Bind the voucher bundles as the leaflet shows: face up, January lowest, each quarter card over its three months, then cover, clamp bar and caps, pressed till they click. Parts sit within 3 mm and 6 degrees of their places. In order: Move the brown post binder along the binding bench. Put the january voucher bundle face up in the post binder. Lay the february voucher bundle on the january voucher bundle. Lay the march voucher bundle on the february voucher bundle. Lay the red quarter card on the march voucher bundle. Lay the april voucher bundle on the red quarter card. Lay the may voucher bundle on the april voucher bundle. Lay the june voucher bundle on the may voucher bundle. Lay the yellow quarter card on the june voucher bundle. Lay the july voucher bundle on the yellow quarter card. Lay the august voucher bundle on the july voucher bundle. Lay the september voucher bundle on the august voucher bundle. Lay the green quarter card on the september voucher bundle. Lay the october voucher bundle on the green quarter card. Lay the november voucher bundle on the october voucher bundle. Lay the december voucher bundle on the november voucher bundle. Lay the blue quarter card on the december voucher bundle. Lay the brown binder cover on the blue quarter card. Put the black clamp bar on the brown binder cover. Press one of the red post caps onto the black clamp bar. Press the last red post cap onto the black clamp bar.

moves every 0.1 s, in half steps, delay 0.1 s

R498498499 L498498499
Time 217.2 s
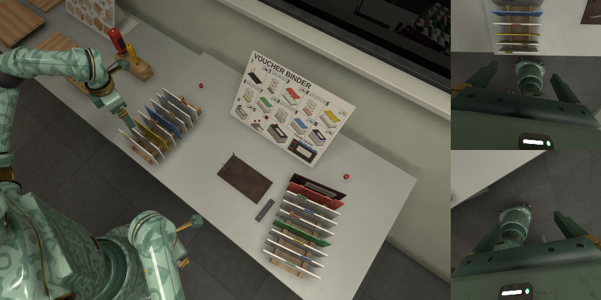C566 R461691265500600500564500423110e474658198 L414678362499600500564501423110e345640373

R498494499 L498492499
R499480497e491474495 L497480497e496480494
R497462497501500498500e486452491 L497462497501500498500e492456486
R495448496e484440492 L495448496e491438478
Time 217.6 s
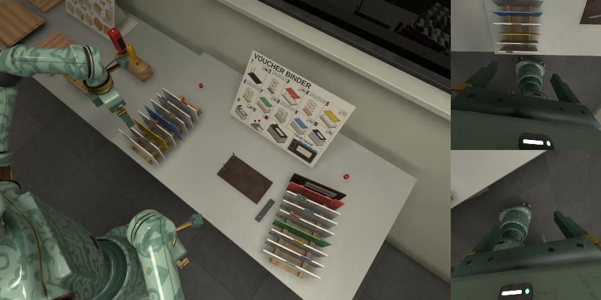C566 R461688265500600500564500423110e473656198 L414674362499600500564500423110e345638373

R497446497e485444494 L497446497e495438474
R500456500e487452495 L500456500e497448480
R501464503e491458496 L502464501e497456486
R500462500e491456496 L500462500e499456487
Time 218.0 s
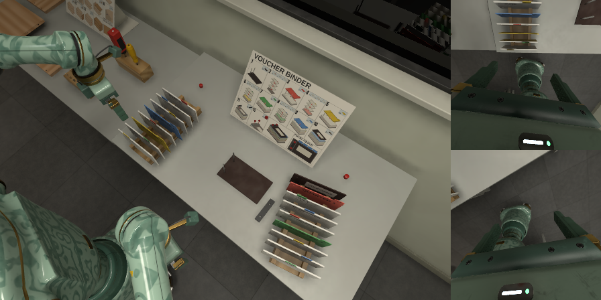C566 R461678265500600500564500423110e470644196 L414664361500600500564500423110e343626368

R498458499e489450496 L499458502e501454485
R500466500e491454496 L500466500500500500500e502460490
R502480501e493466497 L502482501e502472494
R502496501499500502500e496484499
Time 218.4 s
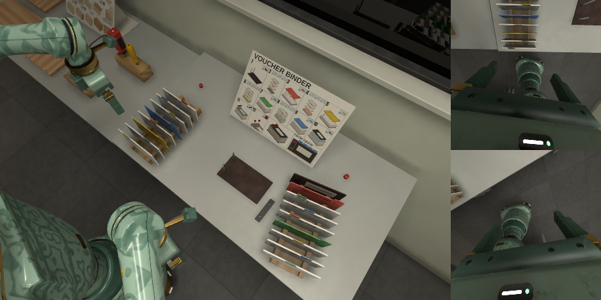C566 R461670265500600500564500423110e468634196 L414656362500600500564500423110e343616365

hold
L499500502500500500500
hold
R498496499
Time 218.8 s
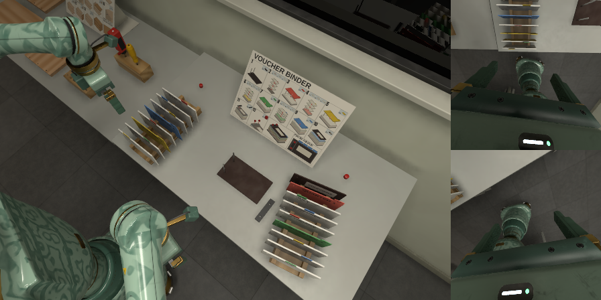C566 R461670265499600500564500423110e467632196 L414657362500600500564500423110e343615365

hold
L501498498 B502498501
B504496502
B506495502
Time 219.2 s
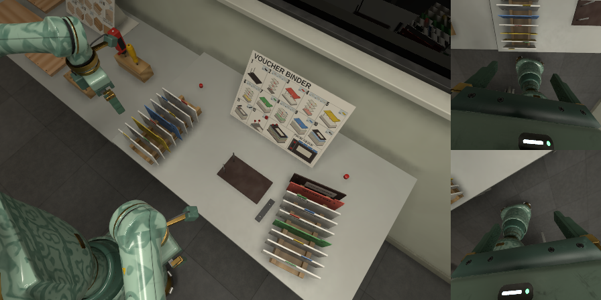C566 R461670265500600500564500423110e468631196 L414656362500600500564500423110e343615365

B508493503
B510491504
B512489505
B514488506
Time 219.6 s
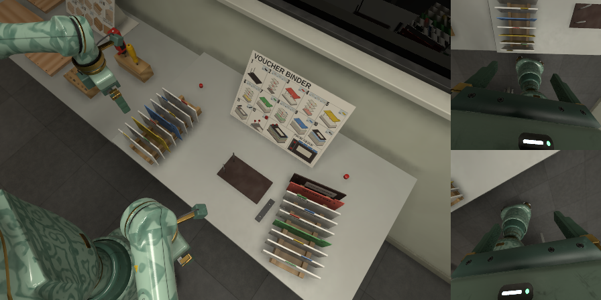C566 R466670266500600500565500424110e473631197 L418656363500600500565500424110e347615365

B516486507
B518485507
B520483508
B521482509
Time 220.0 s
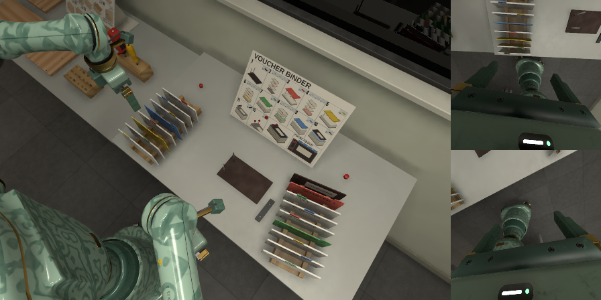C566 R476670269499600500566500425110e483631199 L426656364500600500566500425110e354615365

B522481509
B524479509
B525478510
B525478510
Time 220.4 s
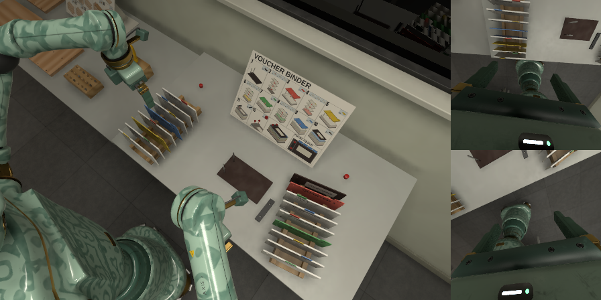C566 R488670272500600500568500427110e497631203 L436656366500600500569500427110e363615365

B526478511
B527477511
B527477511
B527476511
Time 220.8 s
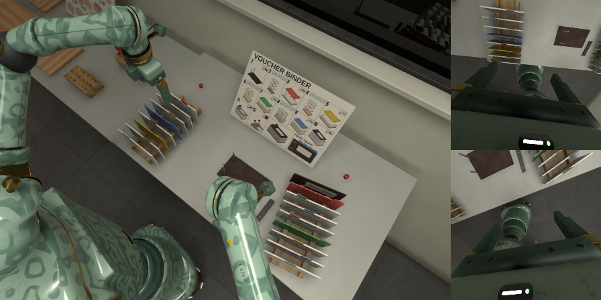C566 R502670277500600500571500429110e513631207 L447656369500600500571500429110e374615365

B528476511
L498498499 B528476511
B527477511
B526478511
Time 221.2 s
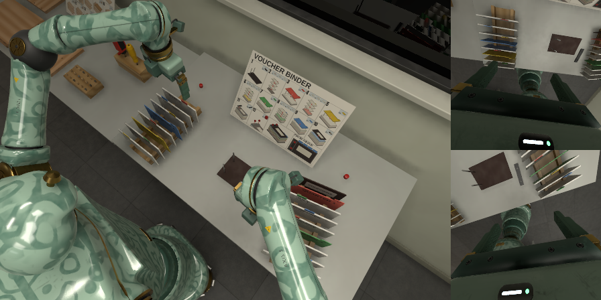C566 R517670282499600500573500432110e530631213 L459656372500600500573500432110e386615366

B526478510
B525478510
B523479510
B522480509
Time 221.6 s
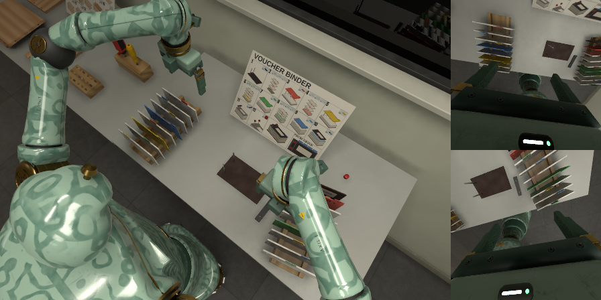C566 R531670287499600500575500434110e546631219 L469656375500600500575500434110e397615367

B522482508
B520483508
B518484508
B517486507
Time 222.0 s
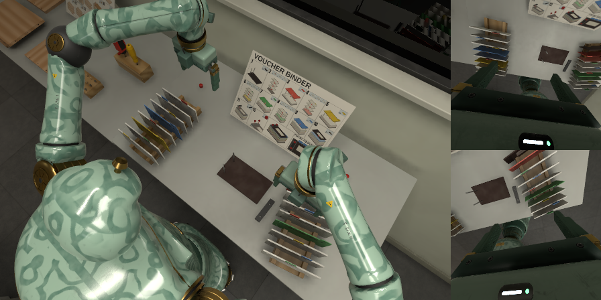C566 R542670292499600499577500436110e559631224 L478657378500600500577500436110e407615368

B515487506
B513489505
B511491504
B508492503
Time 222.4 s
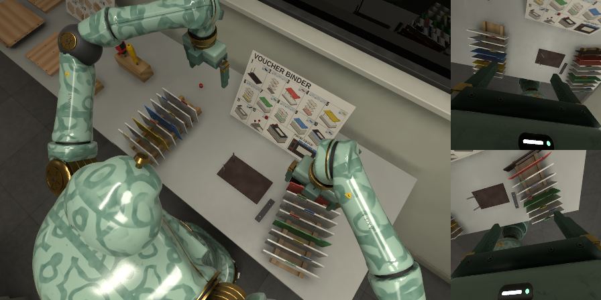C566 R549670295499600500578500437110e568631228 L484656380500600500578500438110e413615369

B506494503
B505496502
hold
hold
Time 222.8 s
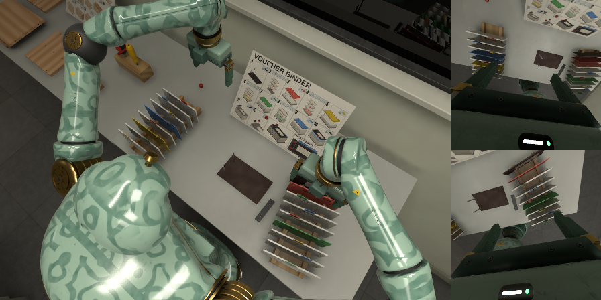C566 R552670296499600500578500438110e572631229 L486656381500600500579500438110e416615369

hold
hold
hold
hold
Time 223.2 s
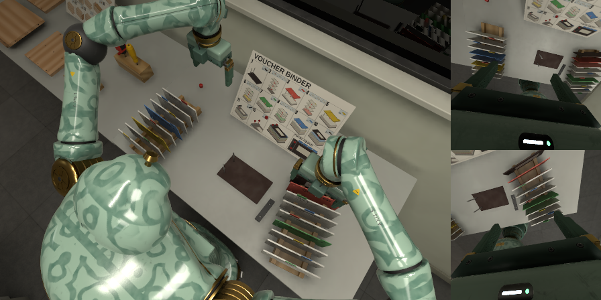C566 R552670296500600500578500438110e573631229 L486656381500600500578500438110e416615369

hold
L503502499500498500500
L509508499503496499500
L515514501505494498500
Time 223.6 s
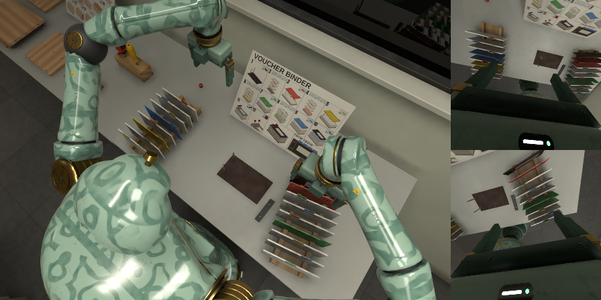C566 R552670296500600500578500438110e573631229 L487657381500600500579500439110e416615369

L521520501506490496500
L525526501507488494500
L532532501507488492500
L540536502510486491500
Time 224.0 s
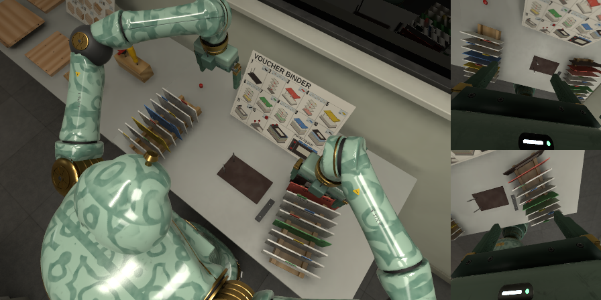C566 R552670296500600500578500438110e573631229 L492662382503600505584500445110e419617370

L546540502511486489500
L553546501512486485500
L559550496511486481500
L567552493511488476500
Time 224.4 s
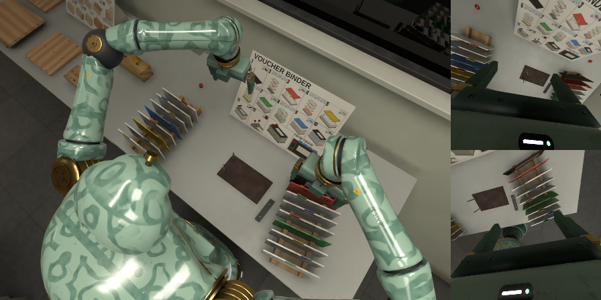C566 R552670296500600500578500438110e573631229 L503672382510599514589497454110e424620371

L574554485510490474500e527522502
L581556477509492469500
L585554466507498464500
L588550454504502461500
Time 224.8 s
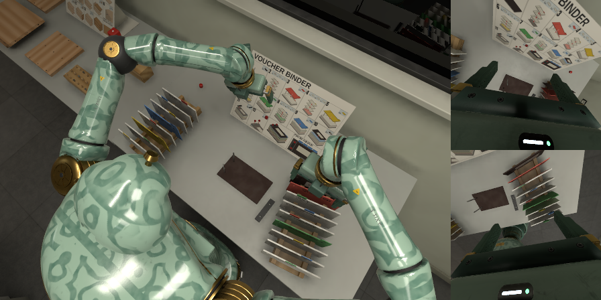C566 R552670296500600500578500438110e573631229 L519684379528593522590482460110e431626371

L588542447499506457500e530532500
L581524455496510454500e514524503
L568502466495512451500e500516506
L556486470495516451500e492516510
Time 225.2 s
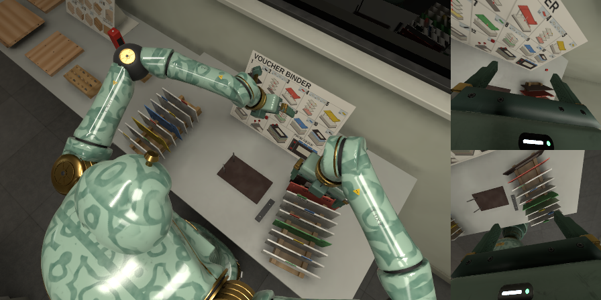C566 R552670296499600500578500438110e573631229 L538692369557580519578455456110e437633372

L547480464495524451500e487516512
L536482449492532454500e487516512
L522482429490540458500e487512512
L507482413488548463500e488516508
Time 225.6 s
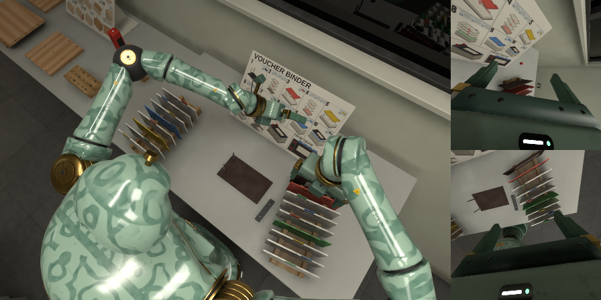C566 R552670296499600500578500438110e573631229 L548689360583556502549430447110e435636373

L498472397494558466500e495514507
L491460386504564467500e504506500
Re500500500 L482458376509570469500e510504495
Re501500498 L468464375514572473500e515504495
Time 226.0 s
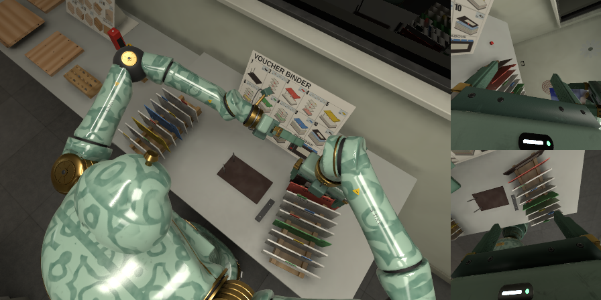C566 R552670296500600500578500438110e573632229 L548682337586535464505423436110e434638374

L450482383518574481500e514502492
L432498396520574486500e515504493
L418516410524572494500e515504493
L410530428528570500500e514500492
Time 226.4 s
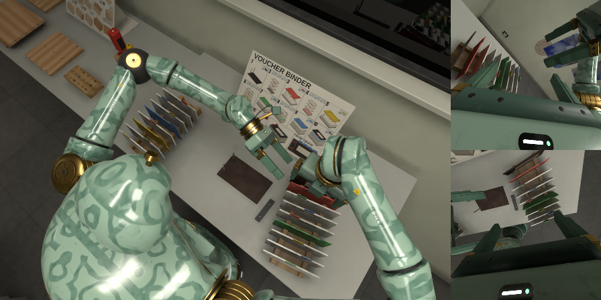C566 R552670296499600500578500438110e573632229 L536679313560533427460434437110e437639373

L406544450532568506500e518504492
L406552471535564509500e518504492
L410560494539558515500e516500491
L417558516542552518500e517496489
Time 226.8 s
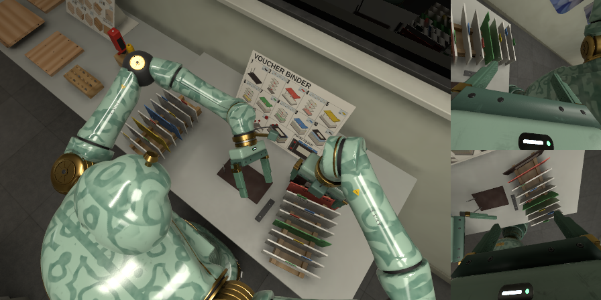C566 R552670296499600500578500438110e573632229 L517690303520554418434445448110e440639372

L423556533546546519500e516502491
L431552547548540520500e516502491
L444544558548532520500e516502491
L455536564550526521500e517498489
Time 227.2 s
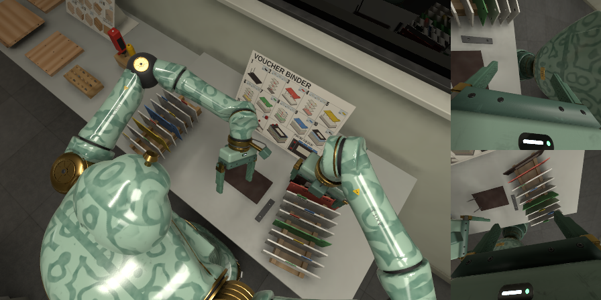C566 R552670296500600500578500438110e573631229 L501702311487578439426452453110e443640371

L461528569551520519500e517498489
L470518570549514516500e514502492
L479508567548510514500e514498490
L487500563546504513500e515494489
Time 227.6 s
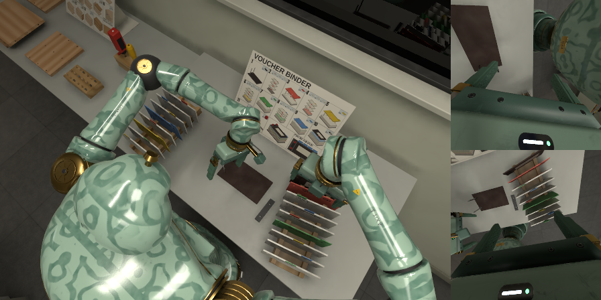C566 R552670296500600500578500438110e573631229 L493707326469591473426459447110e445640369

L495494558545500510500e518492485
L500488551544496508500e518498487
L503484544543494505500e516494487
L505482538540492502500e516494487
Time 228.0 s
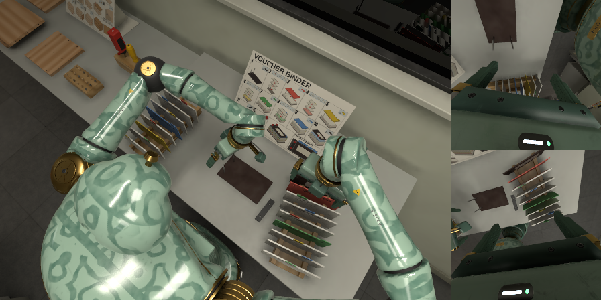C566 R552670296500600500578500438110e573632229 L492706337463593502429473435110e448640367

L505480532534492500500e513492488
L505482526530490500500e512498490
L504484523525490501500e510496491
L503486516520492499500e507494492
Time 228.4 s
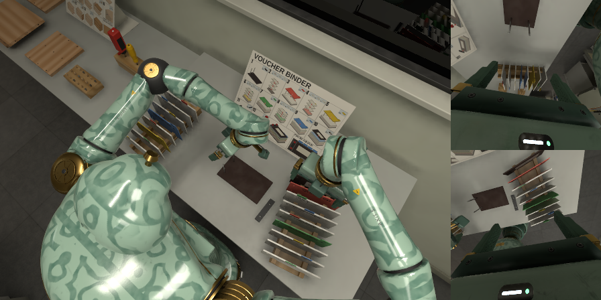C566 R552670296500600500578500438110e573631229 L493702344461589522434489425110e451639365

L504488512516494497500e504496495
L503490510513496499500e503500497
L500494504509498499500
L501496503504498500500
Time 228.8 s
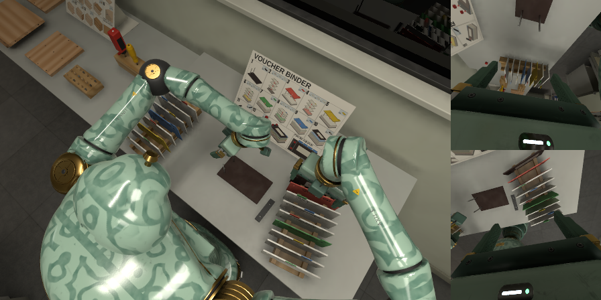C566 R552670296500600500578500438110e573631229 L494700347461587530437499422110e452638363

hold
hold
L498498499
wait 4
R500500500500504500500
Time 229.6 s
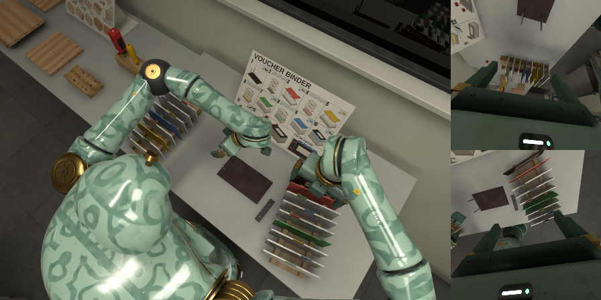C566 R552670296500600500578500438110e573632229 L494699347461587531438500422110e453638363

R500502500500510500500
R501502498501516503500
R501504498501522503500
R503506497501528503500
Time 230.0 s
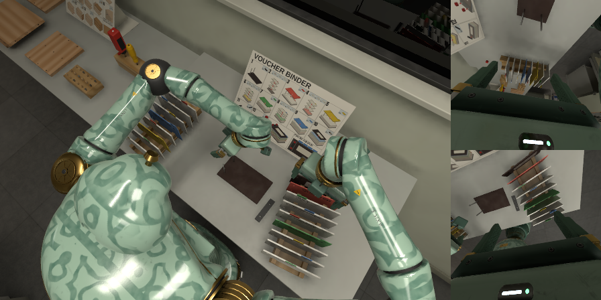C566 R552671296498600500572501431110e573632229 L494699347461587531438500422110e453638363

R505508498500534504500
R505510498500542504500
R505510498499548504500e503508493
R505510498498552506500e501504492
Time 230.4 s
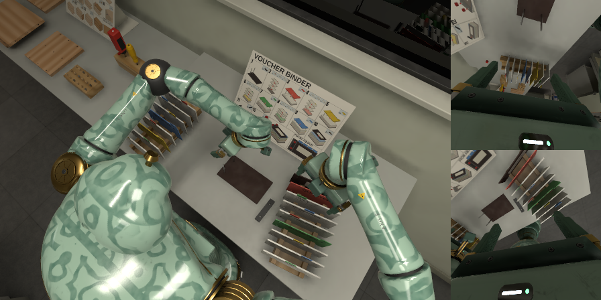C566 R554673296496600501550503413110e574635228 L494699347461587531438500422110e453638363

R505512498500558506500e502508490
R508516496497564507500
R508516495497568507500
R508516495497572507500
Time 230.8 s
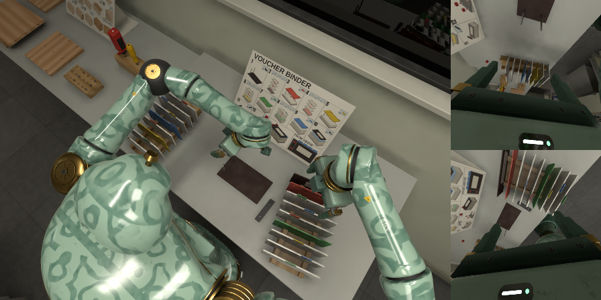C566 R555676295491600502506502400110e574637226 L494699347461587531438500422110e453638363

R507516494495576509500
R508518495494580511500e502514484
R510520495492582510500
R509520493489584511500
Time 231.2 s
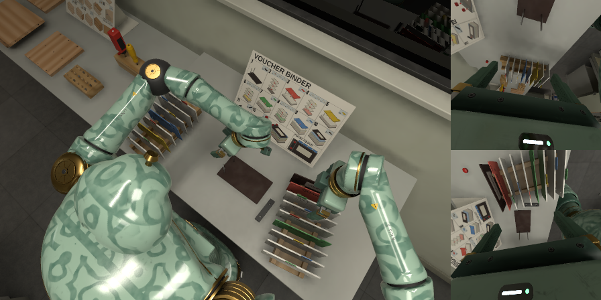C566 R557680294486599504450497414110e575641223 L494699347461587531438500422110e453638363

R509520493489588511500
R510520491489588511500
R512520492487588512500e503514482
R510520491484590513500e499512480
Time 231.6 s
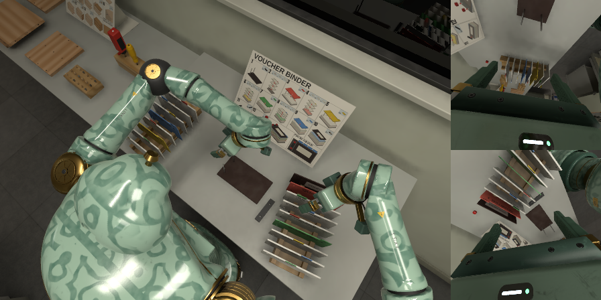C566 R560685292481598506408485463110e576646219 L494700347461587531438500422110e453638363

R510520491484590513500e499514480
R511520489484588513500
R511518489482586513500
R511518489482584513500
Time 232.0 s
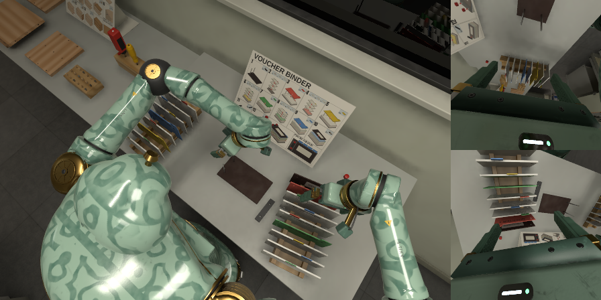C566 R562689290476597509408474531110e575649215 L494699347461587531438500422110e453638363

R509518488482582513500
R509518488481580512500
R508518490481576512500
R508516490482572513500
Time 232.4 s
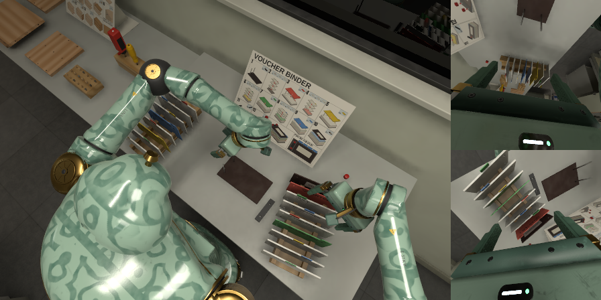C566 R564693288473596511446476581110e575652212 L494699347461587531438500422110e453638363

R508514490483568511500
R508514490483562511500
R506514489486558510500
R506512489486552510500e496500483
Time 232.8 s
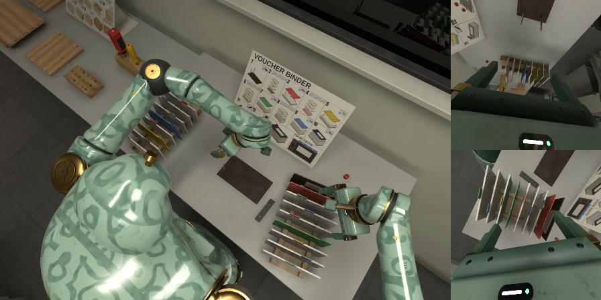C566 R566697286471595513494485599110e574655209 L494699347461587531438500422110e453638363

R504510491486548508500
R505508493489542507500
R503508493491534507500
R502504494492528505500
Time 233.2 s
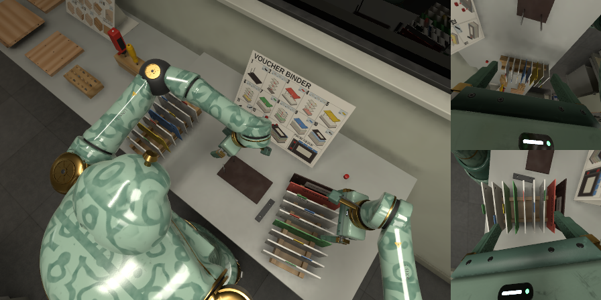C566 R567699284470594514529495596110e573655206 L494700347461587531438500422110e453638363

R501502496494522504500
R501502496495514502500
R501502498497508501500
hold
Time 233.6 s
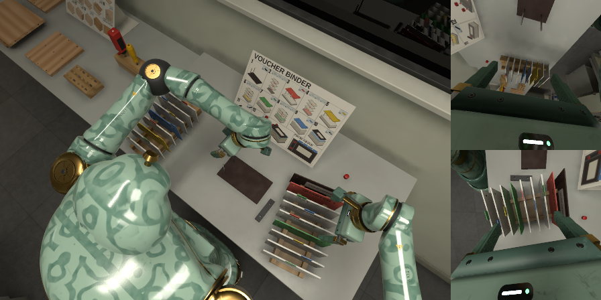C566 R568700283469594515543500590110e573656205 L494699347461587531438500422110e453638363

hold
R499498497500500500500
hold
hold
hold
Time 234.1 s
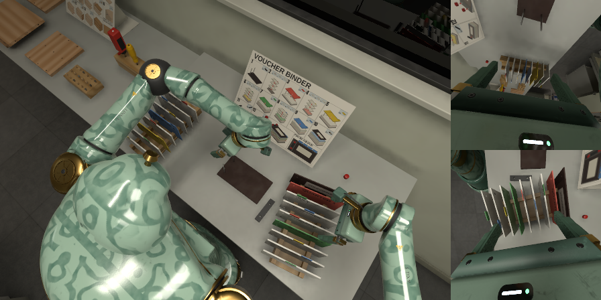C566 R568700283469594515543500590110e573656205 L494699347461587531438500422110e453638363

R498524499500500500460 L500530500500500500480
R497548501500500500460 L500562500
R499558502500500500460 L500580500
R500556500500500500460 L498584499
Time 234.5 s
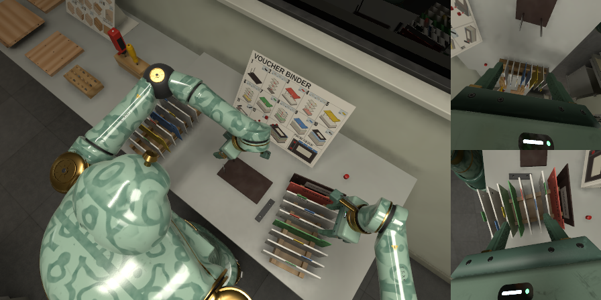C566 R568707283469594515543500590057e573657205 L494708347460587531438500421090e454642364

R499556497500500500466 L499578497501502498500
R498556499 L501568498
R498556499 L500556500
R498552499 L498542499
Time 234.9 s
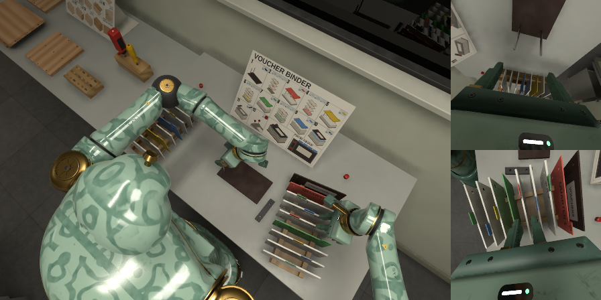C566 R568720283469594514543500590022e573661205 L494725347461586532437500422090e455654364

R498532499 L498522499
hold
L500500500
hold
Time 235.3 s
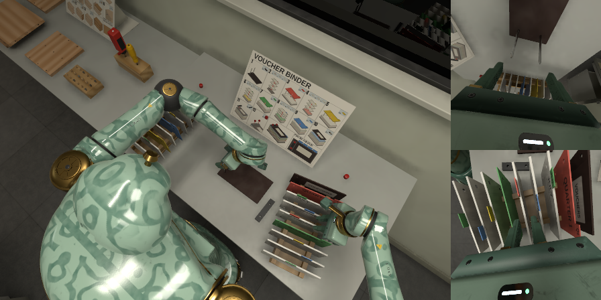C566 R568725283469594514543500590022e573663205 L494729347461587532437500422090e456658364

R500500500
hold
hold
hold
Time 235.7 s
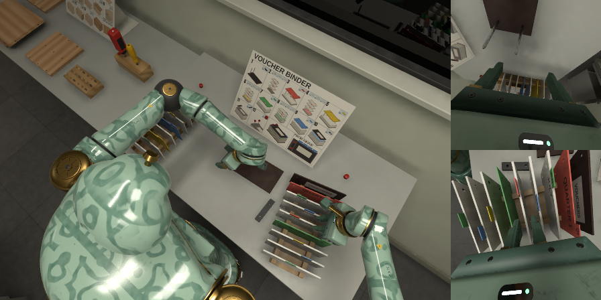C566 R568725283469594515543500590022e573663205 L494729347461587531437500422090e456659364

L513480511500494500500
L530466524500488500500
L545476534500484500500
L551498540500484500500
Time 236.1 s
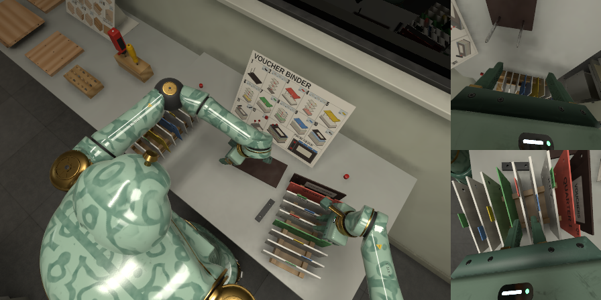C566 R568725283469594515543500590022e573663205 L499725351459587529442500418090e457656363

L544518536500488500500
L530528524500494500500
L513522511
L503508503
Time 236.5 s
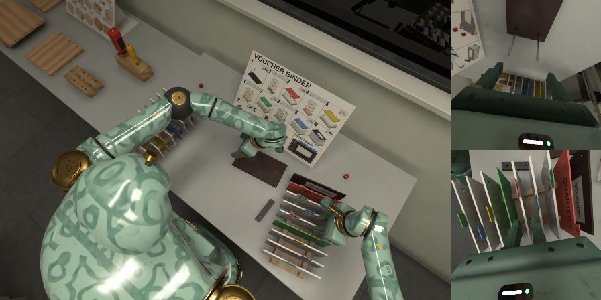C566 R568725284469594514543500590022e573663205 L507729357457586525449499414090e462659357

hold
hold
L505506504501496498500
L507514509
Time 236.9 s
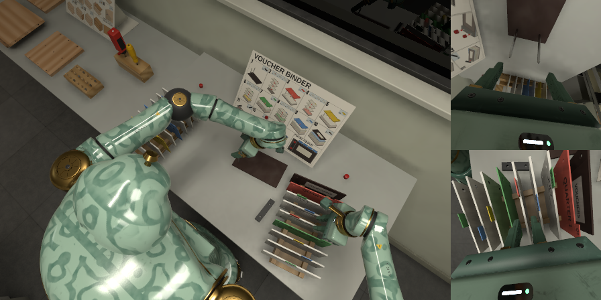C566 R568725283469594515543500590022e573663205 L507729358457587526449500414090e463660357

L506524507501498498500
L502534501
L500544500
L500550500
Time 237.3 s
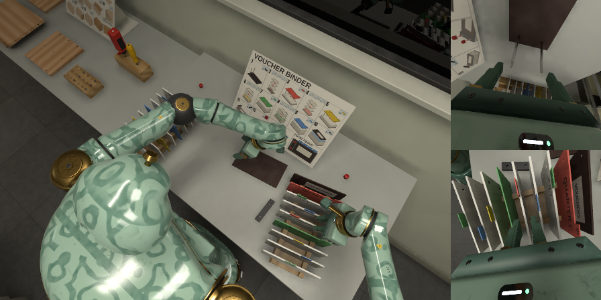C566 R568725283469594515543500590022e573663205 L508735359458587525450501413090e464664355

L500544500
L498532499
L498518499
hold
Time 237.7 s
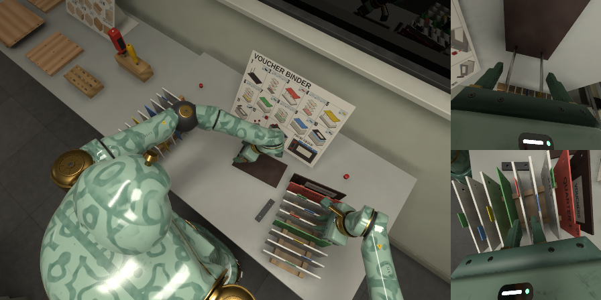C566 R568725283469594515543500590022e573663205 L508744359457587525450501413090e464670353

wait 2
L500498500
L500498500500500500460
L501498498500500500460
L498498499500500500460
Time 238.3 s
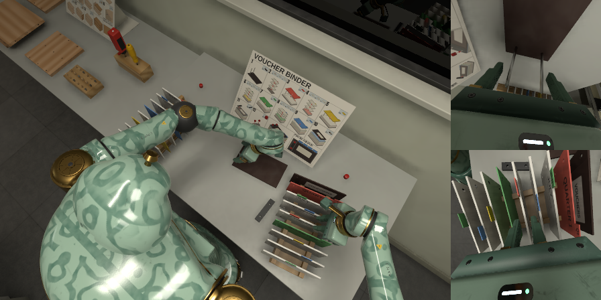C566 R568725283469594515543500590022e573663205 L508744359458587525450501413082e464671353

L498500499500500500490
L498496499500500500490
L493478497500500500490
L481460493
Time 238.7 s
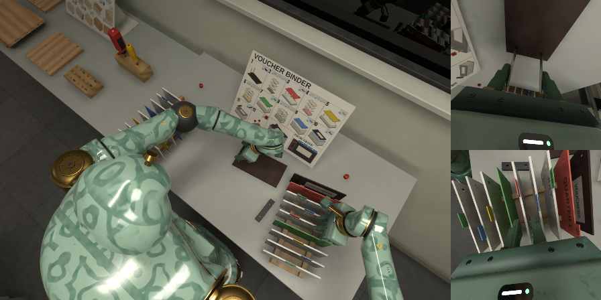C566 R568725283469594514543500590022e573663205 L508744359457587526450501413064e464671353

L456458481501502498500e463472548
L430466472501504498500
L413474465498506499500
L407480463497506501500
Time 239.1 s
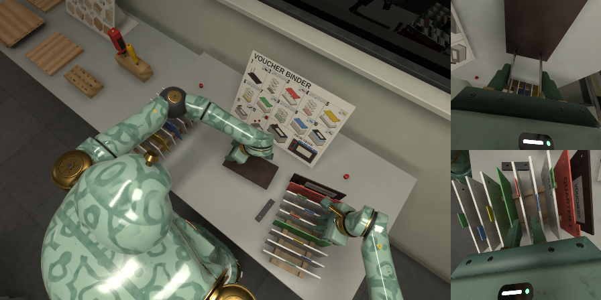C566 R568725284469594515543500590022e573663205 L497736355459587528448503415064e457665362

L405486462497508501500
L405490462498508499500
L405494462498506499500
L405498462500506500500
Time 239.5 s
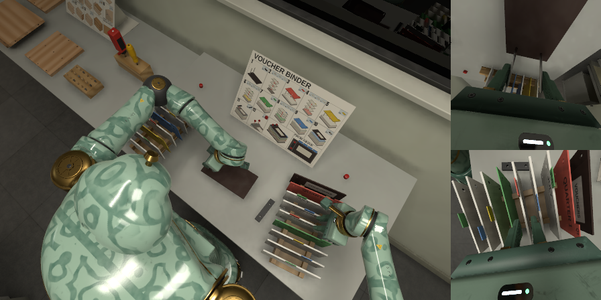C566 R568725283469594515543500590022e573663205 L476734347461587530443502418064e445663371

L413502465499506502500
L424504469497506501500
L439508475
L456512481498502499500
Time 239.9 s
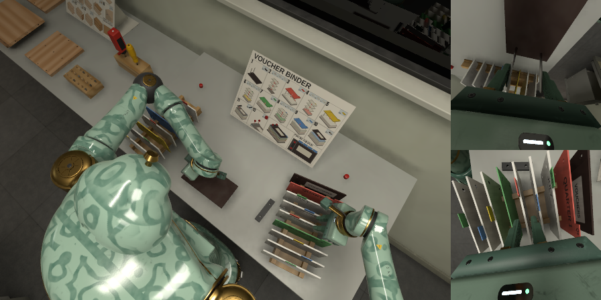C566 R568725283469594515543500590022e573663205 L459735340461587532439501421064e437665376

L476508489498502499500
hold
hold
L501498498
R499502497 L501500498499500497500
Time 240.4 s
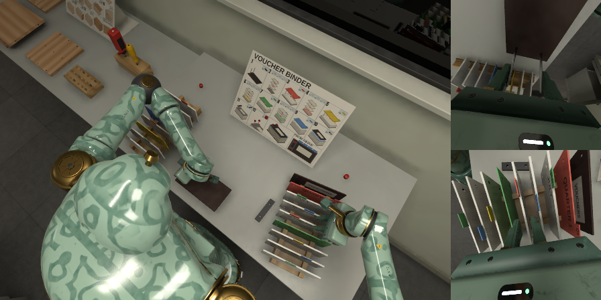C566 R568725283469594515543500590022e573663205 L454737338462587532438501422064e435667376

R500526496500498500500e501500503 L501510498498500495500
R500554494 L499520497495502492500
R500566496 L499524497496502492500
R497566497 L501520498
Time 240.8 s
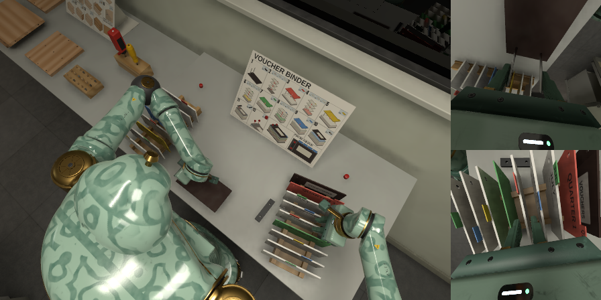C566 R568731283469594514542500591022e573664206 L454740338464588530438501422063e433669377

R499556497 L501516498
R498542499 L503510499
R500522500 L501504498
hold
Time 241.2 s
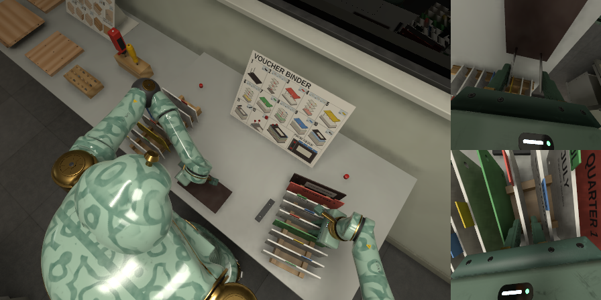C566 R568744283469594514542501591022e574668208 L454744338465589531437502422063e433672376

hold
hold
hold
R498498499500500500478 L500498500500500500527
hold
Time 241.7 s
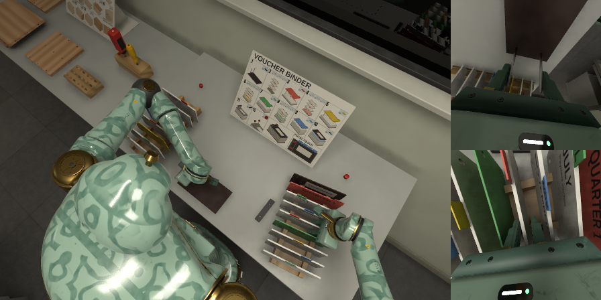C566 R568745283469594514542500591022e574668208 L454744338465589531437502422063e433672376

hold
hold
hold
L498488499
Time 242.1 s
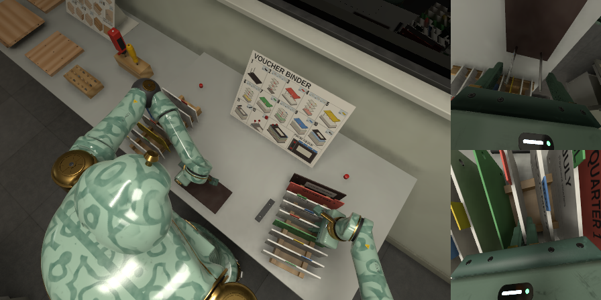C566 R568745283469594514543500590005e574668208 L454744338465589531437502422090e433672376

R498496499 L498472499
R498474499 L500448500
R498448499 L499426504499500497500
R492424504492500504500 L492424521492500488500
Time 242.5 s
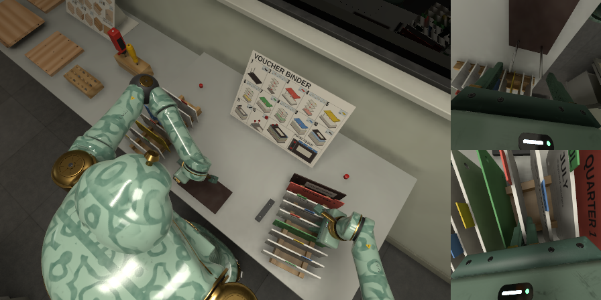C566 R568741283469594514543500590005e573668208 L455736338466589530437502422090e433668377

R479412511484502509500 L486434544482500478500
R461416524475504514500 L476454564478500475500
R448428532470506519500 L469470576476500472500
R437440536467506520500e514480582 L464480578476500472500
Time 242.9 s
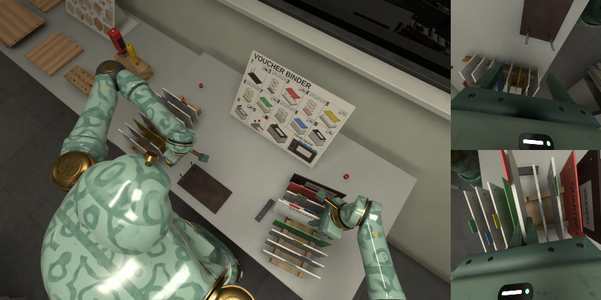C566 R562724286462593503544516588005e575663212 L451723348481597517437502422090e411659383

R428450539467504520500 L459484574476500472500
R421460541467504520500 L454488572476500472500
R417470539467506520500 L450492571477500470500
R415476539470506519500 L447496568477500470500
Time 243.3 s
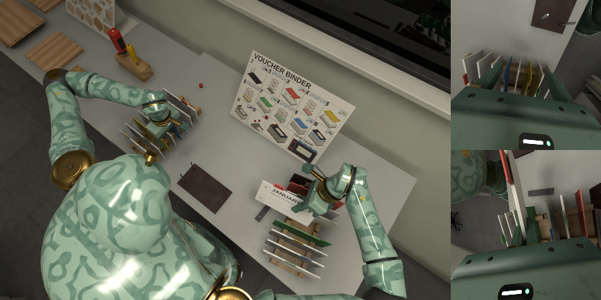C566 R546714295449584482543543579005e577661231 L442720365503600499438501422090e373659376

R413482538470506519500 L443500562476500472500
R411488537470506519500 L440504557476500472500
R410494535469506520500 L441510549478500473500
R411498533469506520500 L453518534482500478500
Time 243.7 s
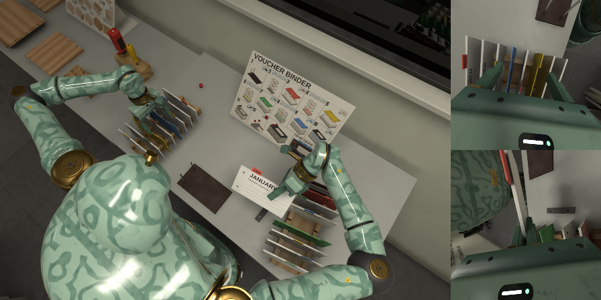C566 R527710303437570466538566564005e574664249 L430720378525595481438500422090e351659362

R412504531469506520500 L469524520489500485500
R412508531470506519500 L484516509495500492500
R410512528470508519500
R411518527470508519500 L498500499
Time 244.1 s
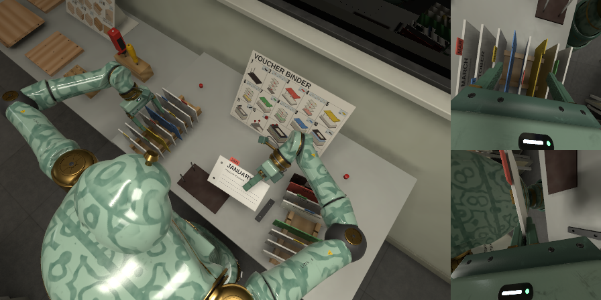C566 R508711310427550454530585544005e567672265 L424724382534590474438501422090e346659357

R412522525470508519500
R415528522469506520500
R418536520469506520500
R425544517470508519500
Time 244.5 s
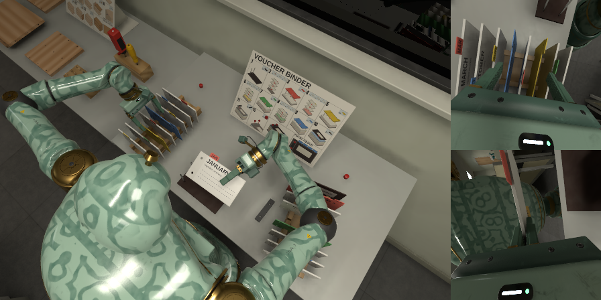C566 R489717316419526447518596521005e556684277 L423724383534591474438501422090e346659357

R438550513473508515500
R459550508479506511500
R476546502486504508500
R490528498494502504500
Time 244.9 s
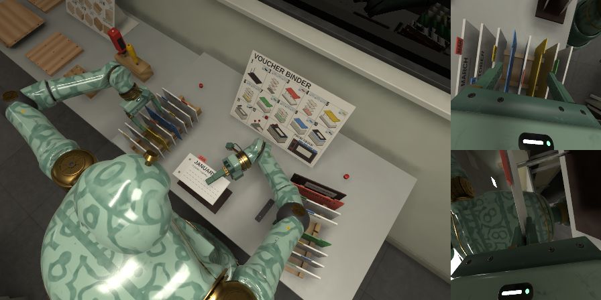C566 R477727319415507448507600502005e542695283 L423724383534591474438501422090e346659357

R498510499
hold
hold
R502504501499500502500
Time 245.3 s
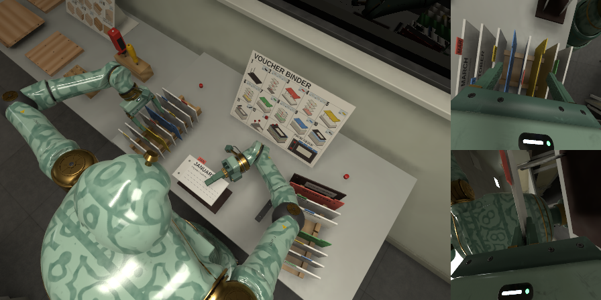C566 R477729319415505448506600500005e539698283 L423724382534591474438501422090e346659357

R504510501
R503514499
R503518499
R501520498
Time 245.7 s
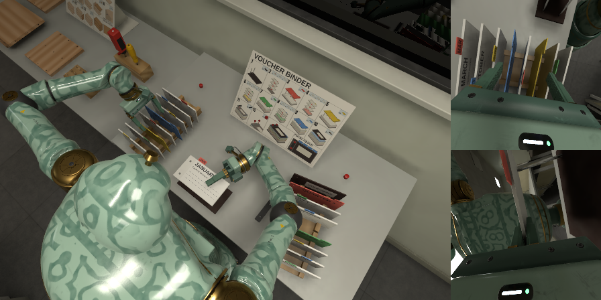C566 R477732319415504448505600499005e538698284 L423724383534591474438501422090e346659357

R499520497
R498512499
R500504500
hold
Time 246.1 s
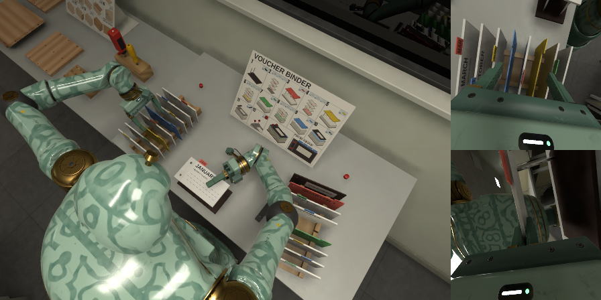C566 R477735319415504448505600499005e535699285 L423724383534591474438501422090e346659357

hold
R500510500500500500540 L501498498500500500460
R500524500500500500540 L501504498500500500460
R499530497500500500540 L502530501499500502460
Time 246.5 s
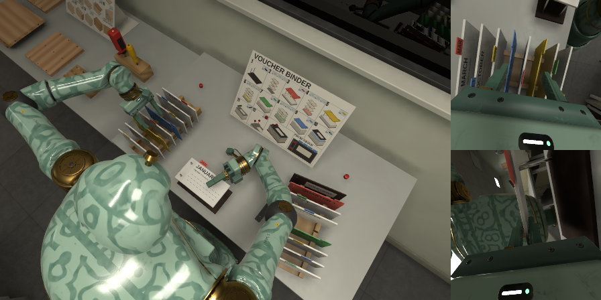C566 R478737319415504448505600499028e535699285 L424724382534591474438501422055e346659357

R499530497500500500530 L503556503497500501472
R500528500 L504568501
R506520496500498500500 L502568501
R531510480501488498500 L499558497
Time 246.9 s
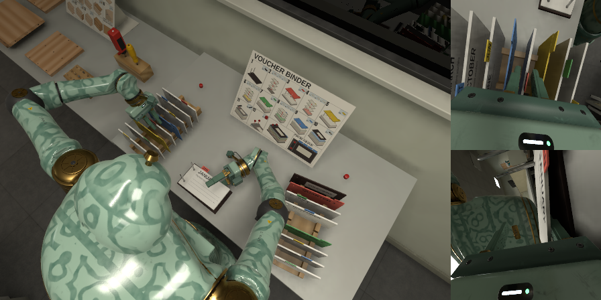C566 R478743319415504448505600499073e529702287 L424737383533590473438499422022e349661360

R560504460503480497500 L499542497
R574500451507478494500 L500522500
R570500449507478492500
R544500467505484493500
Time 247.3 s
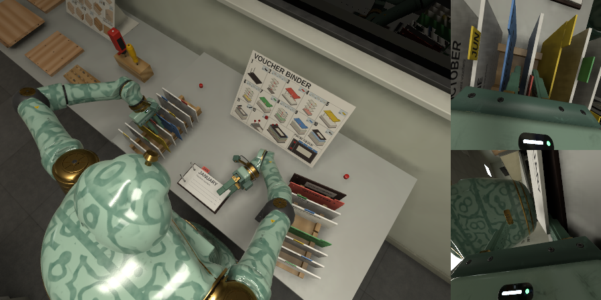C566 R490744311422508438508600503073e533699287 L424745383533591473438499422022e351663362

hold
hold
hold
hold
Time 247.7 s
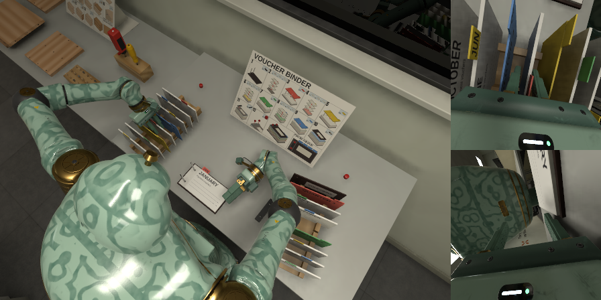C566 R493744308426511434510599505073e537696286 L424745383533591473438500422022e351663362

hold
L501498498
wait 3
R513474500510500495460 L498498499500500500478
R525448503523500489460
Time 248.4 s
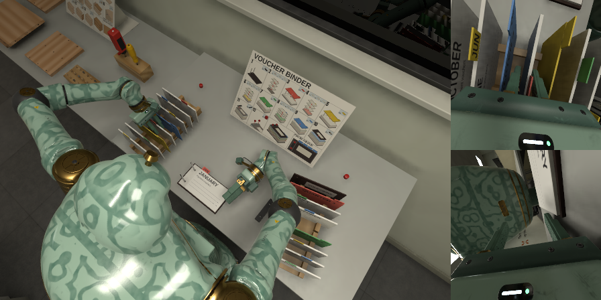C566 R493744308426512434511599506073e537696286 L424744383533591473438500422022e351663362

R543444505531498486460 L501498498
R559450507533498485487 L501496498
R569456509533498485500 L500474500
R574462508533498485500 L501446498
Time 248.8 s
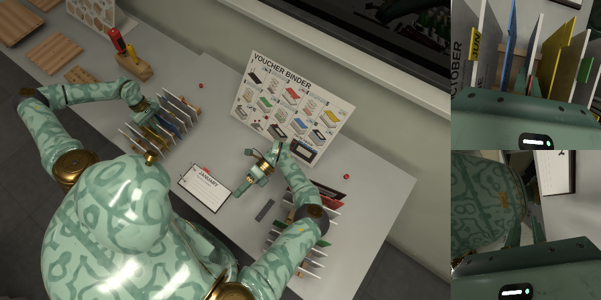C566 R504733310429535439521594529022e552685280 L424744383533591473438500422005e351663362

R577466505533496485500 L504418495
R579470506533496485500 L512404492499500502500
R581472505534496483500 L523406483488500508500
R582476503534496483500 L533418474477502515500
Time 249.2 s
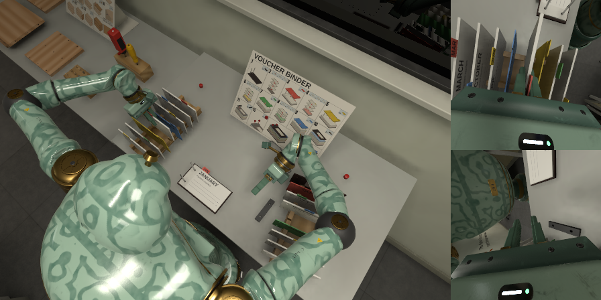C566 R521726311436557449531580552022e562673272 L426726382532591473438498421005e348660359

R584478504533496485500 L543436465471502521500e554496550
R584480504533496485500 L548454458469502525500
R585482500533498485500 L552466451469502525500
R584486497533498485500 L554476448468502522500
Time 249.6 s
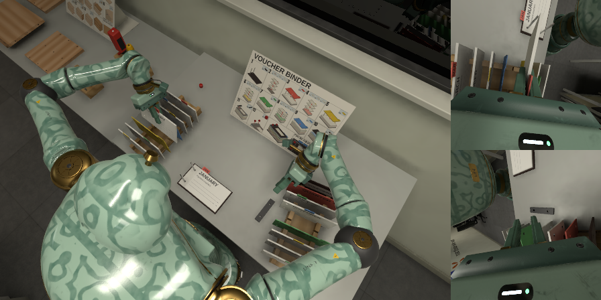C566 R539721312445576465538560571022e570664262 L435713374517587454440472425005e358659368

R585488495534496483500 L554484446468500522500
R585490495534496483500 L553490443468500522500
R586496494534498483500 L552496440468502522500
R586500492536498484500 L550500440468502522500
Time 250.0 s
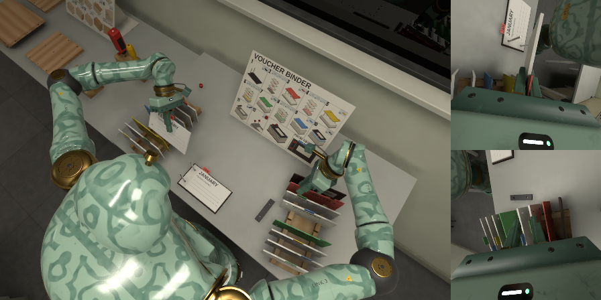C566 R558719311456589486542534584022e574660250 L447710362503575434447445436005e374661377

R583506488535498485500 L548504441470500523500
R578514484532498484500 L546508440470500523500
R561522486526498486500 L545512438468500522500
R542528490519498490500 L544514440468500522500
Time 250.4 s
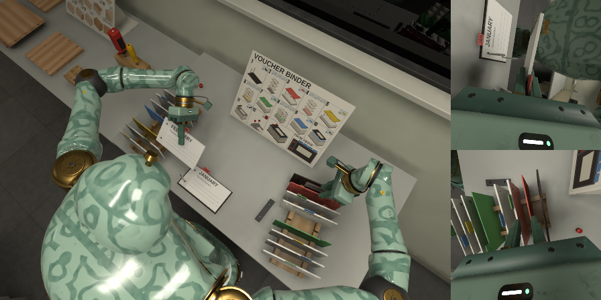C566 R575721308467594508543508590022e577661236 L458712348490557418458423452005e391666382

R521518495510500495500 L541518441470500523500
L540520440470500523500
L535524441468500522500
L532528442468500522500
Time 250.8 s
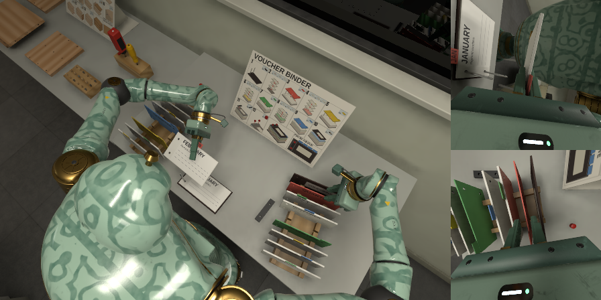C566 R579725307469594514543500590022e577663231 L467716335481534408473408472005e406676381

L530536447470500523500
L526542454470500523500
L517546466474500518500
L508542479482500513500
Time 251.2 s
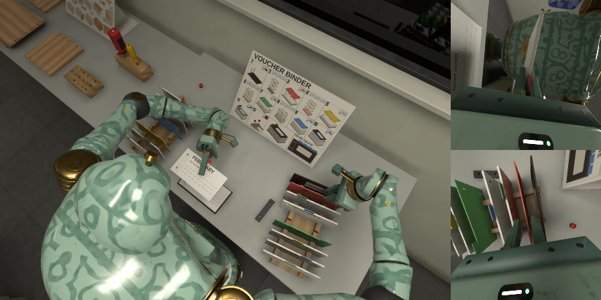C566 R579725307469594514543501590022e577663231 L474725324477508403489401495005e419688375

L502526490491500507500
hold
hold
hold
R501500498
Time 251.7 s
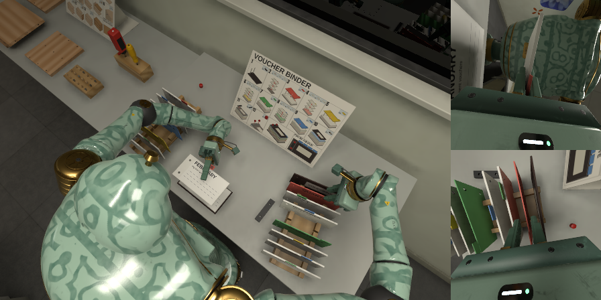C566 R579725307469594514543501590022e577663231 L474729323477501403494400501005e424694372

hold
L500500500
hold
L498500499
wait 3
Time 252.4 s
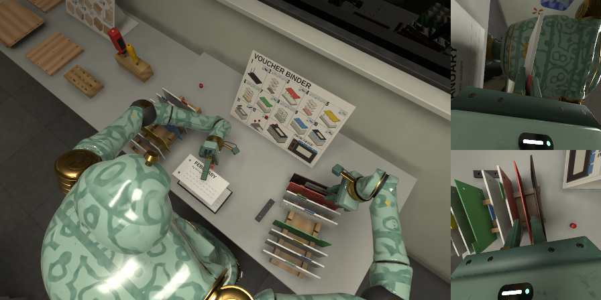C566 R580725307469594514543501590022e577663231 L474729323477501403494400501005e424694372

L502506501502498501500
L502514501502496501500
L501520498
L501520498
L500520500
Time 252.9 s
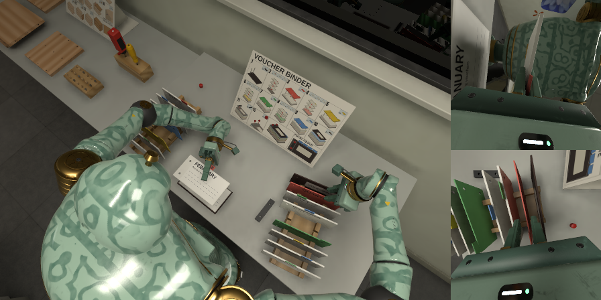C566 R580725307469594514543501590022e577663231 L474732323478502402494400500005e424695371

L500520500
hold
hold
L498500499
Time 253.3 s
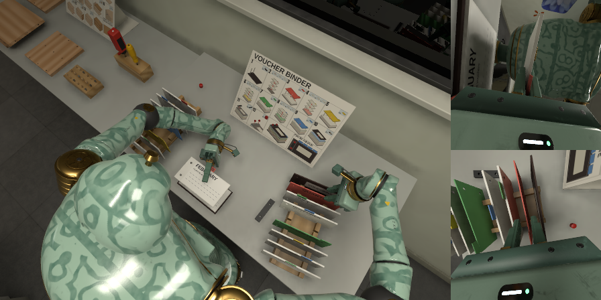C566 R580725307469594514543501590022e577663231 L475736323478502402494400500005e426696369

hold
L500502500500500500540
L500510500500500500540
L498520499500500500540
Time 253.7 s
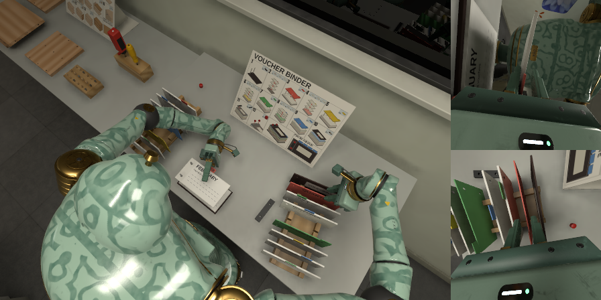C566 R580725307469594514543501590022e577663231 L475737323478502402494400500037e426696369

L498526499500500500521
L501528498
L501526498
L506520496
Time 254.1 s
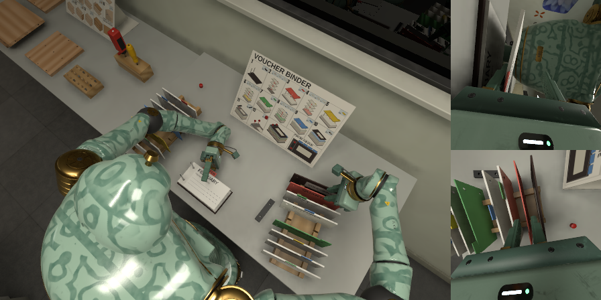C566 R580725307469594514543501590022e577663231 L475743323478502402494400500066e428699367

L533510480502496501500
L563502462502492501500
L578500452503492499500
L580500453504492500500
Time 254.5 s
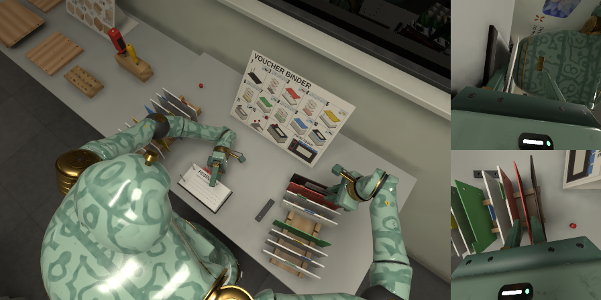C566 R580725307469594514543501590022e577663231 L484745318481503402494400499066e434701363

L578500452509492499500
L573498453511492498500
L546498468507494498500
L517500489
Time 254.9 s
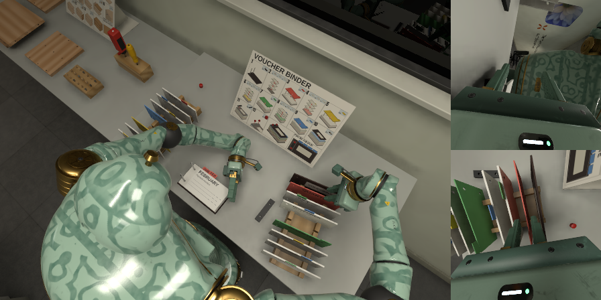C566 R580725307469594514543501590022e577663231 L500745308486508401493401493066e445702355

hold
hold
L495474513508500495460
L489452530517500489460
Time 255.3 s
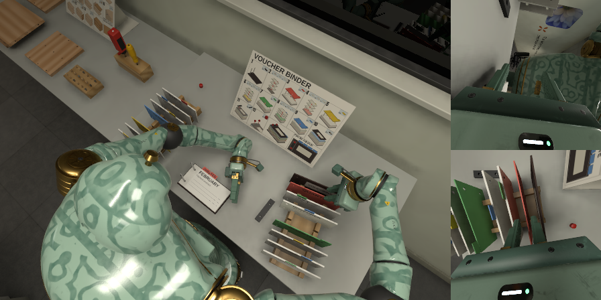C566 R580725307469594514543501590022e577663231 L500744308487509401493401492066e446702354

L477450555523500483460
L469460578527502480489
L464466589529502479500
L462472590531502480500
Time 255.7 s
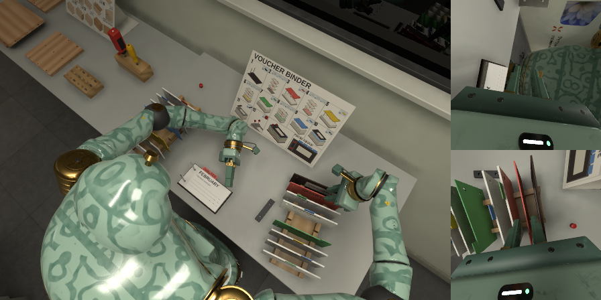C566 R580725307469594514543501590022e577663231 L495735321489529405480406474023e436693367

L459478592529502479500
L459480593529504479500
L457482593529504481500
L455482592529502481500
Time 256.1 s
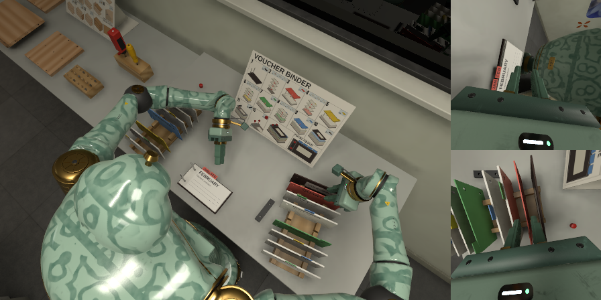C566 R580725307469594514543501590022e577663231 L487730341494551414465418454023e423681377

L456484590529502481500
L454484589531502480500
L453486591531502480500
L451486591529502481500
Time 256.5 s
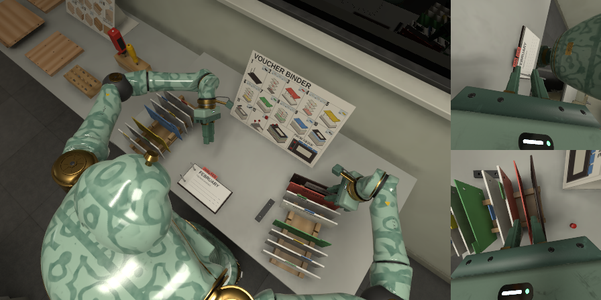C566 R580725307469594514543501590022e577663231 L477726362503569428454437438023e409671382

L449488590529502481500
L449488590531502480500
L447488589531502480500
L446488589530502481500
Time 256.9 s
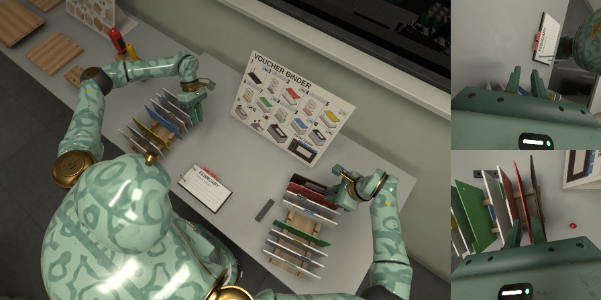C566 R580725307469594514543501590022e577663231 L466724382514582445445460427023e395665382

L446490589529502481500
L444492586529502479500
L447496578529502481500
L451500569525502484500
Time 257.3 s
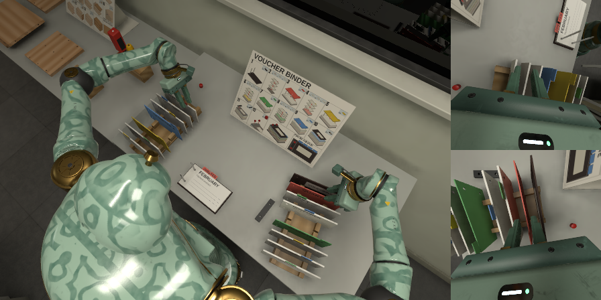C566 R580725307469594514543501590022e577663231 L454722401526589464439486422023e382662380

L460510551519500488500e466496487
L471516536512500492500
L485510518506500496500
hold
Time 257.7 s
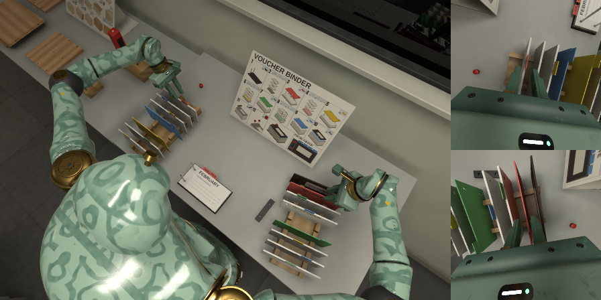C566 R579725307469594514543501590022e577663231 L446724411533591474438500421023e375662377

hold
hold
hold
hold
L503530499
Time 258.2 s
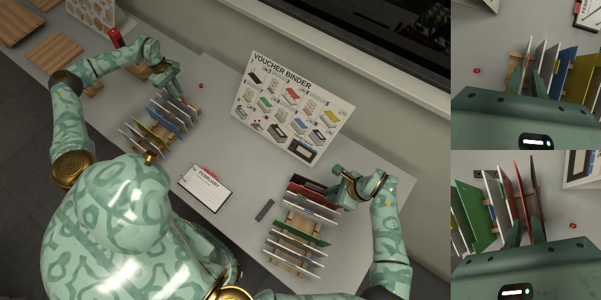C566 R580725307469594514543501590022e577663231 L446724411534591475438501421023e375662377

L503560499
L503572499
L501570498500502500500
L498558499
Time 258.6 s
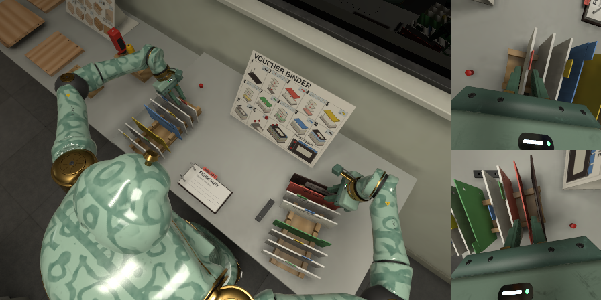C566 R580725307469594514543501590022e577663231 L446737411533591474438501421023e377666378

L500542500
L501522498
hold
L498500499
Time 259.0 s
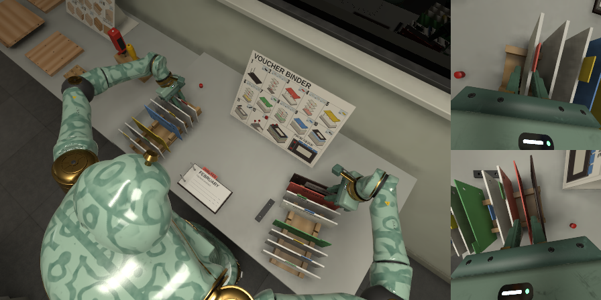C566 R580725307469594514543501590022e577663231 L447744411533591474438501422023e379670378

hold
L500500500500498500478
hold
L498498499500500500500
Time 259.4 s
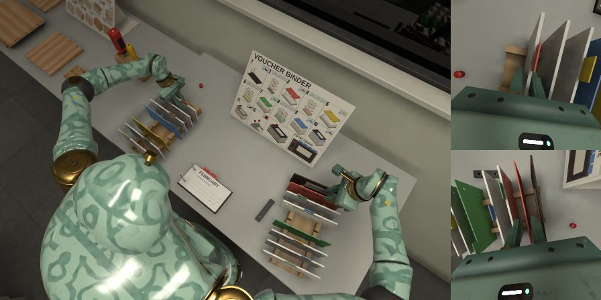C566 R580725307469594514543501590022e577663231 L446745411533591475438501421005e379670378

hold
L500494500
L500474500
L501448498
L501424496
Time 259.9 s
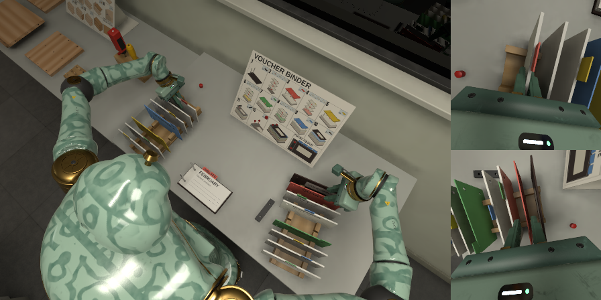C566 R580725307469594514543501590022e577663231 L446742411533591474438500421005e379669378

L503406493
L508400484493500506500
L514402473486502510500
L522418459477502515500
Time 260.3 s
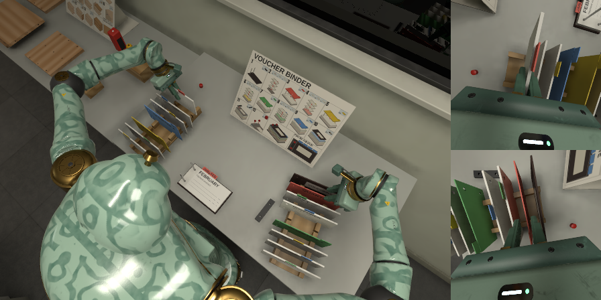C566 R579725307469594514543501590022e577663231 L447724410532591474438499421005e375662377

L527436446471502521500
L529454434470500523500e549474516
L532468425470500523500
L532482420468502522500
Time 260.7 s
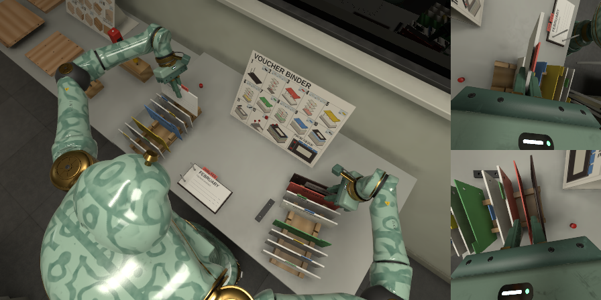C566 R580725307469594514543501590022e577663231 L453710399520588457440476424005e383656380

L533494418468502522500
L530504419468500522500
L528510419468500522500
L526514418470502523500
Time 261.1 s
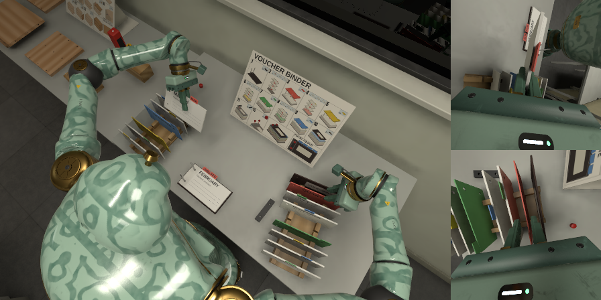C566 R580725307469594514543501590022e577663231 L460708382505578437446449433005e393657382

L524516419471502521500
L521518420471500521500
L521520422470500523500
L521522422471500521500
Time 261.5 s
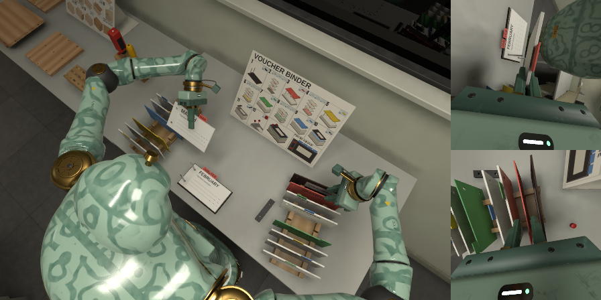C566 R580725307469594514543501590022e577663231 L465712364493562422456427447005e402663383

L520522424469500520500
L517524425469500520500
L517526425471500521500
L515526425471500521500
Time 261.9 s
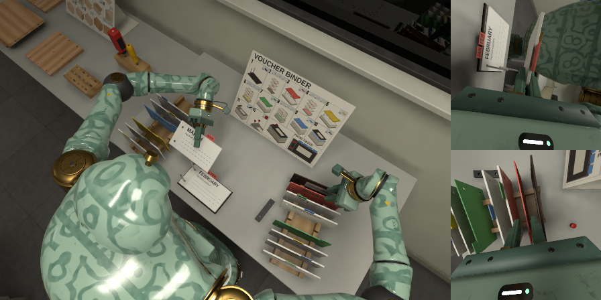C566 R580725307469594514543501590022e577663231 L470717347484540410469411466005e411673381

L515528426470500523500
L513530430471500521500
L512532434473500520500
L507534447478500518500
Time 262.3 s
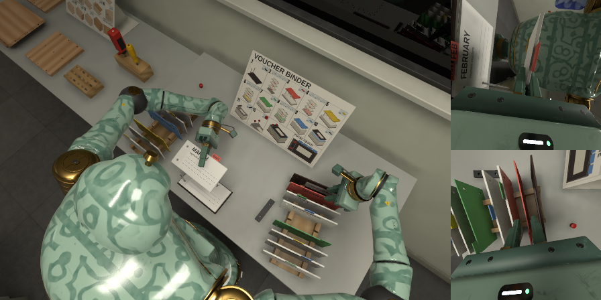C566 R580725307469594514543501590022e577663231 L473724331479516404485402488005e419685377

L505532463485500511500
L503518482492498505500
L500506494
hold
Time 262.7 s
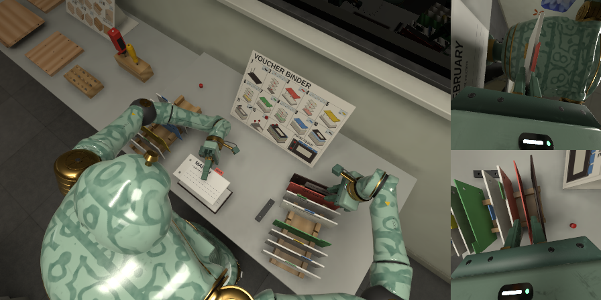C566 R580725307469594514543501590022e577663231 L474730323478501402494400500005e424693372

hold
L498504499500502500500
L498512499
L501516498
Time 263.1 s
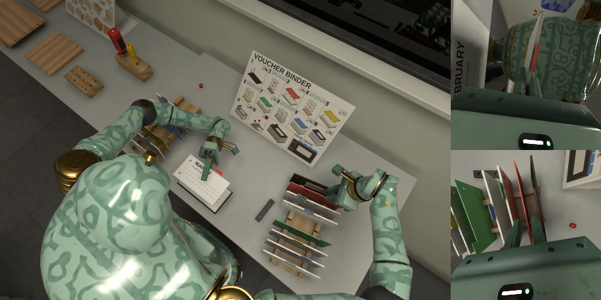C566 R580725307469594514543501590022e577663231 L474731323477501403494400500005e424693372

L501518498
L498520499
L498520499
L500512500503500499500
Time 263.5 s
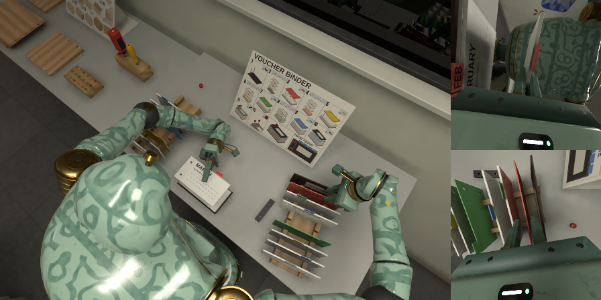C566 R580725307469594514543501590022e577663231 L474735323477501403494400500005e426695370

hold
hold
hold
R498528499 L498512499500500500540
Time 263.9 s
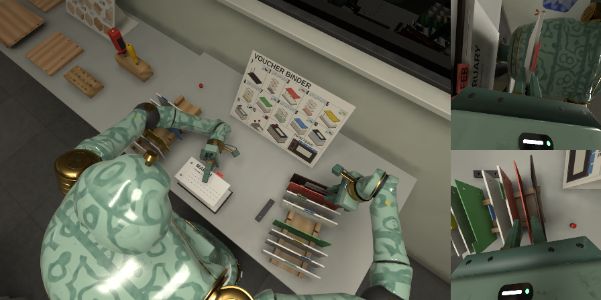C566 R580725307469594514543501590022e577663231 L474736323477502403494400499005e426695370

R498558499502498501500 L498522499500500500540
R498570499 L501528498499500502540
R498568499 L501528498499500502513
R498558499 L500526500
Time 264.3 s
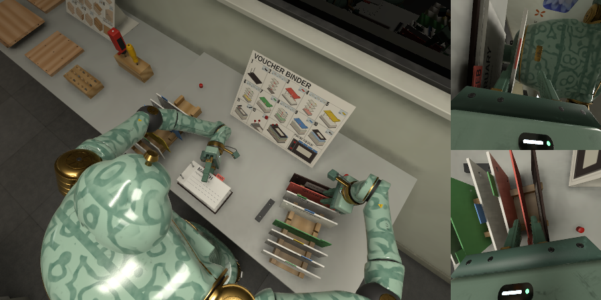C566 R579737307469594514542500591022e576667232 L474741323477502403494400499057e428697368

R498542499 L506518496
R500522500 L534510478501498498500
L562504459503494499500
L578500452503492499500
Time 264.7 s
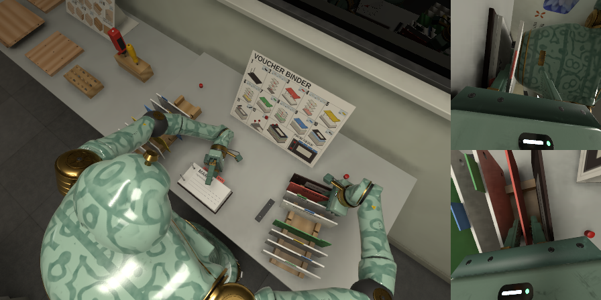C566 R579745307469594514542500591022e576672234 L479745320478502402494400499056e433700364

L580498451503492499500
L580500451507492498500
L576500451511492498500
L546500468509494499500
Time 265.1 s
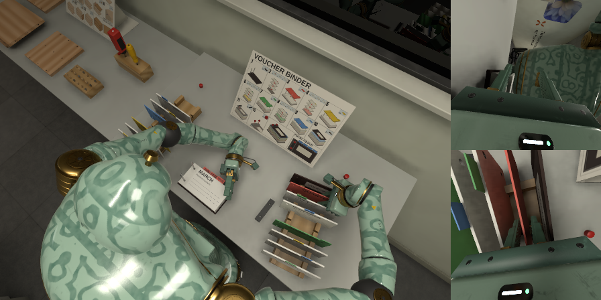C566 R579745307469594514542500591022e576672234 L497745309483506402493400495056e444702355

hold
hold
hold
R501500498500500500478 L491474507508500495466
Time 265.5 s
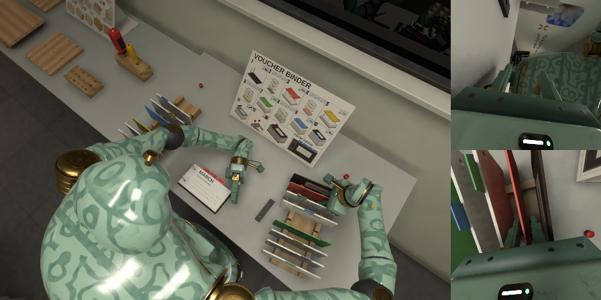C566 R579745307469594514542500591022e576672234 L500745307485509401493401492056e448702353

L481448516518500487500
L460438534523500483500
R496494499 L442444547527502480500
R498472499 L434452552529502479500
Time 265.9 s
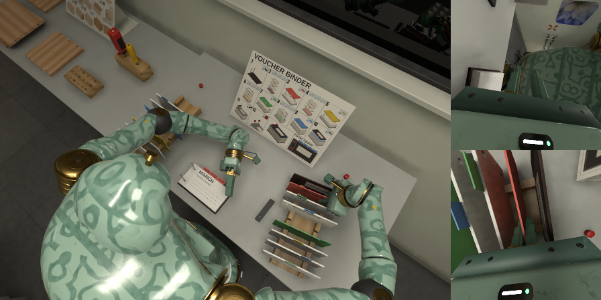C566 R580745307469594514542500591002e576672234 L495735312487523404484404479022e437696365

R498444499 L428458554529502479500
R494418498492502504500 L422464554529502479500
R490402498485502507500 L420470553529502479500
R478396502476502512500 L418474555529502479500
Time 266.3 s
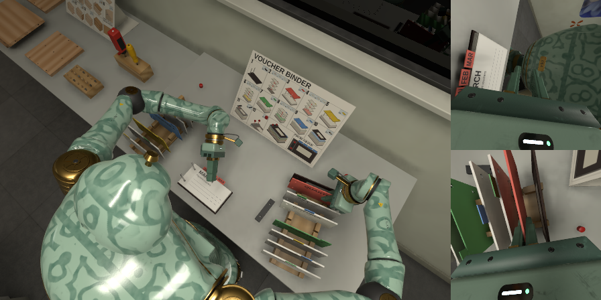C566 R579731307468594511543504590002e576667233 L479727323492546411469414459022e417683378

R466398506470504519500 L418476555531504480500
R446406512467506520500 L416478552531504480500
R430418515464506521500 L415482551529502481500
R414436519464506521500 L413486551529502481500
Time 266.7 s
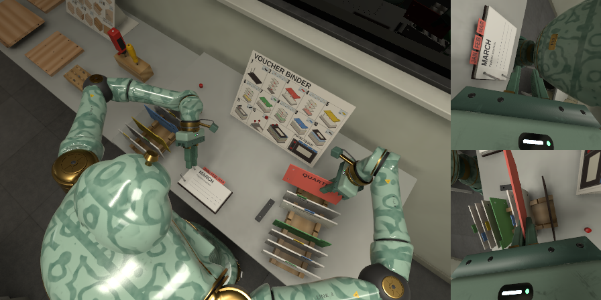C566 R570711309456590493544528585002e576657242 L462722335500565424456431442022e394672381

R401454520467506520500 L411488550531504480500
R394474520467504520500 L412490548531504480500
R392488520466506522500 L412492546529502481500
R391502517466506522500 L410496545529502481500
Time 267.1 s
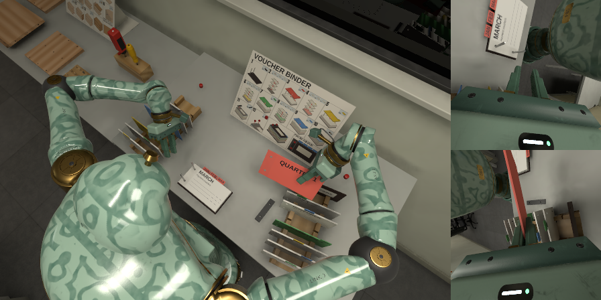C566 R549702313443578473541555573002e573654255 L443719346510579440447454429022e369664374

R393510513467506520500 L411498544530502481500
R391518511469506520500 L410502541530502481500
R393524511469506520500 L409506538530504481500
R396530510467506520500 L415510534528504483500e426488400
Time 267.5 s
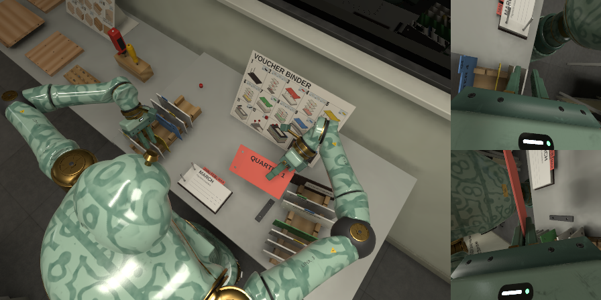C566 R525705317431560459534577555002e567661267 L424720355523588459441479422022e346659357

R397534506467508520500 L425516530523502483500
R400536505469508520500 L443522521518500485500
R402540504469508520500 L459522512514500492500
R404544505467506520500 L480514508
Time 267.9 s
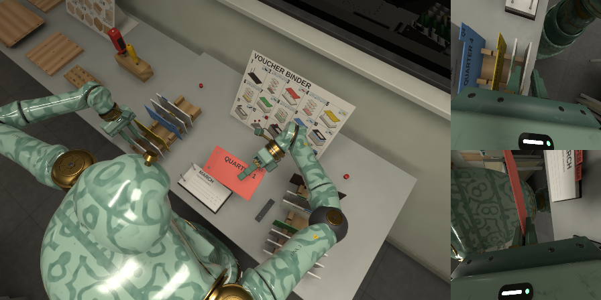C566 R503712318422537449523592532002e559675276 L409724361533590473439499421022e333656337

R407546504467506520500
R414548502470508519500
R423550499472508517500
R443546498481506512500
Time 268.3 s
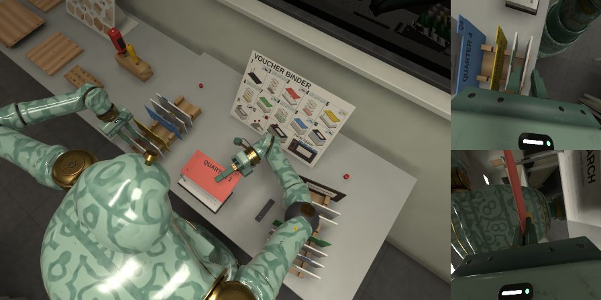C566 R484722319416512447510599508002e547690282 L407725362533591475439500421022e332656335

R460540498486504508500
R479524499
R494510498
hold
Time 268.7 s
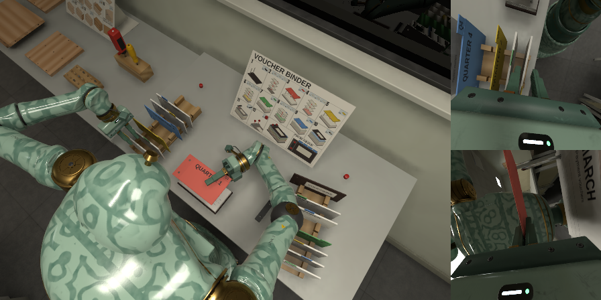C566 R477729319415503448505600499002e538698284 L407725362533591475439500421022e332656335

hold
R503504499
R505510498502500501500
R503514497
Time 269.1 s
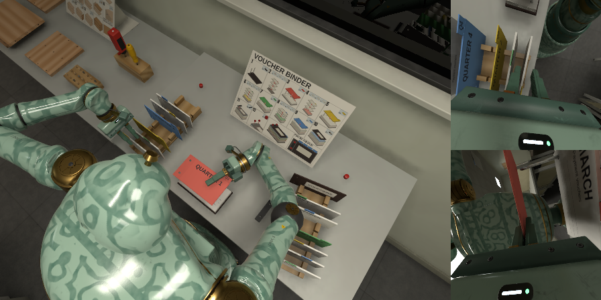C566 R477730319415504448505600499002e539698283 L407725362533591475439500421022e332656335

R501518498
R501520498
R501520498
R498512499
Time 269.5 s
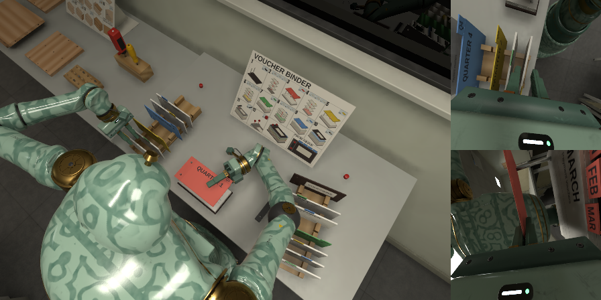C566 R478734319415503448504600499002e537699284 L407725362533591475439500421022e332656335

R498504499
hold
hold
R500510500500500500540 L500528500501502498500
R500524500500500500540 L500558500
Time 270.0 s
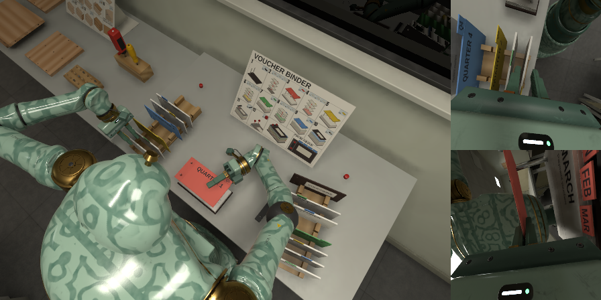C566 R478735319415504448504600500002e536699284 L407725362533591475439500421022e332656335

R500530500500500500533 L500570500
R501530498 L500566500
R501528498 L498554499
R504520495500498500500 L498540499e509512516
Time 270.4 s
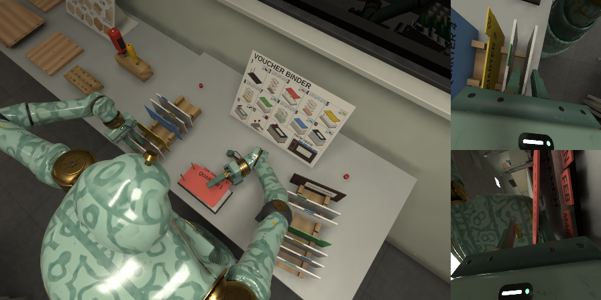C566 R478741319415503448504600499043e531701286 L407739362533591474438501422022e335657340

R531510480501490498500 L500522500
R560504460503480497500
R576502451505476493500 L501498498500500500500
R571502452508478490500
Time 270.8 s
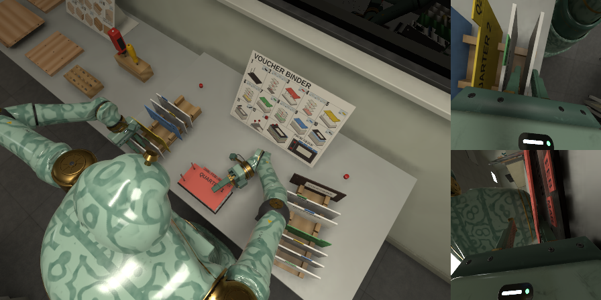C566 R484744314418505442505600501043e531700287 L407745362533591475438501422022e336658343

R544500469505486493500
R515498489
R501498496
hold
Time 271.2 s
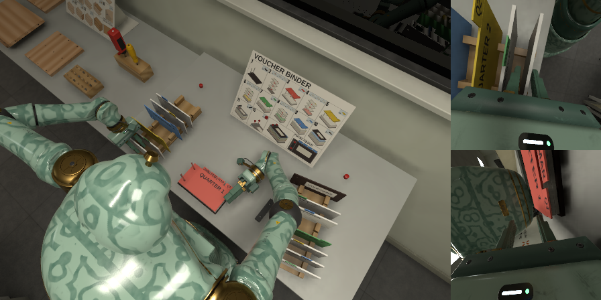C566 R494744308425510435510599504043e537697285 L407745362533591474438501422022e336658342

hold
hold
hold
R510474497513498494479 L500500500500500500478
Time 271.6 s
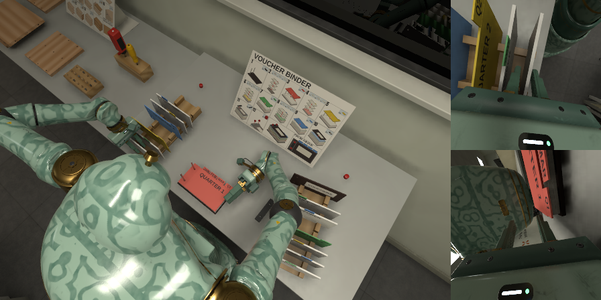C566 R494744308425510435510599504043e537697285 L407745362533591474438501422022e336658342

R524448494523498489500
R542442486531498486500
R555450480533498485500 L501494498
R565456475533498485500 L500472500
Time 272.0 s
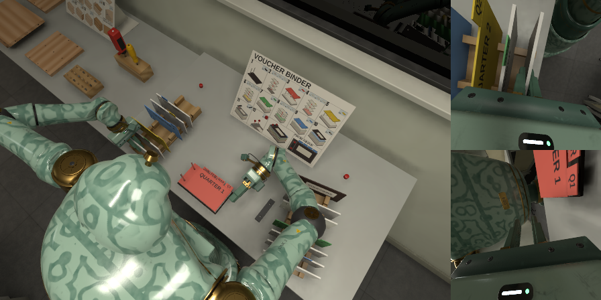C566 R500735305428528436518596522022e551689279 L407745362533591474438501422005e336658343

R568462472533498485500 L501446498499500502500
R569466468535498485500 L505430493490500509500
R570466466535498485500 L514424486479500516500
R568470466533496485500 L530432477471502521500
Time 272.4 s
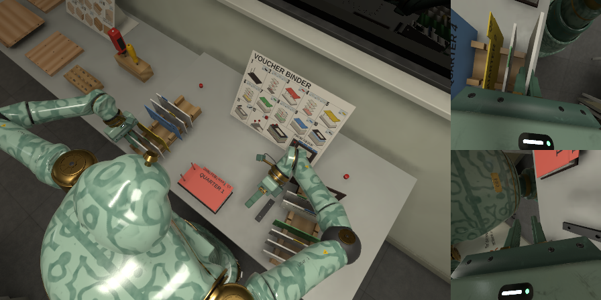C566 R515727299434552446528584547022e566678264 L408733361529591470438494421005e335657340

R569472464533496485500 L544446469468502522500
R570472462533496485500 L555462463467502524500
R569474459532498484500 L560474460467500524500
R567476459533498485500 L564484460468500522500
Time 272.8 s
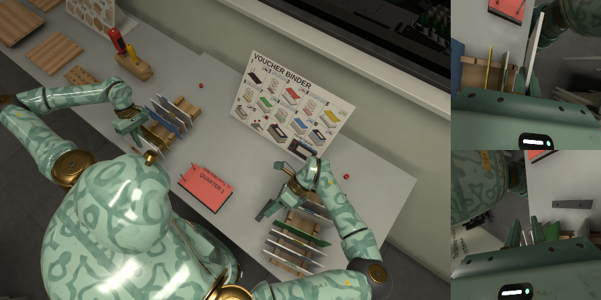C566 R530721291442572461536565567022e575668246 L418722354514585449441466427005e343658353

R566478456533496485500 L564490460468502522500
R564480454534496483500 L564494460468502522500e592520569
R563484451534496483500 L564496460468500522500e589514559
R564490449533496485500 L566498461470500523500e594522550
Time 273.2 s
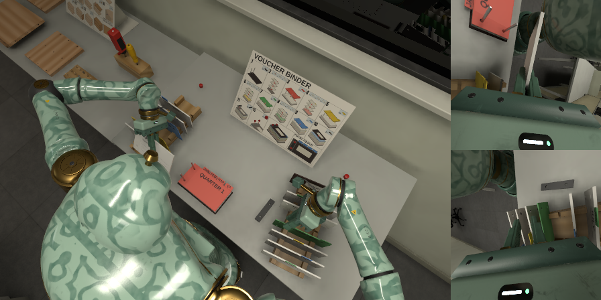C566 R544717281453586481541540582022e577661223 L432720345499571430449439439005e361663370

R561496446532498484500 L565502462470500523500
R556510446532498484500 L565504462468500522500
R548526452532498484500 L565506462469500520500
R533536468526498488500 L565508464470500523500
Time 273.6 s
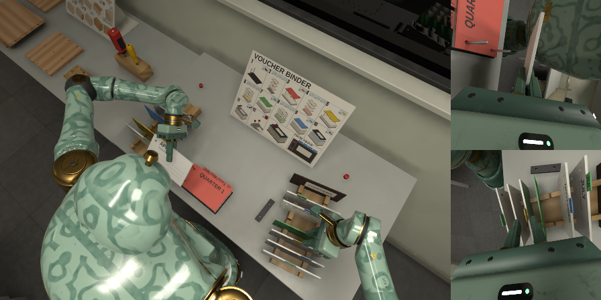C566 R557718270464593503543514589022e571659199 L447721337487552415461419456005e382669379

R517540483518498492500 L565510464470500523500
R507528494510500495500 L564512466468500522500
L564514466468500522500
L563518468470498523500
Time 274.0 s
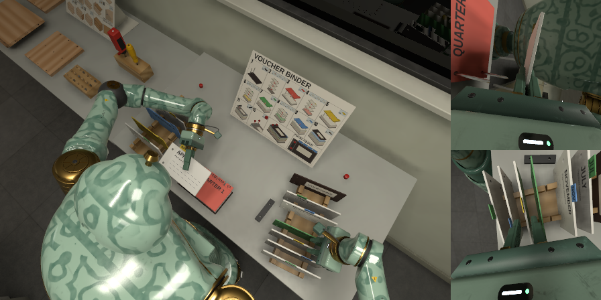C566 R560725266469594514543500590022e566660189 L461723329479527406477405477005e403679380

L561522469471498521500
L548526475474500518500
L535528481482500515500
L519520490491498507500
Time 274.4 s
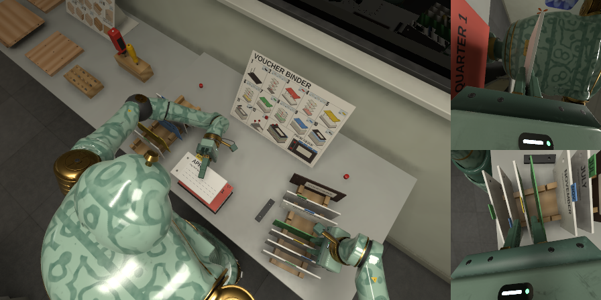C566 R560724266469594514543500590022e566660189 L473728323476504403492400497005e421690374

hold
hold
hold
L497506501
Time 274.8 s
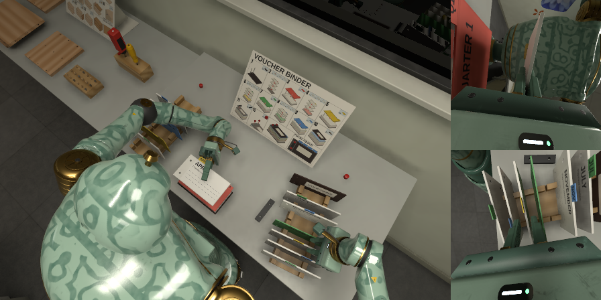C566 R560724266469594514543500590022e566660189 L475730323477502403494400500005e425692372

L497512501
L497516501
L497518501
L500520500
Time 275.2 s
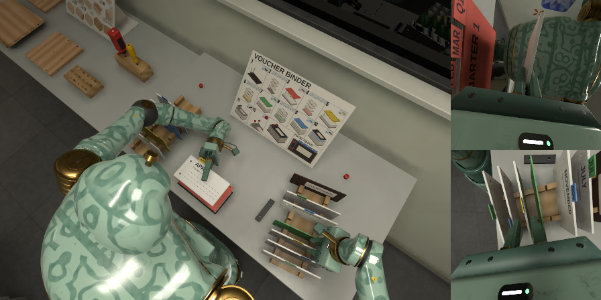C566 R560724266469594514543500590022e566660189 L474733323477502403493400500005e425693371

L500520500
L498512499
L498504499
hold
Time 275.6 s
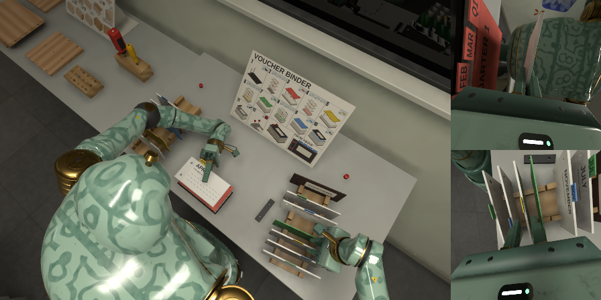C566 R560724266469594514543500590022e566660189 L474736323477502403494400500005e427695370

hold
R498530499 L500510500500500500535
R496560499501498498500 L500522500
R498572499 L500528500
R498570499 L500528500
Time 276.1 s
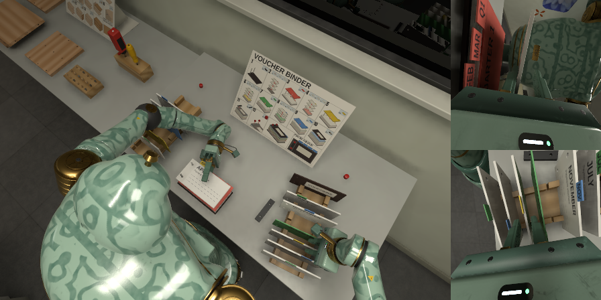C566 R560731266469594514542500591022e566661190 L474739323477502403494400499040e428696369

R498558499 L498526499
R500542500 L504520495
R501522498 L534510478502496501500
R499506497 L564502460503494499500
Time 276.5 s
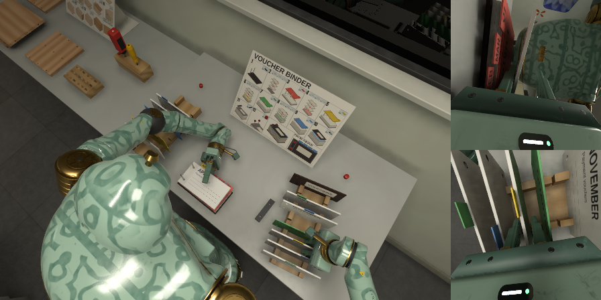C566 R560744267469594514542500591022e568664193 L475745323477502403494400499040e431699366

L580500453503492499500
R500500500 L580500451504492500500
L580498451507490498500
L575498453511492498500
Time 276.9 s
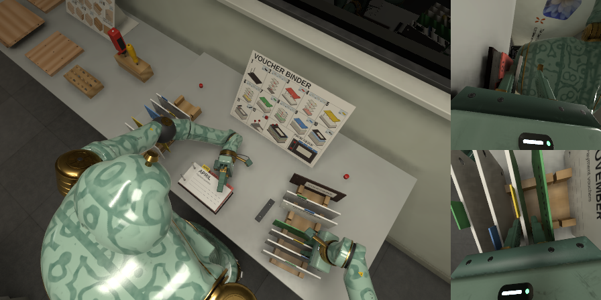C566 R560745266470594514542500591022e568664193 L490745314482504402493400497040e441701358

L547498471509494499500
L517500489
hold
hold
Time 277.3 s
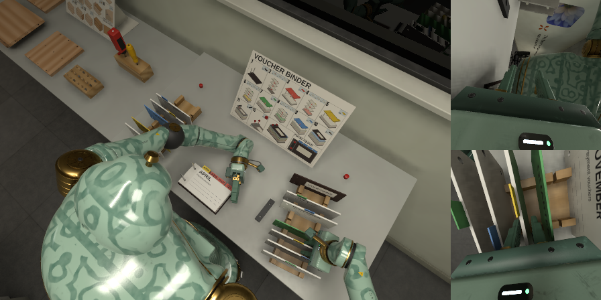C566 R560745266470594514542500591022e568664194 L501745307486509401493401492040e447701353

R498498499500500500478 L493474512507500494482
L486452527515500489500
R500498500 L472450552523502483500
R498496499 L461460571529502481500
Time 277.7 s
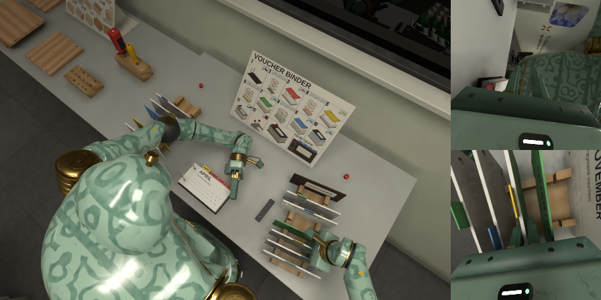C566 R560745266470594514542500591005e568664194 L499740310486515402489402486022e443698360

R498474499 L454468577529502479500
R498448499497500501500 L451472580529502479500
R492428505490502505500 L448476583529502479500
R479420516483502511500 L448480583529502479500
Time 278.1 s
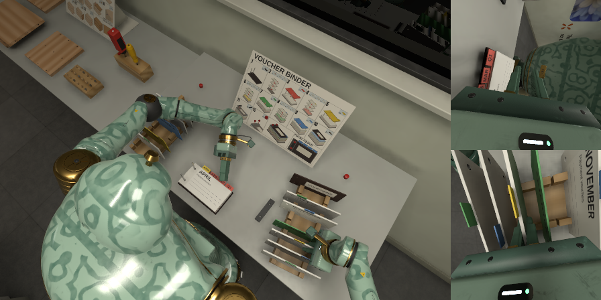C566 R560739266470594514542501591005e568663192 L490733326490538408474410466022e428686374

R465430530475504516500e526492555 L446484582529502481500
R452446542470504519500e535492584 L446484582529502481500
R443462549468504518500e534498598 L444484582529504481500
R436474551467506520500 L444486582529504479500
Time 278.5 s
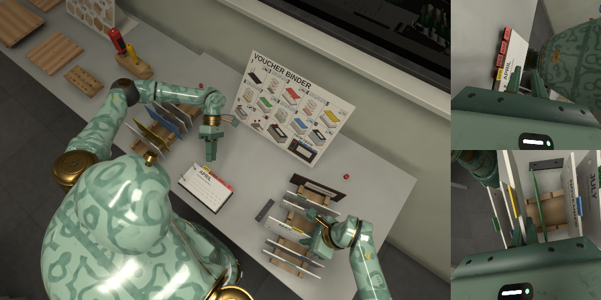C566 R553725272460592499544520588005e572661203 L479729344497558419461424448022e412675381

R432482551469506520500 L442486581529502479500
R430488551469506520500 L440488580530502481500
R428492550470506519500 L439488578530502481500
R429496548470506519500 L439488578529502481500
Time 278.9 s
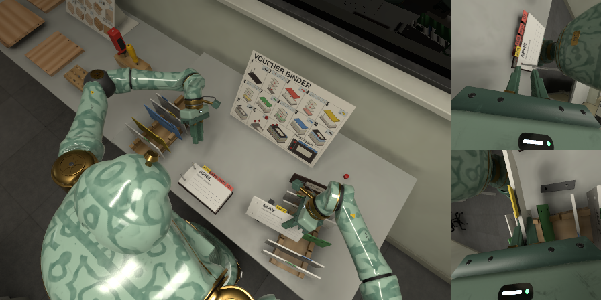C566 R539721284447582479542547577005e577663225 L467726362506574433450444434022e395667382

R427498547469506520500 L437488577529502479500
R427500545469506520500 L436490574529502479500
R426502545470506519500 L436492574529502481500
R426502543470506519500 L435492572529502481500
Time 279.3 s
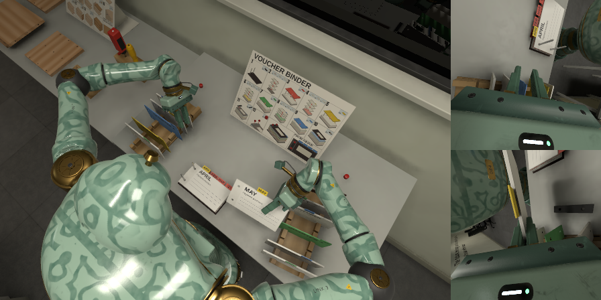C566 R523720294435566463536570561005e575669246 L453723379518585451442469425022e377662378

R424504542470506519500 L437496566529500481500
R425506540470506519500 L442500557525500484500
R425508540470506519500 L453508545518500487500
R424510538470506519500 L467514530512500492500
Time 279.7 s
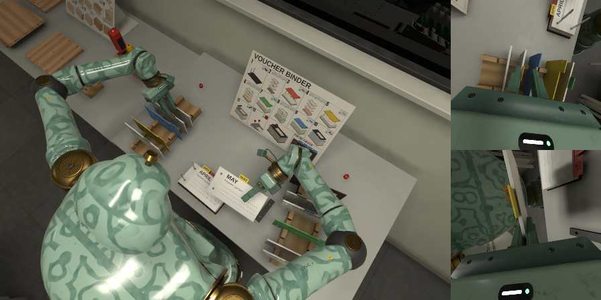C566 R507721304425546452527587541005e567677263 L439722393530590469439493421022e363661371

R425512536470506519500 L482512515508500496500
R425512536470506519500
R425516534470506519500
R429520529472508517500
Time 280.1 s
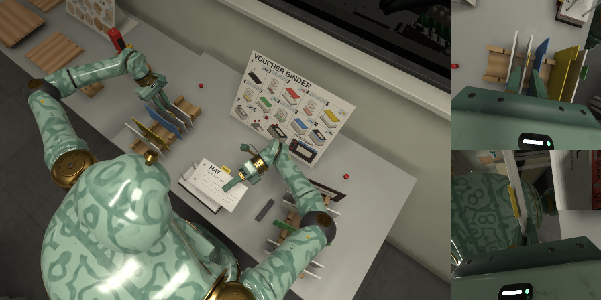C566 R491723313419523447515597518005e554687277 L435725398534591475439501421022e359661369

R443524521478506513500
R461526513484504509500
R481516506492502505500
R495506502
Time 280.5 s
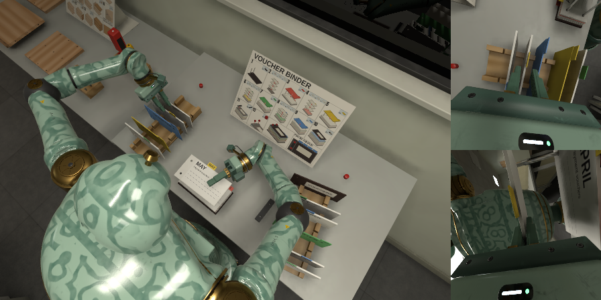C566 R478728318415504447505600500005e541696284 L435725397533591475439500421022e359661369

hold
hold
R501504496502502501500 L503528499498502499500
R503510497 L505558498
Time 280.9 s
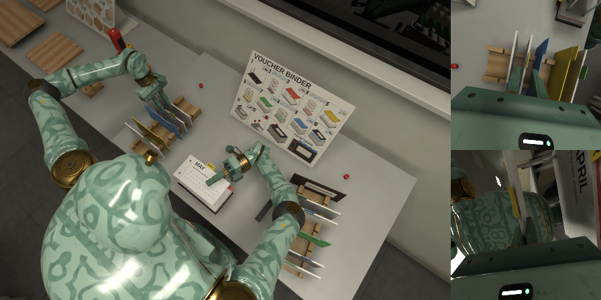C566 R478729319415503447504600499005e539696284 L435725397533591475439500421022e359661369

R503516497 L503570497e517514511
R501518498 L501568498e512510507
R498520499 L498556499
R498520499 L499542497
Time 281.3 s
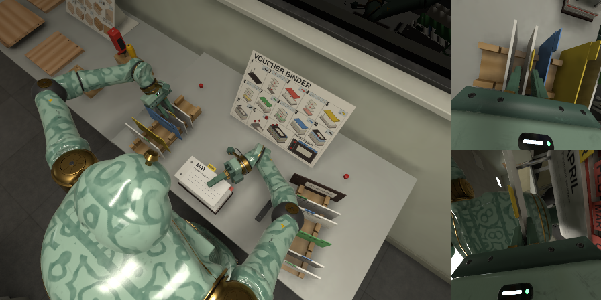C566 R478732318414503448504600499005e538698284 L435739397533590473438500422022e363664371

R501512498 L500522500
hold
hold
hold
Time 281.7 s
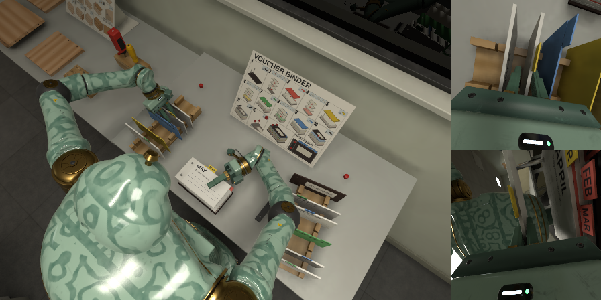C566 R478735318414503448504600499005e536699284 L435745397533591474438500422022e364666371

hold
R499512497500500500524 L500498500500500500478
R499524497
R500528500
R500528500 L501496498
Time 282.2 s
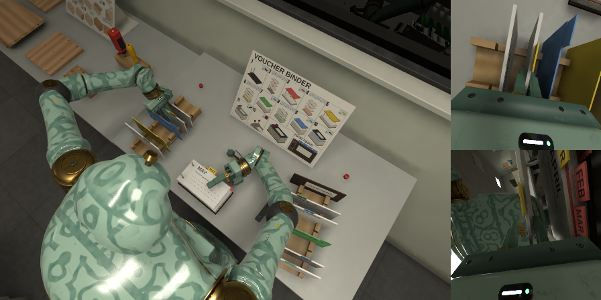C566 R478738318414503448504600499029e535699285 L435745397533591474438500421005e364665371

R501526498 L501474498
R504520495500498500500 L500448500
R532512478501490498500 L501424498
R560506459503482497500 L504410495
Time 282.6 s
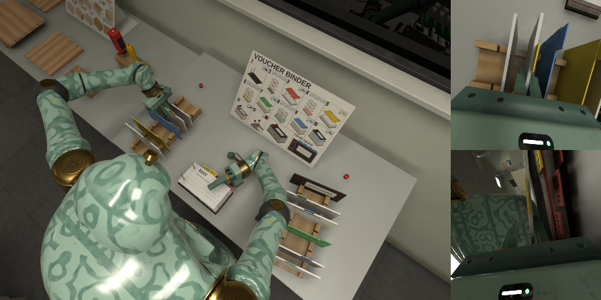C566 R479743318415503448503600499029e530701287 L435739397533591474438500421005e363664371

R574502451507476494500 L509404488493502506500
R575496453509476488500 L517406478485502511500
R564474473518484485500 L525420469477502517500
R552452492526494486500 L528436459471500521500
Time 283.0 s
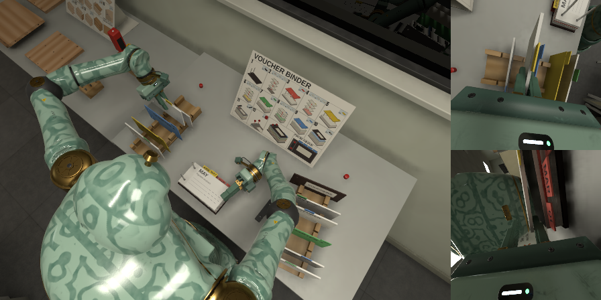C566 R492744309423509436508600504029e537696285 L437719395530590469438494422005e362659371

R553446501532498484500 L536450449470500523500
R559452503534496483500 L542464439470502523500e560484529
R565460503533496485500 L543480435470502523500
R570466503533498485500 L542492434470502523500
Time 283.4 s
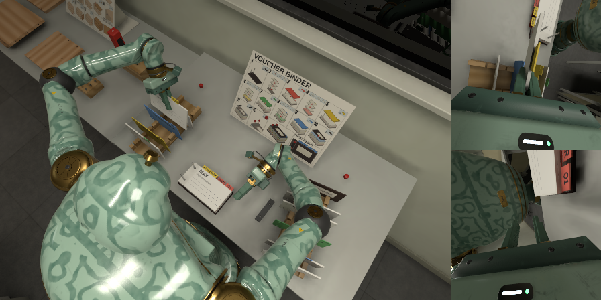C566 R504734308428533438520594527029e554684278 L445708384515585450441468426005e373656377

R570468501533498485500 L540502432471500521500
R571470499533496485500 L539508431471500521500
R573472498533496485500 L537512430471500521500
R576476496533496485500 L536516432471502521500
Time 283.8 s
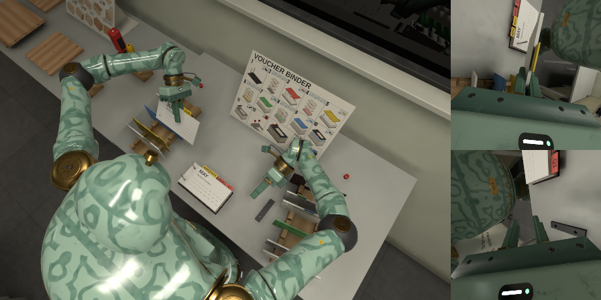C566 R520727308435555448529581550029e565672269 L454708370501574432448443437005e386658381

R576478496532498484500 L534518432471502521500
R575480494532498484500 L532520433471500521500
R576482492534496483500 L530522432471500521500
R578484491534496483500 L529524434471500521500
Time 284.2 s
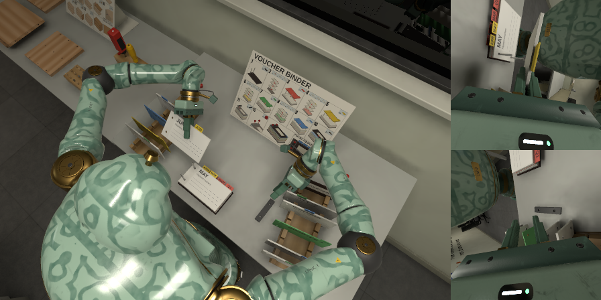C566 R536722307443574464537562569029e572664257 L462713355490556418458422452005e399665383

R579488489532498484500 L528526436471500521500
R577492488532498484500 L526526435471500521500
R576494486533496485500 L525526434471500521500
R577498484533496485500 L522528436471500521500
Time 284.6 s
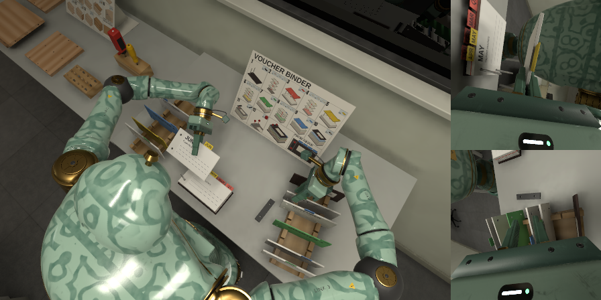C566 R554720305454587483542538582029e576659243 L468718340482534408472408472005e411675381

R575506481532498484500 L521532437473500522500
R572512480532498484500 L520534441473500520500
R556520482526498486500 L516534452477500517500
R537526486519500490500 L510530467485500511500
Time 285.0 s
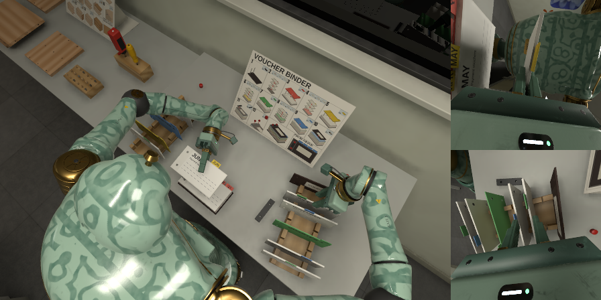C566 R570721301465594505543511590029e577660228 L473726327477510403488401493005e421687375

R518518492511500493500 L504520484493500506500
R506506496 L500506496
hold
hold
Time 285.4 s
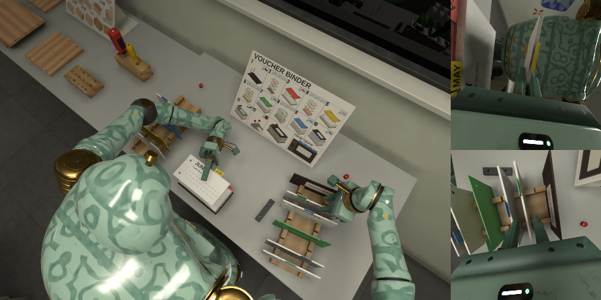C566 R575725299470594514543501590029e577662222 L474730322477502403494400500005e424693372

L503504499
L504512500499498502500
L504518500
L502518501
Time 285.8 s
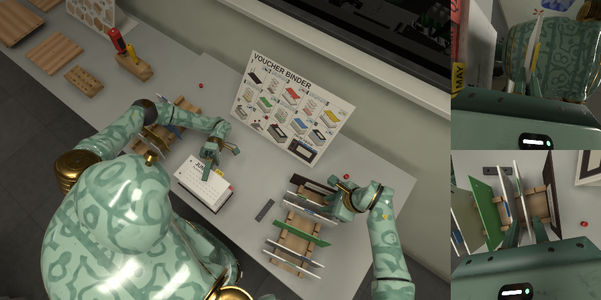C566 R575725299470594513543501590029e577662222 L475731322478501403494400500005e425693371

L500520500
L499520497
L499512497
hold
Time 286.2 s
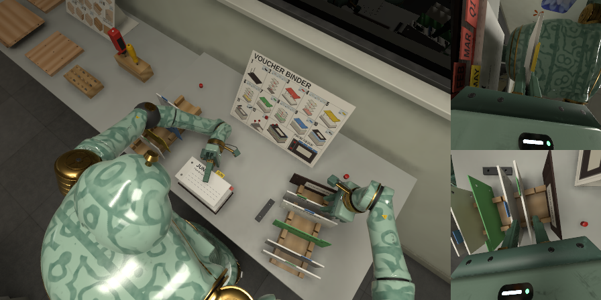C566 R575725299470594513543501590029e577662222 L475736322478501403494400500005e427695370

hold
hold
L500510500500500500517
L500522500
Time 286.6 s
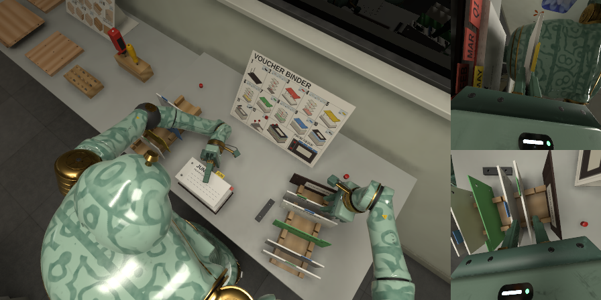C566 R575725299470594513543501590029e577662222 L475736322478501402494400500005e427695369

L498528499
L498528499
L501524498
L506520496
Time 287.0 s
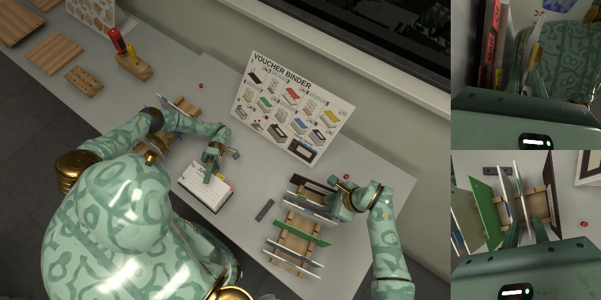C566 R575725299470594513543501590029e577662222 L475743323478501403494400500022e430698367

L534512478500494500500
L566502461500488500500
L582500452500484500500
L584500448500484500500
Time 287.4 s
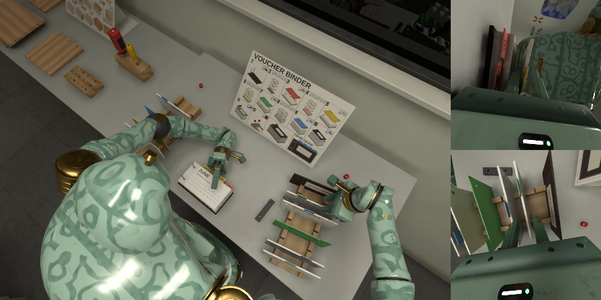C566 R575725299470594513543501590029e577662222 L485745317483501401494400500022e435701362

L583498450500484500500
L580498453500484500500
L560490465500488500500
L535478481503494499500
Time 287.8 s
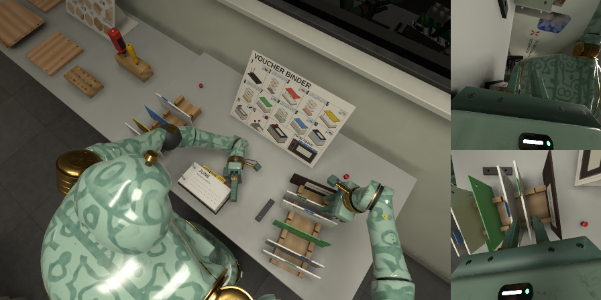C566 R575725299470594513543501590029e577662222 L502744307493501400495400499022e444704353

L501464509511498493500
L472454534520502486500
L451454552528502483500
L439464560530502481500
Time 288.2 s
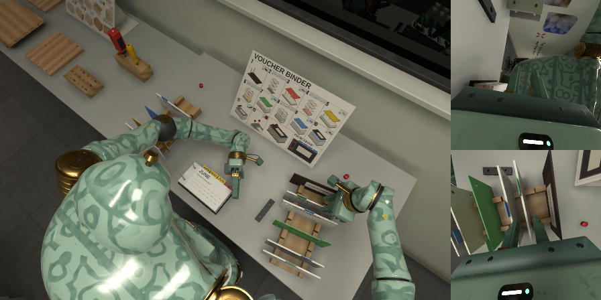C566 R575725299470594513543501590029e577662222 L501736310494512401488401489022e441700360

L435472565531502480500
L432476567531504480500
L429480565530504481500
L427482564530504481500
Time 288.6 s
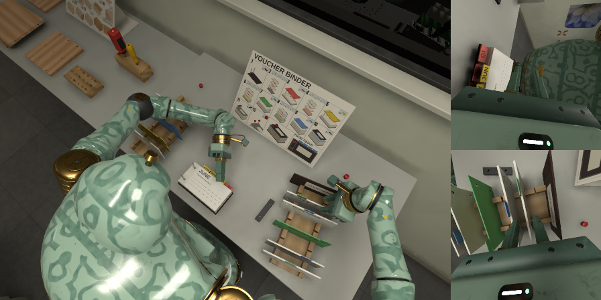C566 R575725299470594513543501590029e577662222 L487731324497535406474409467022e423688374

L427484564533504480500
L427484564533504480500
L426486562533504480500
L424488561530504481500
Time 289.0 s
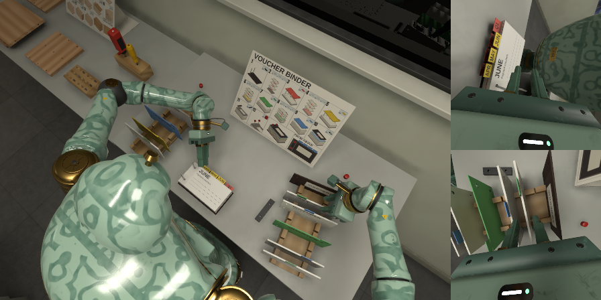C566 R575725299470594513543501590029e577662222 L472727338502557418461425447022e403677381

L424488561530504481500
L424488561532504482500
L423490559532504482500
L421490558532504482500
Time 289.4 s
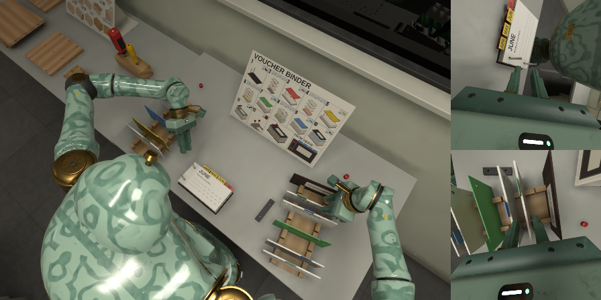C566 R575725299470594513543501590029e577662222 L456725351510573433450445433022e383668379

L421490558532504482500
L419490557533504480500
L420492555533504480500
L418494553532504482500
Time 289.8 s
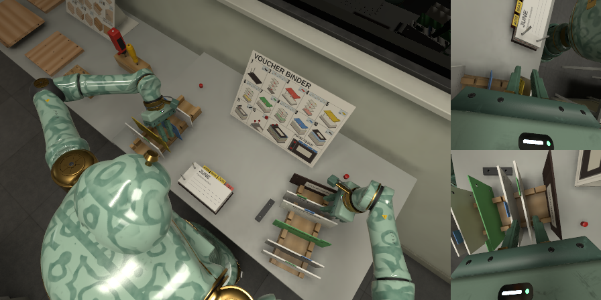C566 R575725299470594513543501590029e577662222 L439723364521585452442471423022e362662370

L422498548530504483500
L426502543527504485500
L441510531521502489500
L457514523515500493500
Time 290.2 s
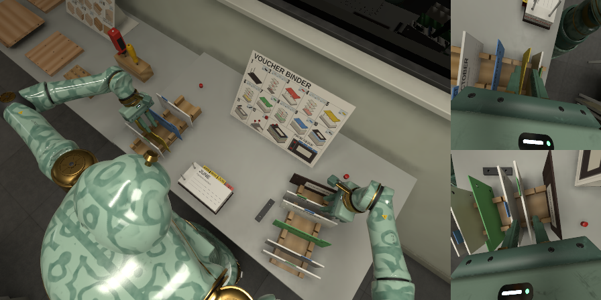C566 R575725299470594513543501590029e577662222 L422723374531590470438496421022e345659356

L479510511508500496500
L492504504
L500500500500500500500
hold
hold
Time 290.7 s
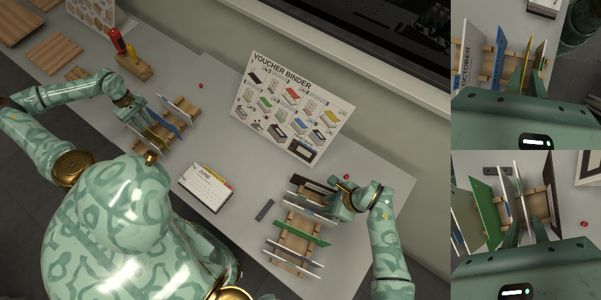C566 R575725299470594513543501590029e577662222 L418725376533591475438501421022e341657351

hold
L500528500
L501558498498500499500
L501570498
L500570500
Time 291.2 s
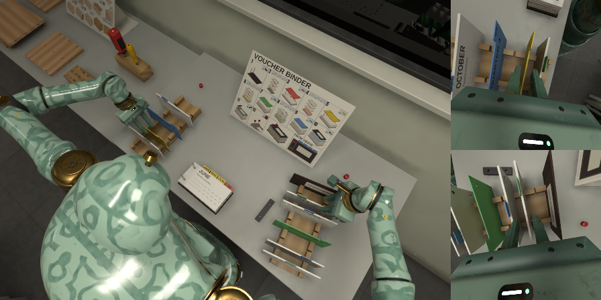C566 R575725299470594513543501590029e577662222 L419731376534591474438500421022e342658353

L500558500
L498542499
L498522499
hold
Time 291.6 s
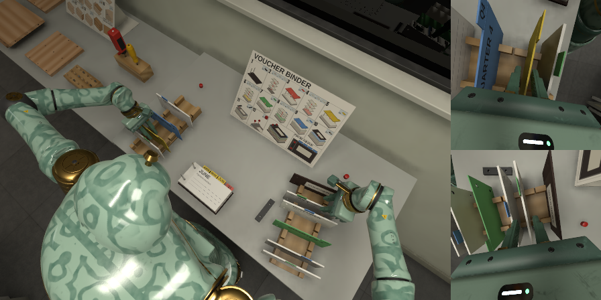C566 R575725299470594513543501590029e577662222 L418744376533591474438500421022e345660356

hold
hold
L500498500500500500478
hold
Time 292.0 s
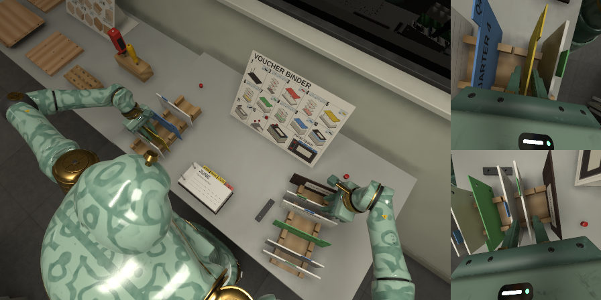C566 R575725299470594513543501590029e577662222 L418745376533591474438500421022e346660356

hold
hold
L500486500
L500462500
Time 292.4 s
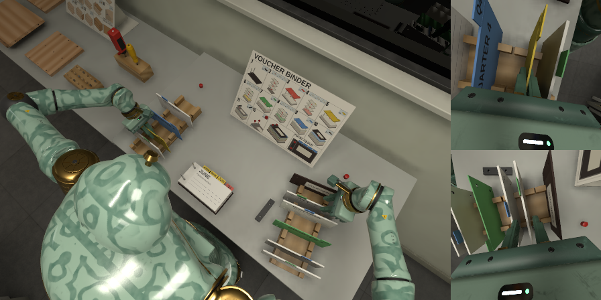C566 R575725299470594513543501590029e577662222 L418744376533591474438500421002e346660356

L501438498497502503500
L502420494488502508500
L509412488480500514500
L518414485473500520500
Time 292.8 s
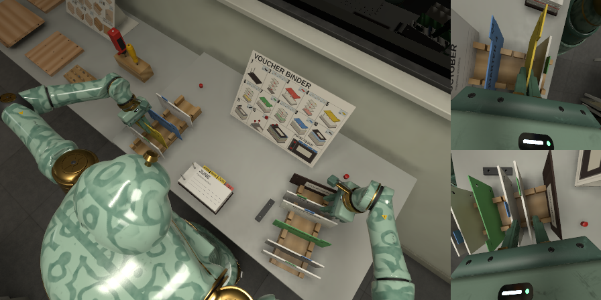C566 R575725299470594513543501590029e577662222 L419730375530590469438494422002e344659355

L529420479470502523500
L540426472470502523500e554502554
L551436466470502523500e561498555
L558448460470502523500e573494557
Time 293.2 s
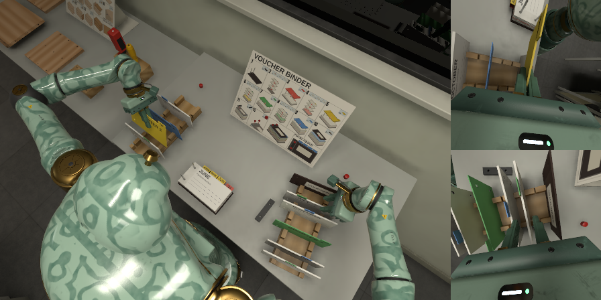C566 R575725299470594513543501590029e577661222 L426713370515585450441468426002e352659363

L562460453468500522500
L566470450468500522500
L567484446471502521500
L566492444471500521500
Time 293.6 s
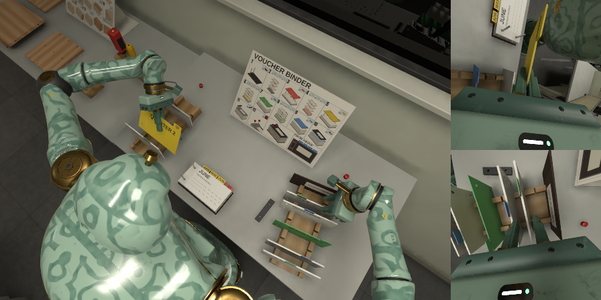C566 R575725299470594513543501590029e577661222 L440706360501573432448442437002e368659374

L564500443471500521500
L562508442469500520500
L560514441469500520500
L557520440471500521500e580538509
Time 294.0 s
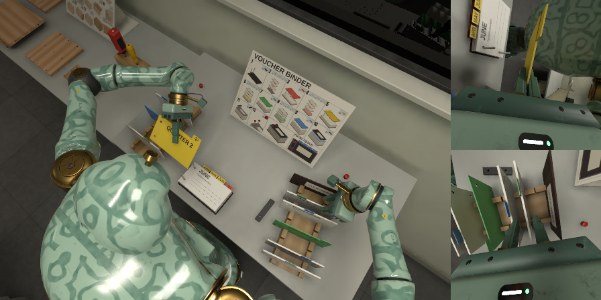C566 R575725299470594513543501590029e577661222 L454706348489555417459422453002e387664381

L552528440471500521500e576540503
L550534442471498521500
L547538443471498521500
L544544446471500521500
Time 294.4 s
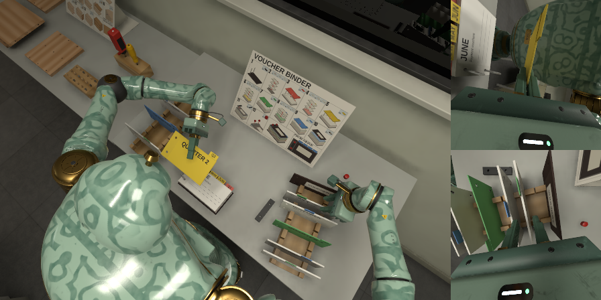C566 R575725299470594513543501590029e577662222 L466713335481533407474408473002e405673382

L538552450471500521500
L532556454473498520500
L522556465477498517500
L512552479482500513500
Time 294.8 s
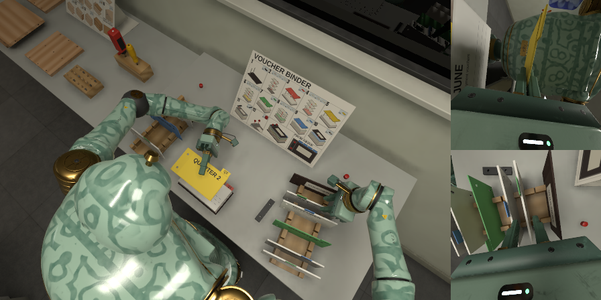C566 R575725299470594513543501590029e577662222 L474724324477509403489401493002e419686376

L504538489488500508500
hold
L499504497
hold
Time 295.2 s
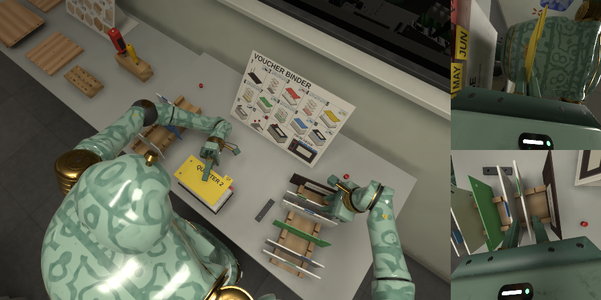C566 R575725299470594513543501590029e577662222 L475730322477501403494400501002e425693371

hold
R500528500502500501493 L499506502502500501500
R500558500 L499512502
R501570498 L500516500
R499568497502500501500 L500518500
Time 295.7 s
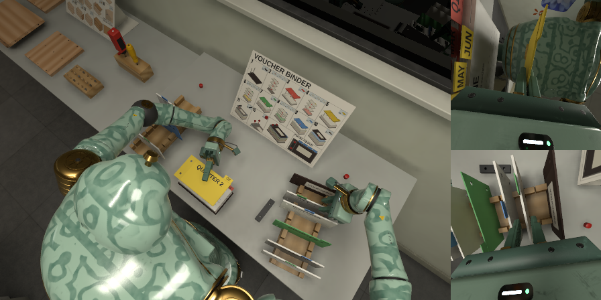C566 R575731299469594514543501590022e577664223 L475731323477502403494400500002e425694371

R498556499 L500520500
R498542499500500500500 L501520498
R498522499 L499512497
L498504499
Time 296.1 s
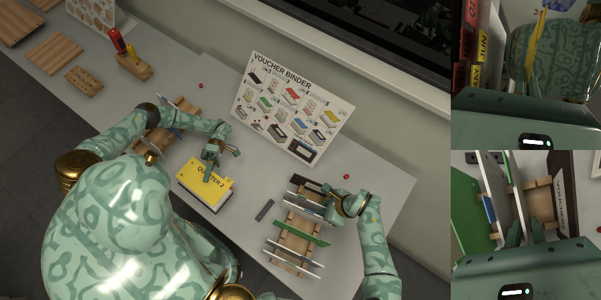C566 R575744299469594514543501591022e576670225 L475736323477502403494400500002e427696369

hold
hold
hold
hold
R500500500500500500478 L501510498500498500514
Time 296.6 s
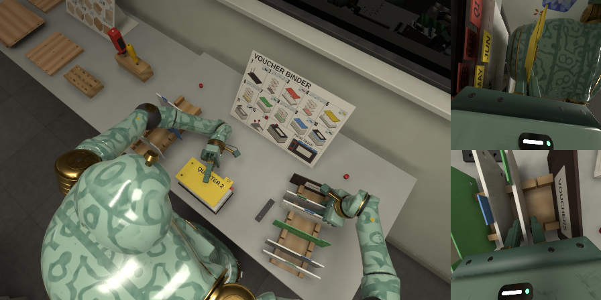C566 R575745299469594514542500591022e576670225 L475736323477502403494400500002e427696369

L501520498
L498526499
R499496497 L498528499
R499478497 L500526500
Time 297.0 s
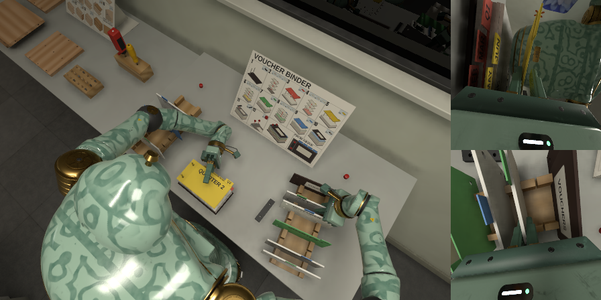C566 R575745299469594514543500591005e576670225 L475740323478502403494400500016e429697368

R498456499 L506518496
R496436500497500503500 L536510477502494501500
R494424500492502505500 L569502458503488499500
R491418501486502508500e504460517 L584502448503486499500
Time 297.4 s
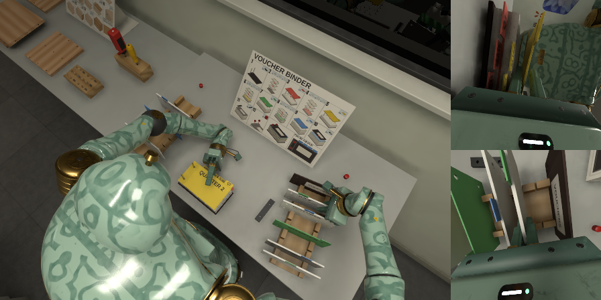C566 R575736299468594513543502590005e576667224 L479744321479502402494400499016e432700364

R486416503481502512500 L589502446504484500500
R476416508475504514500 L588500447509482499500
R464418510473504515500 L583498450511484500500
R454422515473504515500 L561490463507490498500
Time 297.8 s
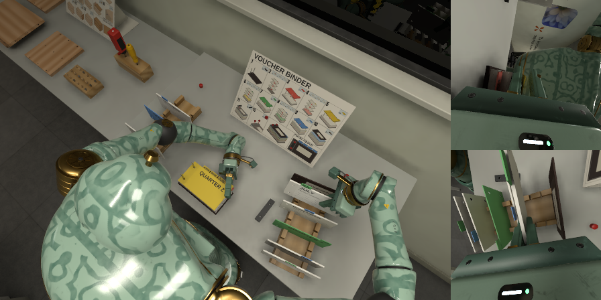C566 R572719300461592502544517588005e577659229 L497744310490506401494400495016e441703357

R446430518473504515500 L536478479505494498500
R434442522472504517500 L502462505511498493500
R423454523472504517500 L472448528518500487500
R416468524475504516500 L453444546523502483500
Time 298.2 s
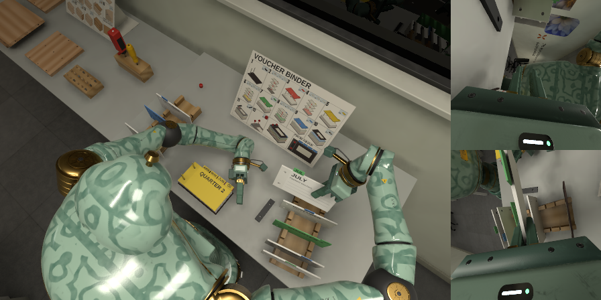C566 R560704303450585485543540581005e576652241 L505740305494512401492401489016e444701357

R414478523475504516500 L438450556529504481500
R413488521474506518500 L431458560530504481500
R411496520474506518500 L426464560530504481500
R412502518474504518500 L424468561530504481500
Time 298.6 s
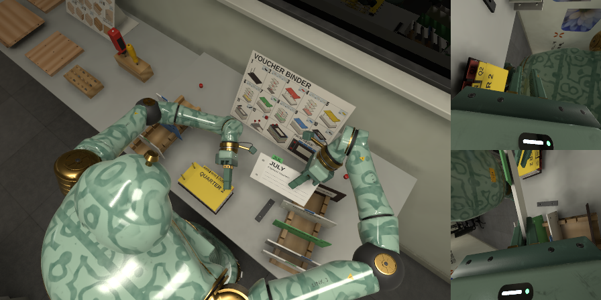C566 R542699309440574471540560569005e573653253 L493729316496532405479407469016e427690373

R413508516475504516500 L422472560530504481500
R413514515475506516500 L420476560530504481500
R413518515474506518500 L417478561530506481500
R414522513474506518500 L416482560531506480500
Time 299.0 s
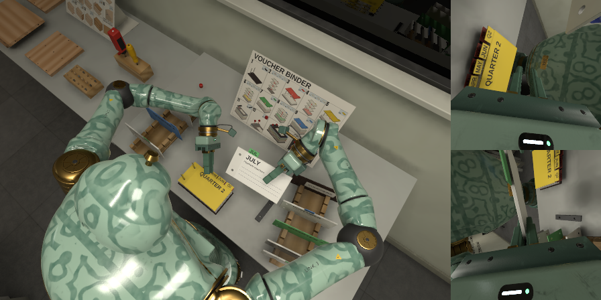C566 R523700313430559459533577554005e569660264 L477723329500553415466420450016e406678381

R417526512475506516500 L416484558530506481500
R419530510475506516500 L417486556530506481500
R420536508475504516500 L415488556530504481500
R423540507475504516500 L413492555530504481500
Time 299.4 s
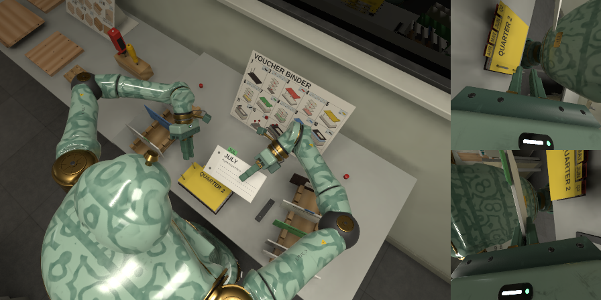C566 R505706316422541452524590536005e562671273 L459720342507571430454440435016e384668380

R425542506475506516500 L411494554530504481500
R432546505475506516500 L412496553530506481500
R437548502475506514500 L411500550530506481500
R446550501478506513500 L411504550530504481500
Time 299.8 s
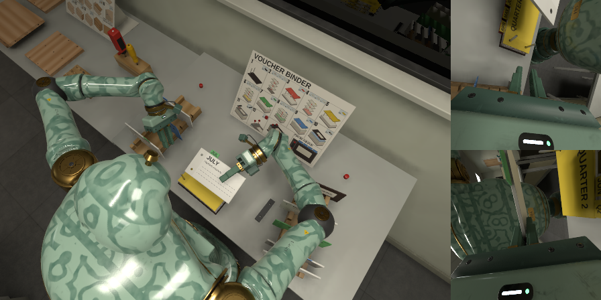C566 R489715317417520448513598517005e553684279 L441718354517583447445464425016e361662370

R457548501481504512500 L410508547530504483500
R470544500486502510500 L416512541527504485500
R483538500490502505500 L427516535525504486500
R492522499495502502500 L443520526519502490500
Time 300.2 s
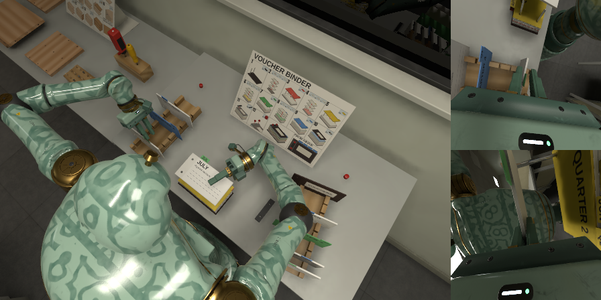C566 R480726318415505448504600502005e543695283 L422720365528589465439489421016e342658352

R498508499 L461524518514502492500
L480516508
L493504502
hold
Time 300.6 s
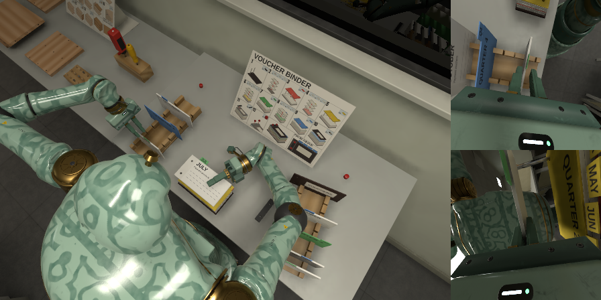C566 R479729318414503449503600499005e541696283 L413725369534591474438501422016e336656344

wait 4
L501500498
hold
hold
hold
R497504501
R496510500
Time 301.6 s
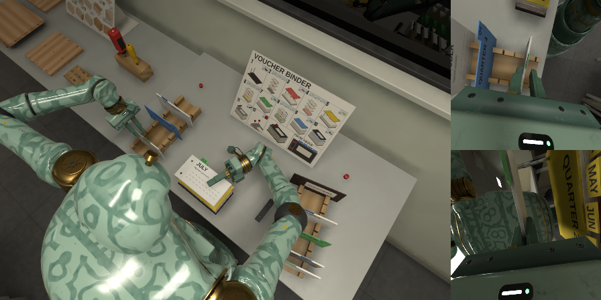C566 R479729318414503449504600499005e541696283 L413725369533591474438500422016e336656344

R496516500
R498518499
R499520497
R499520497501500498500
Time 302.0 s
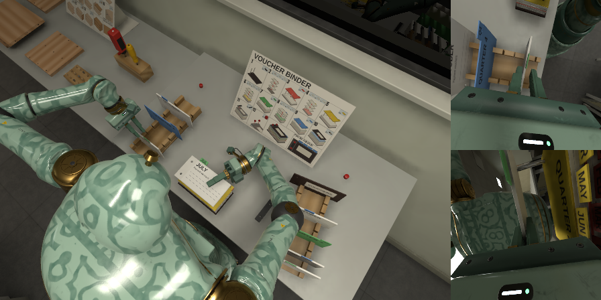C566 R478732318414502449503600499005e538698284 L413725369533591474438500422016e336656344

R500512500
hold
hold
hold
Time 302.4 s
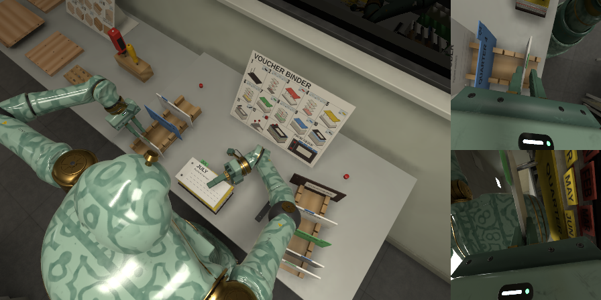C566 R478735318414503449504600499005e537698284 L413725369533591474438501422016e336656344

R498508499500500500511
R500518500
R501524498
R501524498
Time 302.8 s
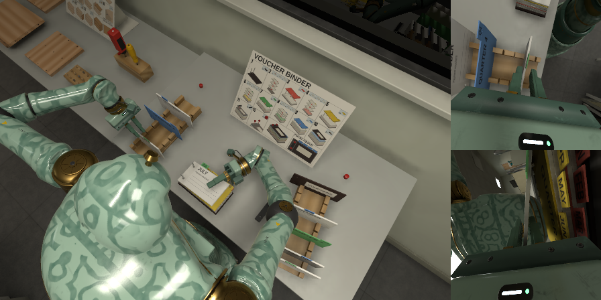C566 R478737319414503449504600499016e535699285 L413725369533591474438501422016e336656344

R498520499
R504516495502498501500
R532510478500494500500
R562504459500490500500
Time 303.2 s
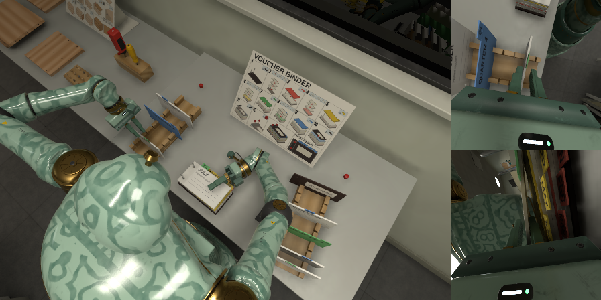C566 R479742318415503448504600500016e532701286 L413725369533591474438501422016e336656344

R578502450500488500500 L503498499
R576496451503488499500
R553470466511492493500
R530442481522494487500
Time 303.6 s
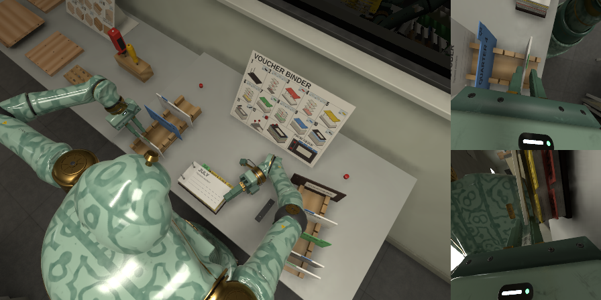C566 R494741308419505442505600501016e541698282 L413725369533591474438500422016e337656344

R527434485530496483500
R536440479532496484500
R545452472532496484500
R551460466532496484500
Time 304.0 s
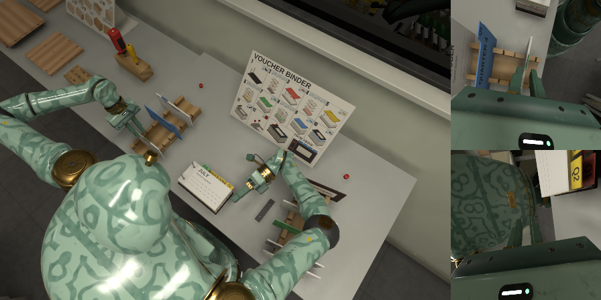C566 R501729303423527443516596523016e558686272 L413725369533591474438501422016e336656344

R555466461532496484500
R557474457532496482500
R557478455532496482500
R556482453532496484500
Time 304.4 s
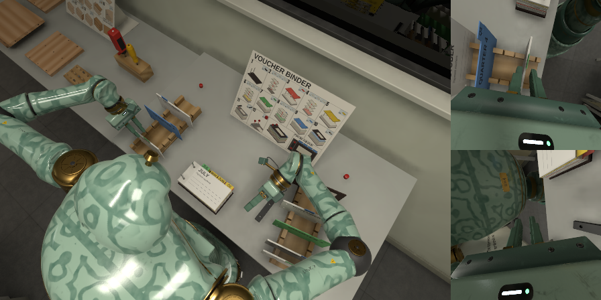C566 R513723295429550450528584546016e570675258 L413725369533591474438501422016e337656344

R557486451532496484500
R558488449530496483500
R556490448530496481500
R554494448532496482500
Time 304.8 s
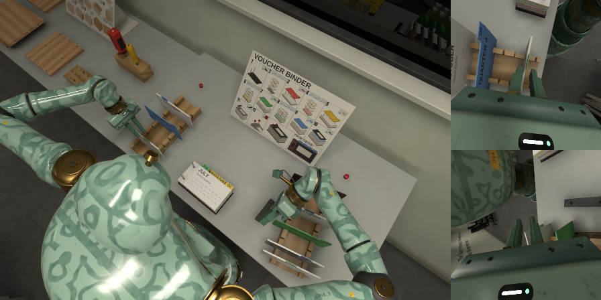C566 R525720284438569463536567564016e576667239 L413725369533591474438501422016e336656344

R552496447532496484500
R553496445530496483500
R551498444530496481500
R547500443530496481500
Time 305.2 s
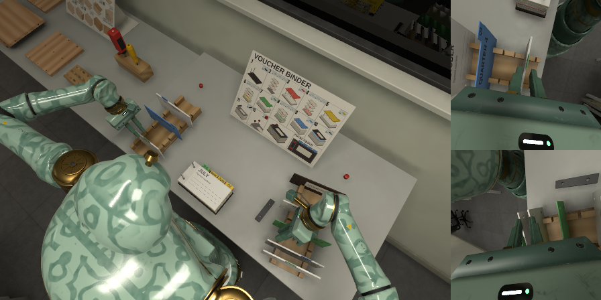C566 R537719272449583480542545579016e576662216 L413725369533591474438501422016e336656344

R545502442530496483500
R545504442530496483500
R543506441530496483500
R540510444530496483500
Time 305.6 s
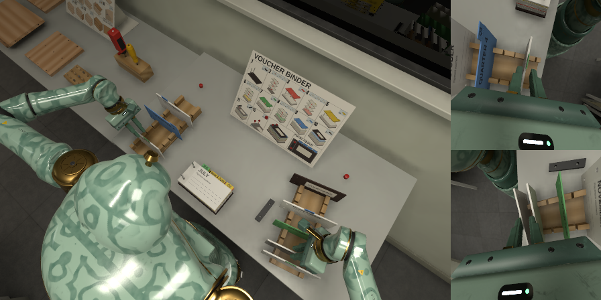C566 R547720259461592499544519588016e567660191 L413725369533591474438501422016e336656344

R530518454525496486500
R522522465517498489500
R511514481
hold
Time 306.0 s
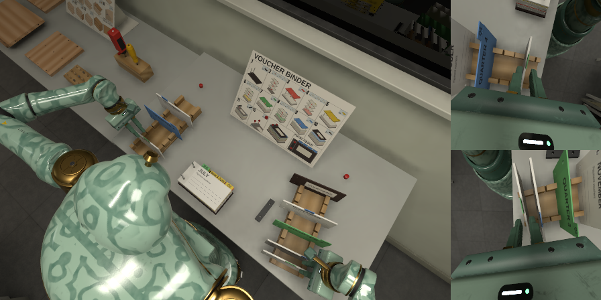C566 R553724250469594514543501590016e555658175 L413724369533591474438501422016e336656344

R500500500500500500500
hold
R500504500500500500506
R497530501
R495558502
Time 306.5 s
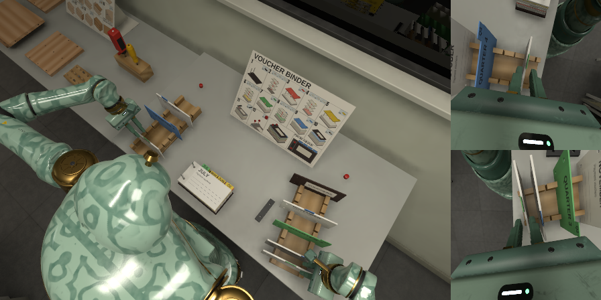C566 R553725250469594514542501591021e554658174 L413724369533591474438501422016e337656344

R496572500
R498572499501500498500
R499558497
R499542497
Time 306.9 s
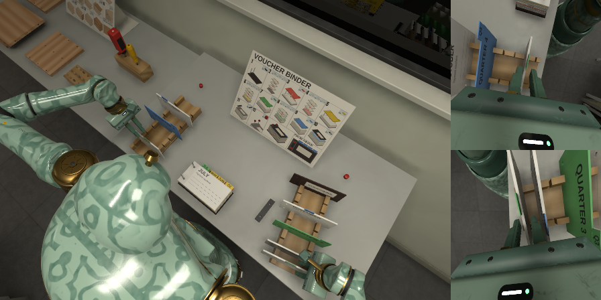C566 R552739250469594514542501591022e558659178 L413725369533591474438501422016e337656344

R499524497
R500506500
hold
hold
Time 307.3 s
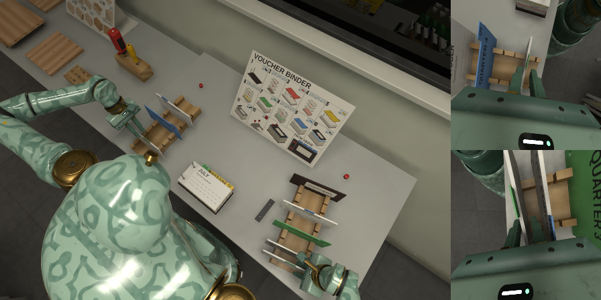C566 R552745250470594514542500591022e559660180 L413724369533591474438501422016e336656344

R500500500500500500478
hold
hold
hold
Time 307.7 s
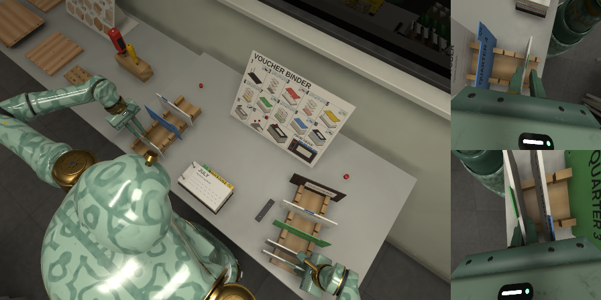C566 R552745250470594514542500591005e559660180 L413725369533591474438501422016e336656344

R498496499
R500474500
R500446500499500502500
R494422504492502505500e490500488 Le499500502
R489410511484502509500
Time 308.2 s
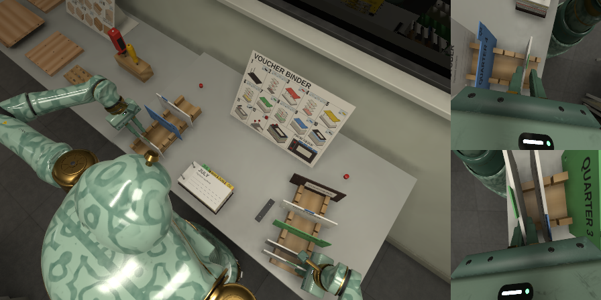C566 R552739250469594514543501590005e558659178 L413725369533591474438500422016e337656344

R479414526475504514500
R466424539469504520500
R454440553468504522500
R446456563468506522500
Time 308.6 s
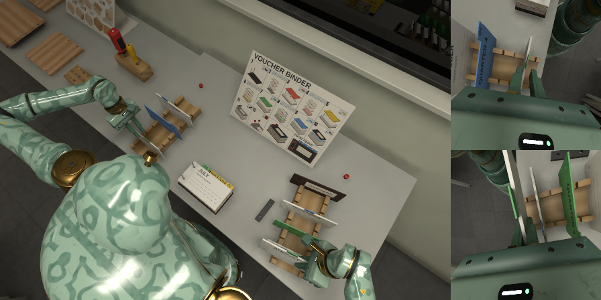C566 R548721255461592499544519587005e563659185 L413725369533591474438500422016e336656344

R441470567467506520500
R438480569467504520500
R434490567469506520500
R432496567469506520500
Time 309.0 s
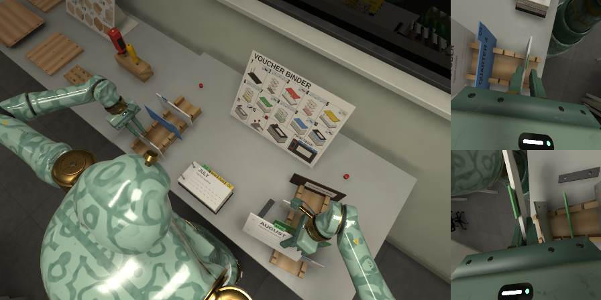C566 R536714269447582479542547578005e575660210 L413725369533591474438500422016e337656344

R433500565469506520500e506520615
R431504566469506520500
R431508564470506519500
R430512561469508520500
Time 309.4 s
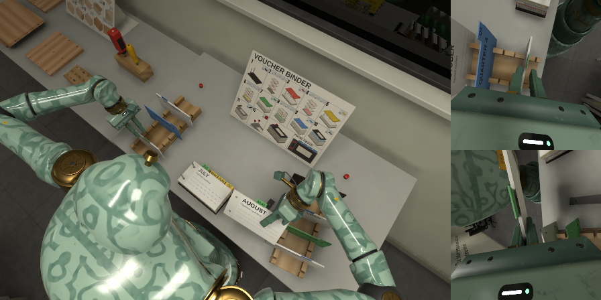C566 R521714284435566463536570562005e576664237 L413724369533591474438500422016e337656344

R428514561469508520500
R428516561470508519500
R427518558470506519500
R428520556469506520500
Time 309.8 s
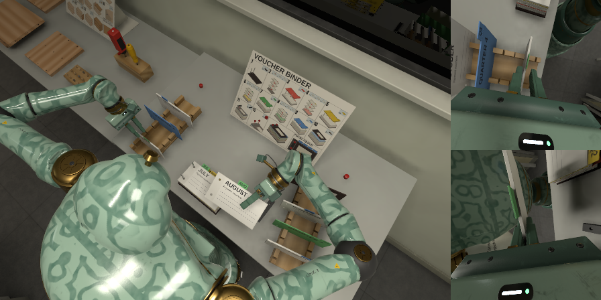C566 R506716298425546452527587541005e570674258 L413725369533591474438500422016e337656344

R426524556469508520500
R427526554470508519500
R429528548472508517500
R433530543472506517500
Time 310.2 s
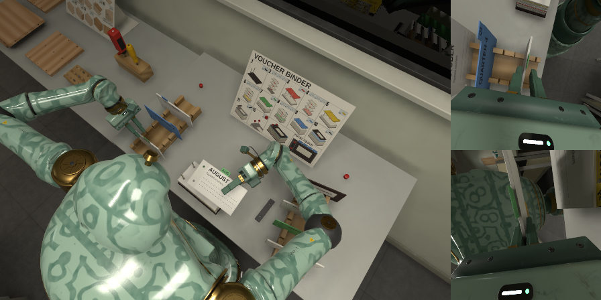C566 R490721310418521447514597517005e556685275 L413725369533591474438500422016e337656344

R448532532478506513500
R464532521486504510500
R482522508
hold
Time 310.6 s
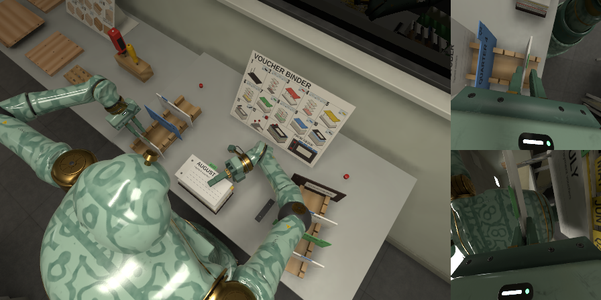C566 R479727318415503448504600500005e542694283 L413725369533591474438500422016e337656344

R500502500
hold
L498504499500500500506
R502506501 L498528499e502510505
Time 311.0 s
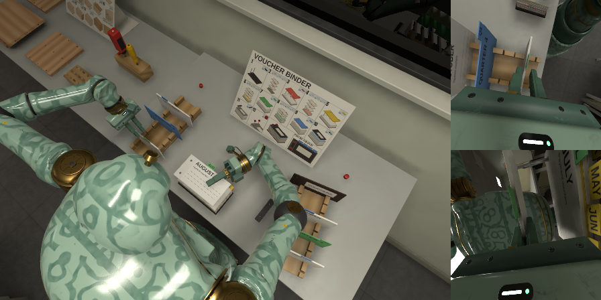C566 R478728318414503448503600500005e540695284 L413725369533591474438501422016e337656344

R503512499 L501554498500498500500
R501518498 L502568501
R500520500 L500570500
R498520499 L498558499
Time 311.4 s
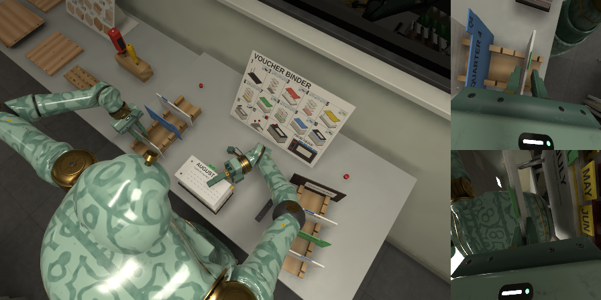C566 R478731318414503448503600500005e539696284 L413735369533591474438500421022e338657347

R499520497 L499542497
R501512498499502497500 L501520498
hold
hold
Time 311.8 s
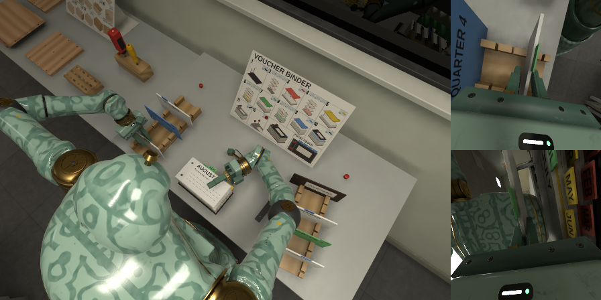C566 R478735318414503449504600499005e537698285 L413745369533591474439500421022e341659350

hold
R500508500501500503511 L500500500501500498478
R500516500
R500518500500500500500
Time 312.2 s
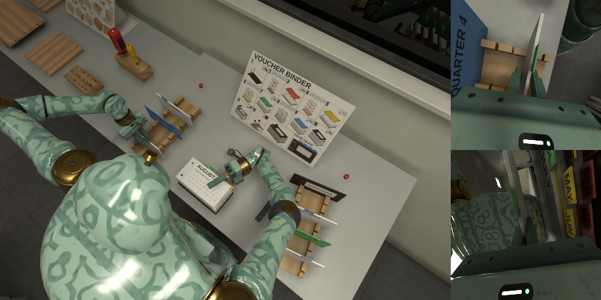C566 R478736318414503449504600499005e536698285 L413745369534591475439501421005e340659350

R500520500 L500494500
R498518499 L500472500
R504514495 L501448498497500501500
R532508478500494500500 L504430491488500508500
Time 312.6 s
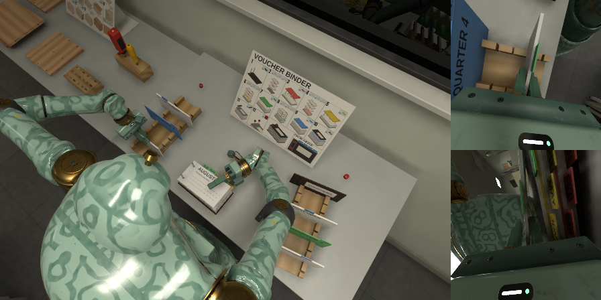C566 R478740318414503449504600499016e533699286 L413742369534591475438501421005e340658349

R562504459500490500500 L508424478478502518500
R576502451500488500500 L520432465473502522500
R573496453503488499500 L533446452470502523500
R559474462514490492500 L542462445467502524500
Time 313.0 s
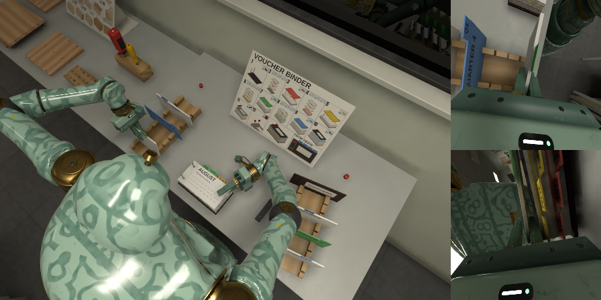C566 R489741311417503444504600499015e538698283 L415727365524590463439484422005e341657351

R544452474525494486500 L547474443467500524500
R540446479532496482500 L551482442467500524500
R545452476535496481500 L553488443468502522500
R553460473535496481500 L556494446468502522500e578516559
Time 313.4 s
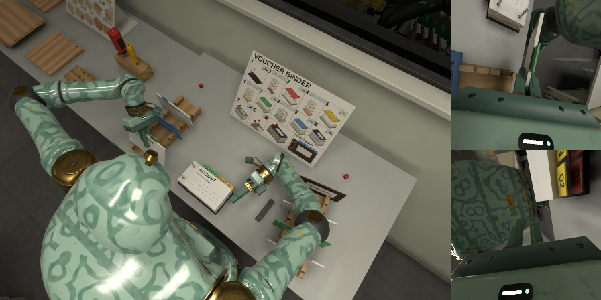C566 R500733305421520442513598516016e555688275 L425721353508581442444456430005e353661363

R557464472534496483500 L559498450468500522500e587520554
R559468473534496483500 L561500452468500522500e588526546
R560472471533496480500 L561502452468500522500
R561476469533496480500 L561504457470500523500
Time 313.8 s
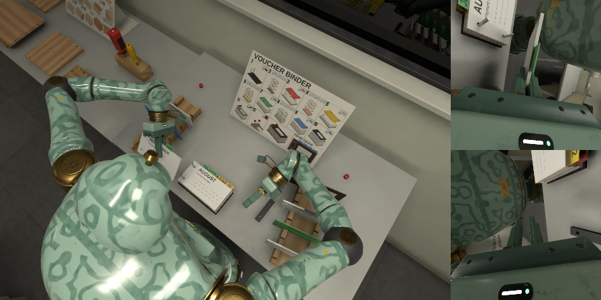C566 R512726299427545448525588541016e568676262 L438720341495565424453431445005e371666375

R562476470534496483500 L560506459470500523500
R565480469534496483500 L564508460468500522500
R565484469533494480500 L565510462468500522500
R565486469533494480500 L564512466469500520500
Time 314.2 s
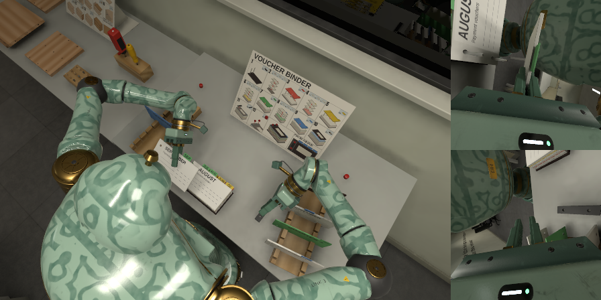C566 R525721292436567461535570562016e575666245 L452722332484543411467413463005e392674380

R565488469532496482500 L565514469471500521500
R567492470532496482500 L566516471470500523500
R569494470532496482500 L565520475470500523500
R569498470533496480500 L552526481474498518500
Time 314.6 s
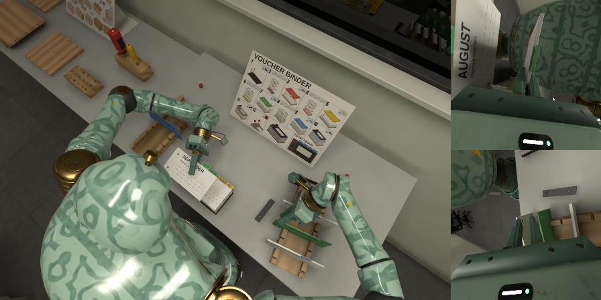C566 R540719285448583479542546578016e577660227 L466725325478519404483403485005e412685378

R567502470533496480500 L537528486481498512500
R564508471532496482500 L519518494491498507500
R564516473532496482500
R553524477528496483500 L498502499500500500500
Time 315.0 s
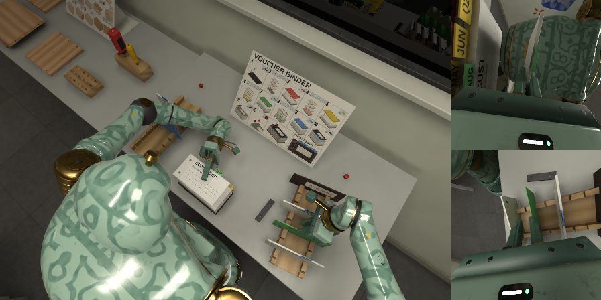C566 R555720279461592500544519588016e574659208 L475730322477502403494400500005e425693372

R539526482522498487500
R521518491511498493500
R508506496503500497500
R500500500
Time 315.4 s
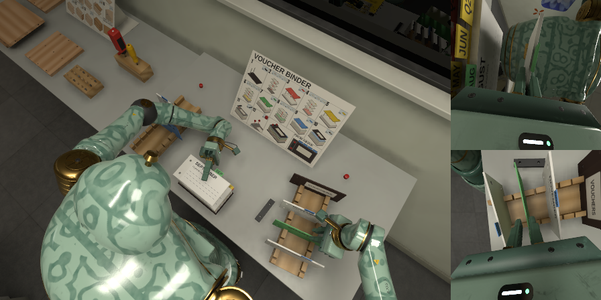C566 R564725275469594514543501590016e570660197 L475730322477502403494400500005e425693372

hold
hold
hold
L499500502
hold
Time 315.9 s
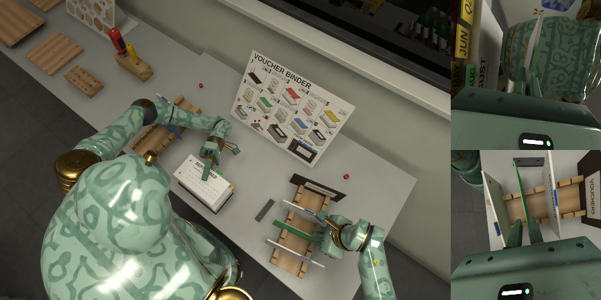C566 R564725275470594514543500590016e570660197 L475730322477502403494400500005e425693372

hold
hold
R500528500502500501506 L501504498
R498558499501498503500 L503510497
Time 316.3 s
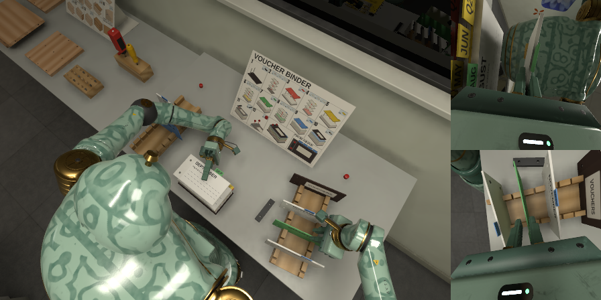C566 R564725275470594514543500590016e570660197 L475730323477502403494400500005e425693372

R499572497 L503516497
R501570498 L501518498
R500556500 L498520499
R499542497 L498520499
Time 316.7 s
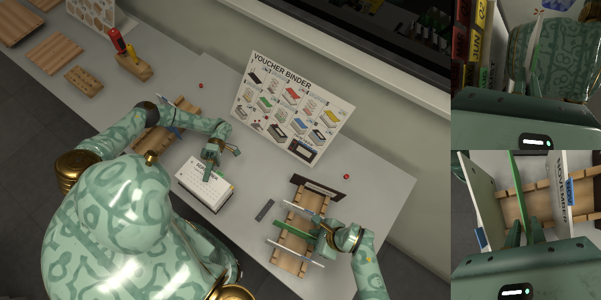C566 R564741275468594514542501591022e571663200 L475734322477502403494400500005e426694370

R498522499 L500512500
R500506500
hold
hold
hold
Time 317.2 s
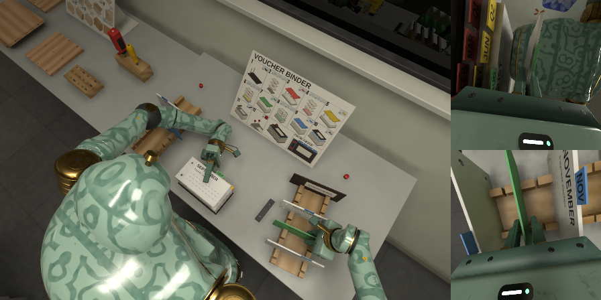C566 R564745275469594514542501591022e572665202 L475736323477502403494400499005e428695369

hold
R498498499501500498478 L499506497500500500511
L499512497
R501500498500500500500 L500514500
R501496498 L500514500
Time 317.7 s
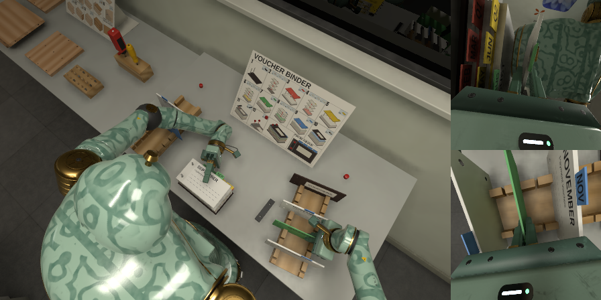C566 R564745275469594514542500591002e572665201 L475738322477502403494400499016e428696369

R500480500 L500514500
R498460499 L506510496
R491444501494500504500e502480501 L531506480502496501500
R484438503488502508500 L562502461502494501500
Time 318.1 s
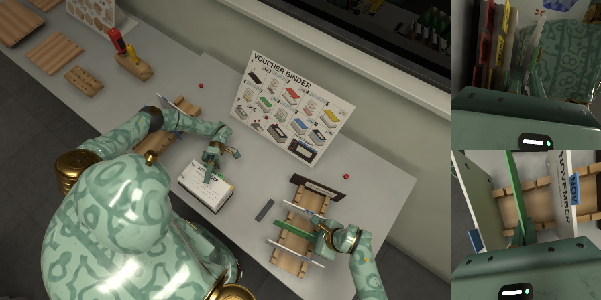C566 R564741275469594514542500591002e571664200 L476741322477502403494400500016e430697367

R476440508483502511500 L578500452502492501500
R465446513478504513500 L580500451504492500500
R454456519475504514500 L578498452507492498500
R448464525475504516500 L574498455510492497500
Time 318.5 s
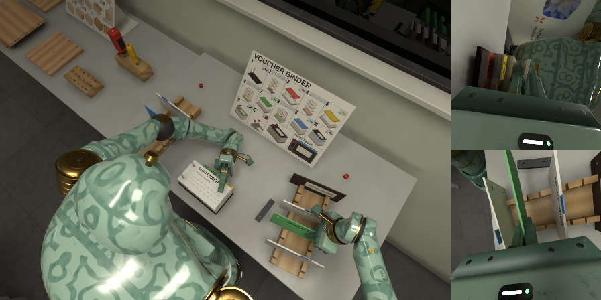C566 R559728276463593504544514589002e573660204 L491741313481504402494400497016e440700360

R443472526475504516500 L558490466507494498500
R439480526475504516500 L534480483505496498500
R438486528475504516500 L504466512511498493500
R436490529475504516500 L482456542518500487500
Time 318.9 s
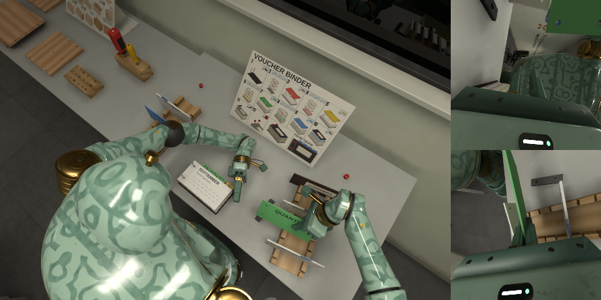C566 R547722282452587488544536583002e576660218 L503739306485509402493401492016e448699355

R436492529475504516500 L468458567524500481500
R438494530475506516500e498510568 L459466581529500481500
R438496530475506516500e494514566 L455476586529502481500
R436500527475504516500e491516569 L453480587529502479500
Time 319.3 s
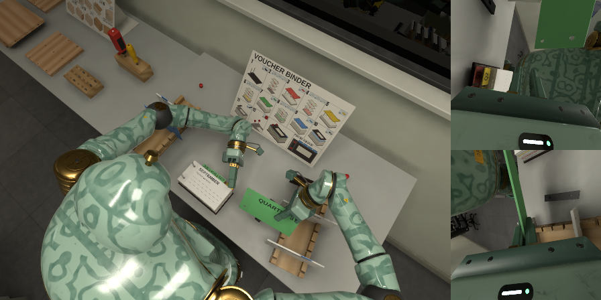C566 R533720289441577473541556572002e577662234 L498730319487527405482405475016e437689369

R438500528477504515500e487522568 L451484586529502479500
R439500531477506515500 L451484586529502479500
R438502530475506516500 L449486585529504479500
R438502528475506516500 L449488585529504481500
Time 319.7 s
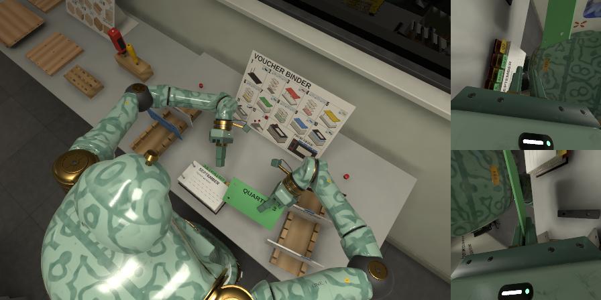C566 R520720295432563462535573558002e574667249 L488727338493549413467417456016e423678378

R439502531475504514500 L446490587529502481500
R439504531475504514500 L446490587529502479500
R440506529477506517500 L445490584529502479500
R440506529477506517500 L444490582529502481500
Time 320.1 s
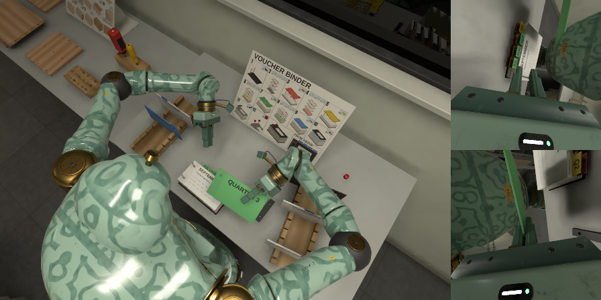C566 R507721302425546453527587541002e568674262 L476724357501567426454435440016e407669382

R440506529475506516500 L444492582529502481500
R439508531475506514500 L443492583529502481500
R441510531475506514500 L441494583530502481500
R444512530475504514500 L440494580531502480500
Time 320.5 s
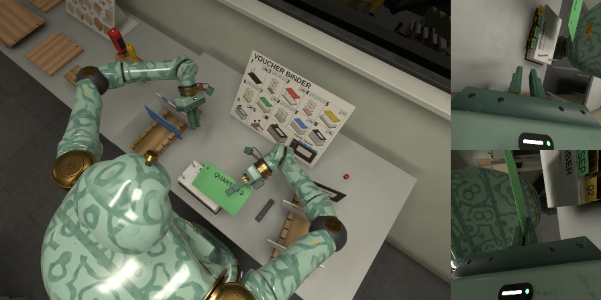C566 R494722309418527450517596523002e559683272 L464722375512581442445457428016e391663382

R447516527477504515500 L438494579529502479500
R452518525480506514500 L439496578529502481500
R463520520484504509500 L442500570526500482500
R473520515489502507500 L445504561523500483500
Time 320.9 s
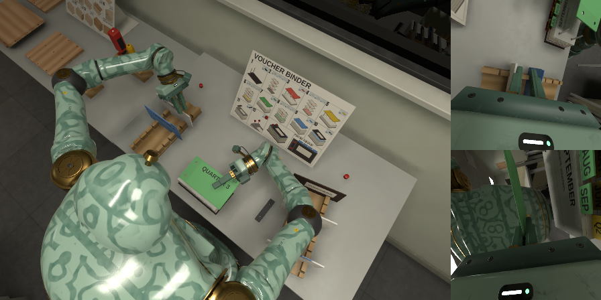C566 R482726316414508449507600505002e547691281 L451721393524589461439483422016e376661378

R485514507494502504500 L457512548519500488500
R496504500497502501500 L468516533514500492500
R501500498 L484510515506500496500
hold
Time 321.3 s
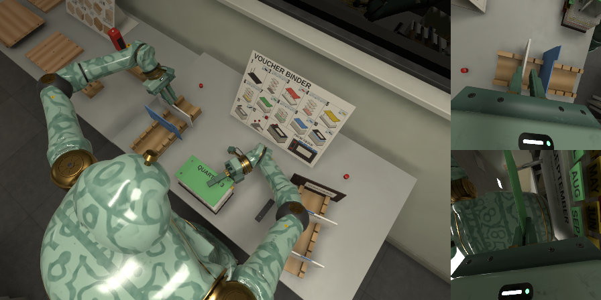C566 R479729318414503450503600499002e542695283 L441724404533591474438500421016e367661373

L500500500
hold
L501504498502500501506
R497500501500498500500 L503528499
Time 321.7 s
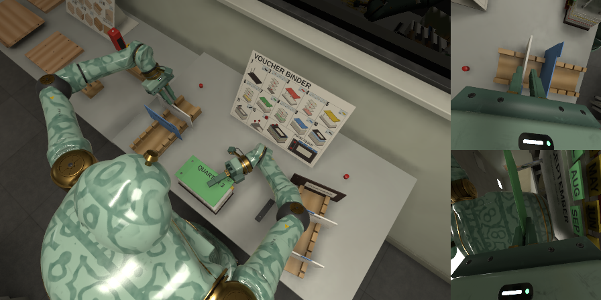C566 R479729318414503450504600499002e542695283 L440724405534591474438501421016e366662373

R496500505 L505556498500502500500
R496504505501498498500 L503572499e518516509
R497510501 L500570500
R499516497500500500500 L501556498
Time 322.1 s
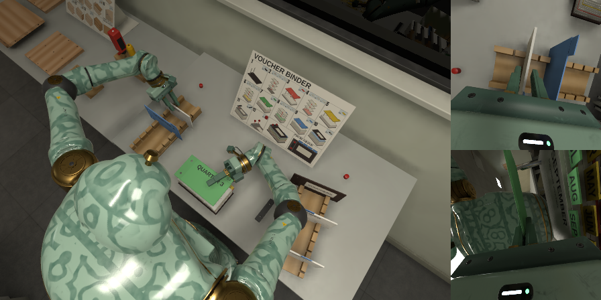C566 R478730319414503449504600499002e541695284 L441737405533591474438500422022e369664374

R499518497 L501542498
R499520497 L500522500
R501520498 L500506500
R500514500
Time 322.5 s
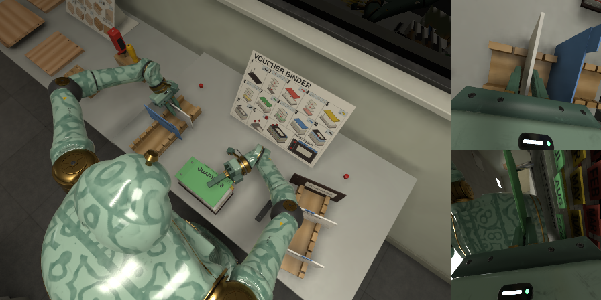C566 R478734318414503449504600499002e538696285 L441745404533591474438501422022e371667375

R498504499
hold
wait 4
L499498497
hold
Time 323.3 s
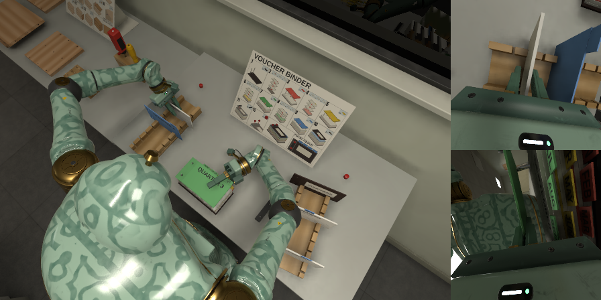C566 R478735318414503449504600499002e537697285 L441745404533591475438501422022e371667375

hold
hold
R500508500500500500514 L500500500500500500478
R500516500
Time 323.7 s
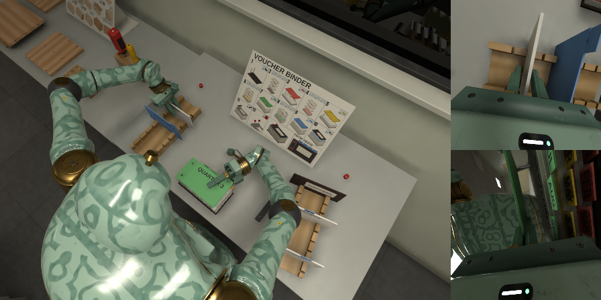C566 R478735319414503449504600499002e537697285 L441744404533591475438501422022e371667375

R499516497
R504512495 L501494498
R534508478501494498500 L501474498
R562504459503490497500 L501450498500500500500
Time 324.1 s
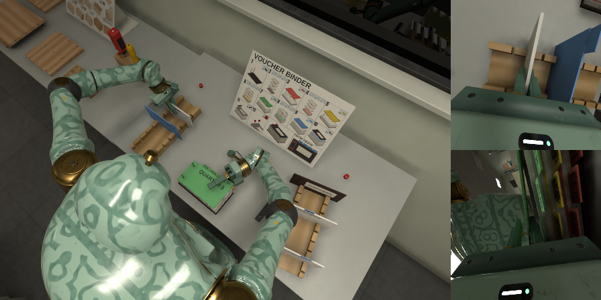C566 R479739318414503448504600499016e535698286 L441744404533591474438501422005e371667375

R577502450505488493500 L500426494493500506500
R577498450509488488500 L500412487485500511500
R562476466518492485500 L505412476477500517500
R548450481525494484500 L510418461471502521500
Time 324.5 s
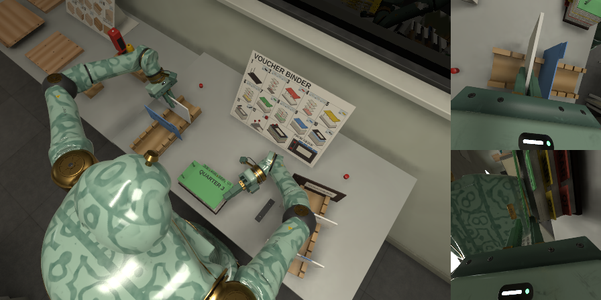C566 R494738308419512443511599505016e546694281 L441728402529590468438492422005e370663375

R547446488530494483500 L518426447468502522500
R554454488532494482500 L522436436467502524500
R559462486534494483500 L527452427469502525500
R563466485534494483500 L532464420470500523500
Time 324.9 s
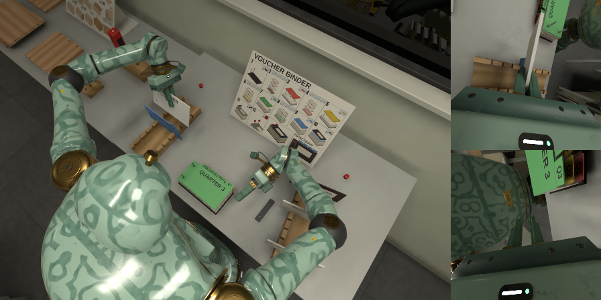C566 R505728305424535445523593528016e560681272 L445713391513584448441465427005e377658378

R566470484532496484500 L532476414468500522500e541496511
R568474483532496484500 L532486416468502522500e544502512
R570478484532494482500 L533494416470502523500e547512511
R570482484532494482500 L535502417470500523500e548522509
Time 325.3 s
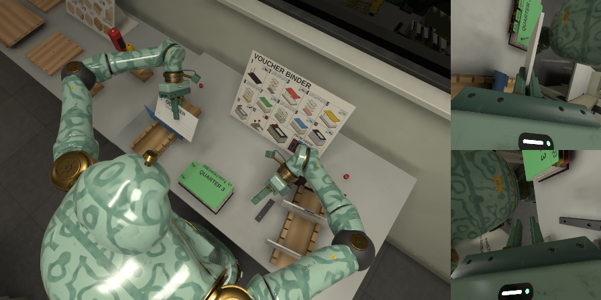C566 R520722301432558454533579551016e570669261 L452709372499572430449440439005e386657381

R571482486532494482500 L535506417471500521500
R572486484532494482500 L533514418469500520500
R572488484532496482500 L532518420469500520500
R574492485532496482500 L533522423471500521500
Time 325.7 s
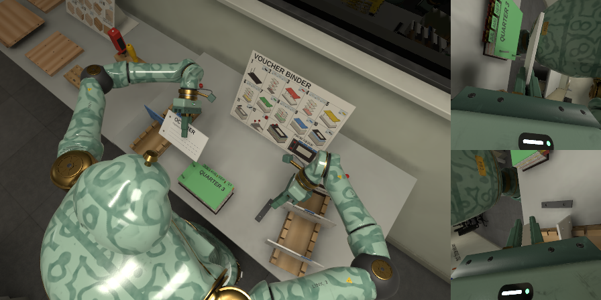C566 R536719298443576469540559570016e575661248 L460711355489553416461420455005e397663383

R574494485532494482500 L532526425471500521500
R574498485532494482500 L532528426471500521500
R574502485532494482500 L531532428471500521500
R576506486532496484500 L532536433471500521500
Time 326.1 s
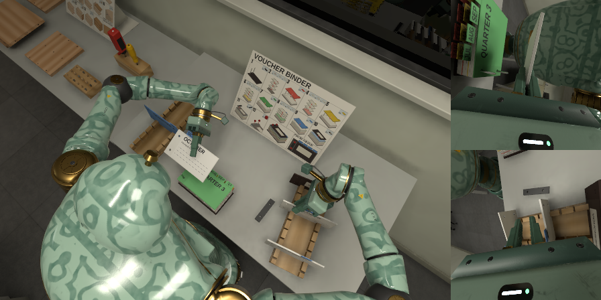C566 R552718295455588488543534583016e577657232 L467717338481531407475407475005e409673381

R574510485532496482500 L530540437471500521500
R570518485530496481500 L525542443473500520500
R555524489526496486500 L519542456479500516500
R541528494519498488500 L513538471485498511500
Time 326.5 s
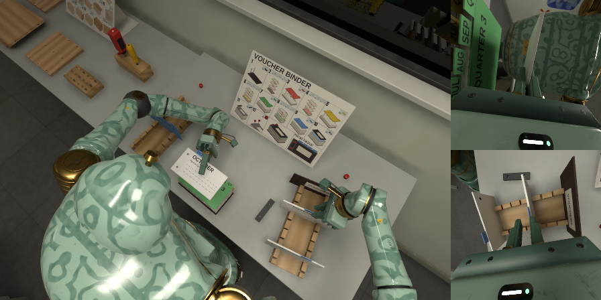C566 R568721291466594508543508590016e576658218 L473726325477507403490401495005e421687376

R520518497511500493500 L507522486493498506500
R505506498
hold
hold
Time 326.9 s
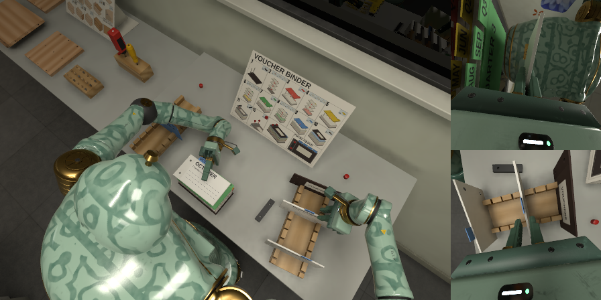C566 R572725291469594514543500590016e575659214 L475730322478502403494400500005e425692372

R498528499500498500506 L502506501500502500500
R498558499 L504514500500504500500
R500572500 L503518499
R501570498 L501518498
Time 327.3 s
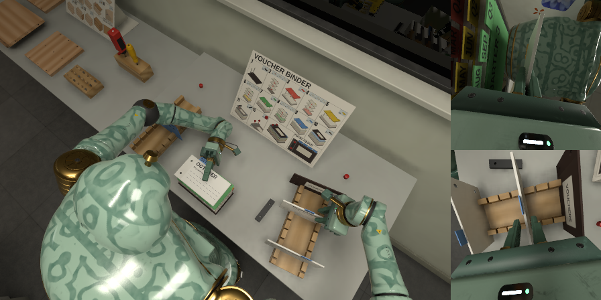C566 R572733291469594514542501591022e576662215 L475732323476502403494400500005e427693371

R499556497 L498520499
R498542499 L500520500
R498522499 L500512500
hold
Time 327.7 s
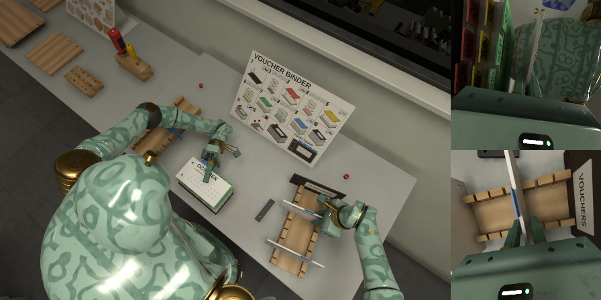C566 R572745291469594514542501591022e576666217 L475736322476502403494400500005e429695369

hold
hold
hold
hold
R500500500500500500478 L500506500500500500511
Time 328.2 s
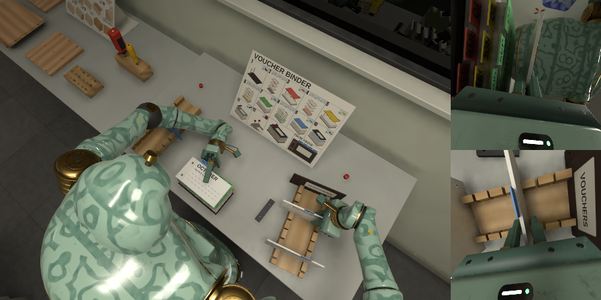C566 R572745291469594514542500591022e576667217 L475736323476502403494400500005e429695369

L500510500
L500512500
R498496499 L504510495
R498478499 L532504478500498500500
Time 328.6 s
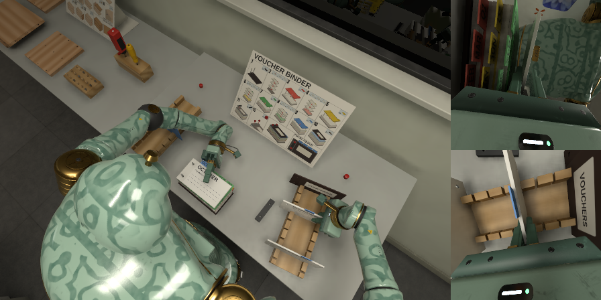C566 R572745291469594514542500591005e576667217 L475739323476502403494400500016e430696368

R498458499 L564500460500494500500
R494444500495500502500 L578500450502492501500
R485438501488502508500e504472512 L580500451502492501500
R471440504483504511500 L580500451500490500500
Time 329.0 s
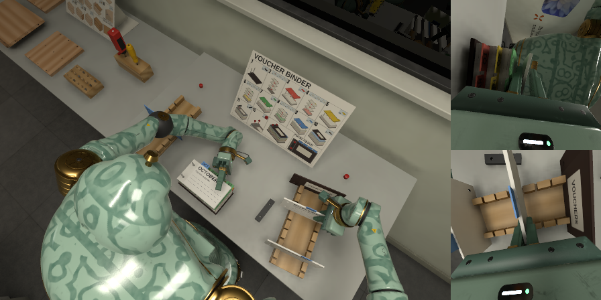C566 R571735291468594512542503590005e576664216 L489739314480502402494400499016e438698363

R461444507478504513500 L578498452500490500500
R452454510475504514500 L558490464
R444464513475504516500 L534480483501498498500
R436474517475504516500 L502466511509498493500
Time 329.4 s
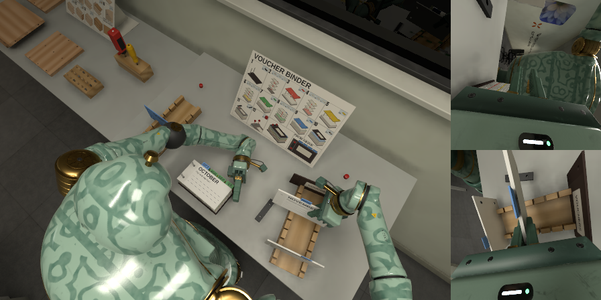C566 R562725293460591498544522587005e577659223 L503738306484502401494400499016e449700353

R434480518475504516500 L477454538520500486500
R432484517475504516500 L459458559526500482500
R432490517475504516500 L451468569529500479500
R432494517475504516500 L446478576532500478500
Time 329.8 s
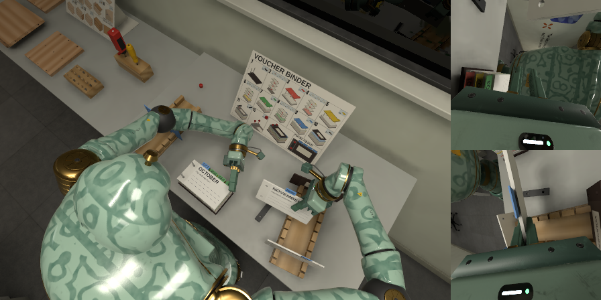C566 R548721297449584482543543579005e577659235 L498730315485518403484403484016e441692364

R432494517475506516500 L443482577529502479500
R432496517475506516500 L442486576529502479500
R432498517475504516500 L440488576531502480500
R432500517475504516500 L438488575531502480500
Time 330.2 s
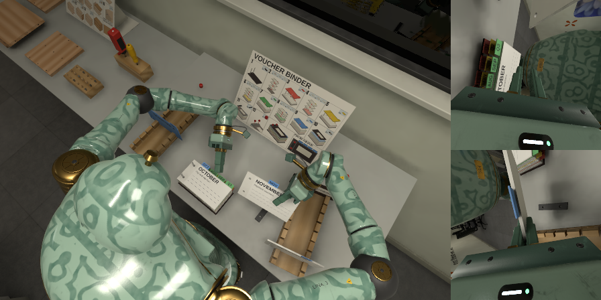C566 R533720301438572469539563567005e575662247 L486726331490542410469413463016e425681376

R434500518475506516500 L438490575531502480500
R434500518475506516500 L436490574531502480500
R434502518475504516500 L437492572529502479500
R432504517475504516500 L435494572529502479500
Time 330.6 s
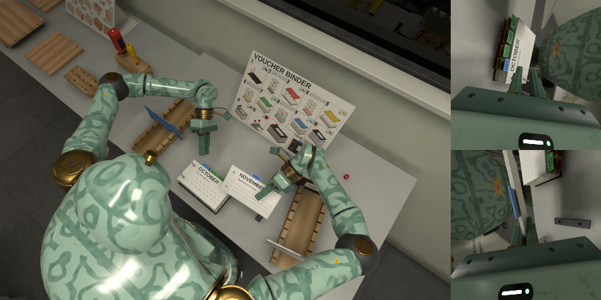C566 R518720305429557458533579552005e571668259 L473724348498562422456429445016e407671382

R433504520477506515500e472530545 L435494572531502480500
R435504519477506515500 L435492570531500480500
R435506519475506516500 L434494569531500480500
R435506519475506516500 L432496568530502481500
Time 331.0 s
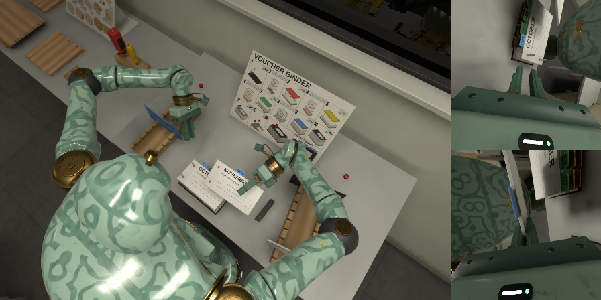C566 R504721309422539451524591535005e564675269 L459722363510578438446452431016e387664381

R435508519475506514500 L432496567529502481500
R435510519475506514500 L431496566529502479500
R437512519475504516500 L431498564531500480500
R442516519477504515500 L433500560529500481500
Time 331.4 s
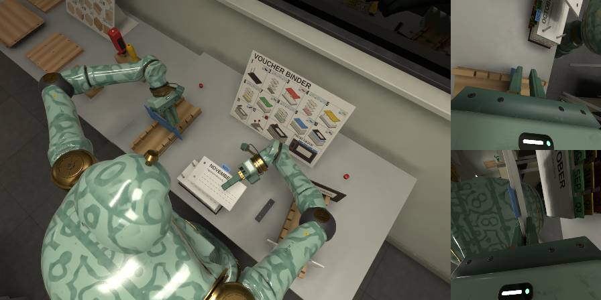C566 R490723314417520449514598516005e555684277 L444722378522587457440477423016e368661374

R447518516480506514500 L435506553526500482500
R459520512483504511500 L449512539520500486500
R471520510486502508500 L465516525514500492500
R483514504 L482512515508500496500
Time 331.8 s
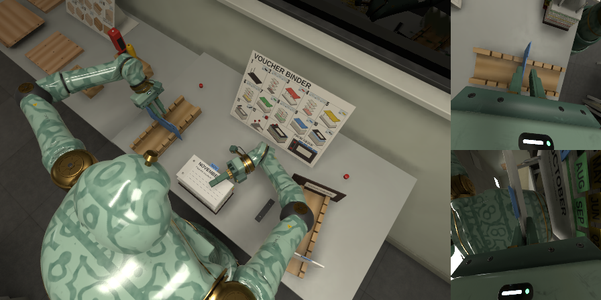C566 R480728318414504449505600500005e544693283 L431724389533590473438499421016e354660365

hold
hold
hold
R500498500
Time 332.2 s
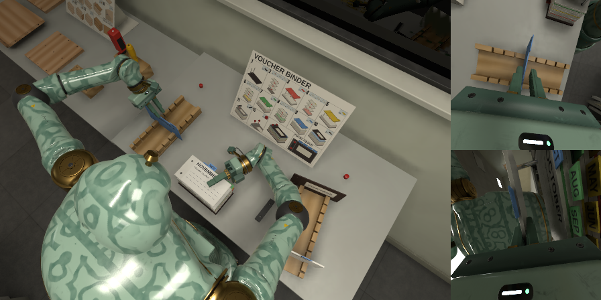C566 R479729318414503449504600499005e542694284 L430725390534591475439501421016e353660364

hold
R500502500
R499506502
R497512501
R497516501502500501500
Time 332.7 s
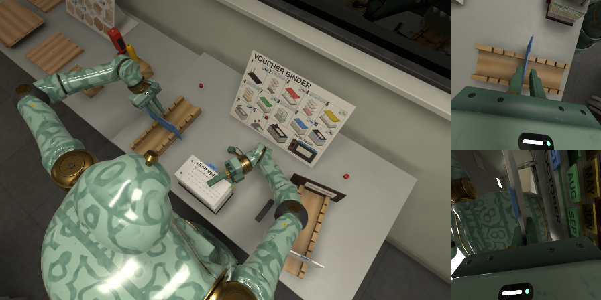C566 R479730318414503449504600499005e541695284 L430725390534591475439501421016e353660364

R498518499
R498520499
R500516500501500498500
R500508500
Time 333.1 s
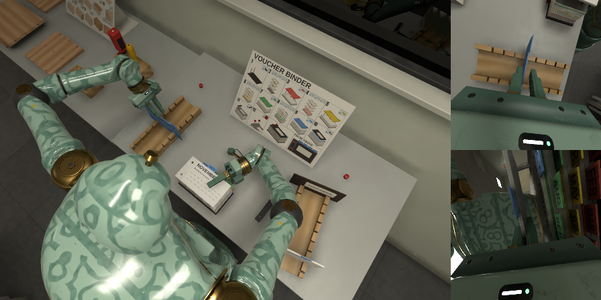C566 R478734318414503449503600499005e538696285 L430725390534591475439501421016e353660364

hold
hold
hold
R501502498500500500511
R501506498
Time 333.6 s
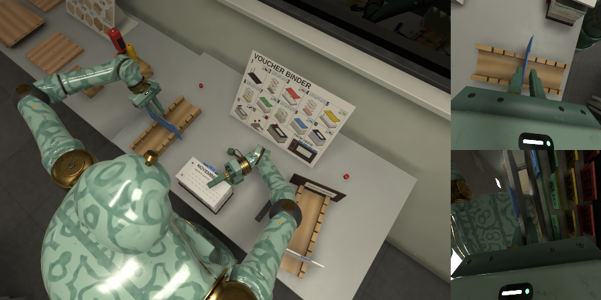C566 R478735318414503449504600500005e537697285 L430725390534591475439501421016e353660364

R500506500
R503504497
R531504480500496500500
R560502459500490500500
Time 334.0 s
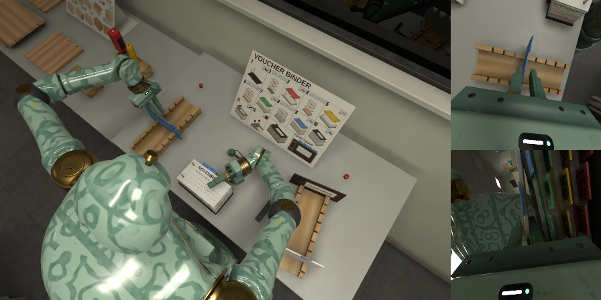C566 R479736318414503448504600500016e537697286 L430725390534591474439501421016e353660364

R574500451500488500500
R574498451503488499500
R556478453513490494500 L498500499
R538458456525492486500
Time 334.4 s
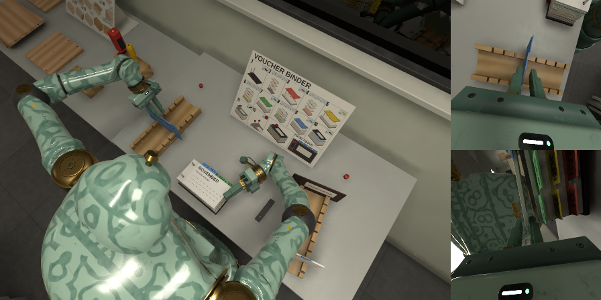C566 R494736308418505442505600502016e545694281 L430725390534591474439501421016e353660364

R533458452532496482500
R537468448534496483500
R541476447534496483500
R545480448535496481500
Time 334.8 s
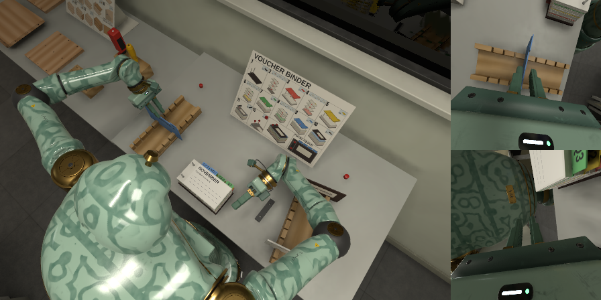C566 R502728297423529444518595526016e562683268 L430725390534591474439501421016e353660364

R547482447533496480500
R549484448532494482500
R553486449534494483500
R554488452535496481500
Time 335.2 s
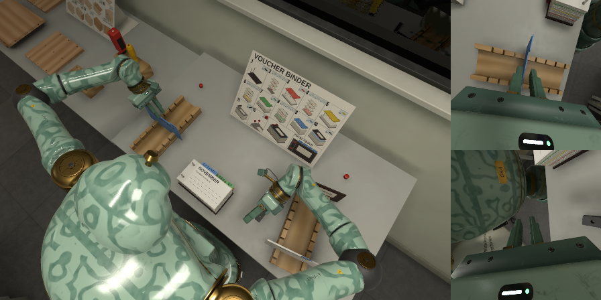C566 R512725286430553452529582549016e573673251 L430725390534591474439501421016e353660364

R556490453535496481500
R555490455533494480500
R557490457533494480500
R560492459535496481500
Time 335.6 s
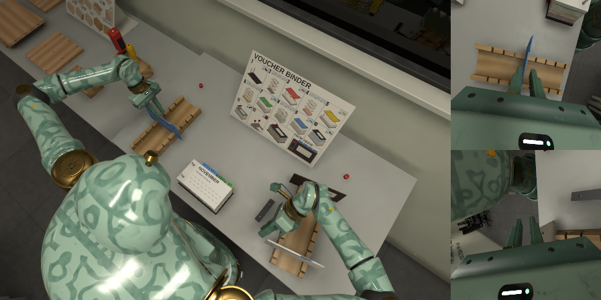C566 R524723275441573467538562569016e577664230 L430725390534591474439501421016e353660364

R562492459534496483500
R562492459532494482500
R563494462533494480500
R566496465533496480500
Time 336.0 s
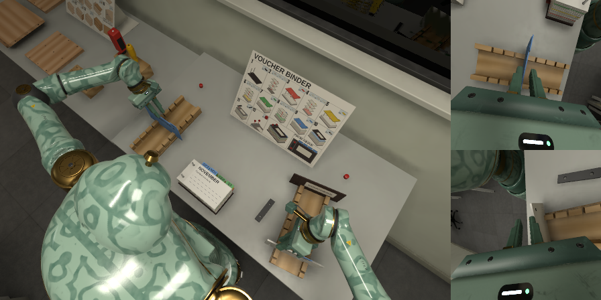C566 R538722267452587486542537583016e574660207 L430725390534591474439501421016e353660364

R568500468533496480500
R566504471532496482500
R558512477527496485500
R545518483520498486500
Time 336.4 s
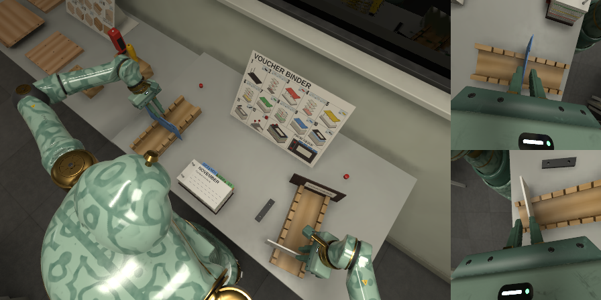C566 R552722260465593508543509590016e565659187 L430725390534591475439501421016e353660364

R525514490512500492500
hold
hold
hold
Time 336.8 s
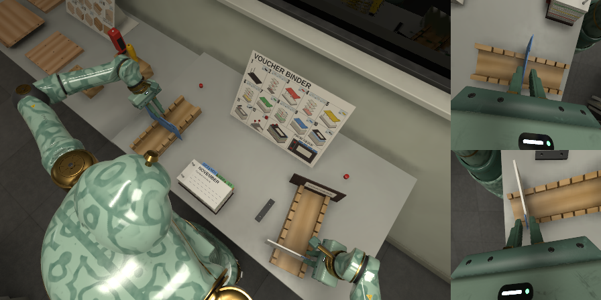C566 R556725258469594514543500590016e560659181 L430725390534591475439501421016e353660364

hold
R497528501500500500506
R496560500
R496572499
R498570499
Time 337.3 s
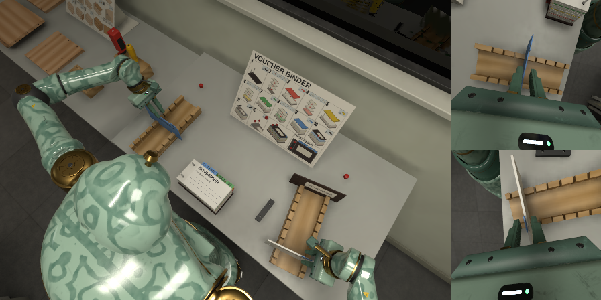C566 R556731258469594514543501590022e561660182 L430725390534591475439501421016e353660364

R498558499
R499544497
R501522498
R500506500
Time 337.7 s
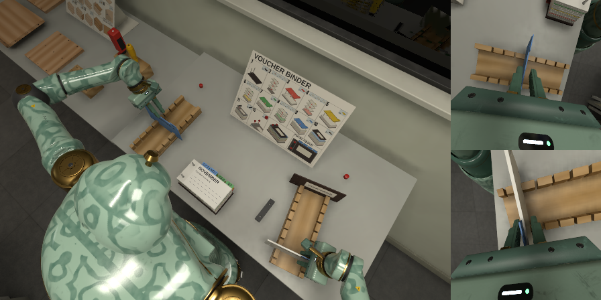C566 R556744258469594514543501590022e564662186 L430725390534591475439501421016e353660364

hold
hold
R500498500500500500478
hold
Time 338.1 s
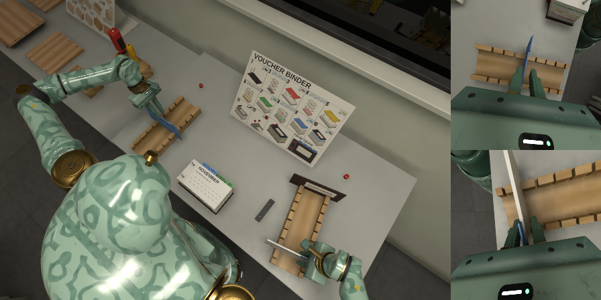C566 R556745258469594514543500590022e564662187 L430725390534591475439501421016e353660364

hold
hold
R501496498
R501474498
R497448501497500501500
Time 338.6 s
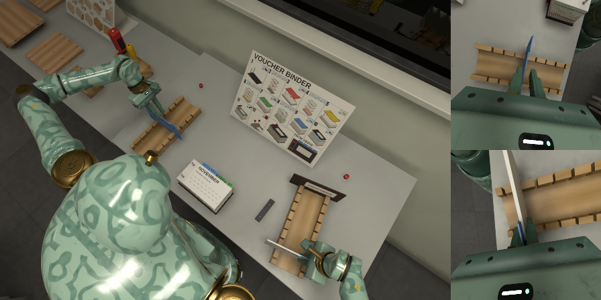C566 R556745258469594514543500590005e564662186 L430725390534591475439501421016e353660364

R489430507492500505500
R478420513483502511500
R461430524475504516500
R445446537470504519500e544492576
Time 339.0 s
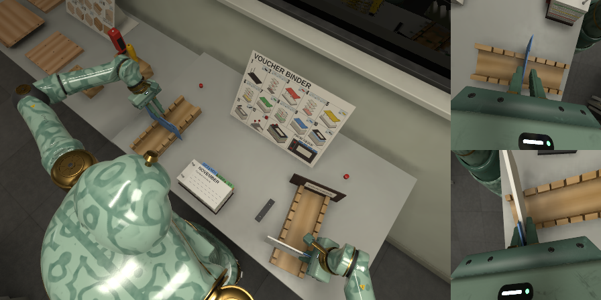C566 R554731260466594508543508590005e564660186 L430725390534591475439501421016e353660364

R436462545467504520500e547488592
R433472548467506520500
R429484548469506520500
R428488550469506520500
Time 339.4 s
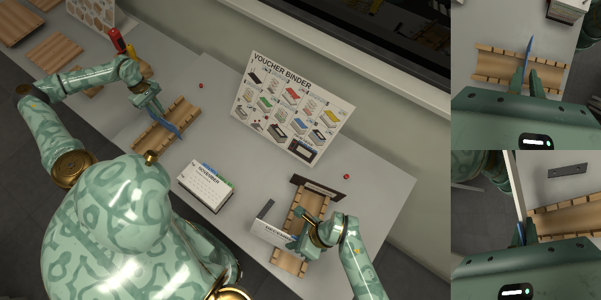C566 R541722269453588488544534583005e573659205 L430725390534591475439501421016e353660364

R430492551469506520500
R429496552469506520500
R429498552471506521500
R430500551471508521500
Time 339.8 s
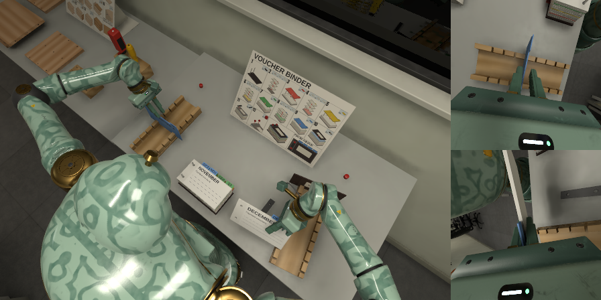C566 R526720280441575470540559570005e577662229 L430725390534591475439501421016e353660364

R430502551470508519500
R432502551470506519500
R431504553471506521500e470536587
R431508553471508521500
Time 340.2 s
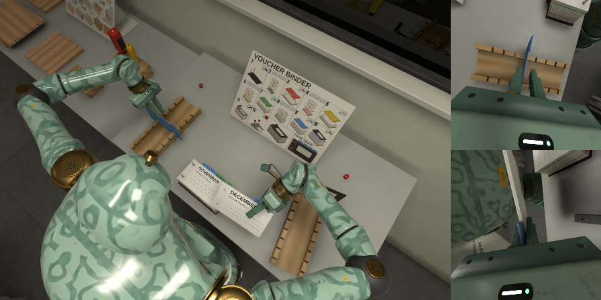C566 R511720291430557457532579552005e573669250 L430725390534591475439501421016e353660364

R431508553470508519500
R433510554470508519500
R433512554470508519500
R434514552469508520500
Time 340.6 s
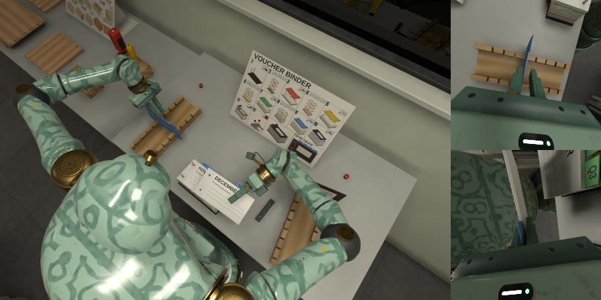C566 R496721303421534450522593530005e564678268 L430725390534591475439501421016e353660364

R434516550471506519500
R439520550472506517500
R451526539478506513500
R467528526483506511500
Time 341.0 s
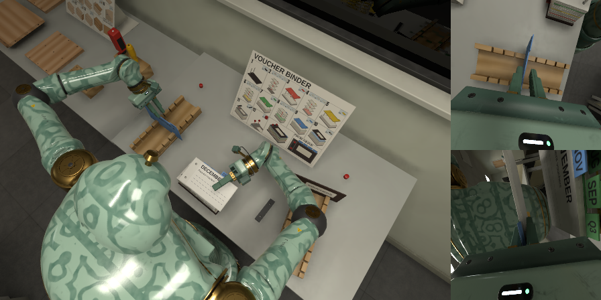C566 R483724315416511447509599507005e549689281 L430725390534591475439501421016e353660364

R484518513
hold
hold
hold
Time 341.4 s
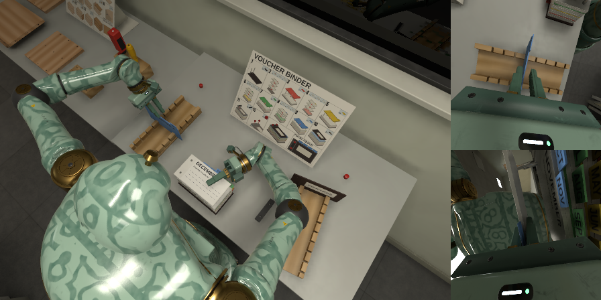C566 R478728318414503449504600499005e541693285 L430725390534591475439501421016e353660364

hold
R501508498 L500528500500502500506
R501514498 L501558498
R500518500 L501570498
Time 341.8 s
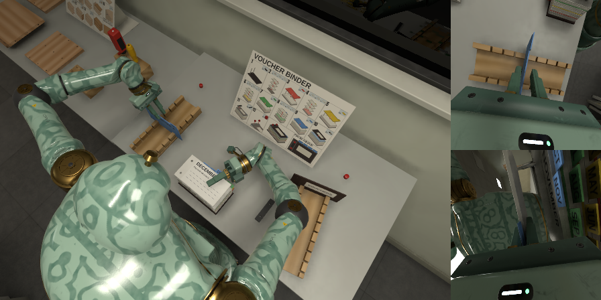C566 R478729318414503449504600499005e541694285 L430729390533591474438501422022e353660364

R500518500 L500566500
R499520497 L500556500
R499520497 L500540500
R500512500503500499500 L501522498
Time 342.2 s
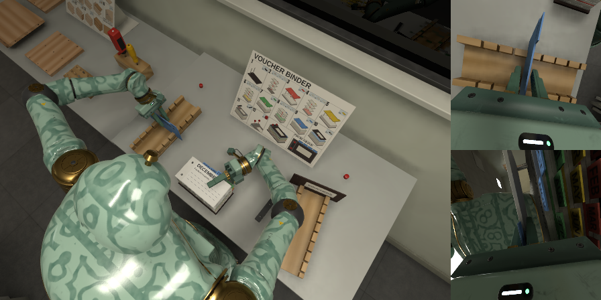C566 R478734318414503449504600499005e539695285 L430743390533591474438500422022e356664366

hold
hold
L498498499
R499500497500500500511 L498498499500500500478
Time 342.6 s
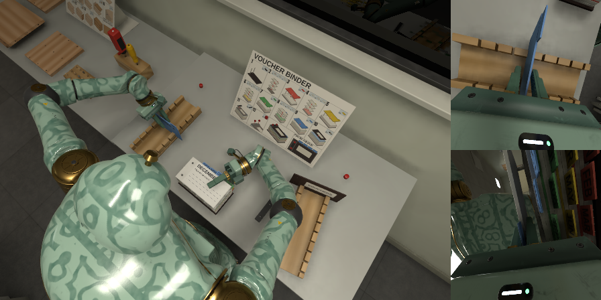C566 R478735318414504449504600500005e538696286 L430745390533591474438501422022e357664367

hold
R500500500
hold
hold
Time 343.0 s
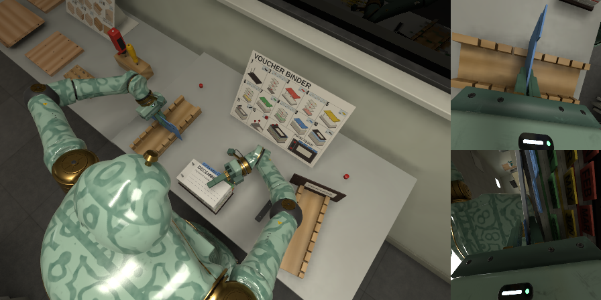C566 R478735318414504449504600500016e538696285 L430745390533591474438501422002e357664367

hold
R504500495500498500500 L500494500
R532500478500490500500 L500476500
R563500457500480500500 L501452498499500502500
R577500450500476500500 L504434491491500507500
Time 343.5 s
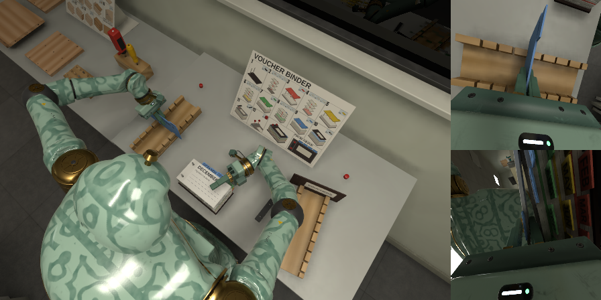C566 R483735315417504445504600500016e538695285 L429741390533591474438500421002e356664366

R578498452503478499500 L506426483482502513500e511482511
R569478470513484494500 L515432471474502518500e526486521
R559458490524492488500 L522444457471502521500e537492527
R559460501532496482500 L531460445468502522500e548490533
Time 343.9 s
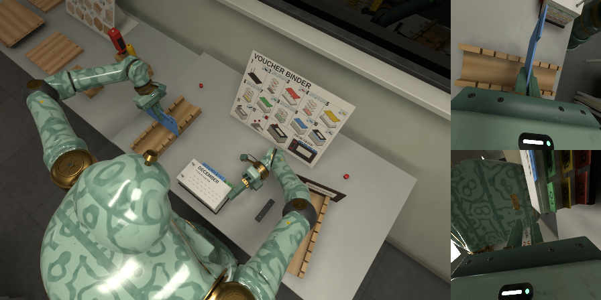C566 R498732308424510435507599508016e545689284 L432727385524589461439483423002e358661368

R568470502534496483500 L535470441469502520500e552496532
R575478505534496483500 L538478439471502521500
R577482505534498483500 L538486437471502521500
R575486505534498483500 L538492437471502521500
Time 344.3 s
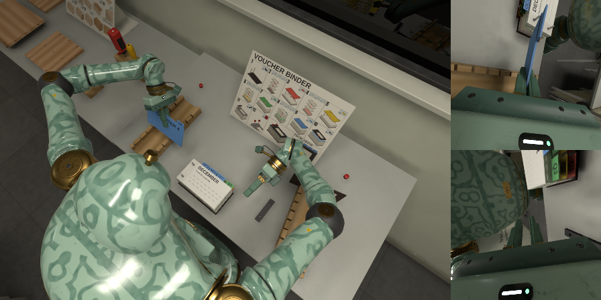C566 R513726308429537440520592533016e557675278 L440721373509581442442457431002e369660374

R577488505534496483500 L540494438471502521500
R578490508534496483500 L540496438469502520500
R578490508534498483500 L540498438469502520500
R578492508534498483500 L540502438471502519500
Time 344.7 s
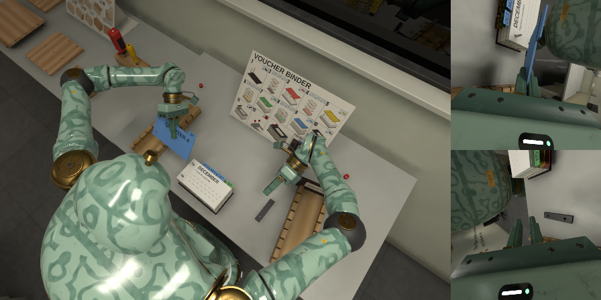C566 R530724310436560452530577556016e565666270 L449720359496566425450434444002e382663380

R579494506534496483500 L540502440473500520500
R579494506534496483500 L540504440471500521500
R580492509534498483500 L539506442471502521500
R579494510534498483500 L539508442471502521500
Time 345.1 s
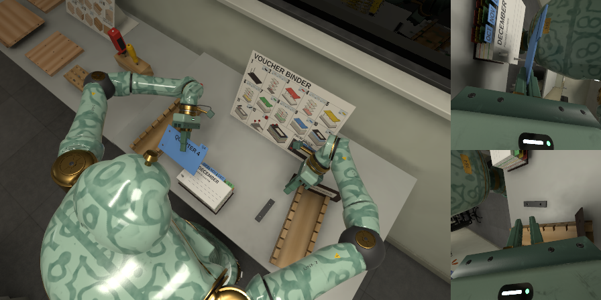C566 R547723311446578468538556574016e570659261 L458721346486547413462416461002e396669382

R580494509535498481500 L539508442471500519500
R580496509535498481500 L541508443471500519500
R579498510534496483500 L540510444471500521500
R579500510534496483500 L539516446471500521500
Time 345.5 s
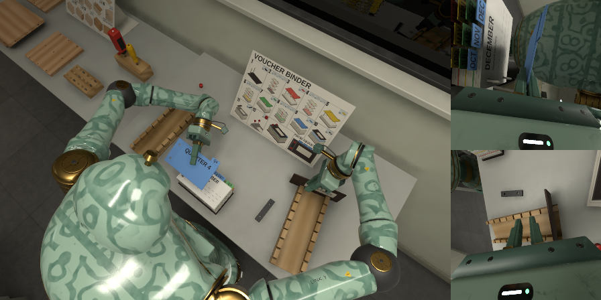C566 R565722313458590490542529586016e574657251 L467723334480524405476405481002e410679380

R577504510534498483500 L538520450473500520500
R566512507529500485500 L530522460477502515500
R549520506521500489500 L521524472483500511500
R526514503513500494500 L510518485491500507500
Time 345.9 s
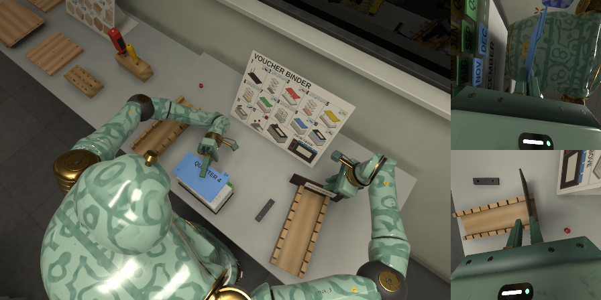C566 R581724315468594510543504590016e576658243 L474728324477502403489401500002e423689374

hold
hold
hold
hold
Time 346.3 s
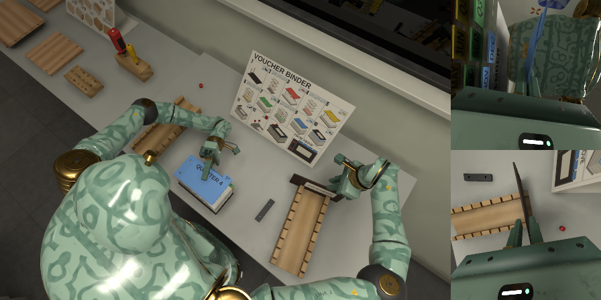C566 R583725316470594514542500591016e576659241 L475729323477499403491400503002e426692372

hold
R500528496500500500506 L503504499
R500558494499500502500 L505508498
R502572494 L503514497
R501568498 L501518498
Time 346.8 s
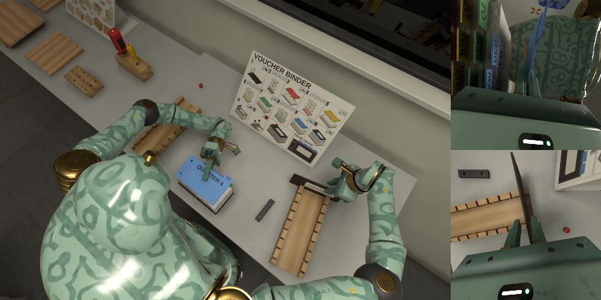C566 R583733315469594514542501591022e576663242 L475731322477500403491400503002e427692371

R498556499 L500520500
R498542499 L500520500
R500522500
R500506500 L498504499
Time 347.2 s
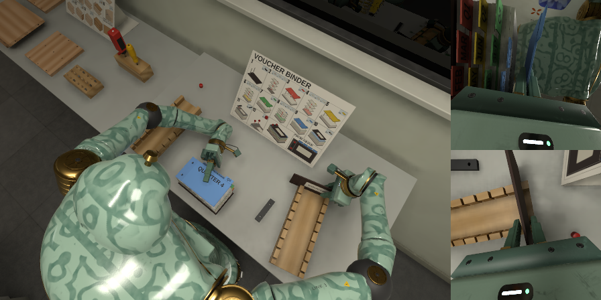C566 R583745315468594513542501591022e575669244 L476735322477499403491400503002e428694369

L498500499
hold
hold
hold
R500498500500500500478 L500500500500500500514
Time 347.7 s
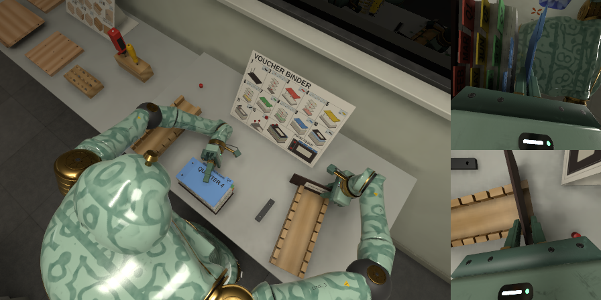C566 R583745315469594514542501591022e575670244 L476735322477500403491400503002e429695369

hold
hold
R499500497 L498500499
hold
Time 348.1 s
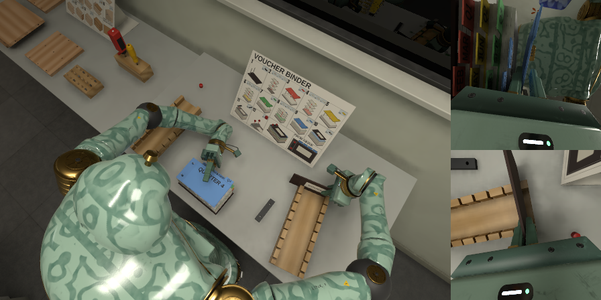C566 R583745315469594514543501591003e575670244 L476735322477500403491400502016e429695369

hold
L518500487500498500500
L552502468500494500500
R498488499 L578500452500492500500
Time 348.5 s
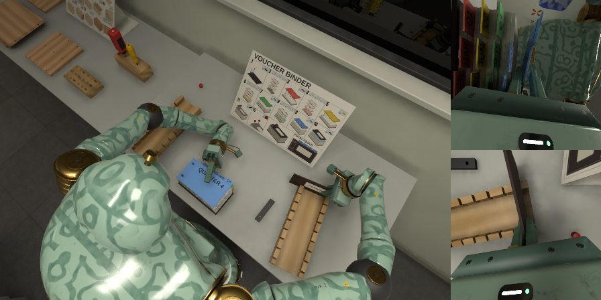C566 R583745315469594514543501590003e575670244 L478735321478500402491400502016e429695369

R498470499 L586500447500492500500
R496452499497500501500 L584500446500492500500
R490444498492500504500 L584500446500492500500
R480440497487502506500 L572496456500492500500
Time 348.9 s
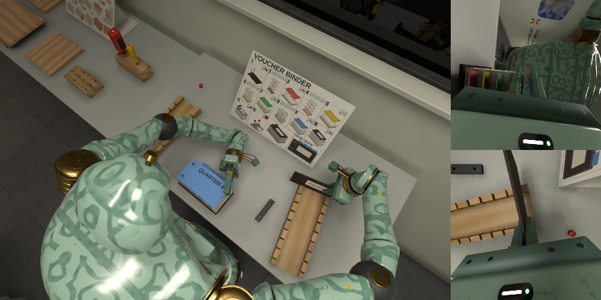C566 R583738315469594513543502590003e575667243 L497735310483500401491400501016e442698360

R469440497484502509500 L547486471
R456446498481504512500 L521466489504502495500
R445456499477504515500 L498442510514508492500
R438466500475504514500 L481432533522514491500
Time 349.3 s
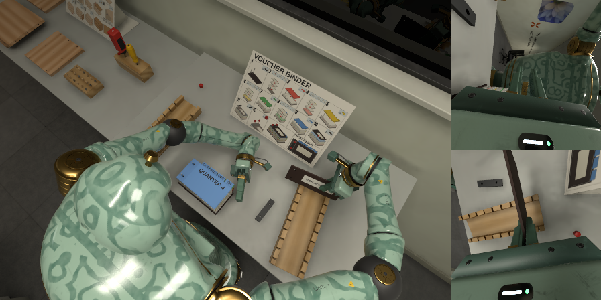C566 R575726314462593502544517588003e575660246 L505730305483503401489401499016e450697355

R432474500475504514500 L468438558528518487500
R430482499475504514500 L460454573529520485500
R430486499475506514500 L458466583528522487500
R428490499475506516500 L458478589528522487500
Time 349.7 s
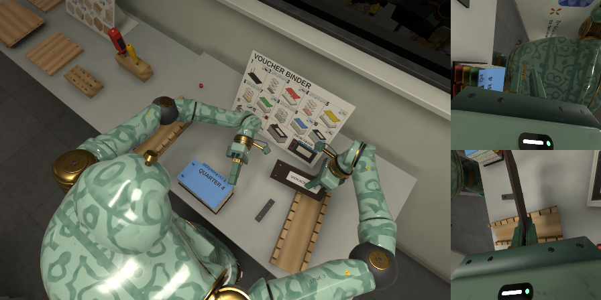C566 R561721314452587486544537582003e574658252 L498718318472525407479404481016e446682366

R428492499475504516500 L457486593528522487500
R430492499475504514500 L458494595530522488500
R429494501475506514500 L460498596531522486500
R428496499475506514500 L462502597531522486500
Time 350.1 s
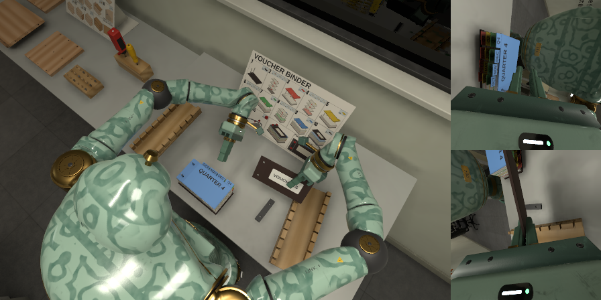C566 R545719315443577472542557571003e571659259 L490716339462547420465413465016e443668372

R430498499475504514500 L463508599530522488500
R429498501475504514500 L465510600530522488500
R429500501475506514500 L465512600530522488500
R429500501477506515500 L467514601531522486500
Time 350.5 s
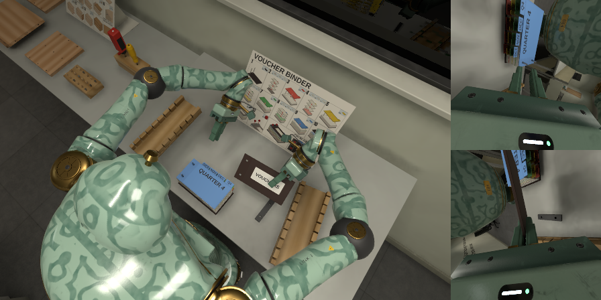C566 R530719315434564461538573557003e567663266 L482718360457567440451426453016e440658374

R430502499477506515500 L468516601531522486500
R432502500475506514500 L470518604531522486500
R431502502475504514500 L470520602531520486500
R428502503475504514500 L472522603531520486500
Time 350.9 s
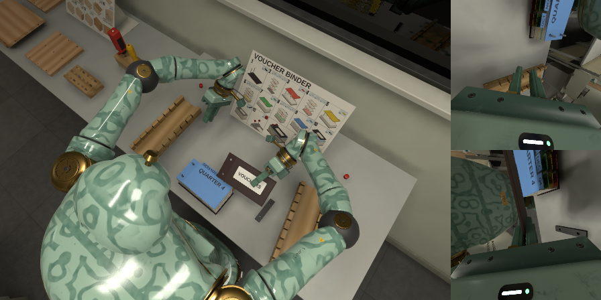C566 R515720315426549453531586541003e563670272 L475721382457582463436443448016e436652376

R429504501475506514500 L474524603531522486500
R431504502475506514500 L474524603533522487500
R433506503477506515500 L477524602533522487500
R433508503478506513500 L479526603531522486500
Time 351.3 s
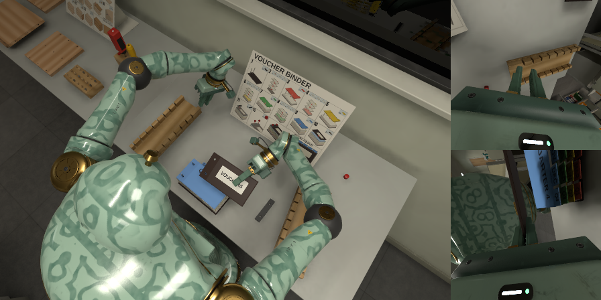C566 R500721316420531448522595523003e557677278 L470726404462592489423462448016e431652378

R433510503476506512500 L479530603531520486500
R439512503478506513500 L481530602531520486500
R444514502481504512500 L481532602533522487500
R452516501483504511500 L484534599531522486500
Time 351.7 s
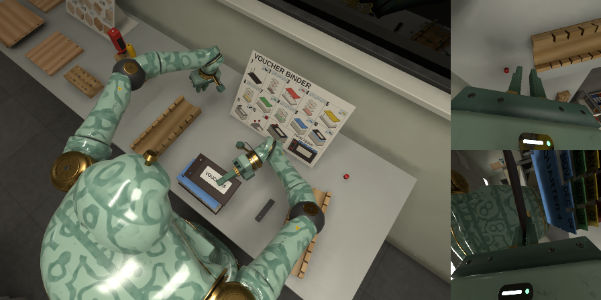C566 R486724317416514448513599505003e549686281 L466732426472595515413481455016e425655380

R461520501486504508500 L486534595531520486500
R476516502492502505500 L487536581526516488500
R489506500 L491536559518512492500
L493526536512508496500
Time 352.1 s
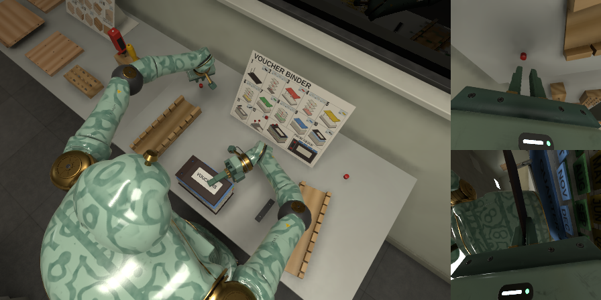C566 R479727318415505448508600496003e543693284 L463740445484592536407497464016e421662381

L499512515
hold
hold
hold
R497500503498502499500
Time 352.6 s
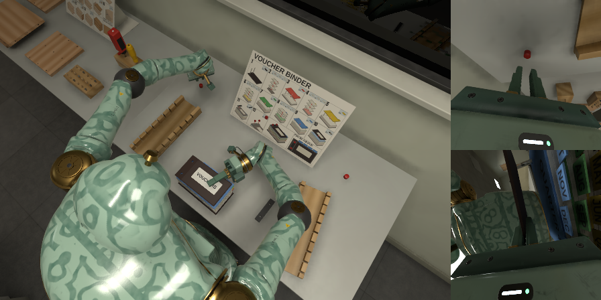C566 R479727318415505448508600496003e543693284 L463743448486591539406499467016e421665381

R492500504
R493504502
R498510499
R500516500
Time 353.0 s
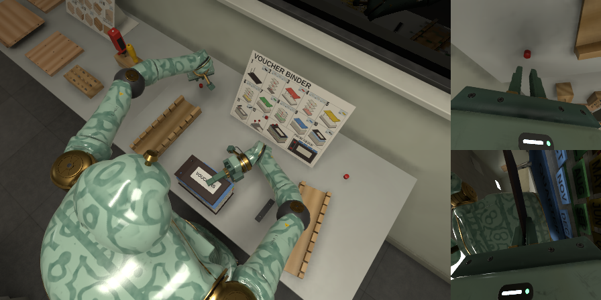C566 R478727318414505449508600495003e542693284 L463743448486591540406499467016e421665381

R500520500
R499520497
R499520497
hold
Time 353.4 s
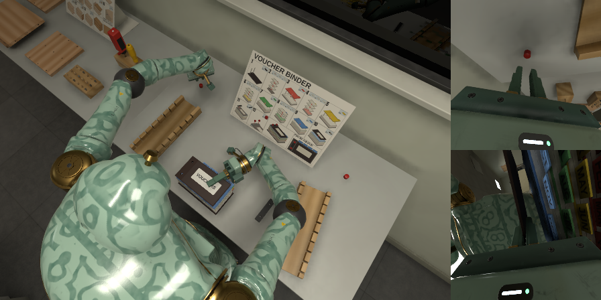C566 R478732318414504449508600495003e539695285 L463743448486591540406499467016e421666381

R498504499
hold
hold
R500498500500500500512
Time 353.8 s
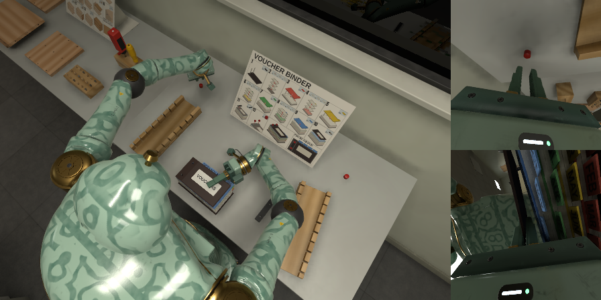C566 R478733318414505449508600495003e538696285 L463743448486591540406499467016e421666381

hold
hold
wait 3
R504500495
R532500478
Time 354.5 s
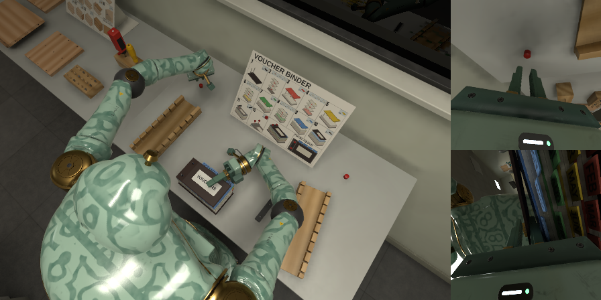C566 R478733318414505449508600495016e538696285 L463743448486591540406499467016e421666381

R562500459
R577500450
R575500449
R557492462
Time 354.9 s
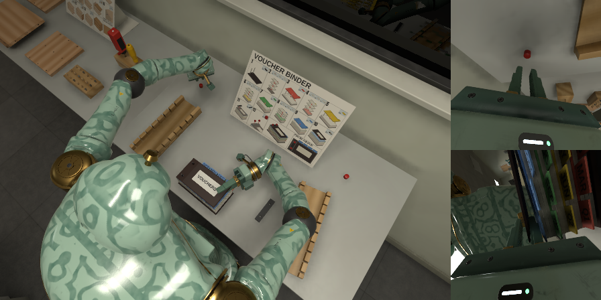C566 R489733311414505449508600496015e548694278 L463743448486591540406499467016e421666381

R534482477500496500500
R518476487513488500500
R509476493523482502500
R510480495528478504500 L498498499
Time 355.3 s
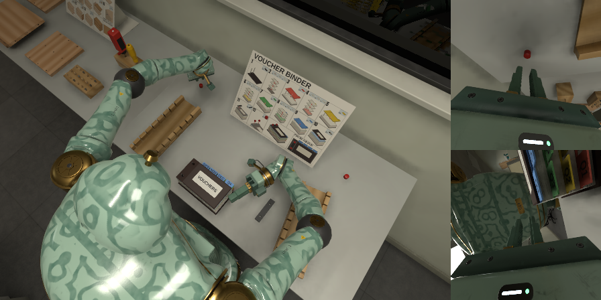C566 R498730305416507447508600500015e554690274 L463743448486591540406499467016e421666381

R513484494530476505500
R515486493530476505500
R518488492528476504500
R522492491528476504500
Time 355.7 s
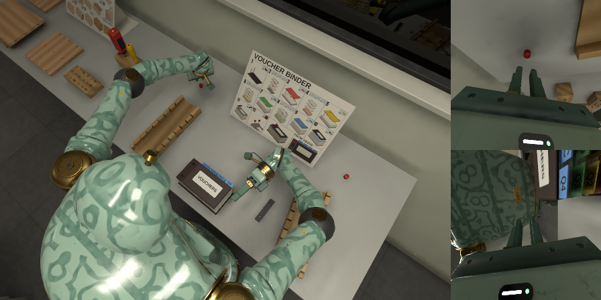C566 R500727304425517436503597522015e555684277 L463743448486591540406499467016e421665381

R524496492530476505500
R524500494530478505500
R526502495529478502500
R526504493529476502500
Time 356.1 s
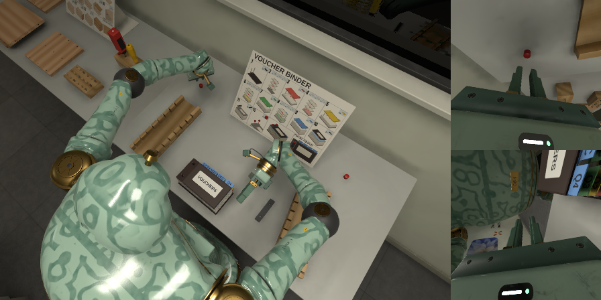C566 R505726303436530429494590544015e556678279 L463743448486591540406499467016e421665381

R526506493530476505500
R526508495530478505500
R525508496528478504500
R523508496528478504500
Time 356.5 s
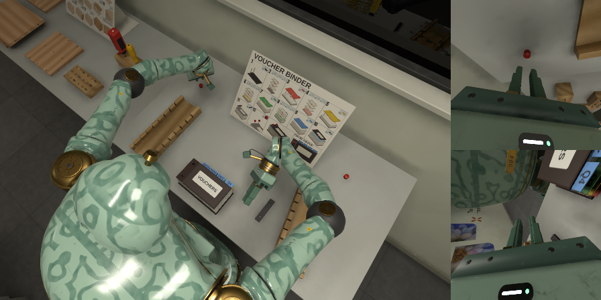C566 R511727302447545428483578561015e558672278 L463743448486591540406499467016e421665381

R523510496531476503500
R525510496531476503500
R522512498528478504500
R522512498528478504500
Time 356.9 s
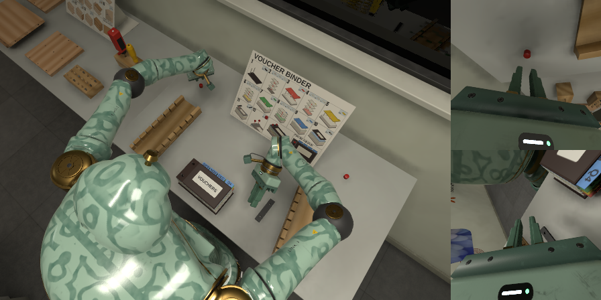C566 R516730301458559431469562572015e561668276 L463743448486591540406499467016e421665381

R522512498530478505500
R522512500530478505500
R522514500529478502500
R522514500529478502500
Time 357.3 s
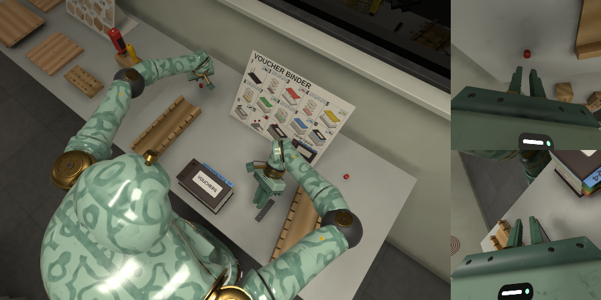C566 R521733301466572440454543578015e564666272 L463743448486591540406499467016e421665381

R520514499530478505500
R517516500530478505500
R516516502530478505500
R516518502528478504500
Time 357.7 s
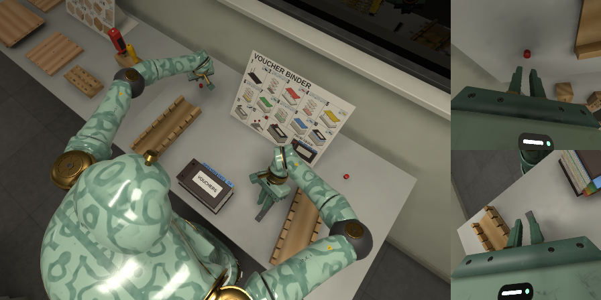C566 R526736301473584452440524576015e568665265 L463743448486591540406499467016e421665381

R515520501528478504500
R510522502530478505500
R506522502528480504500
R502514501516488502500
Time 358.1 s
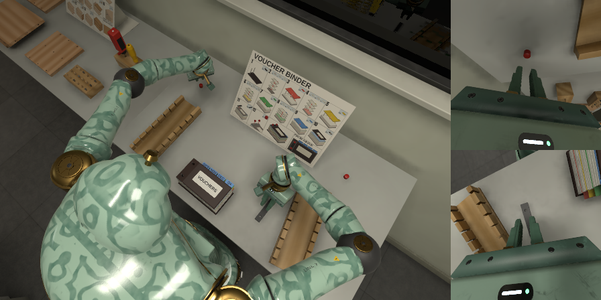C566 R529741301477592468427506569015e571666258 L463743448486591539406499467016e421665381

R500504500506496500500
hold
R500498500
R500502500500500500530
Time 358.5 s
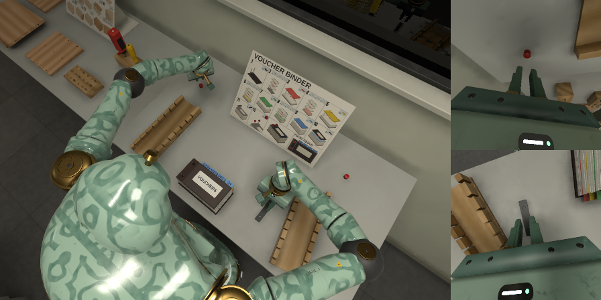C566 R529743301478594474424500564015e572667255 L463743448486591539406499467016e421665381

R501520496
R502540494500498500500
R501550496
R501550498
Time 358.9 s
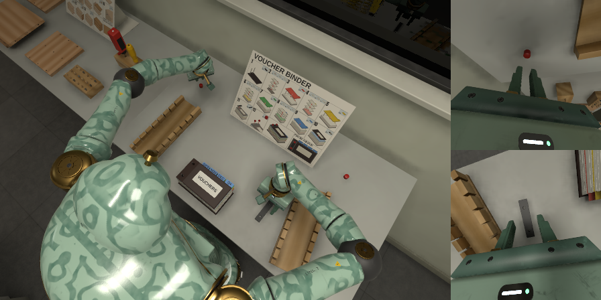C566 R530747301478594474423500564045e572670256 L463743448486591540406499467016e421665381

R499542497
R499530497
R500516500
hold
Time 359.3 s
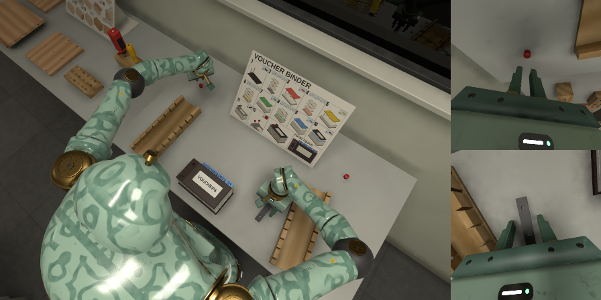C566 R530757301478594474423500564045e570675257 L463743448486591540406499467016e421665381

hold
hold
hold
R498498499500500500460
R498498499500500500460
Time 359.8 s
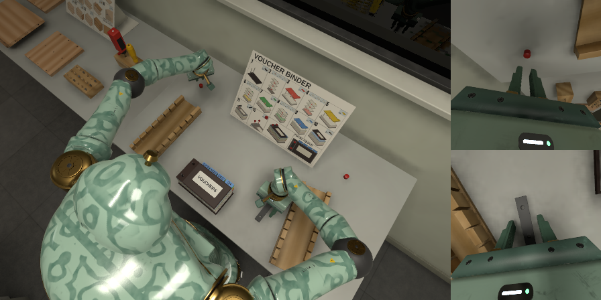C566 R530757301478594474423500564043e570675257 L463743448486591540406499467016e421665381

R500500500500500500472
R501500498
R499496497
R496474500
R490448505
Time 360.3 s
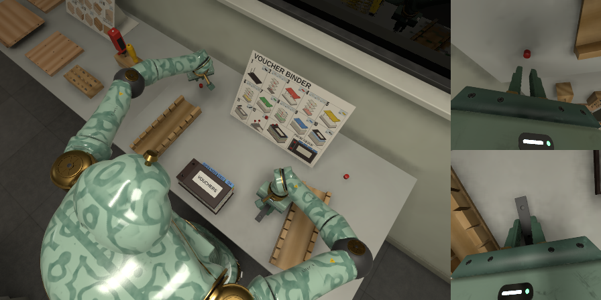C566 R530757301478594474423500564021e570675257 L463743448486591540406499467016e421665381

R469432514 L498498499501500498500
R447426523
R428428533
R420436538499500502500 L500500500
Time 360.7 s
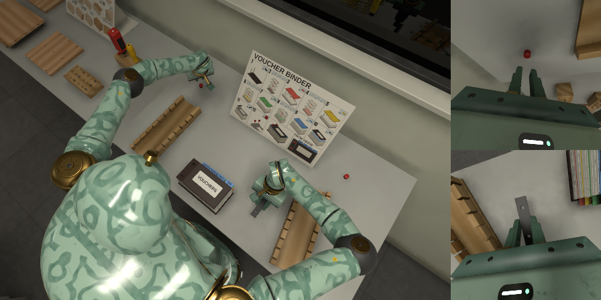C566 R524744304478594474423500564021e570669260 L463743448486591540406500467016e421665381

R412444540
R409452543499500502500e458484572
R405460543
R404468545499500502500
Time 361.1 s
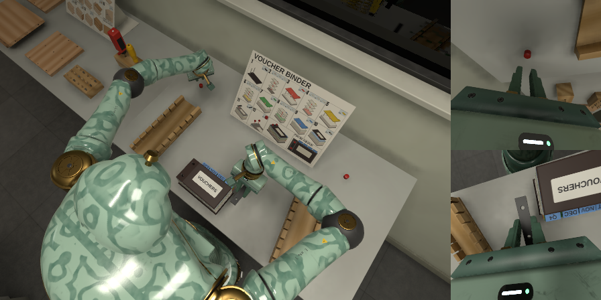C566 R505731313478594473423500564021e563665274 L463743448486591540406500467016e421665381

R401474546
R401480546501500503500
R401486546
R401492546501500503500
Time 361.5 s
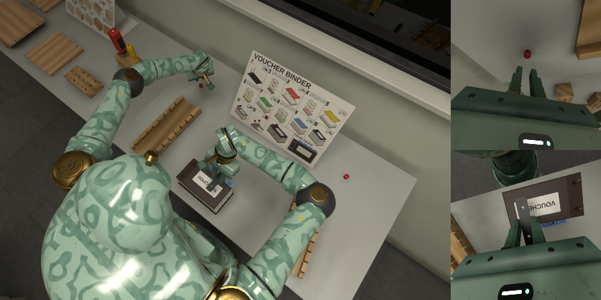C566 R484726323477593472423500563021e548664290 L463743448486591540406500467016e421665381

R407500544
R417506539
R435514531
R453518523
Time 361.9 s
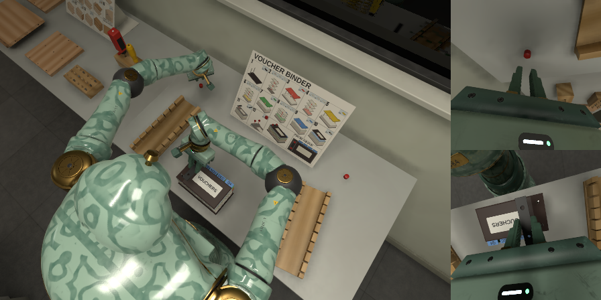C566 R464725333477593472423500563021e530665301 L463743448486591540406500467016e421665381

R476514512
hold
R500500500
hold
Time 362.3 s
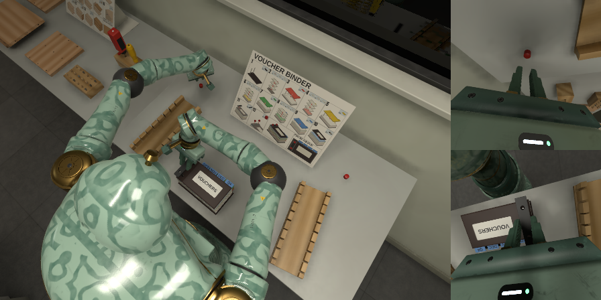C566 R458728336476593472423499563021e523667303 L463743448486591540406500467016e421665381

R501502498 L498502499500500500526
R501512496501500498500 L499520504
R502520494501500496500 L500542506
R501522496 L501552503
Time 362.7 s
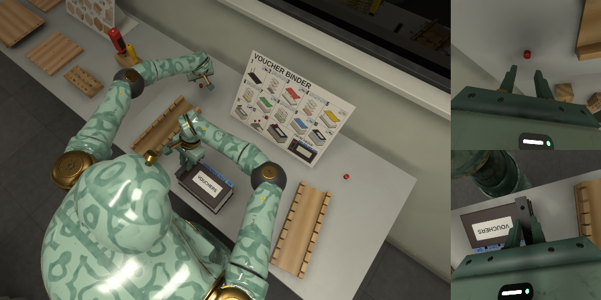C566 R458729336477593473423499564021e523668303 L463745449486591540406500467043e421667381

R501520498501500498500 L500550500
R499518497 L500542500
R498516499 L500532500
L501516498
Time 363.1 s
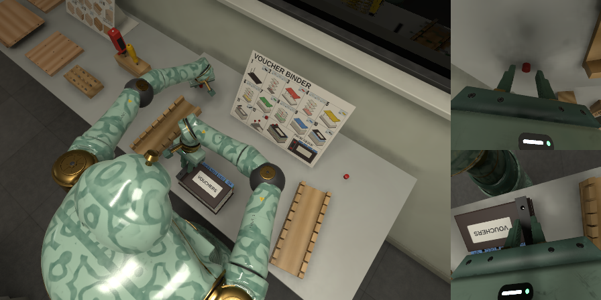C566 R458734335478594473423500563021e523670303 L463755449486591540406500467042e426676378

R501502498
L498500499
hold
hold
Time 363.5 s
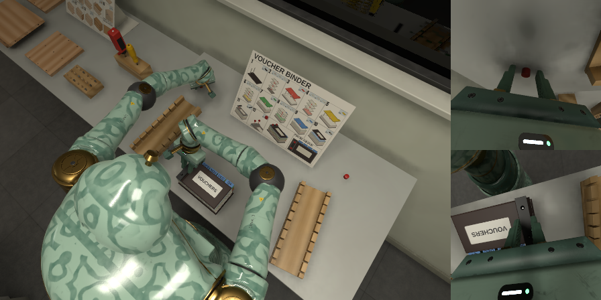C566 R458735335478594474423500563021e523671303 L463757449486591540406500467043e427677377

R500506500
R500512500
R499510497
hold
hold
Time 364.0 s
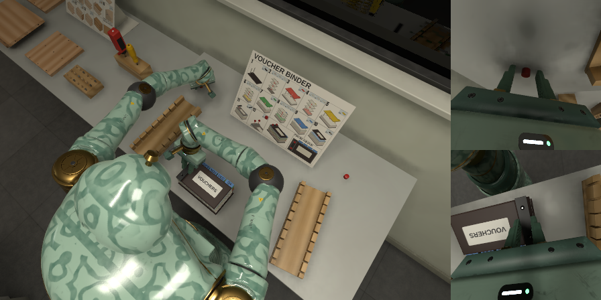C566 R458737336478594473423500564021e522672303 L463757449486591540406500467042e427677377

R501498498500500500517 L500500500500500500460
L500500500500500500460
L498500499500500500472
hold
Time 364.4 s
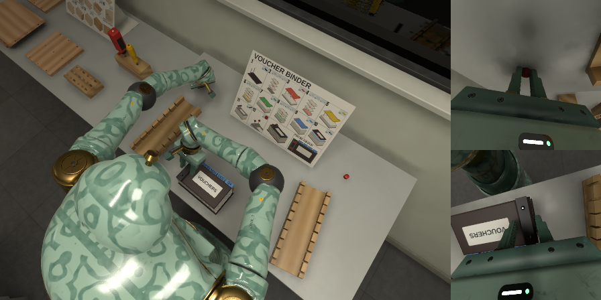C566 R458737335478594474423500563038e522672303 L463757449487591540406501467017e428677377

hold
hold
R498496499 L499496497
R498474499 L499482491
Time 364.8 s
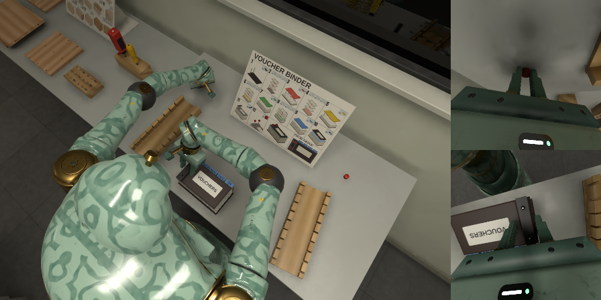C566 R458737335478594473423500564038e522672303 L463757449487591540406501467017e427677377

R504450500 L501464481
R536444494504500495500 L499458461500496500500
R569452487509500493500 L499460440500494500500e460440517
R593470486512500492500 L498464427499492502500
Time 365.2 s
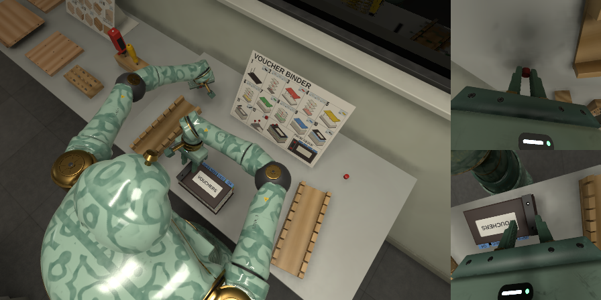C566 R463727335481595476423500564038e526666302 L463751443486591540406501465017e421670380

R605488488512500490500 L497466418499490502500
R610498490513500488500 L498470414500490500500
R610502490513500488500e571484452 L498472414500490500500
R610504490511500487500e566488450 L497472411499490502500
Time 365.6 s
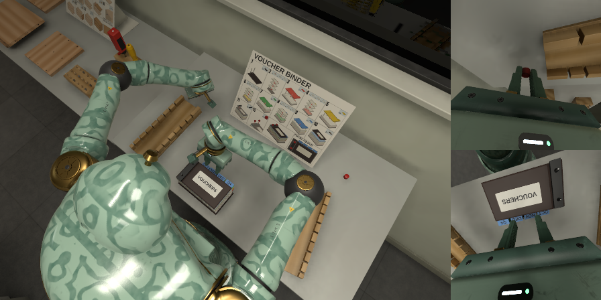C566 R486724332488598486423499564038e543659294 L463744426484590540409501460017e413659383

R610506492511500487500 L497474411497490501500
R608506496513500488500 L499476412497490501500
R608508496513500488500 L499476412499490502500
R610510496513500488500 L499476410500490500500
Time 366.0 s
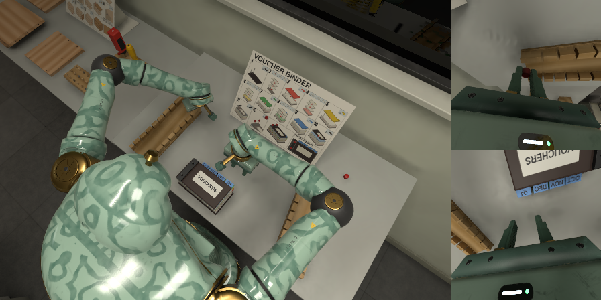C566 R509726331496600496423500564038e557656282 L462739407481591538412501453017e410653383

R610510496513500488500 L498478409500490500500
R608510498513500488500 L497480411499490502500
R607510499515502489500 L499480410497490501500
R609510500515502489500 L499480410497490501500e530484494
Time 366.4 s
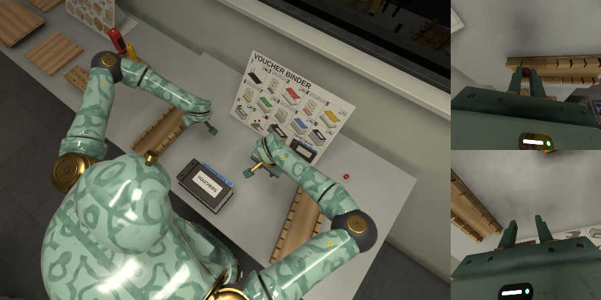C566 R533728330505600506423500564038e566655270 L462734387478590537415501447017e412649382

R609510500514500486500 L498480409500490500500
R608510502514500486500 L498480409500490500500
R607512504513500488500 L499482410499490502500
R607514504515500489500 L499484412499490502500
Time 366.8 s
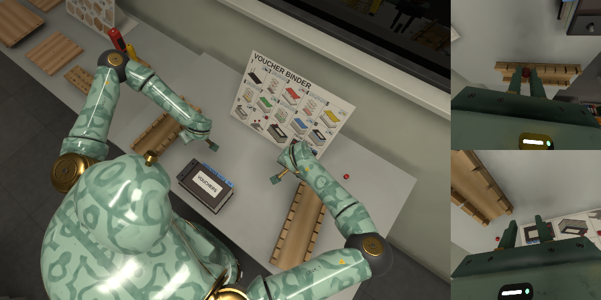C566 R557731331514598516424500564038e572656258 L461730368476590535419501441017e418647381

R609514505515502489500 L500486415500492500500
R607512506515502489500 L500488421498492499500
R606514508516500487500 L498492431497492501500
R608516508513500488500 L498498442499494502500
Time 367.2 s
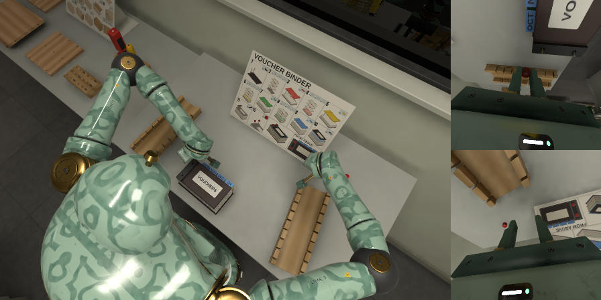C566 R581734332522594526424500565038e574659250 L461727350474590533423501436017e428648379

R603518509512500490500 L500500455500496500500
R595518508 L499502474
R583520507503502497500
R564522507
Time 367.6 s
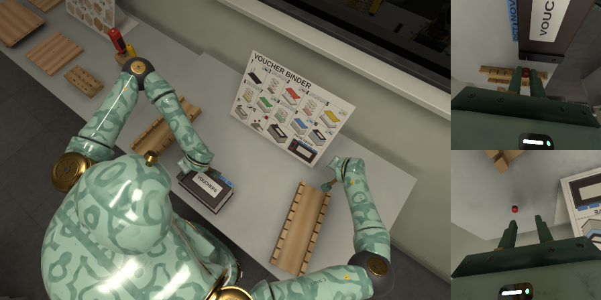C566 R603739333527591531424500565038e574665248 L461727342473590533425501434017e434650377

R545522506
R522514504
hold
R499498502
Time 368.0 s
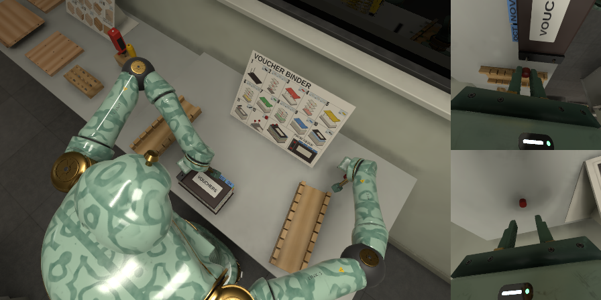C566 R611743334527591531424500565038e573669252 L461727343473590533425501434017e434650377

hold
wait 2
R498498499
R499508497501500498504 L501508498
R501528496 L505524498
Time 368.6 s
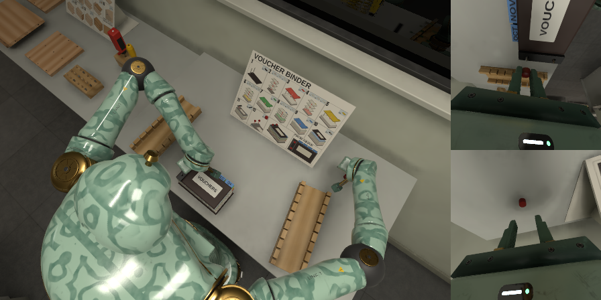C566 R611743334527591532424500565038e573669253 L461727343473590533425501434017e434650377

R501544496 L505532498500502500500
R501550498 L503526499
R498544499 L501516498
R498534499 L501512498
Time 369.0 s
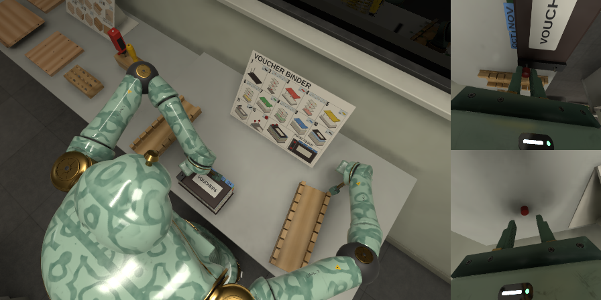C566 R612751333528591532424500565042e571674254 L462733342473590533424501435017e436654376

R501522498 L500512500
R498510499 L500512500
L500510500
hold
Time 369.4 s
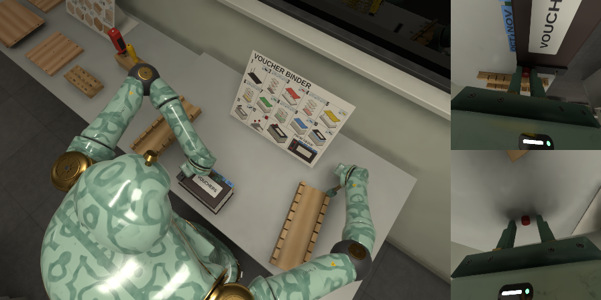C566 R612756333528591532424500565042e570677255 L462735342472590533424501435017e437656376

hold
hold
L501502498
L501496498
hold
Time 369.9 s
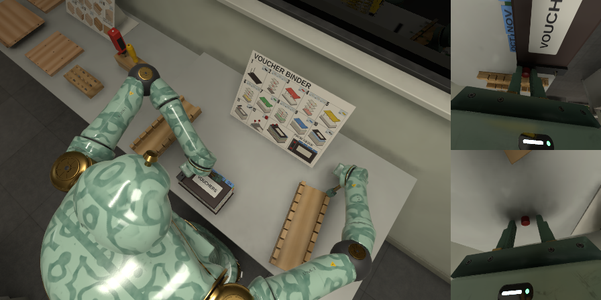C566 R611756333528591532424501565042e570677255 L462735342472590533424501435017e437656376

R501498498 L501494498
hold
hold
R498498499500500500460 L499496497500500500519
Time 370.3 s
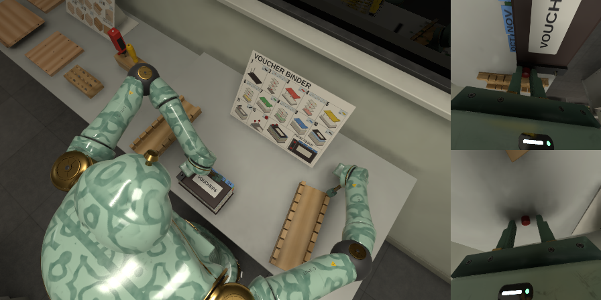C566 R612756333528591532424501565042e570677255 L462735342473591533424501435017e436656376

R498498499500500500460 L499498497
R500498500500498500475
R498496499 L500498500
R490480498 L500482500
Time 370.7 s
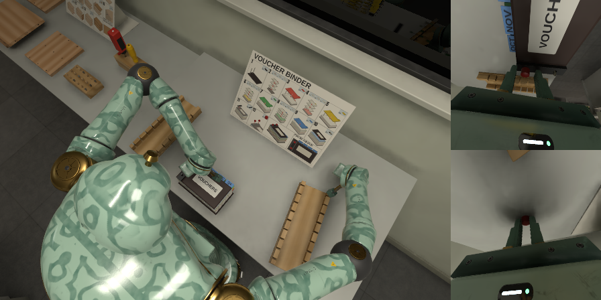C566 R612756333528591532424501565016e570677255 L462735342473591532424501435036e436656376

R475464497e513468483 L496462505500498500500
R443460498502490501500e517462472 L488444527499486497500
R415464498499480502500 L478440554496474494500
R398468498499472502500 L468450575495470492500
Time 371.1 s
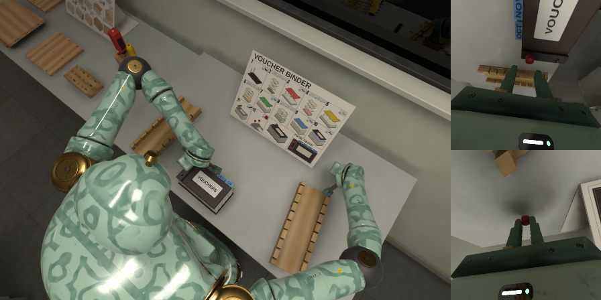C566 R603749333526590534421500561016e573671251 L461726346472591530429501430036e432650378

R393472501499466502500 L458466589493470491500
R389476499499462502500 L454476594493476491500
R390478497499462502500 L452480593495484492500
R390478497499464502500 L449484592497494490500
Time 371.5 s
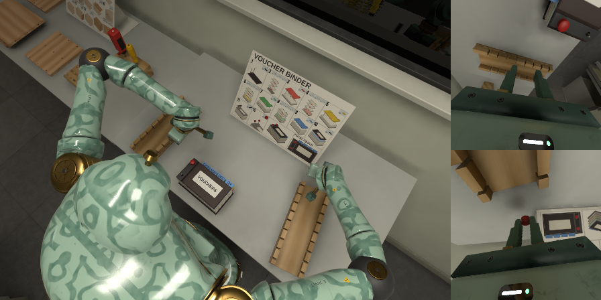C566 R580743333517590539408500539016e575666246 L452719366474595518444501417036e405646382

R390480497499464502500 L444486592497504490500
R387480498500462500500e500482513 L440488593495514492500
R387478498500462500500e500484513 L437490589495520492500e406502471
R388480497499462502500e496486522 L434492586495526492500
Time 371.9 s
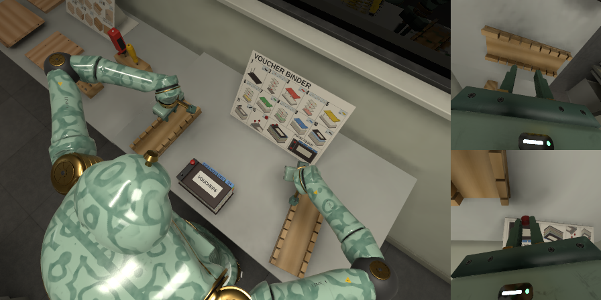C566 R557739333506590542401501513016e575663246 L440716386482597515441501420036e382646379

R390482497499462502500e493490530 L433492582495528492500
R388482497499462502500e492490533 L430494572497520497500
R388480497500462500500 L437496560
R391482495500462500500 L462498533502502501500
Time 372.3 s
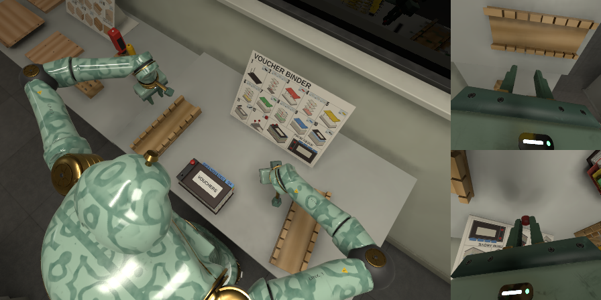C566 R533735332494590542401500485016e574661252 L425714403489598514429502430036e364648372

R391484494499464502500 L488498510
R391484494499464502500 L499498502
R391482495500462500500
R391482495500462500500
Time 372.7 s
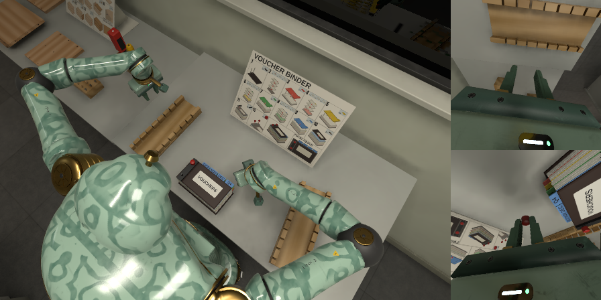C566 R509731332483591539409500458016e570660263 L422714405489598514428502430036e361650370

R391484494499464502500e462490563 L498500499
R391484494501464503500e455490564
R391484494502464501500
R391486494500464500500
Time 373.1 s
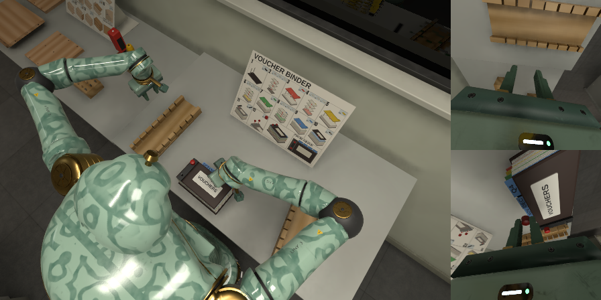C566 R485728331472590533424500435016e561657277 L422714405489598515428502430036e361650370

R393488494499464502500
R400488493501466503500
R411490492502470501500
R429496495500478500500
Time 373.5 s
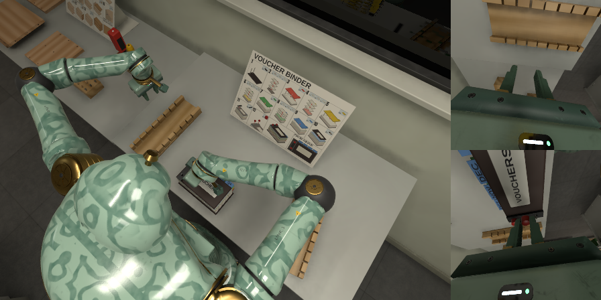C566 R463726330465590524444500417016e548657290 L422714405489598515428502430036e361650370

R446500497500486500500
R471502498
hold
hold
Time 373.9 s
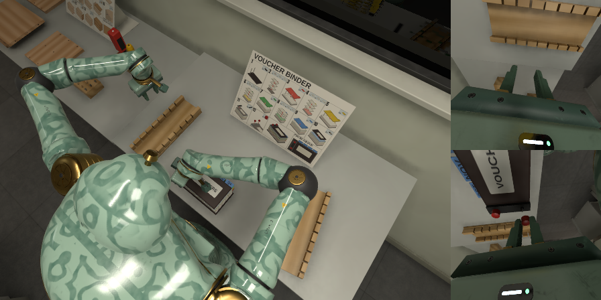C566 R453726329463591521451500413016e539657296 L422714405489598515428502430036e361650370

hold
R500500504 L500498500500500500534
R503504510
R502520507
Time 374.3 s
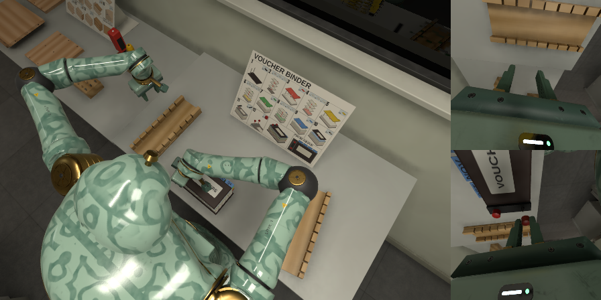C566 R453726330463591521451500413016e539658296 L422714405489598514428502430060e361650370

R501532503
R500528500
R501520498
R501514498
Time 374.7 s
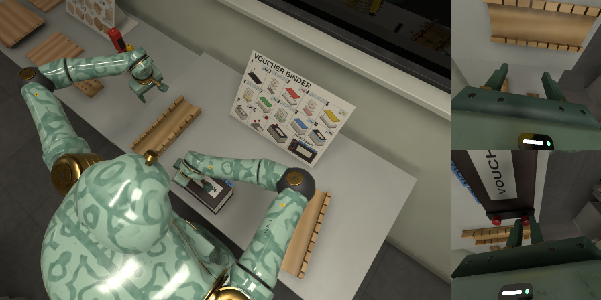C566 R454732331463591521451500413016e539661297 L422714405489598514428502430070e362649370

R501512498
R500512500
R501514498
R501514498
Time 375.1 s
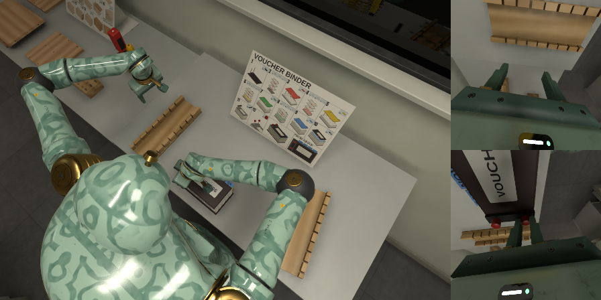C566 R453733331463590522451501413016e539663296 L422714405489598515428502430070e362649370

hold
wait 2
R501504498
R501496498
R501494498
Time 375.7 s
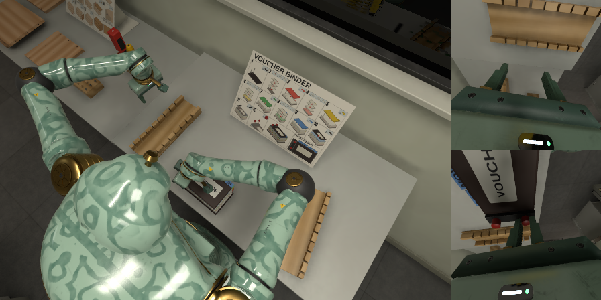C566 R453733331463590521451500413016e539663296 L422714405489598514428502430070e362650370

hold
hold
hold
R501496498502500501520
R500498500
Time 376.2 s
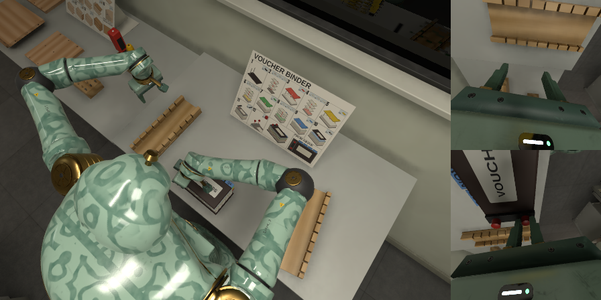C566 R453733331463591521451500413016e539663297 L422714406489598514428502430070e362650370

hold
R501498498
R501482498
R504462500
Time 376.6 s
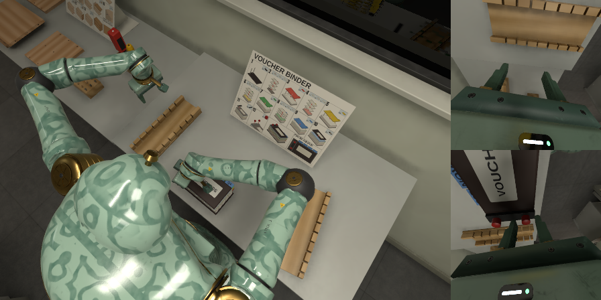C566 R454732331463590522451501413036e539662296 L422714405489598514428502430070e362649370

R524444498
R546434498
R556432499
R561436497
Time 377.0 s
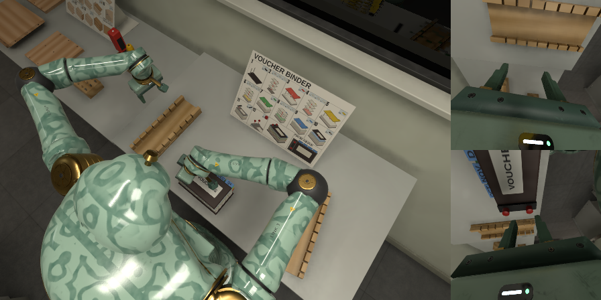C566 R460720331463590522451501413036e544655293 L422714405489598514428502430070e362649370

R571450488498500499500
R579468478e557472440
R585476472
R585478472
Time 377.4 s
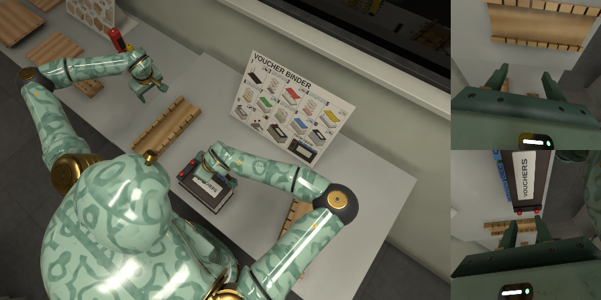C566 R476710327463590522451501413036e556647282 L422714405489598514428502430070e362649370

R585478472
R580478474
R549488482
hold
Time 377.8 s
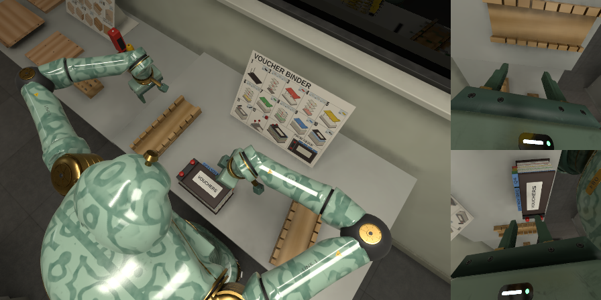C566 R493705322463590522451501413036e567645265 L422714405489598514428502430070e362649370

hold
R500500500 L498500499
hold
hold
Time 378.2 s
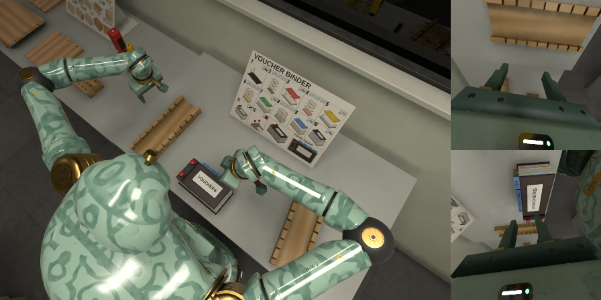C566 R494706321463591521451500413036e568645264 L422714405489598514428502430070e361649370

hold
hold
hold
hold
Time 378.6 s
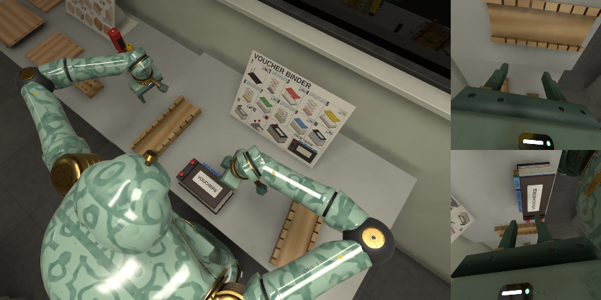C566 R494706321463591521451500413036e568645263 L422714405489598514428502430070e361649370

hold
hold
hold
hold
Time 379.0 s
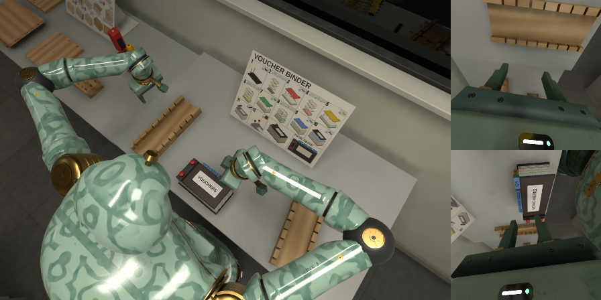C566 R494706321463591521451500413036e568645263 L422714405489598514428502430070e361649370

done
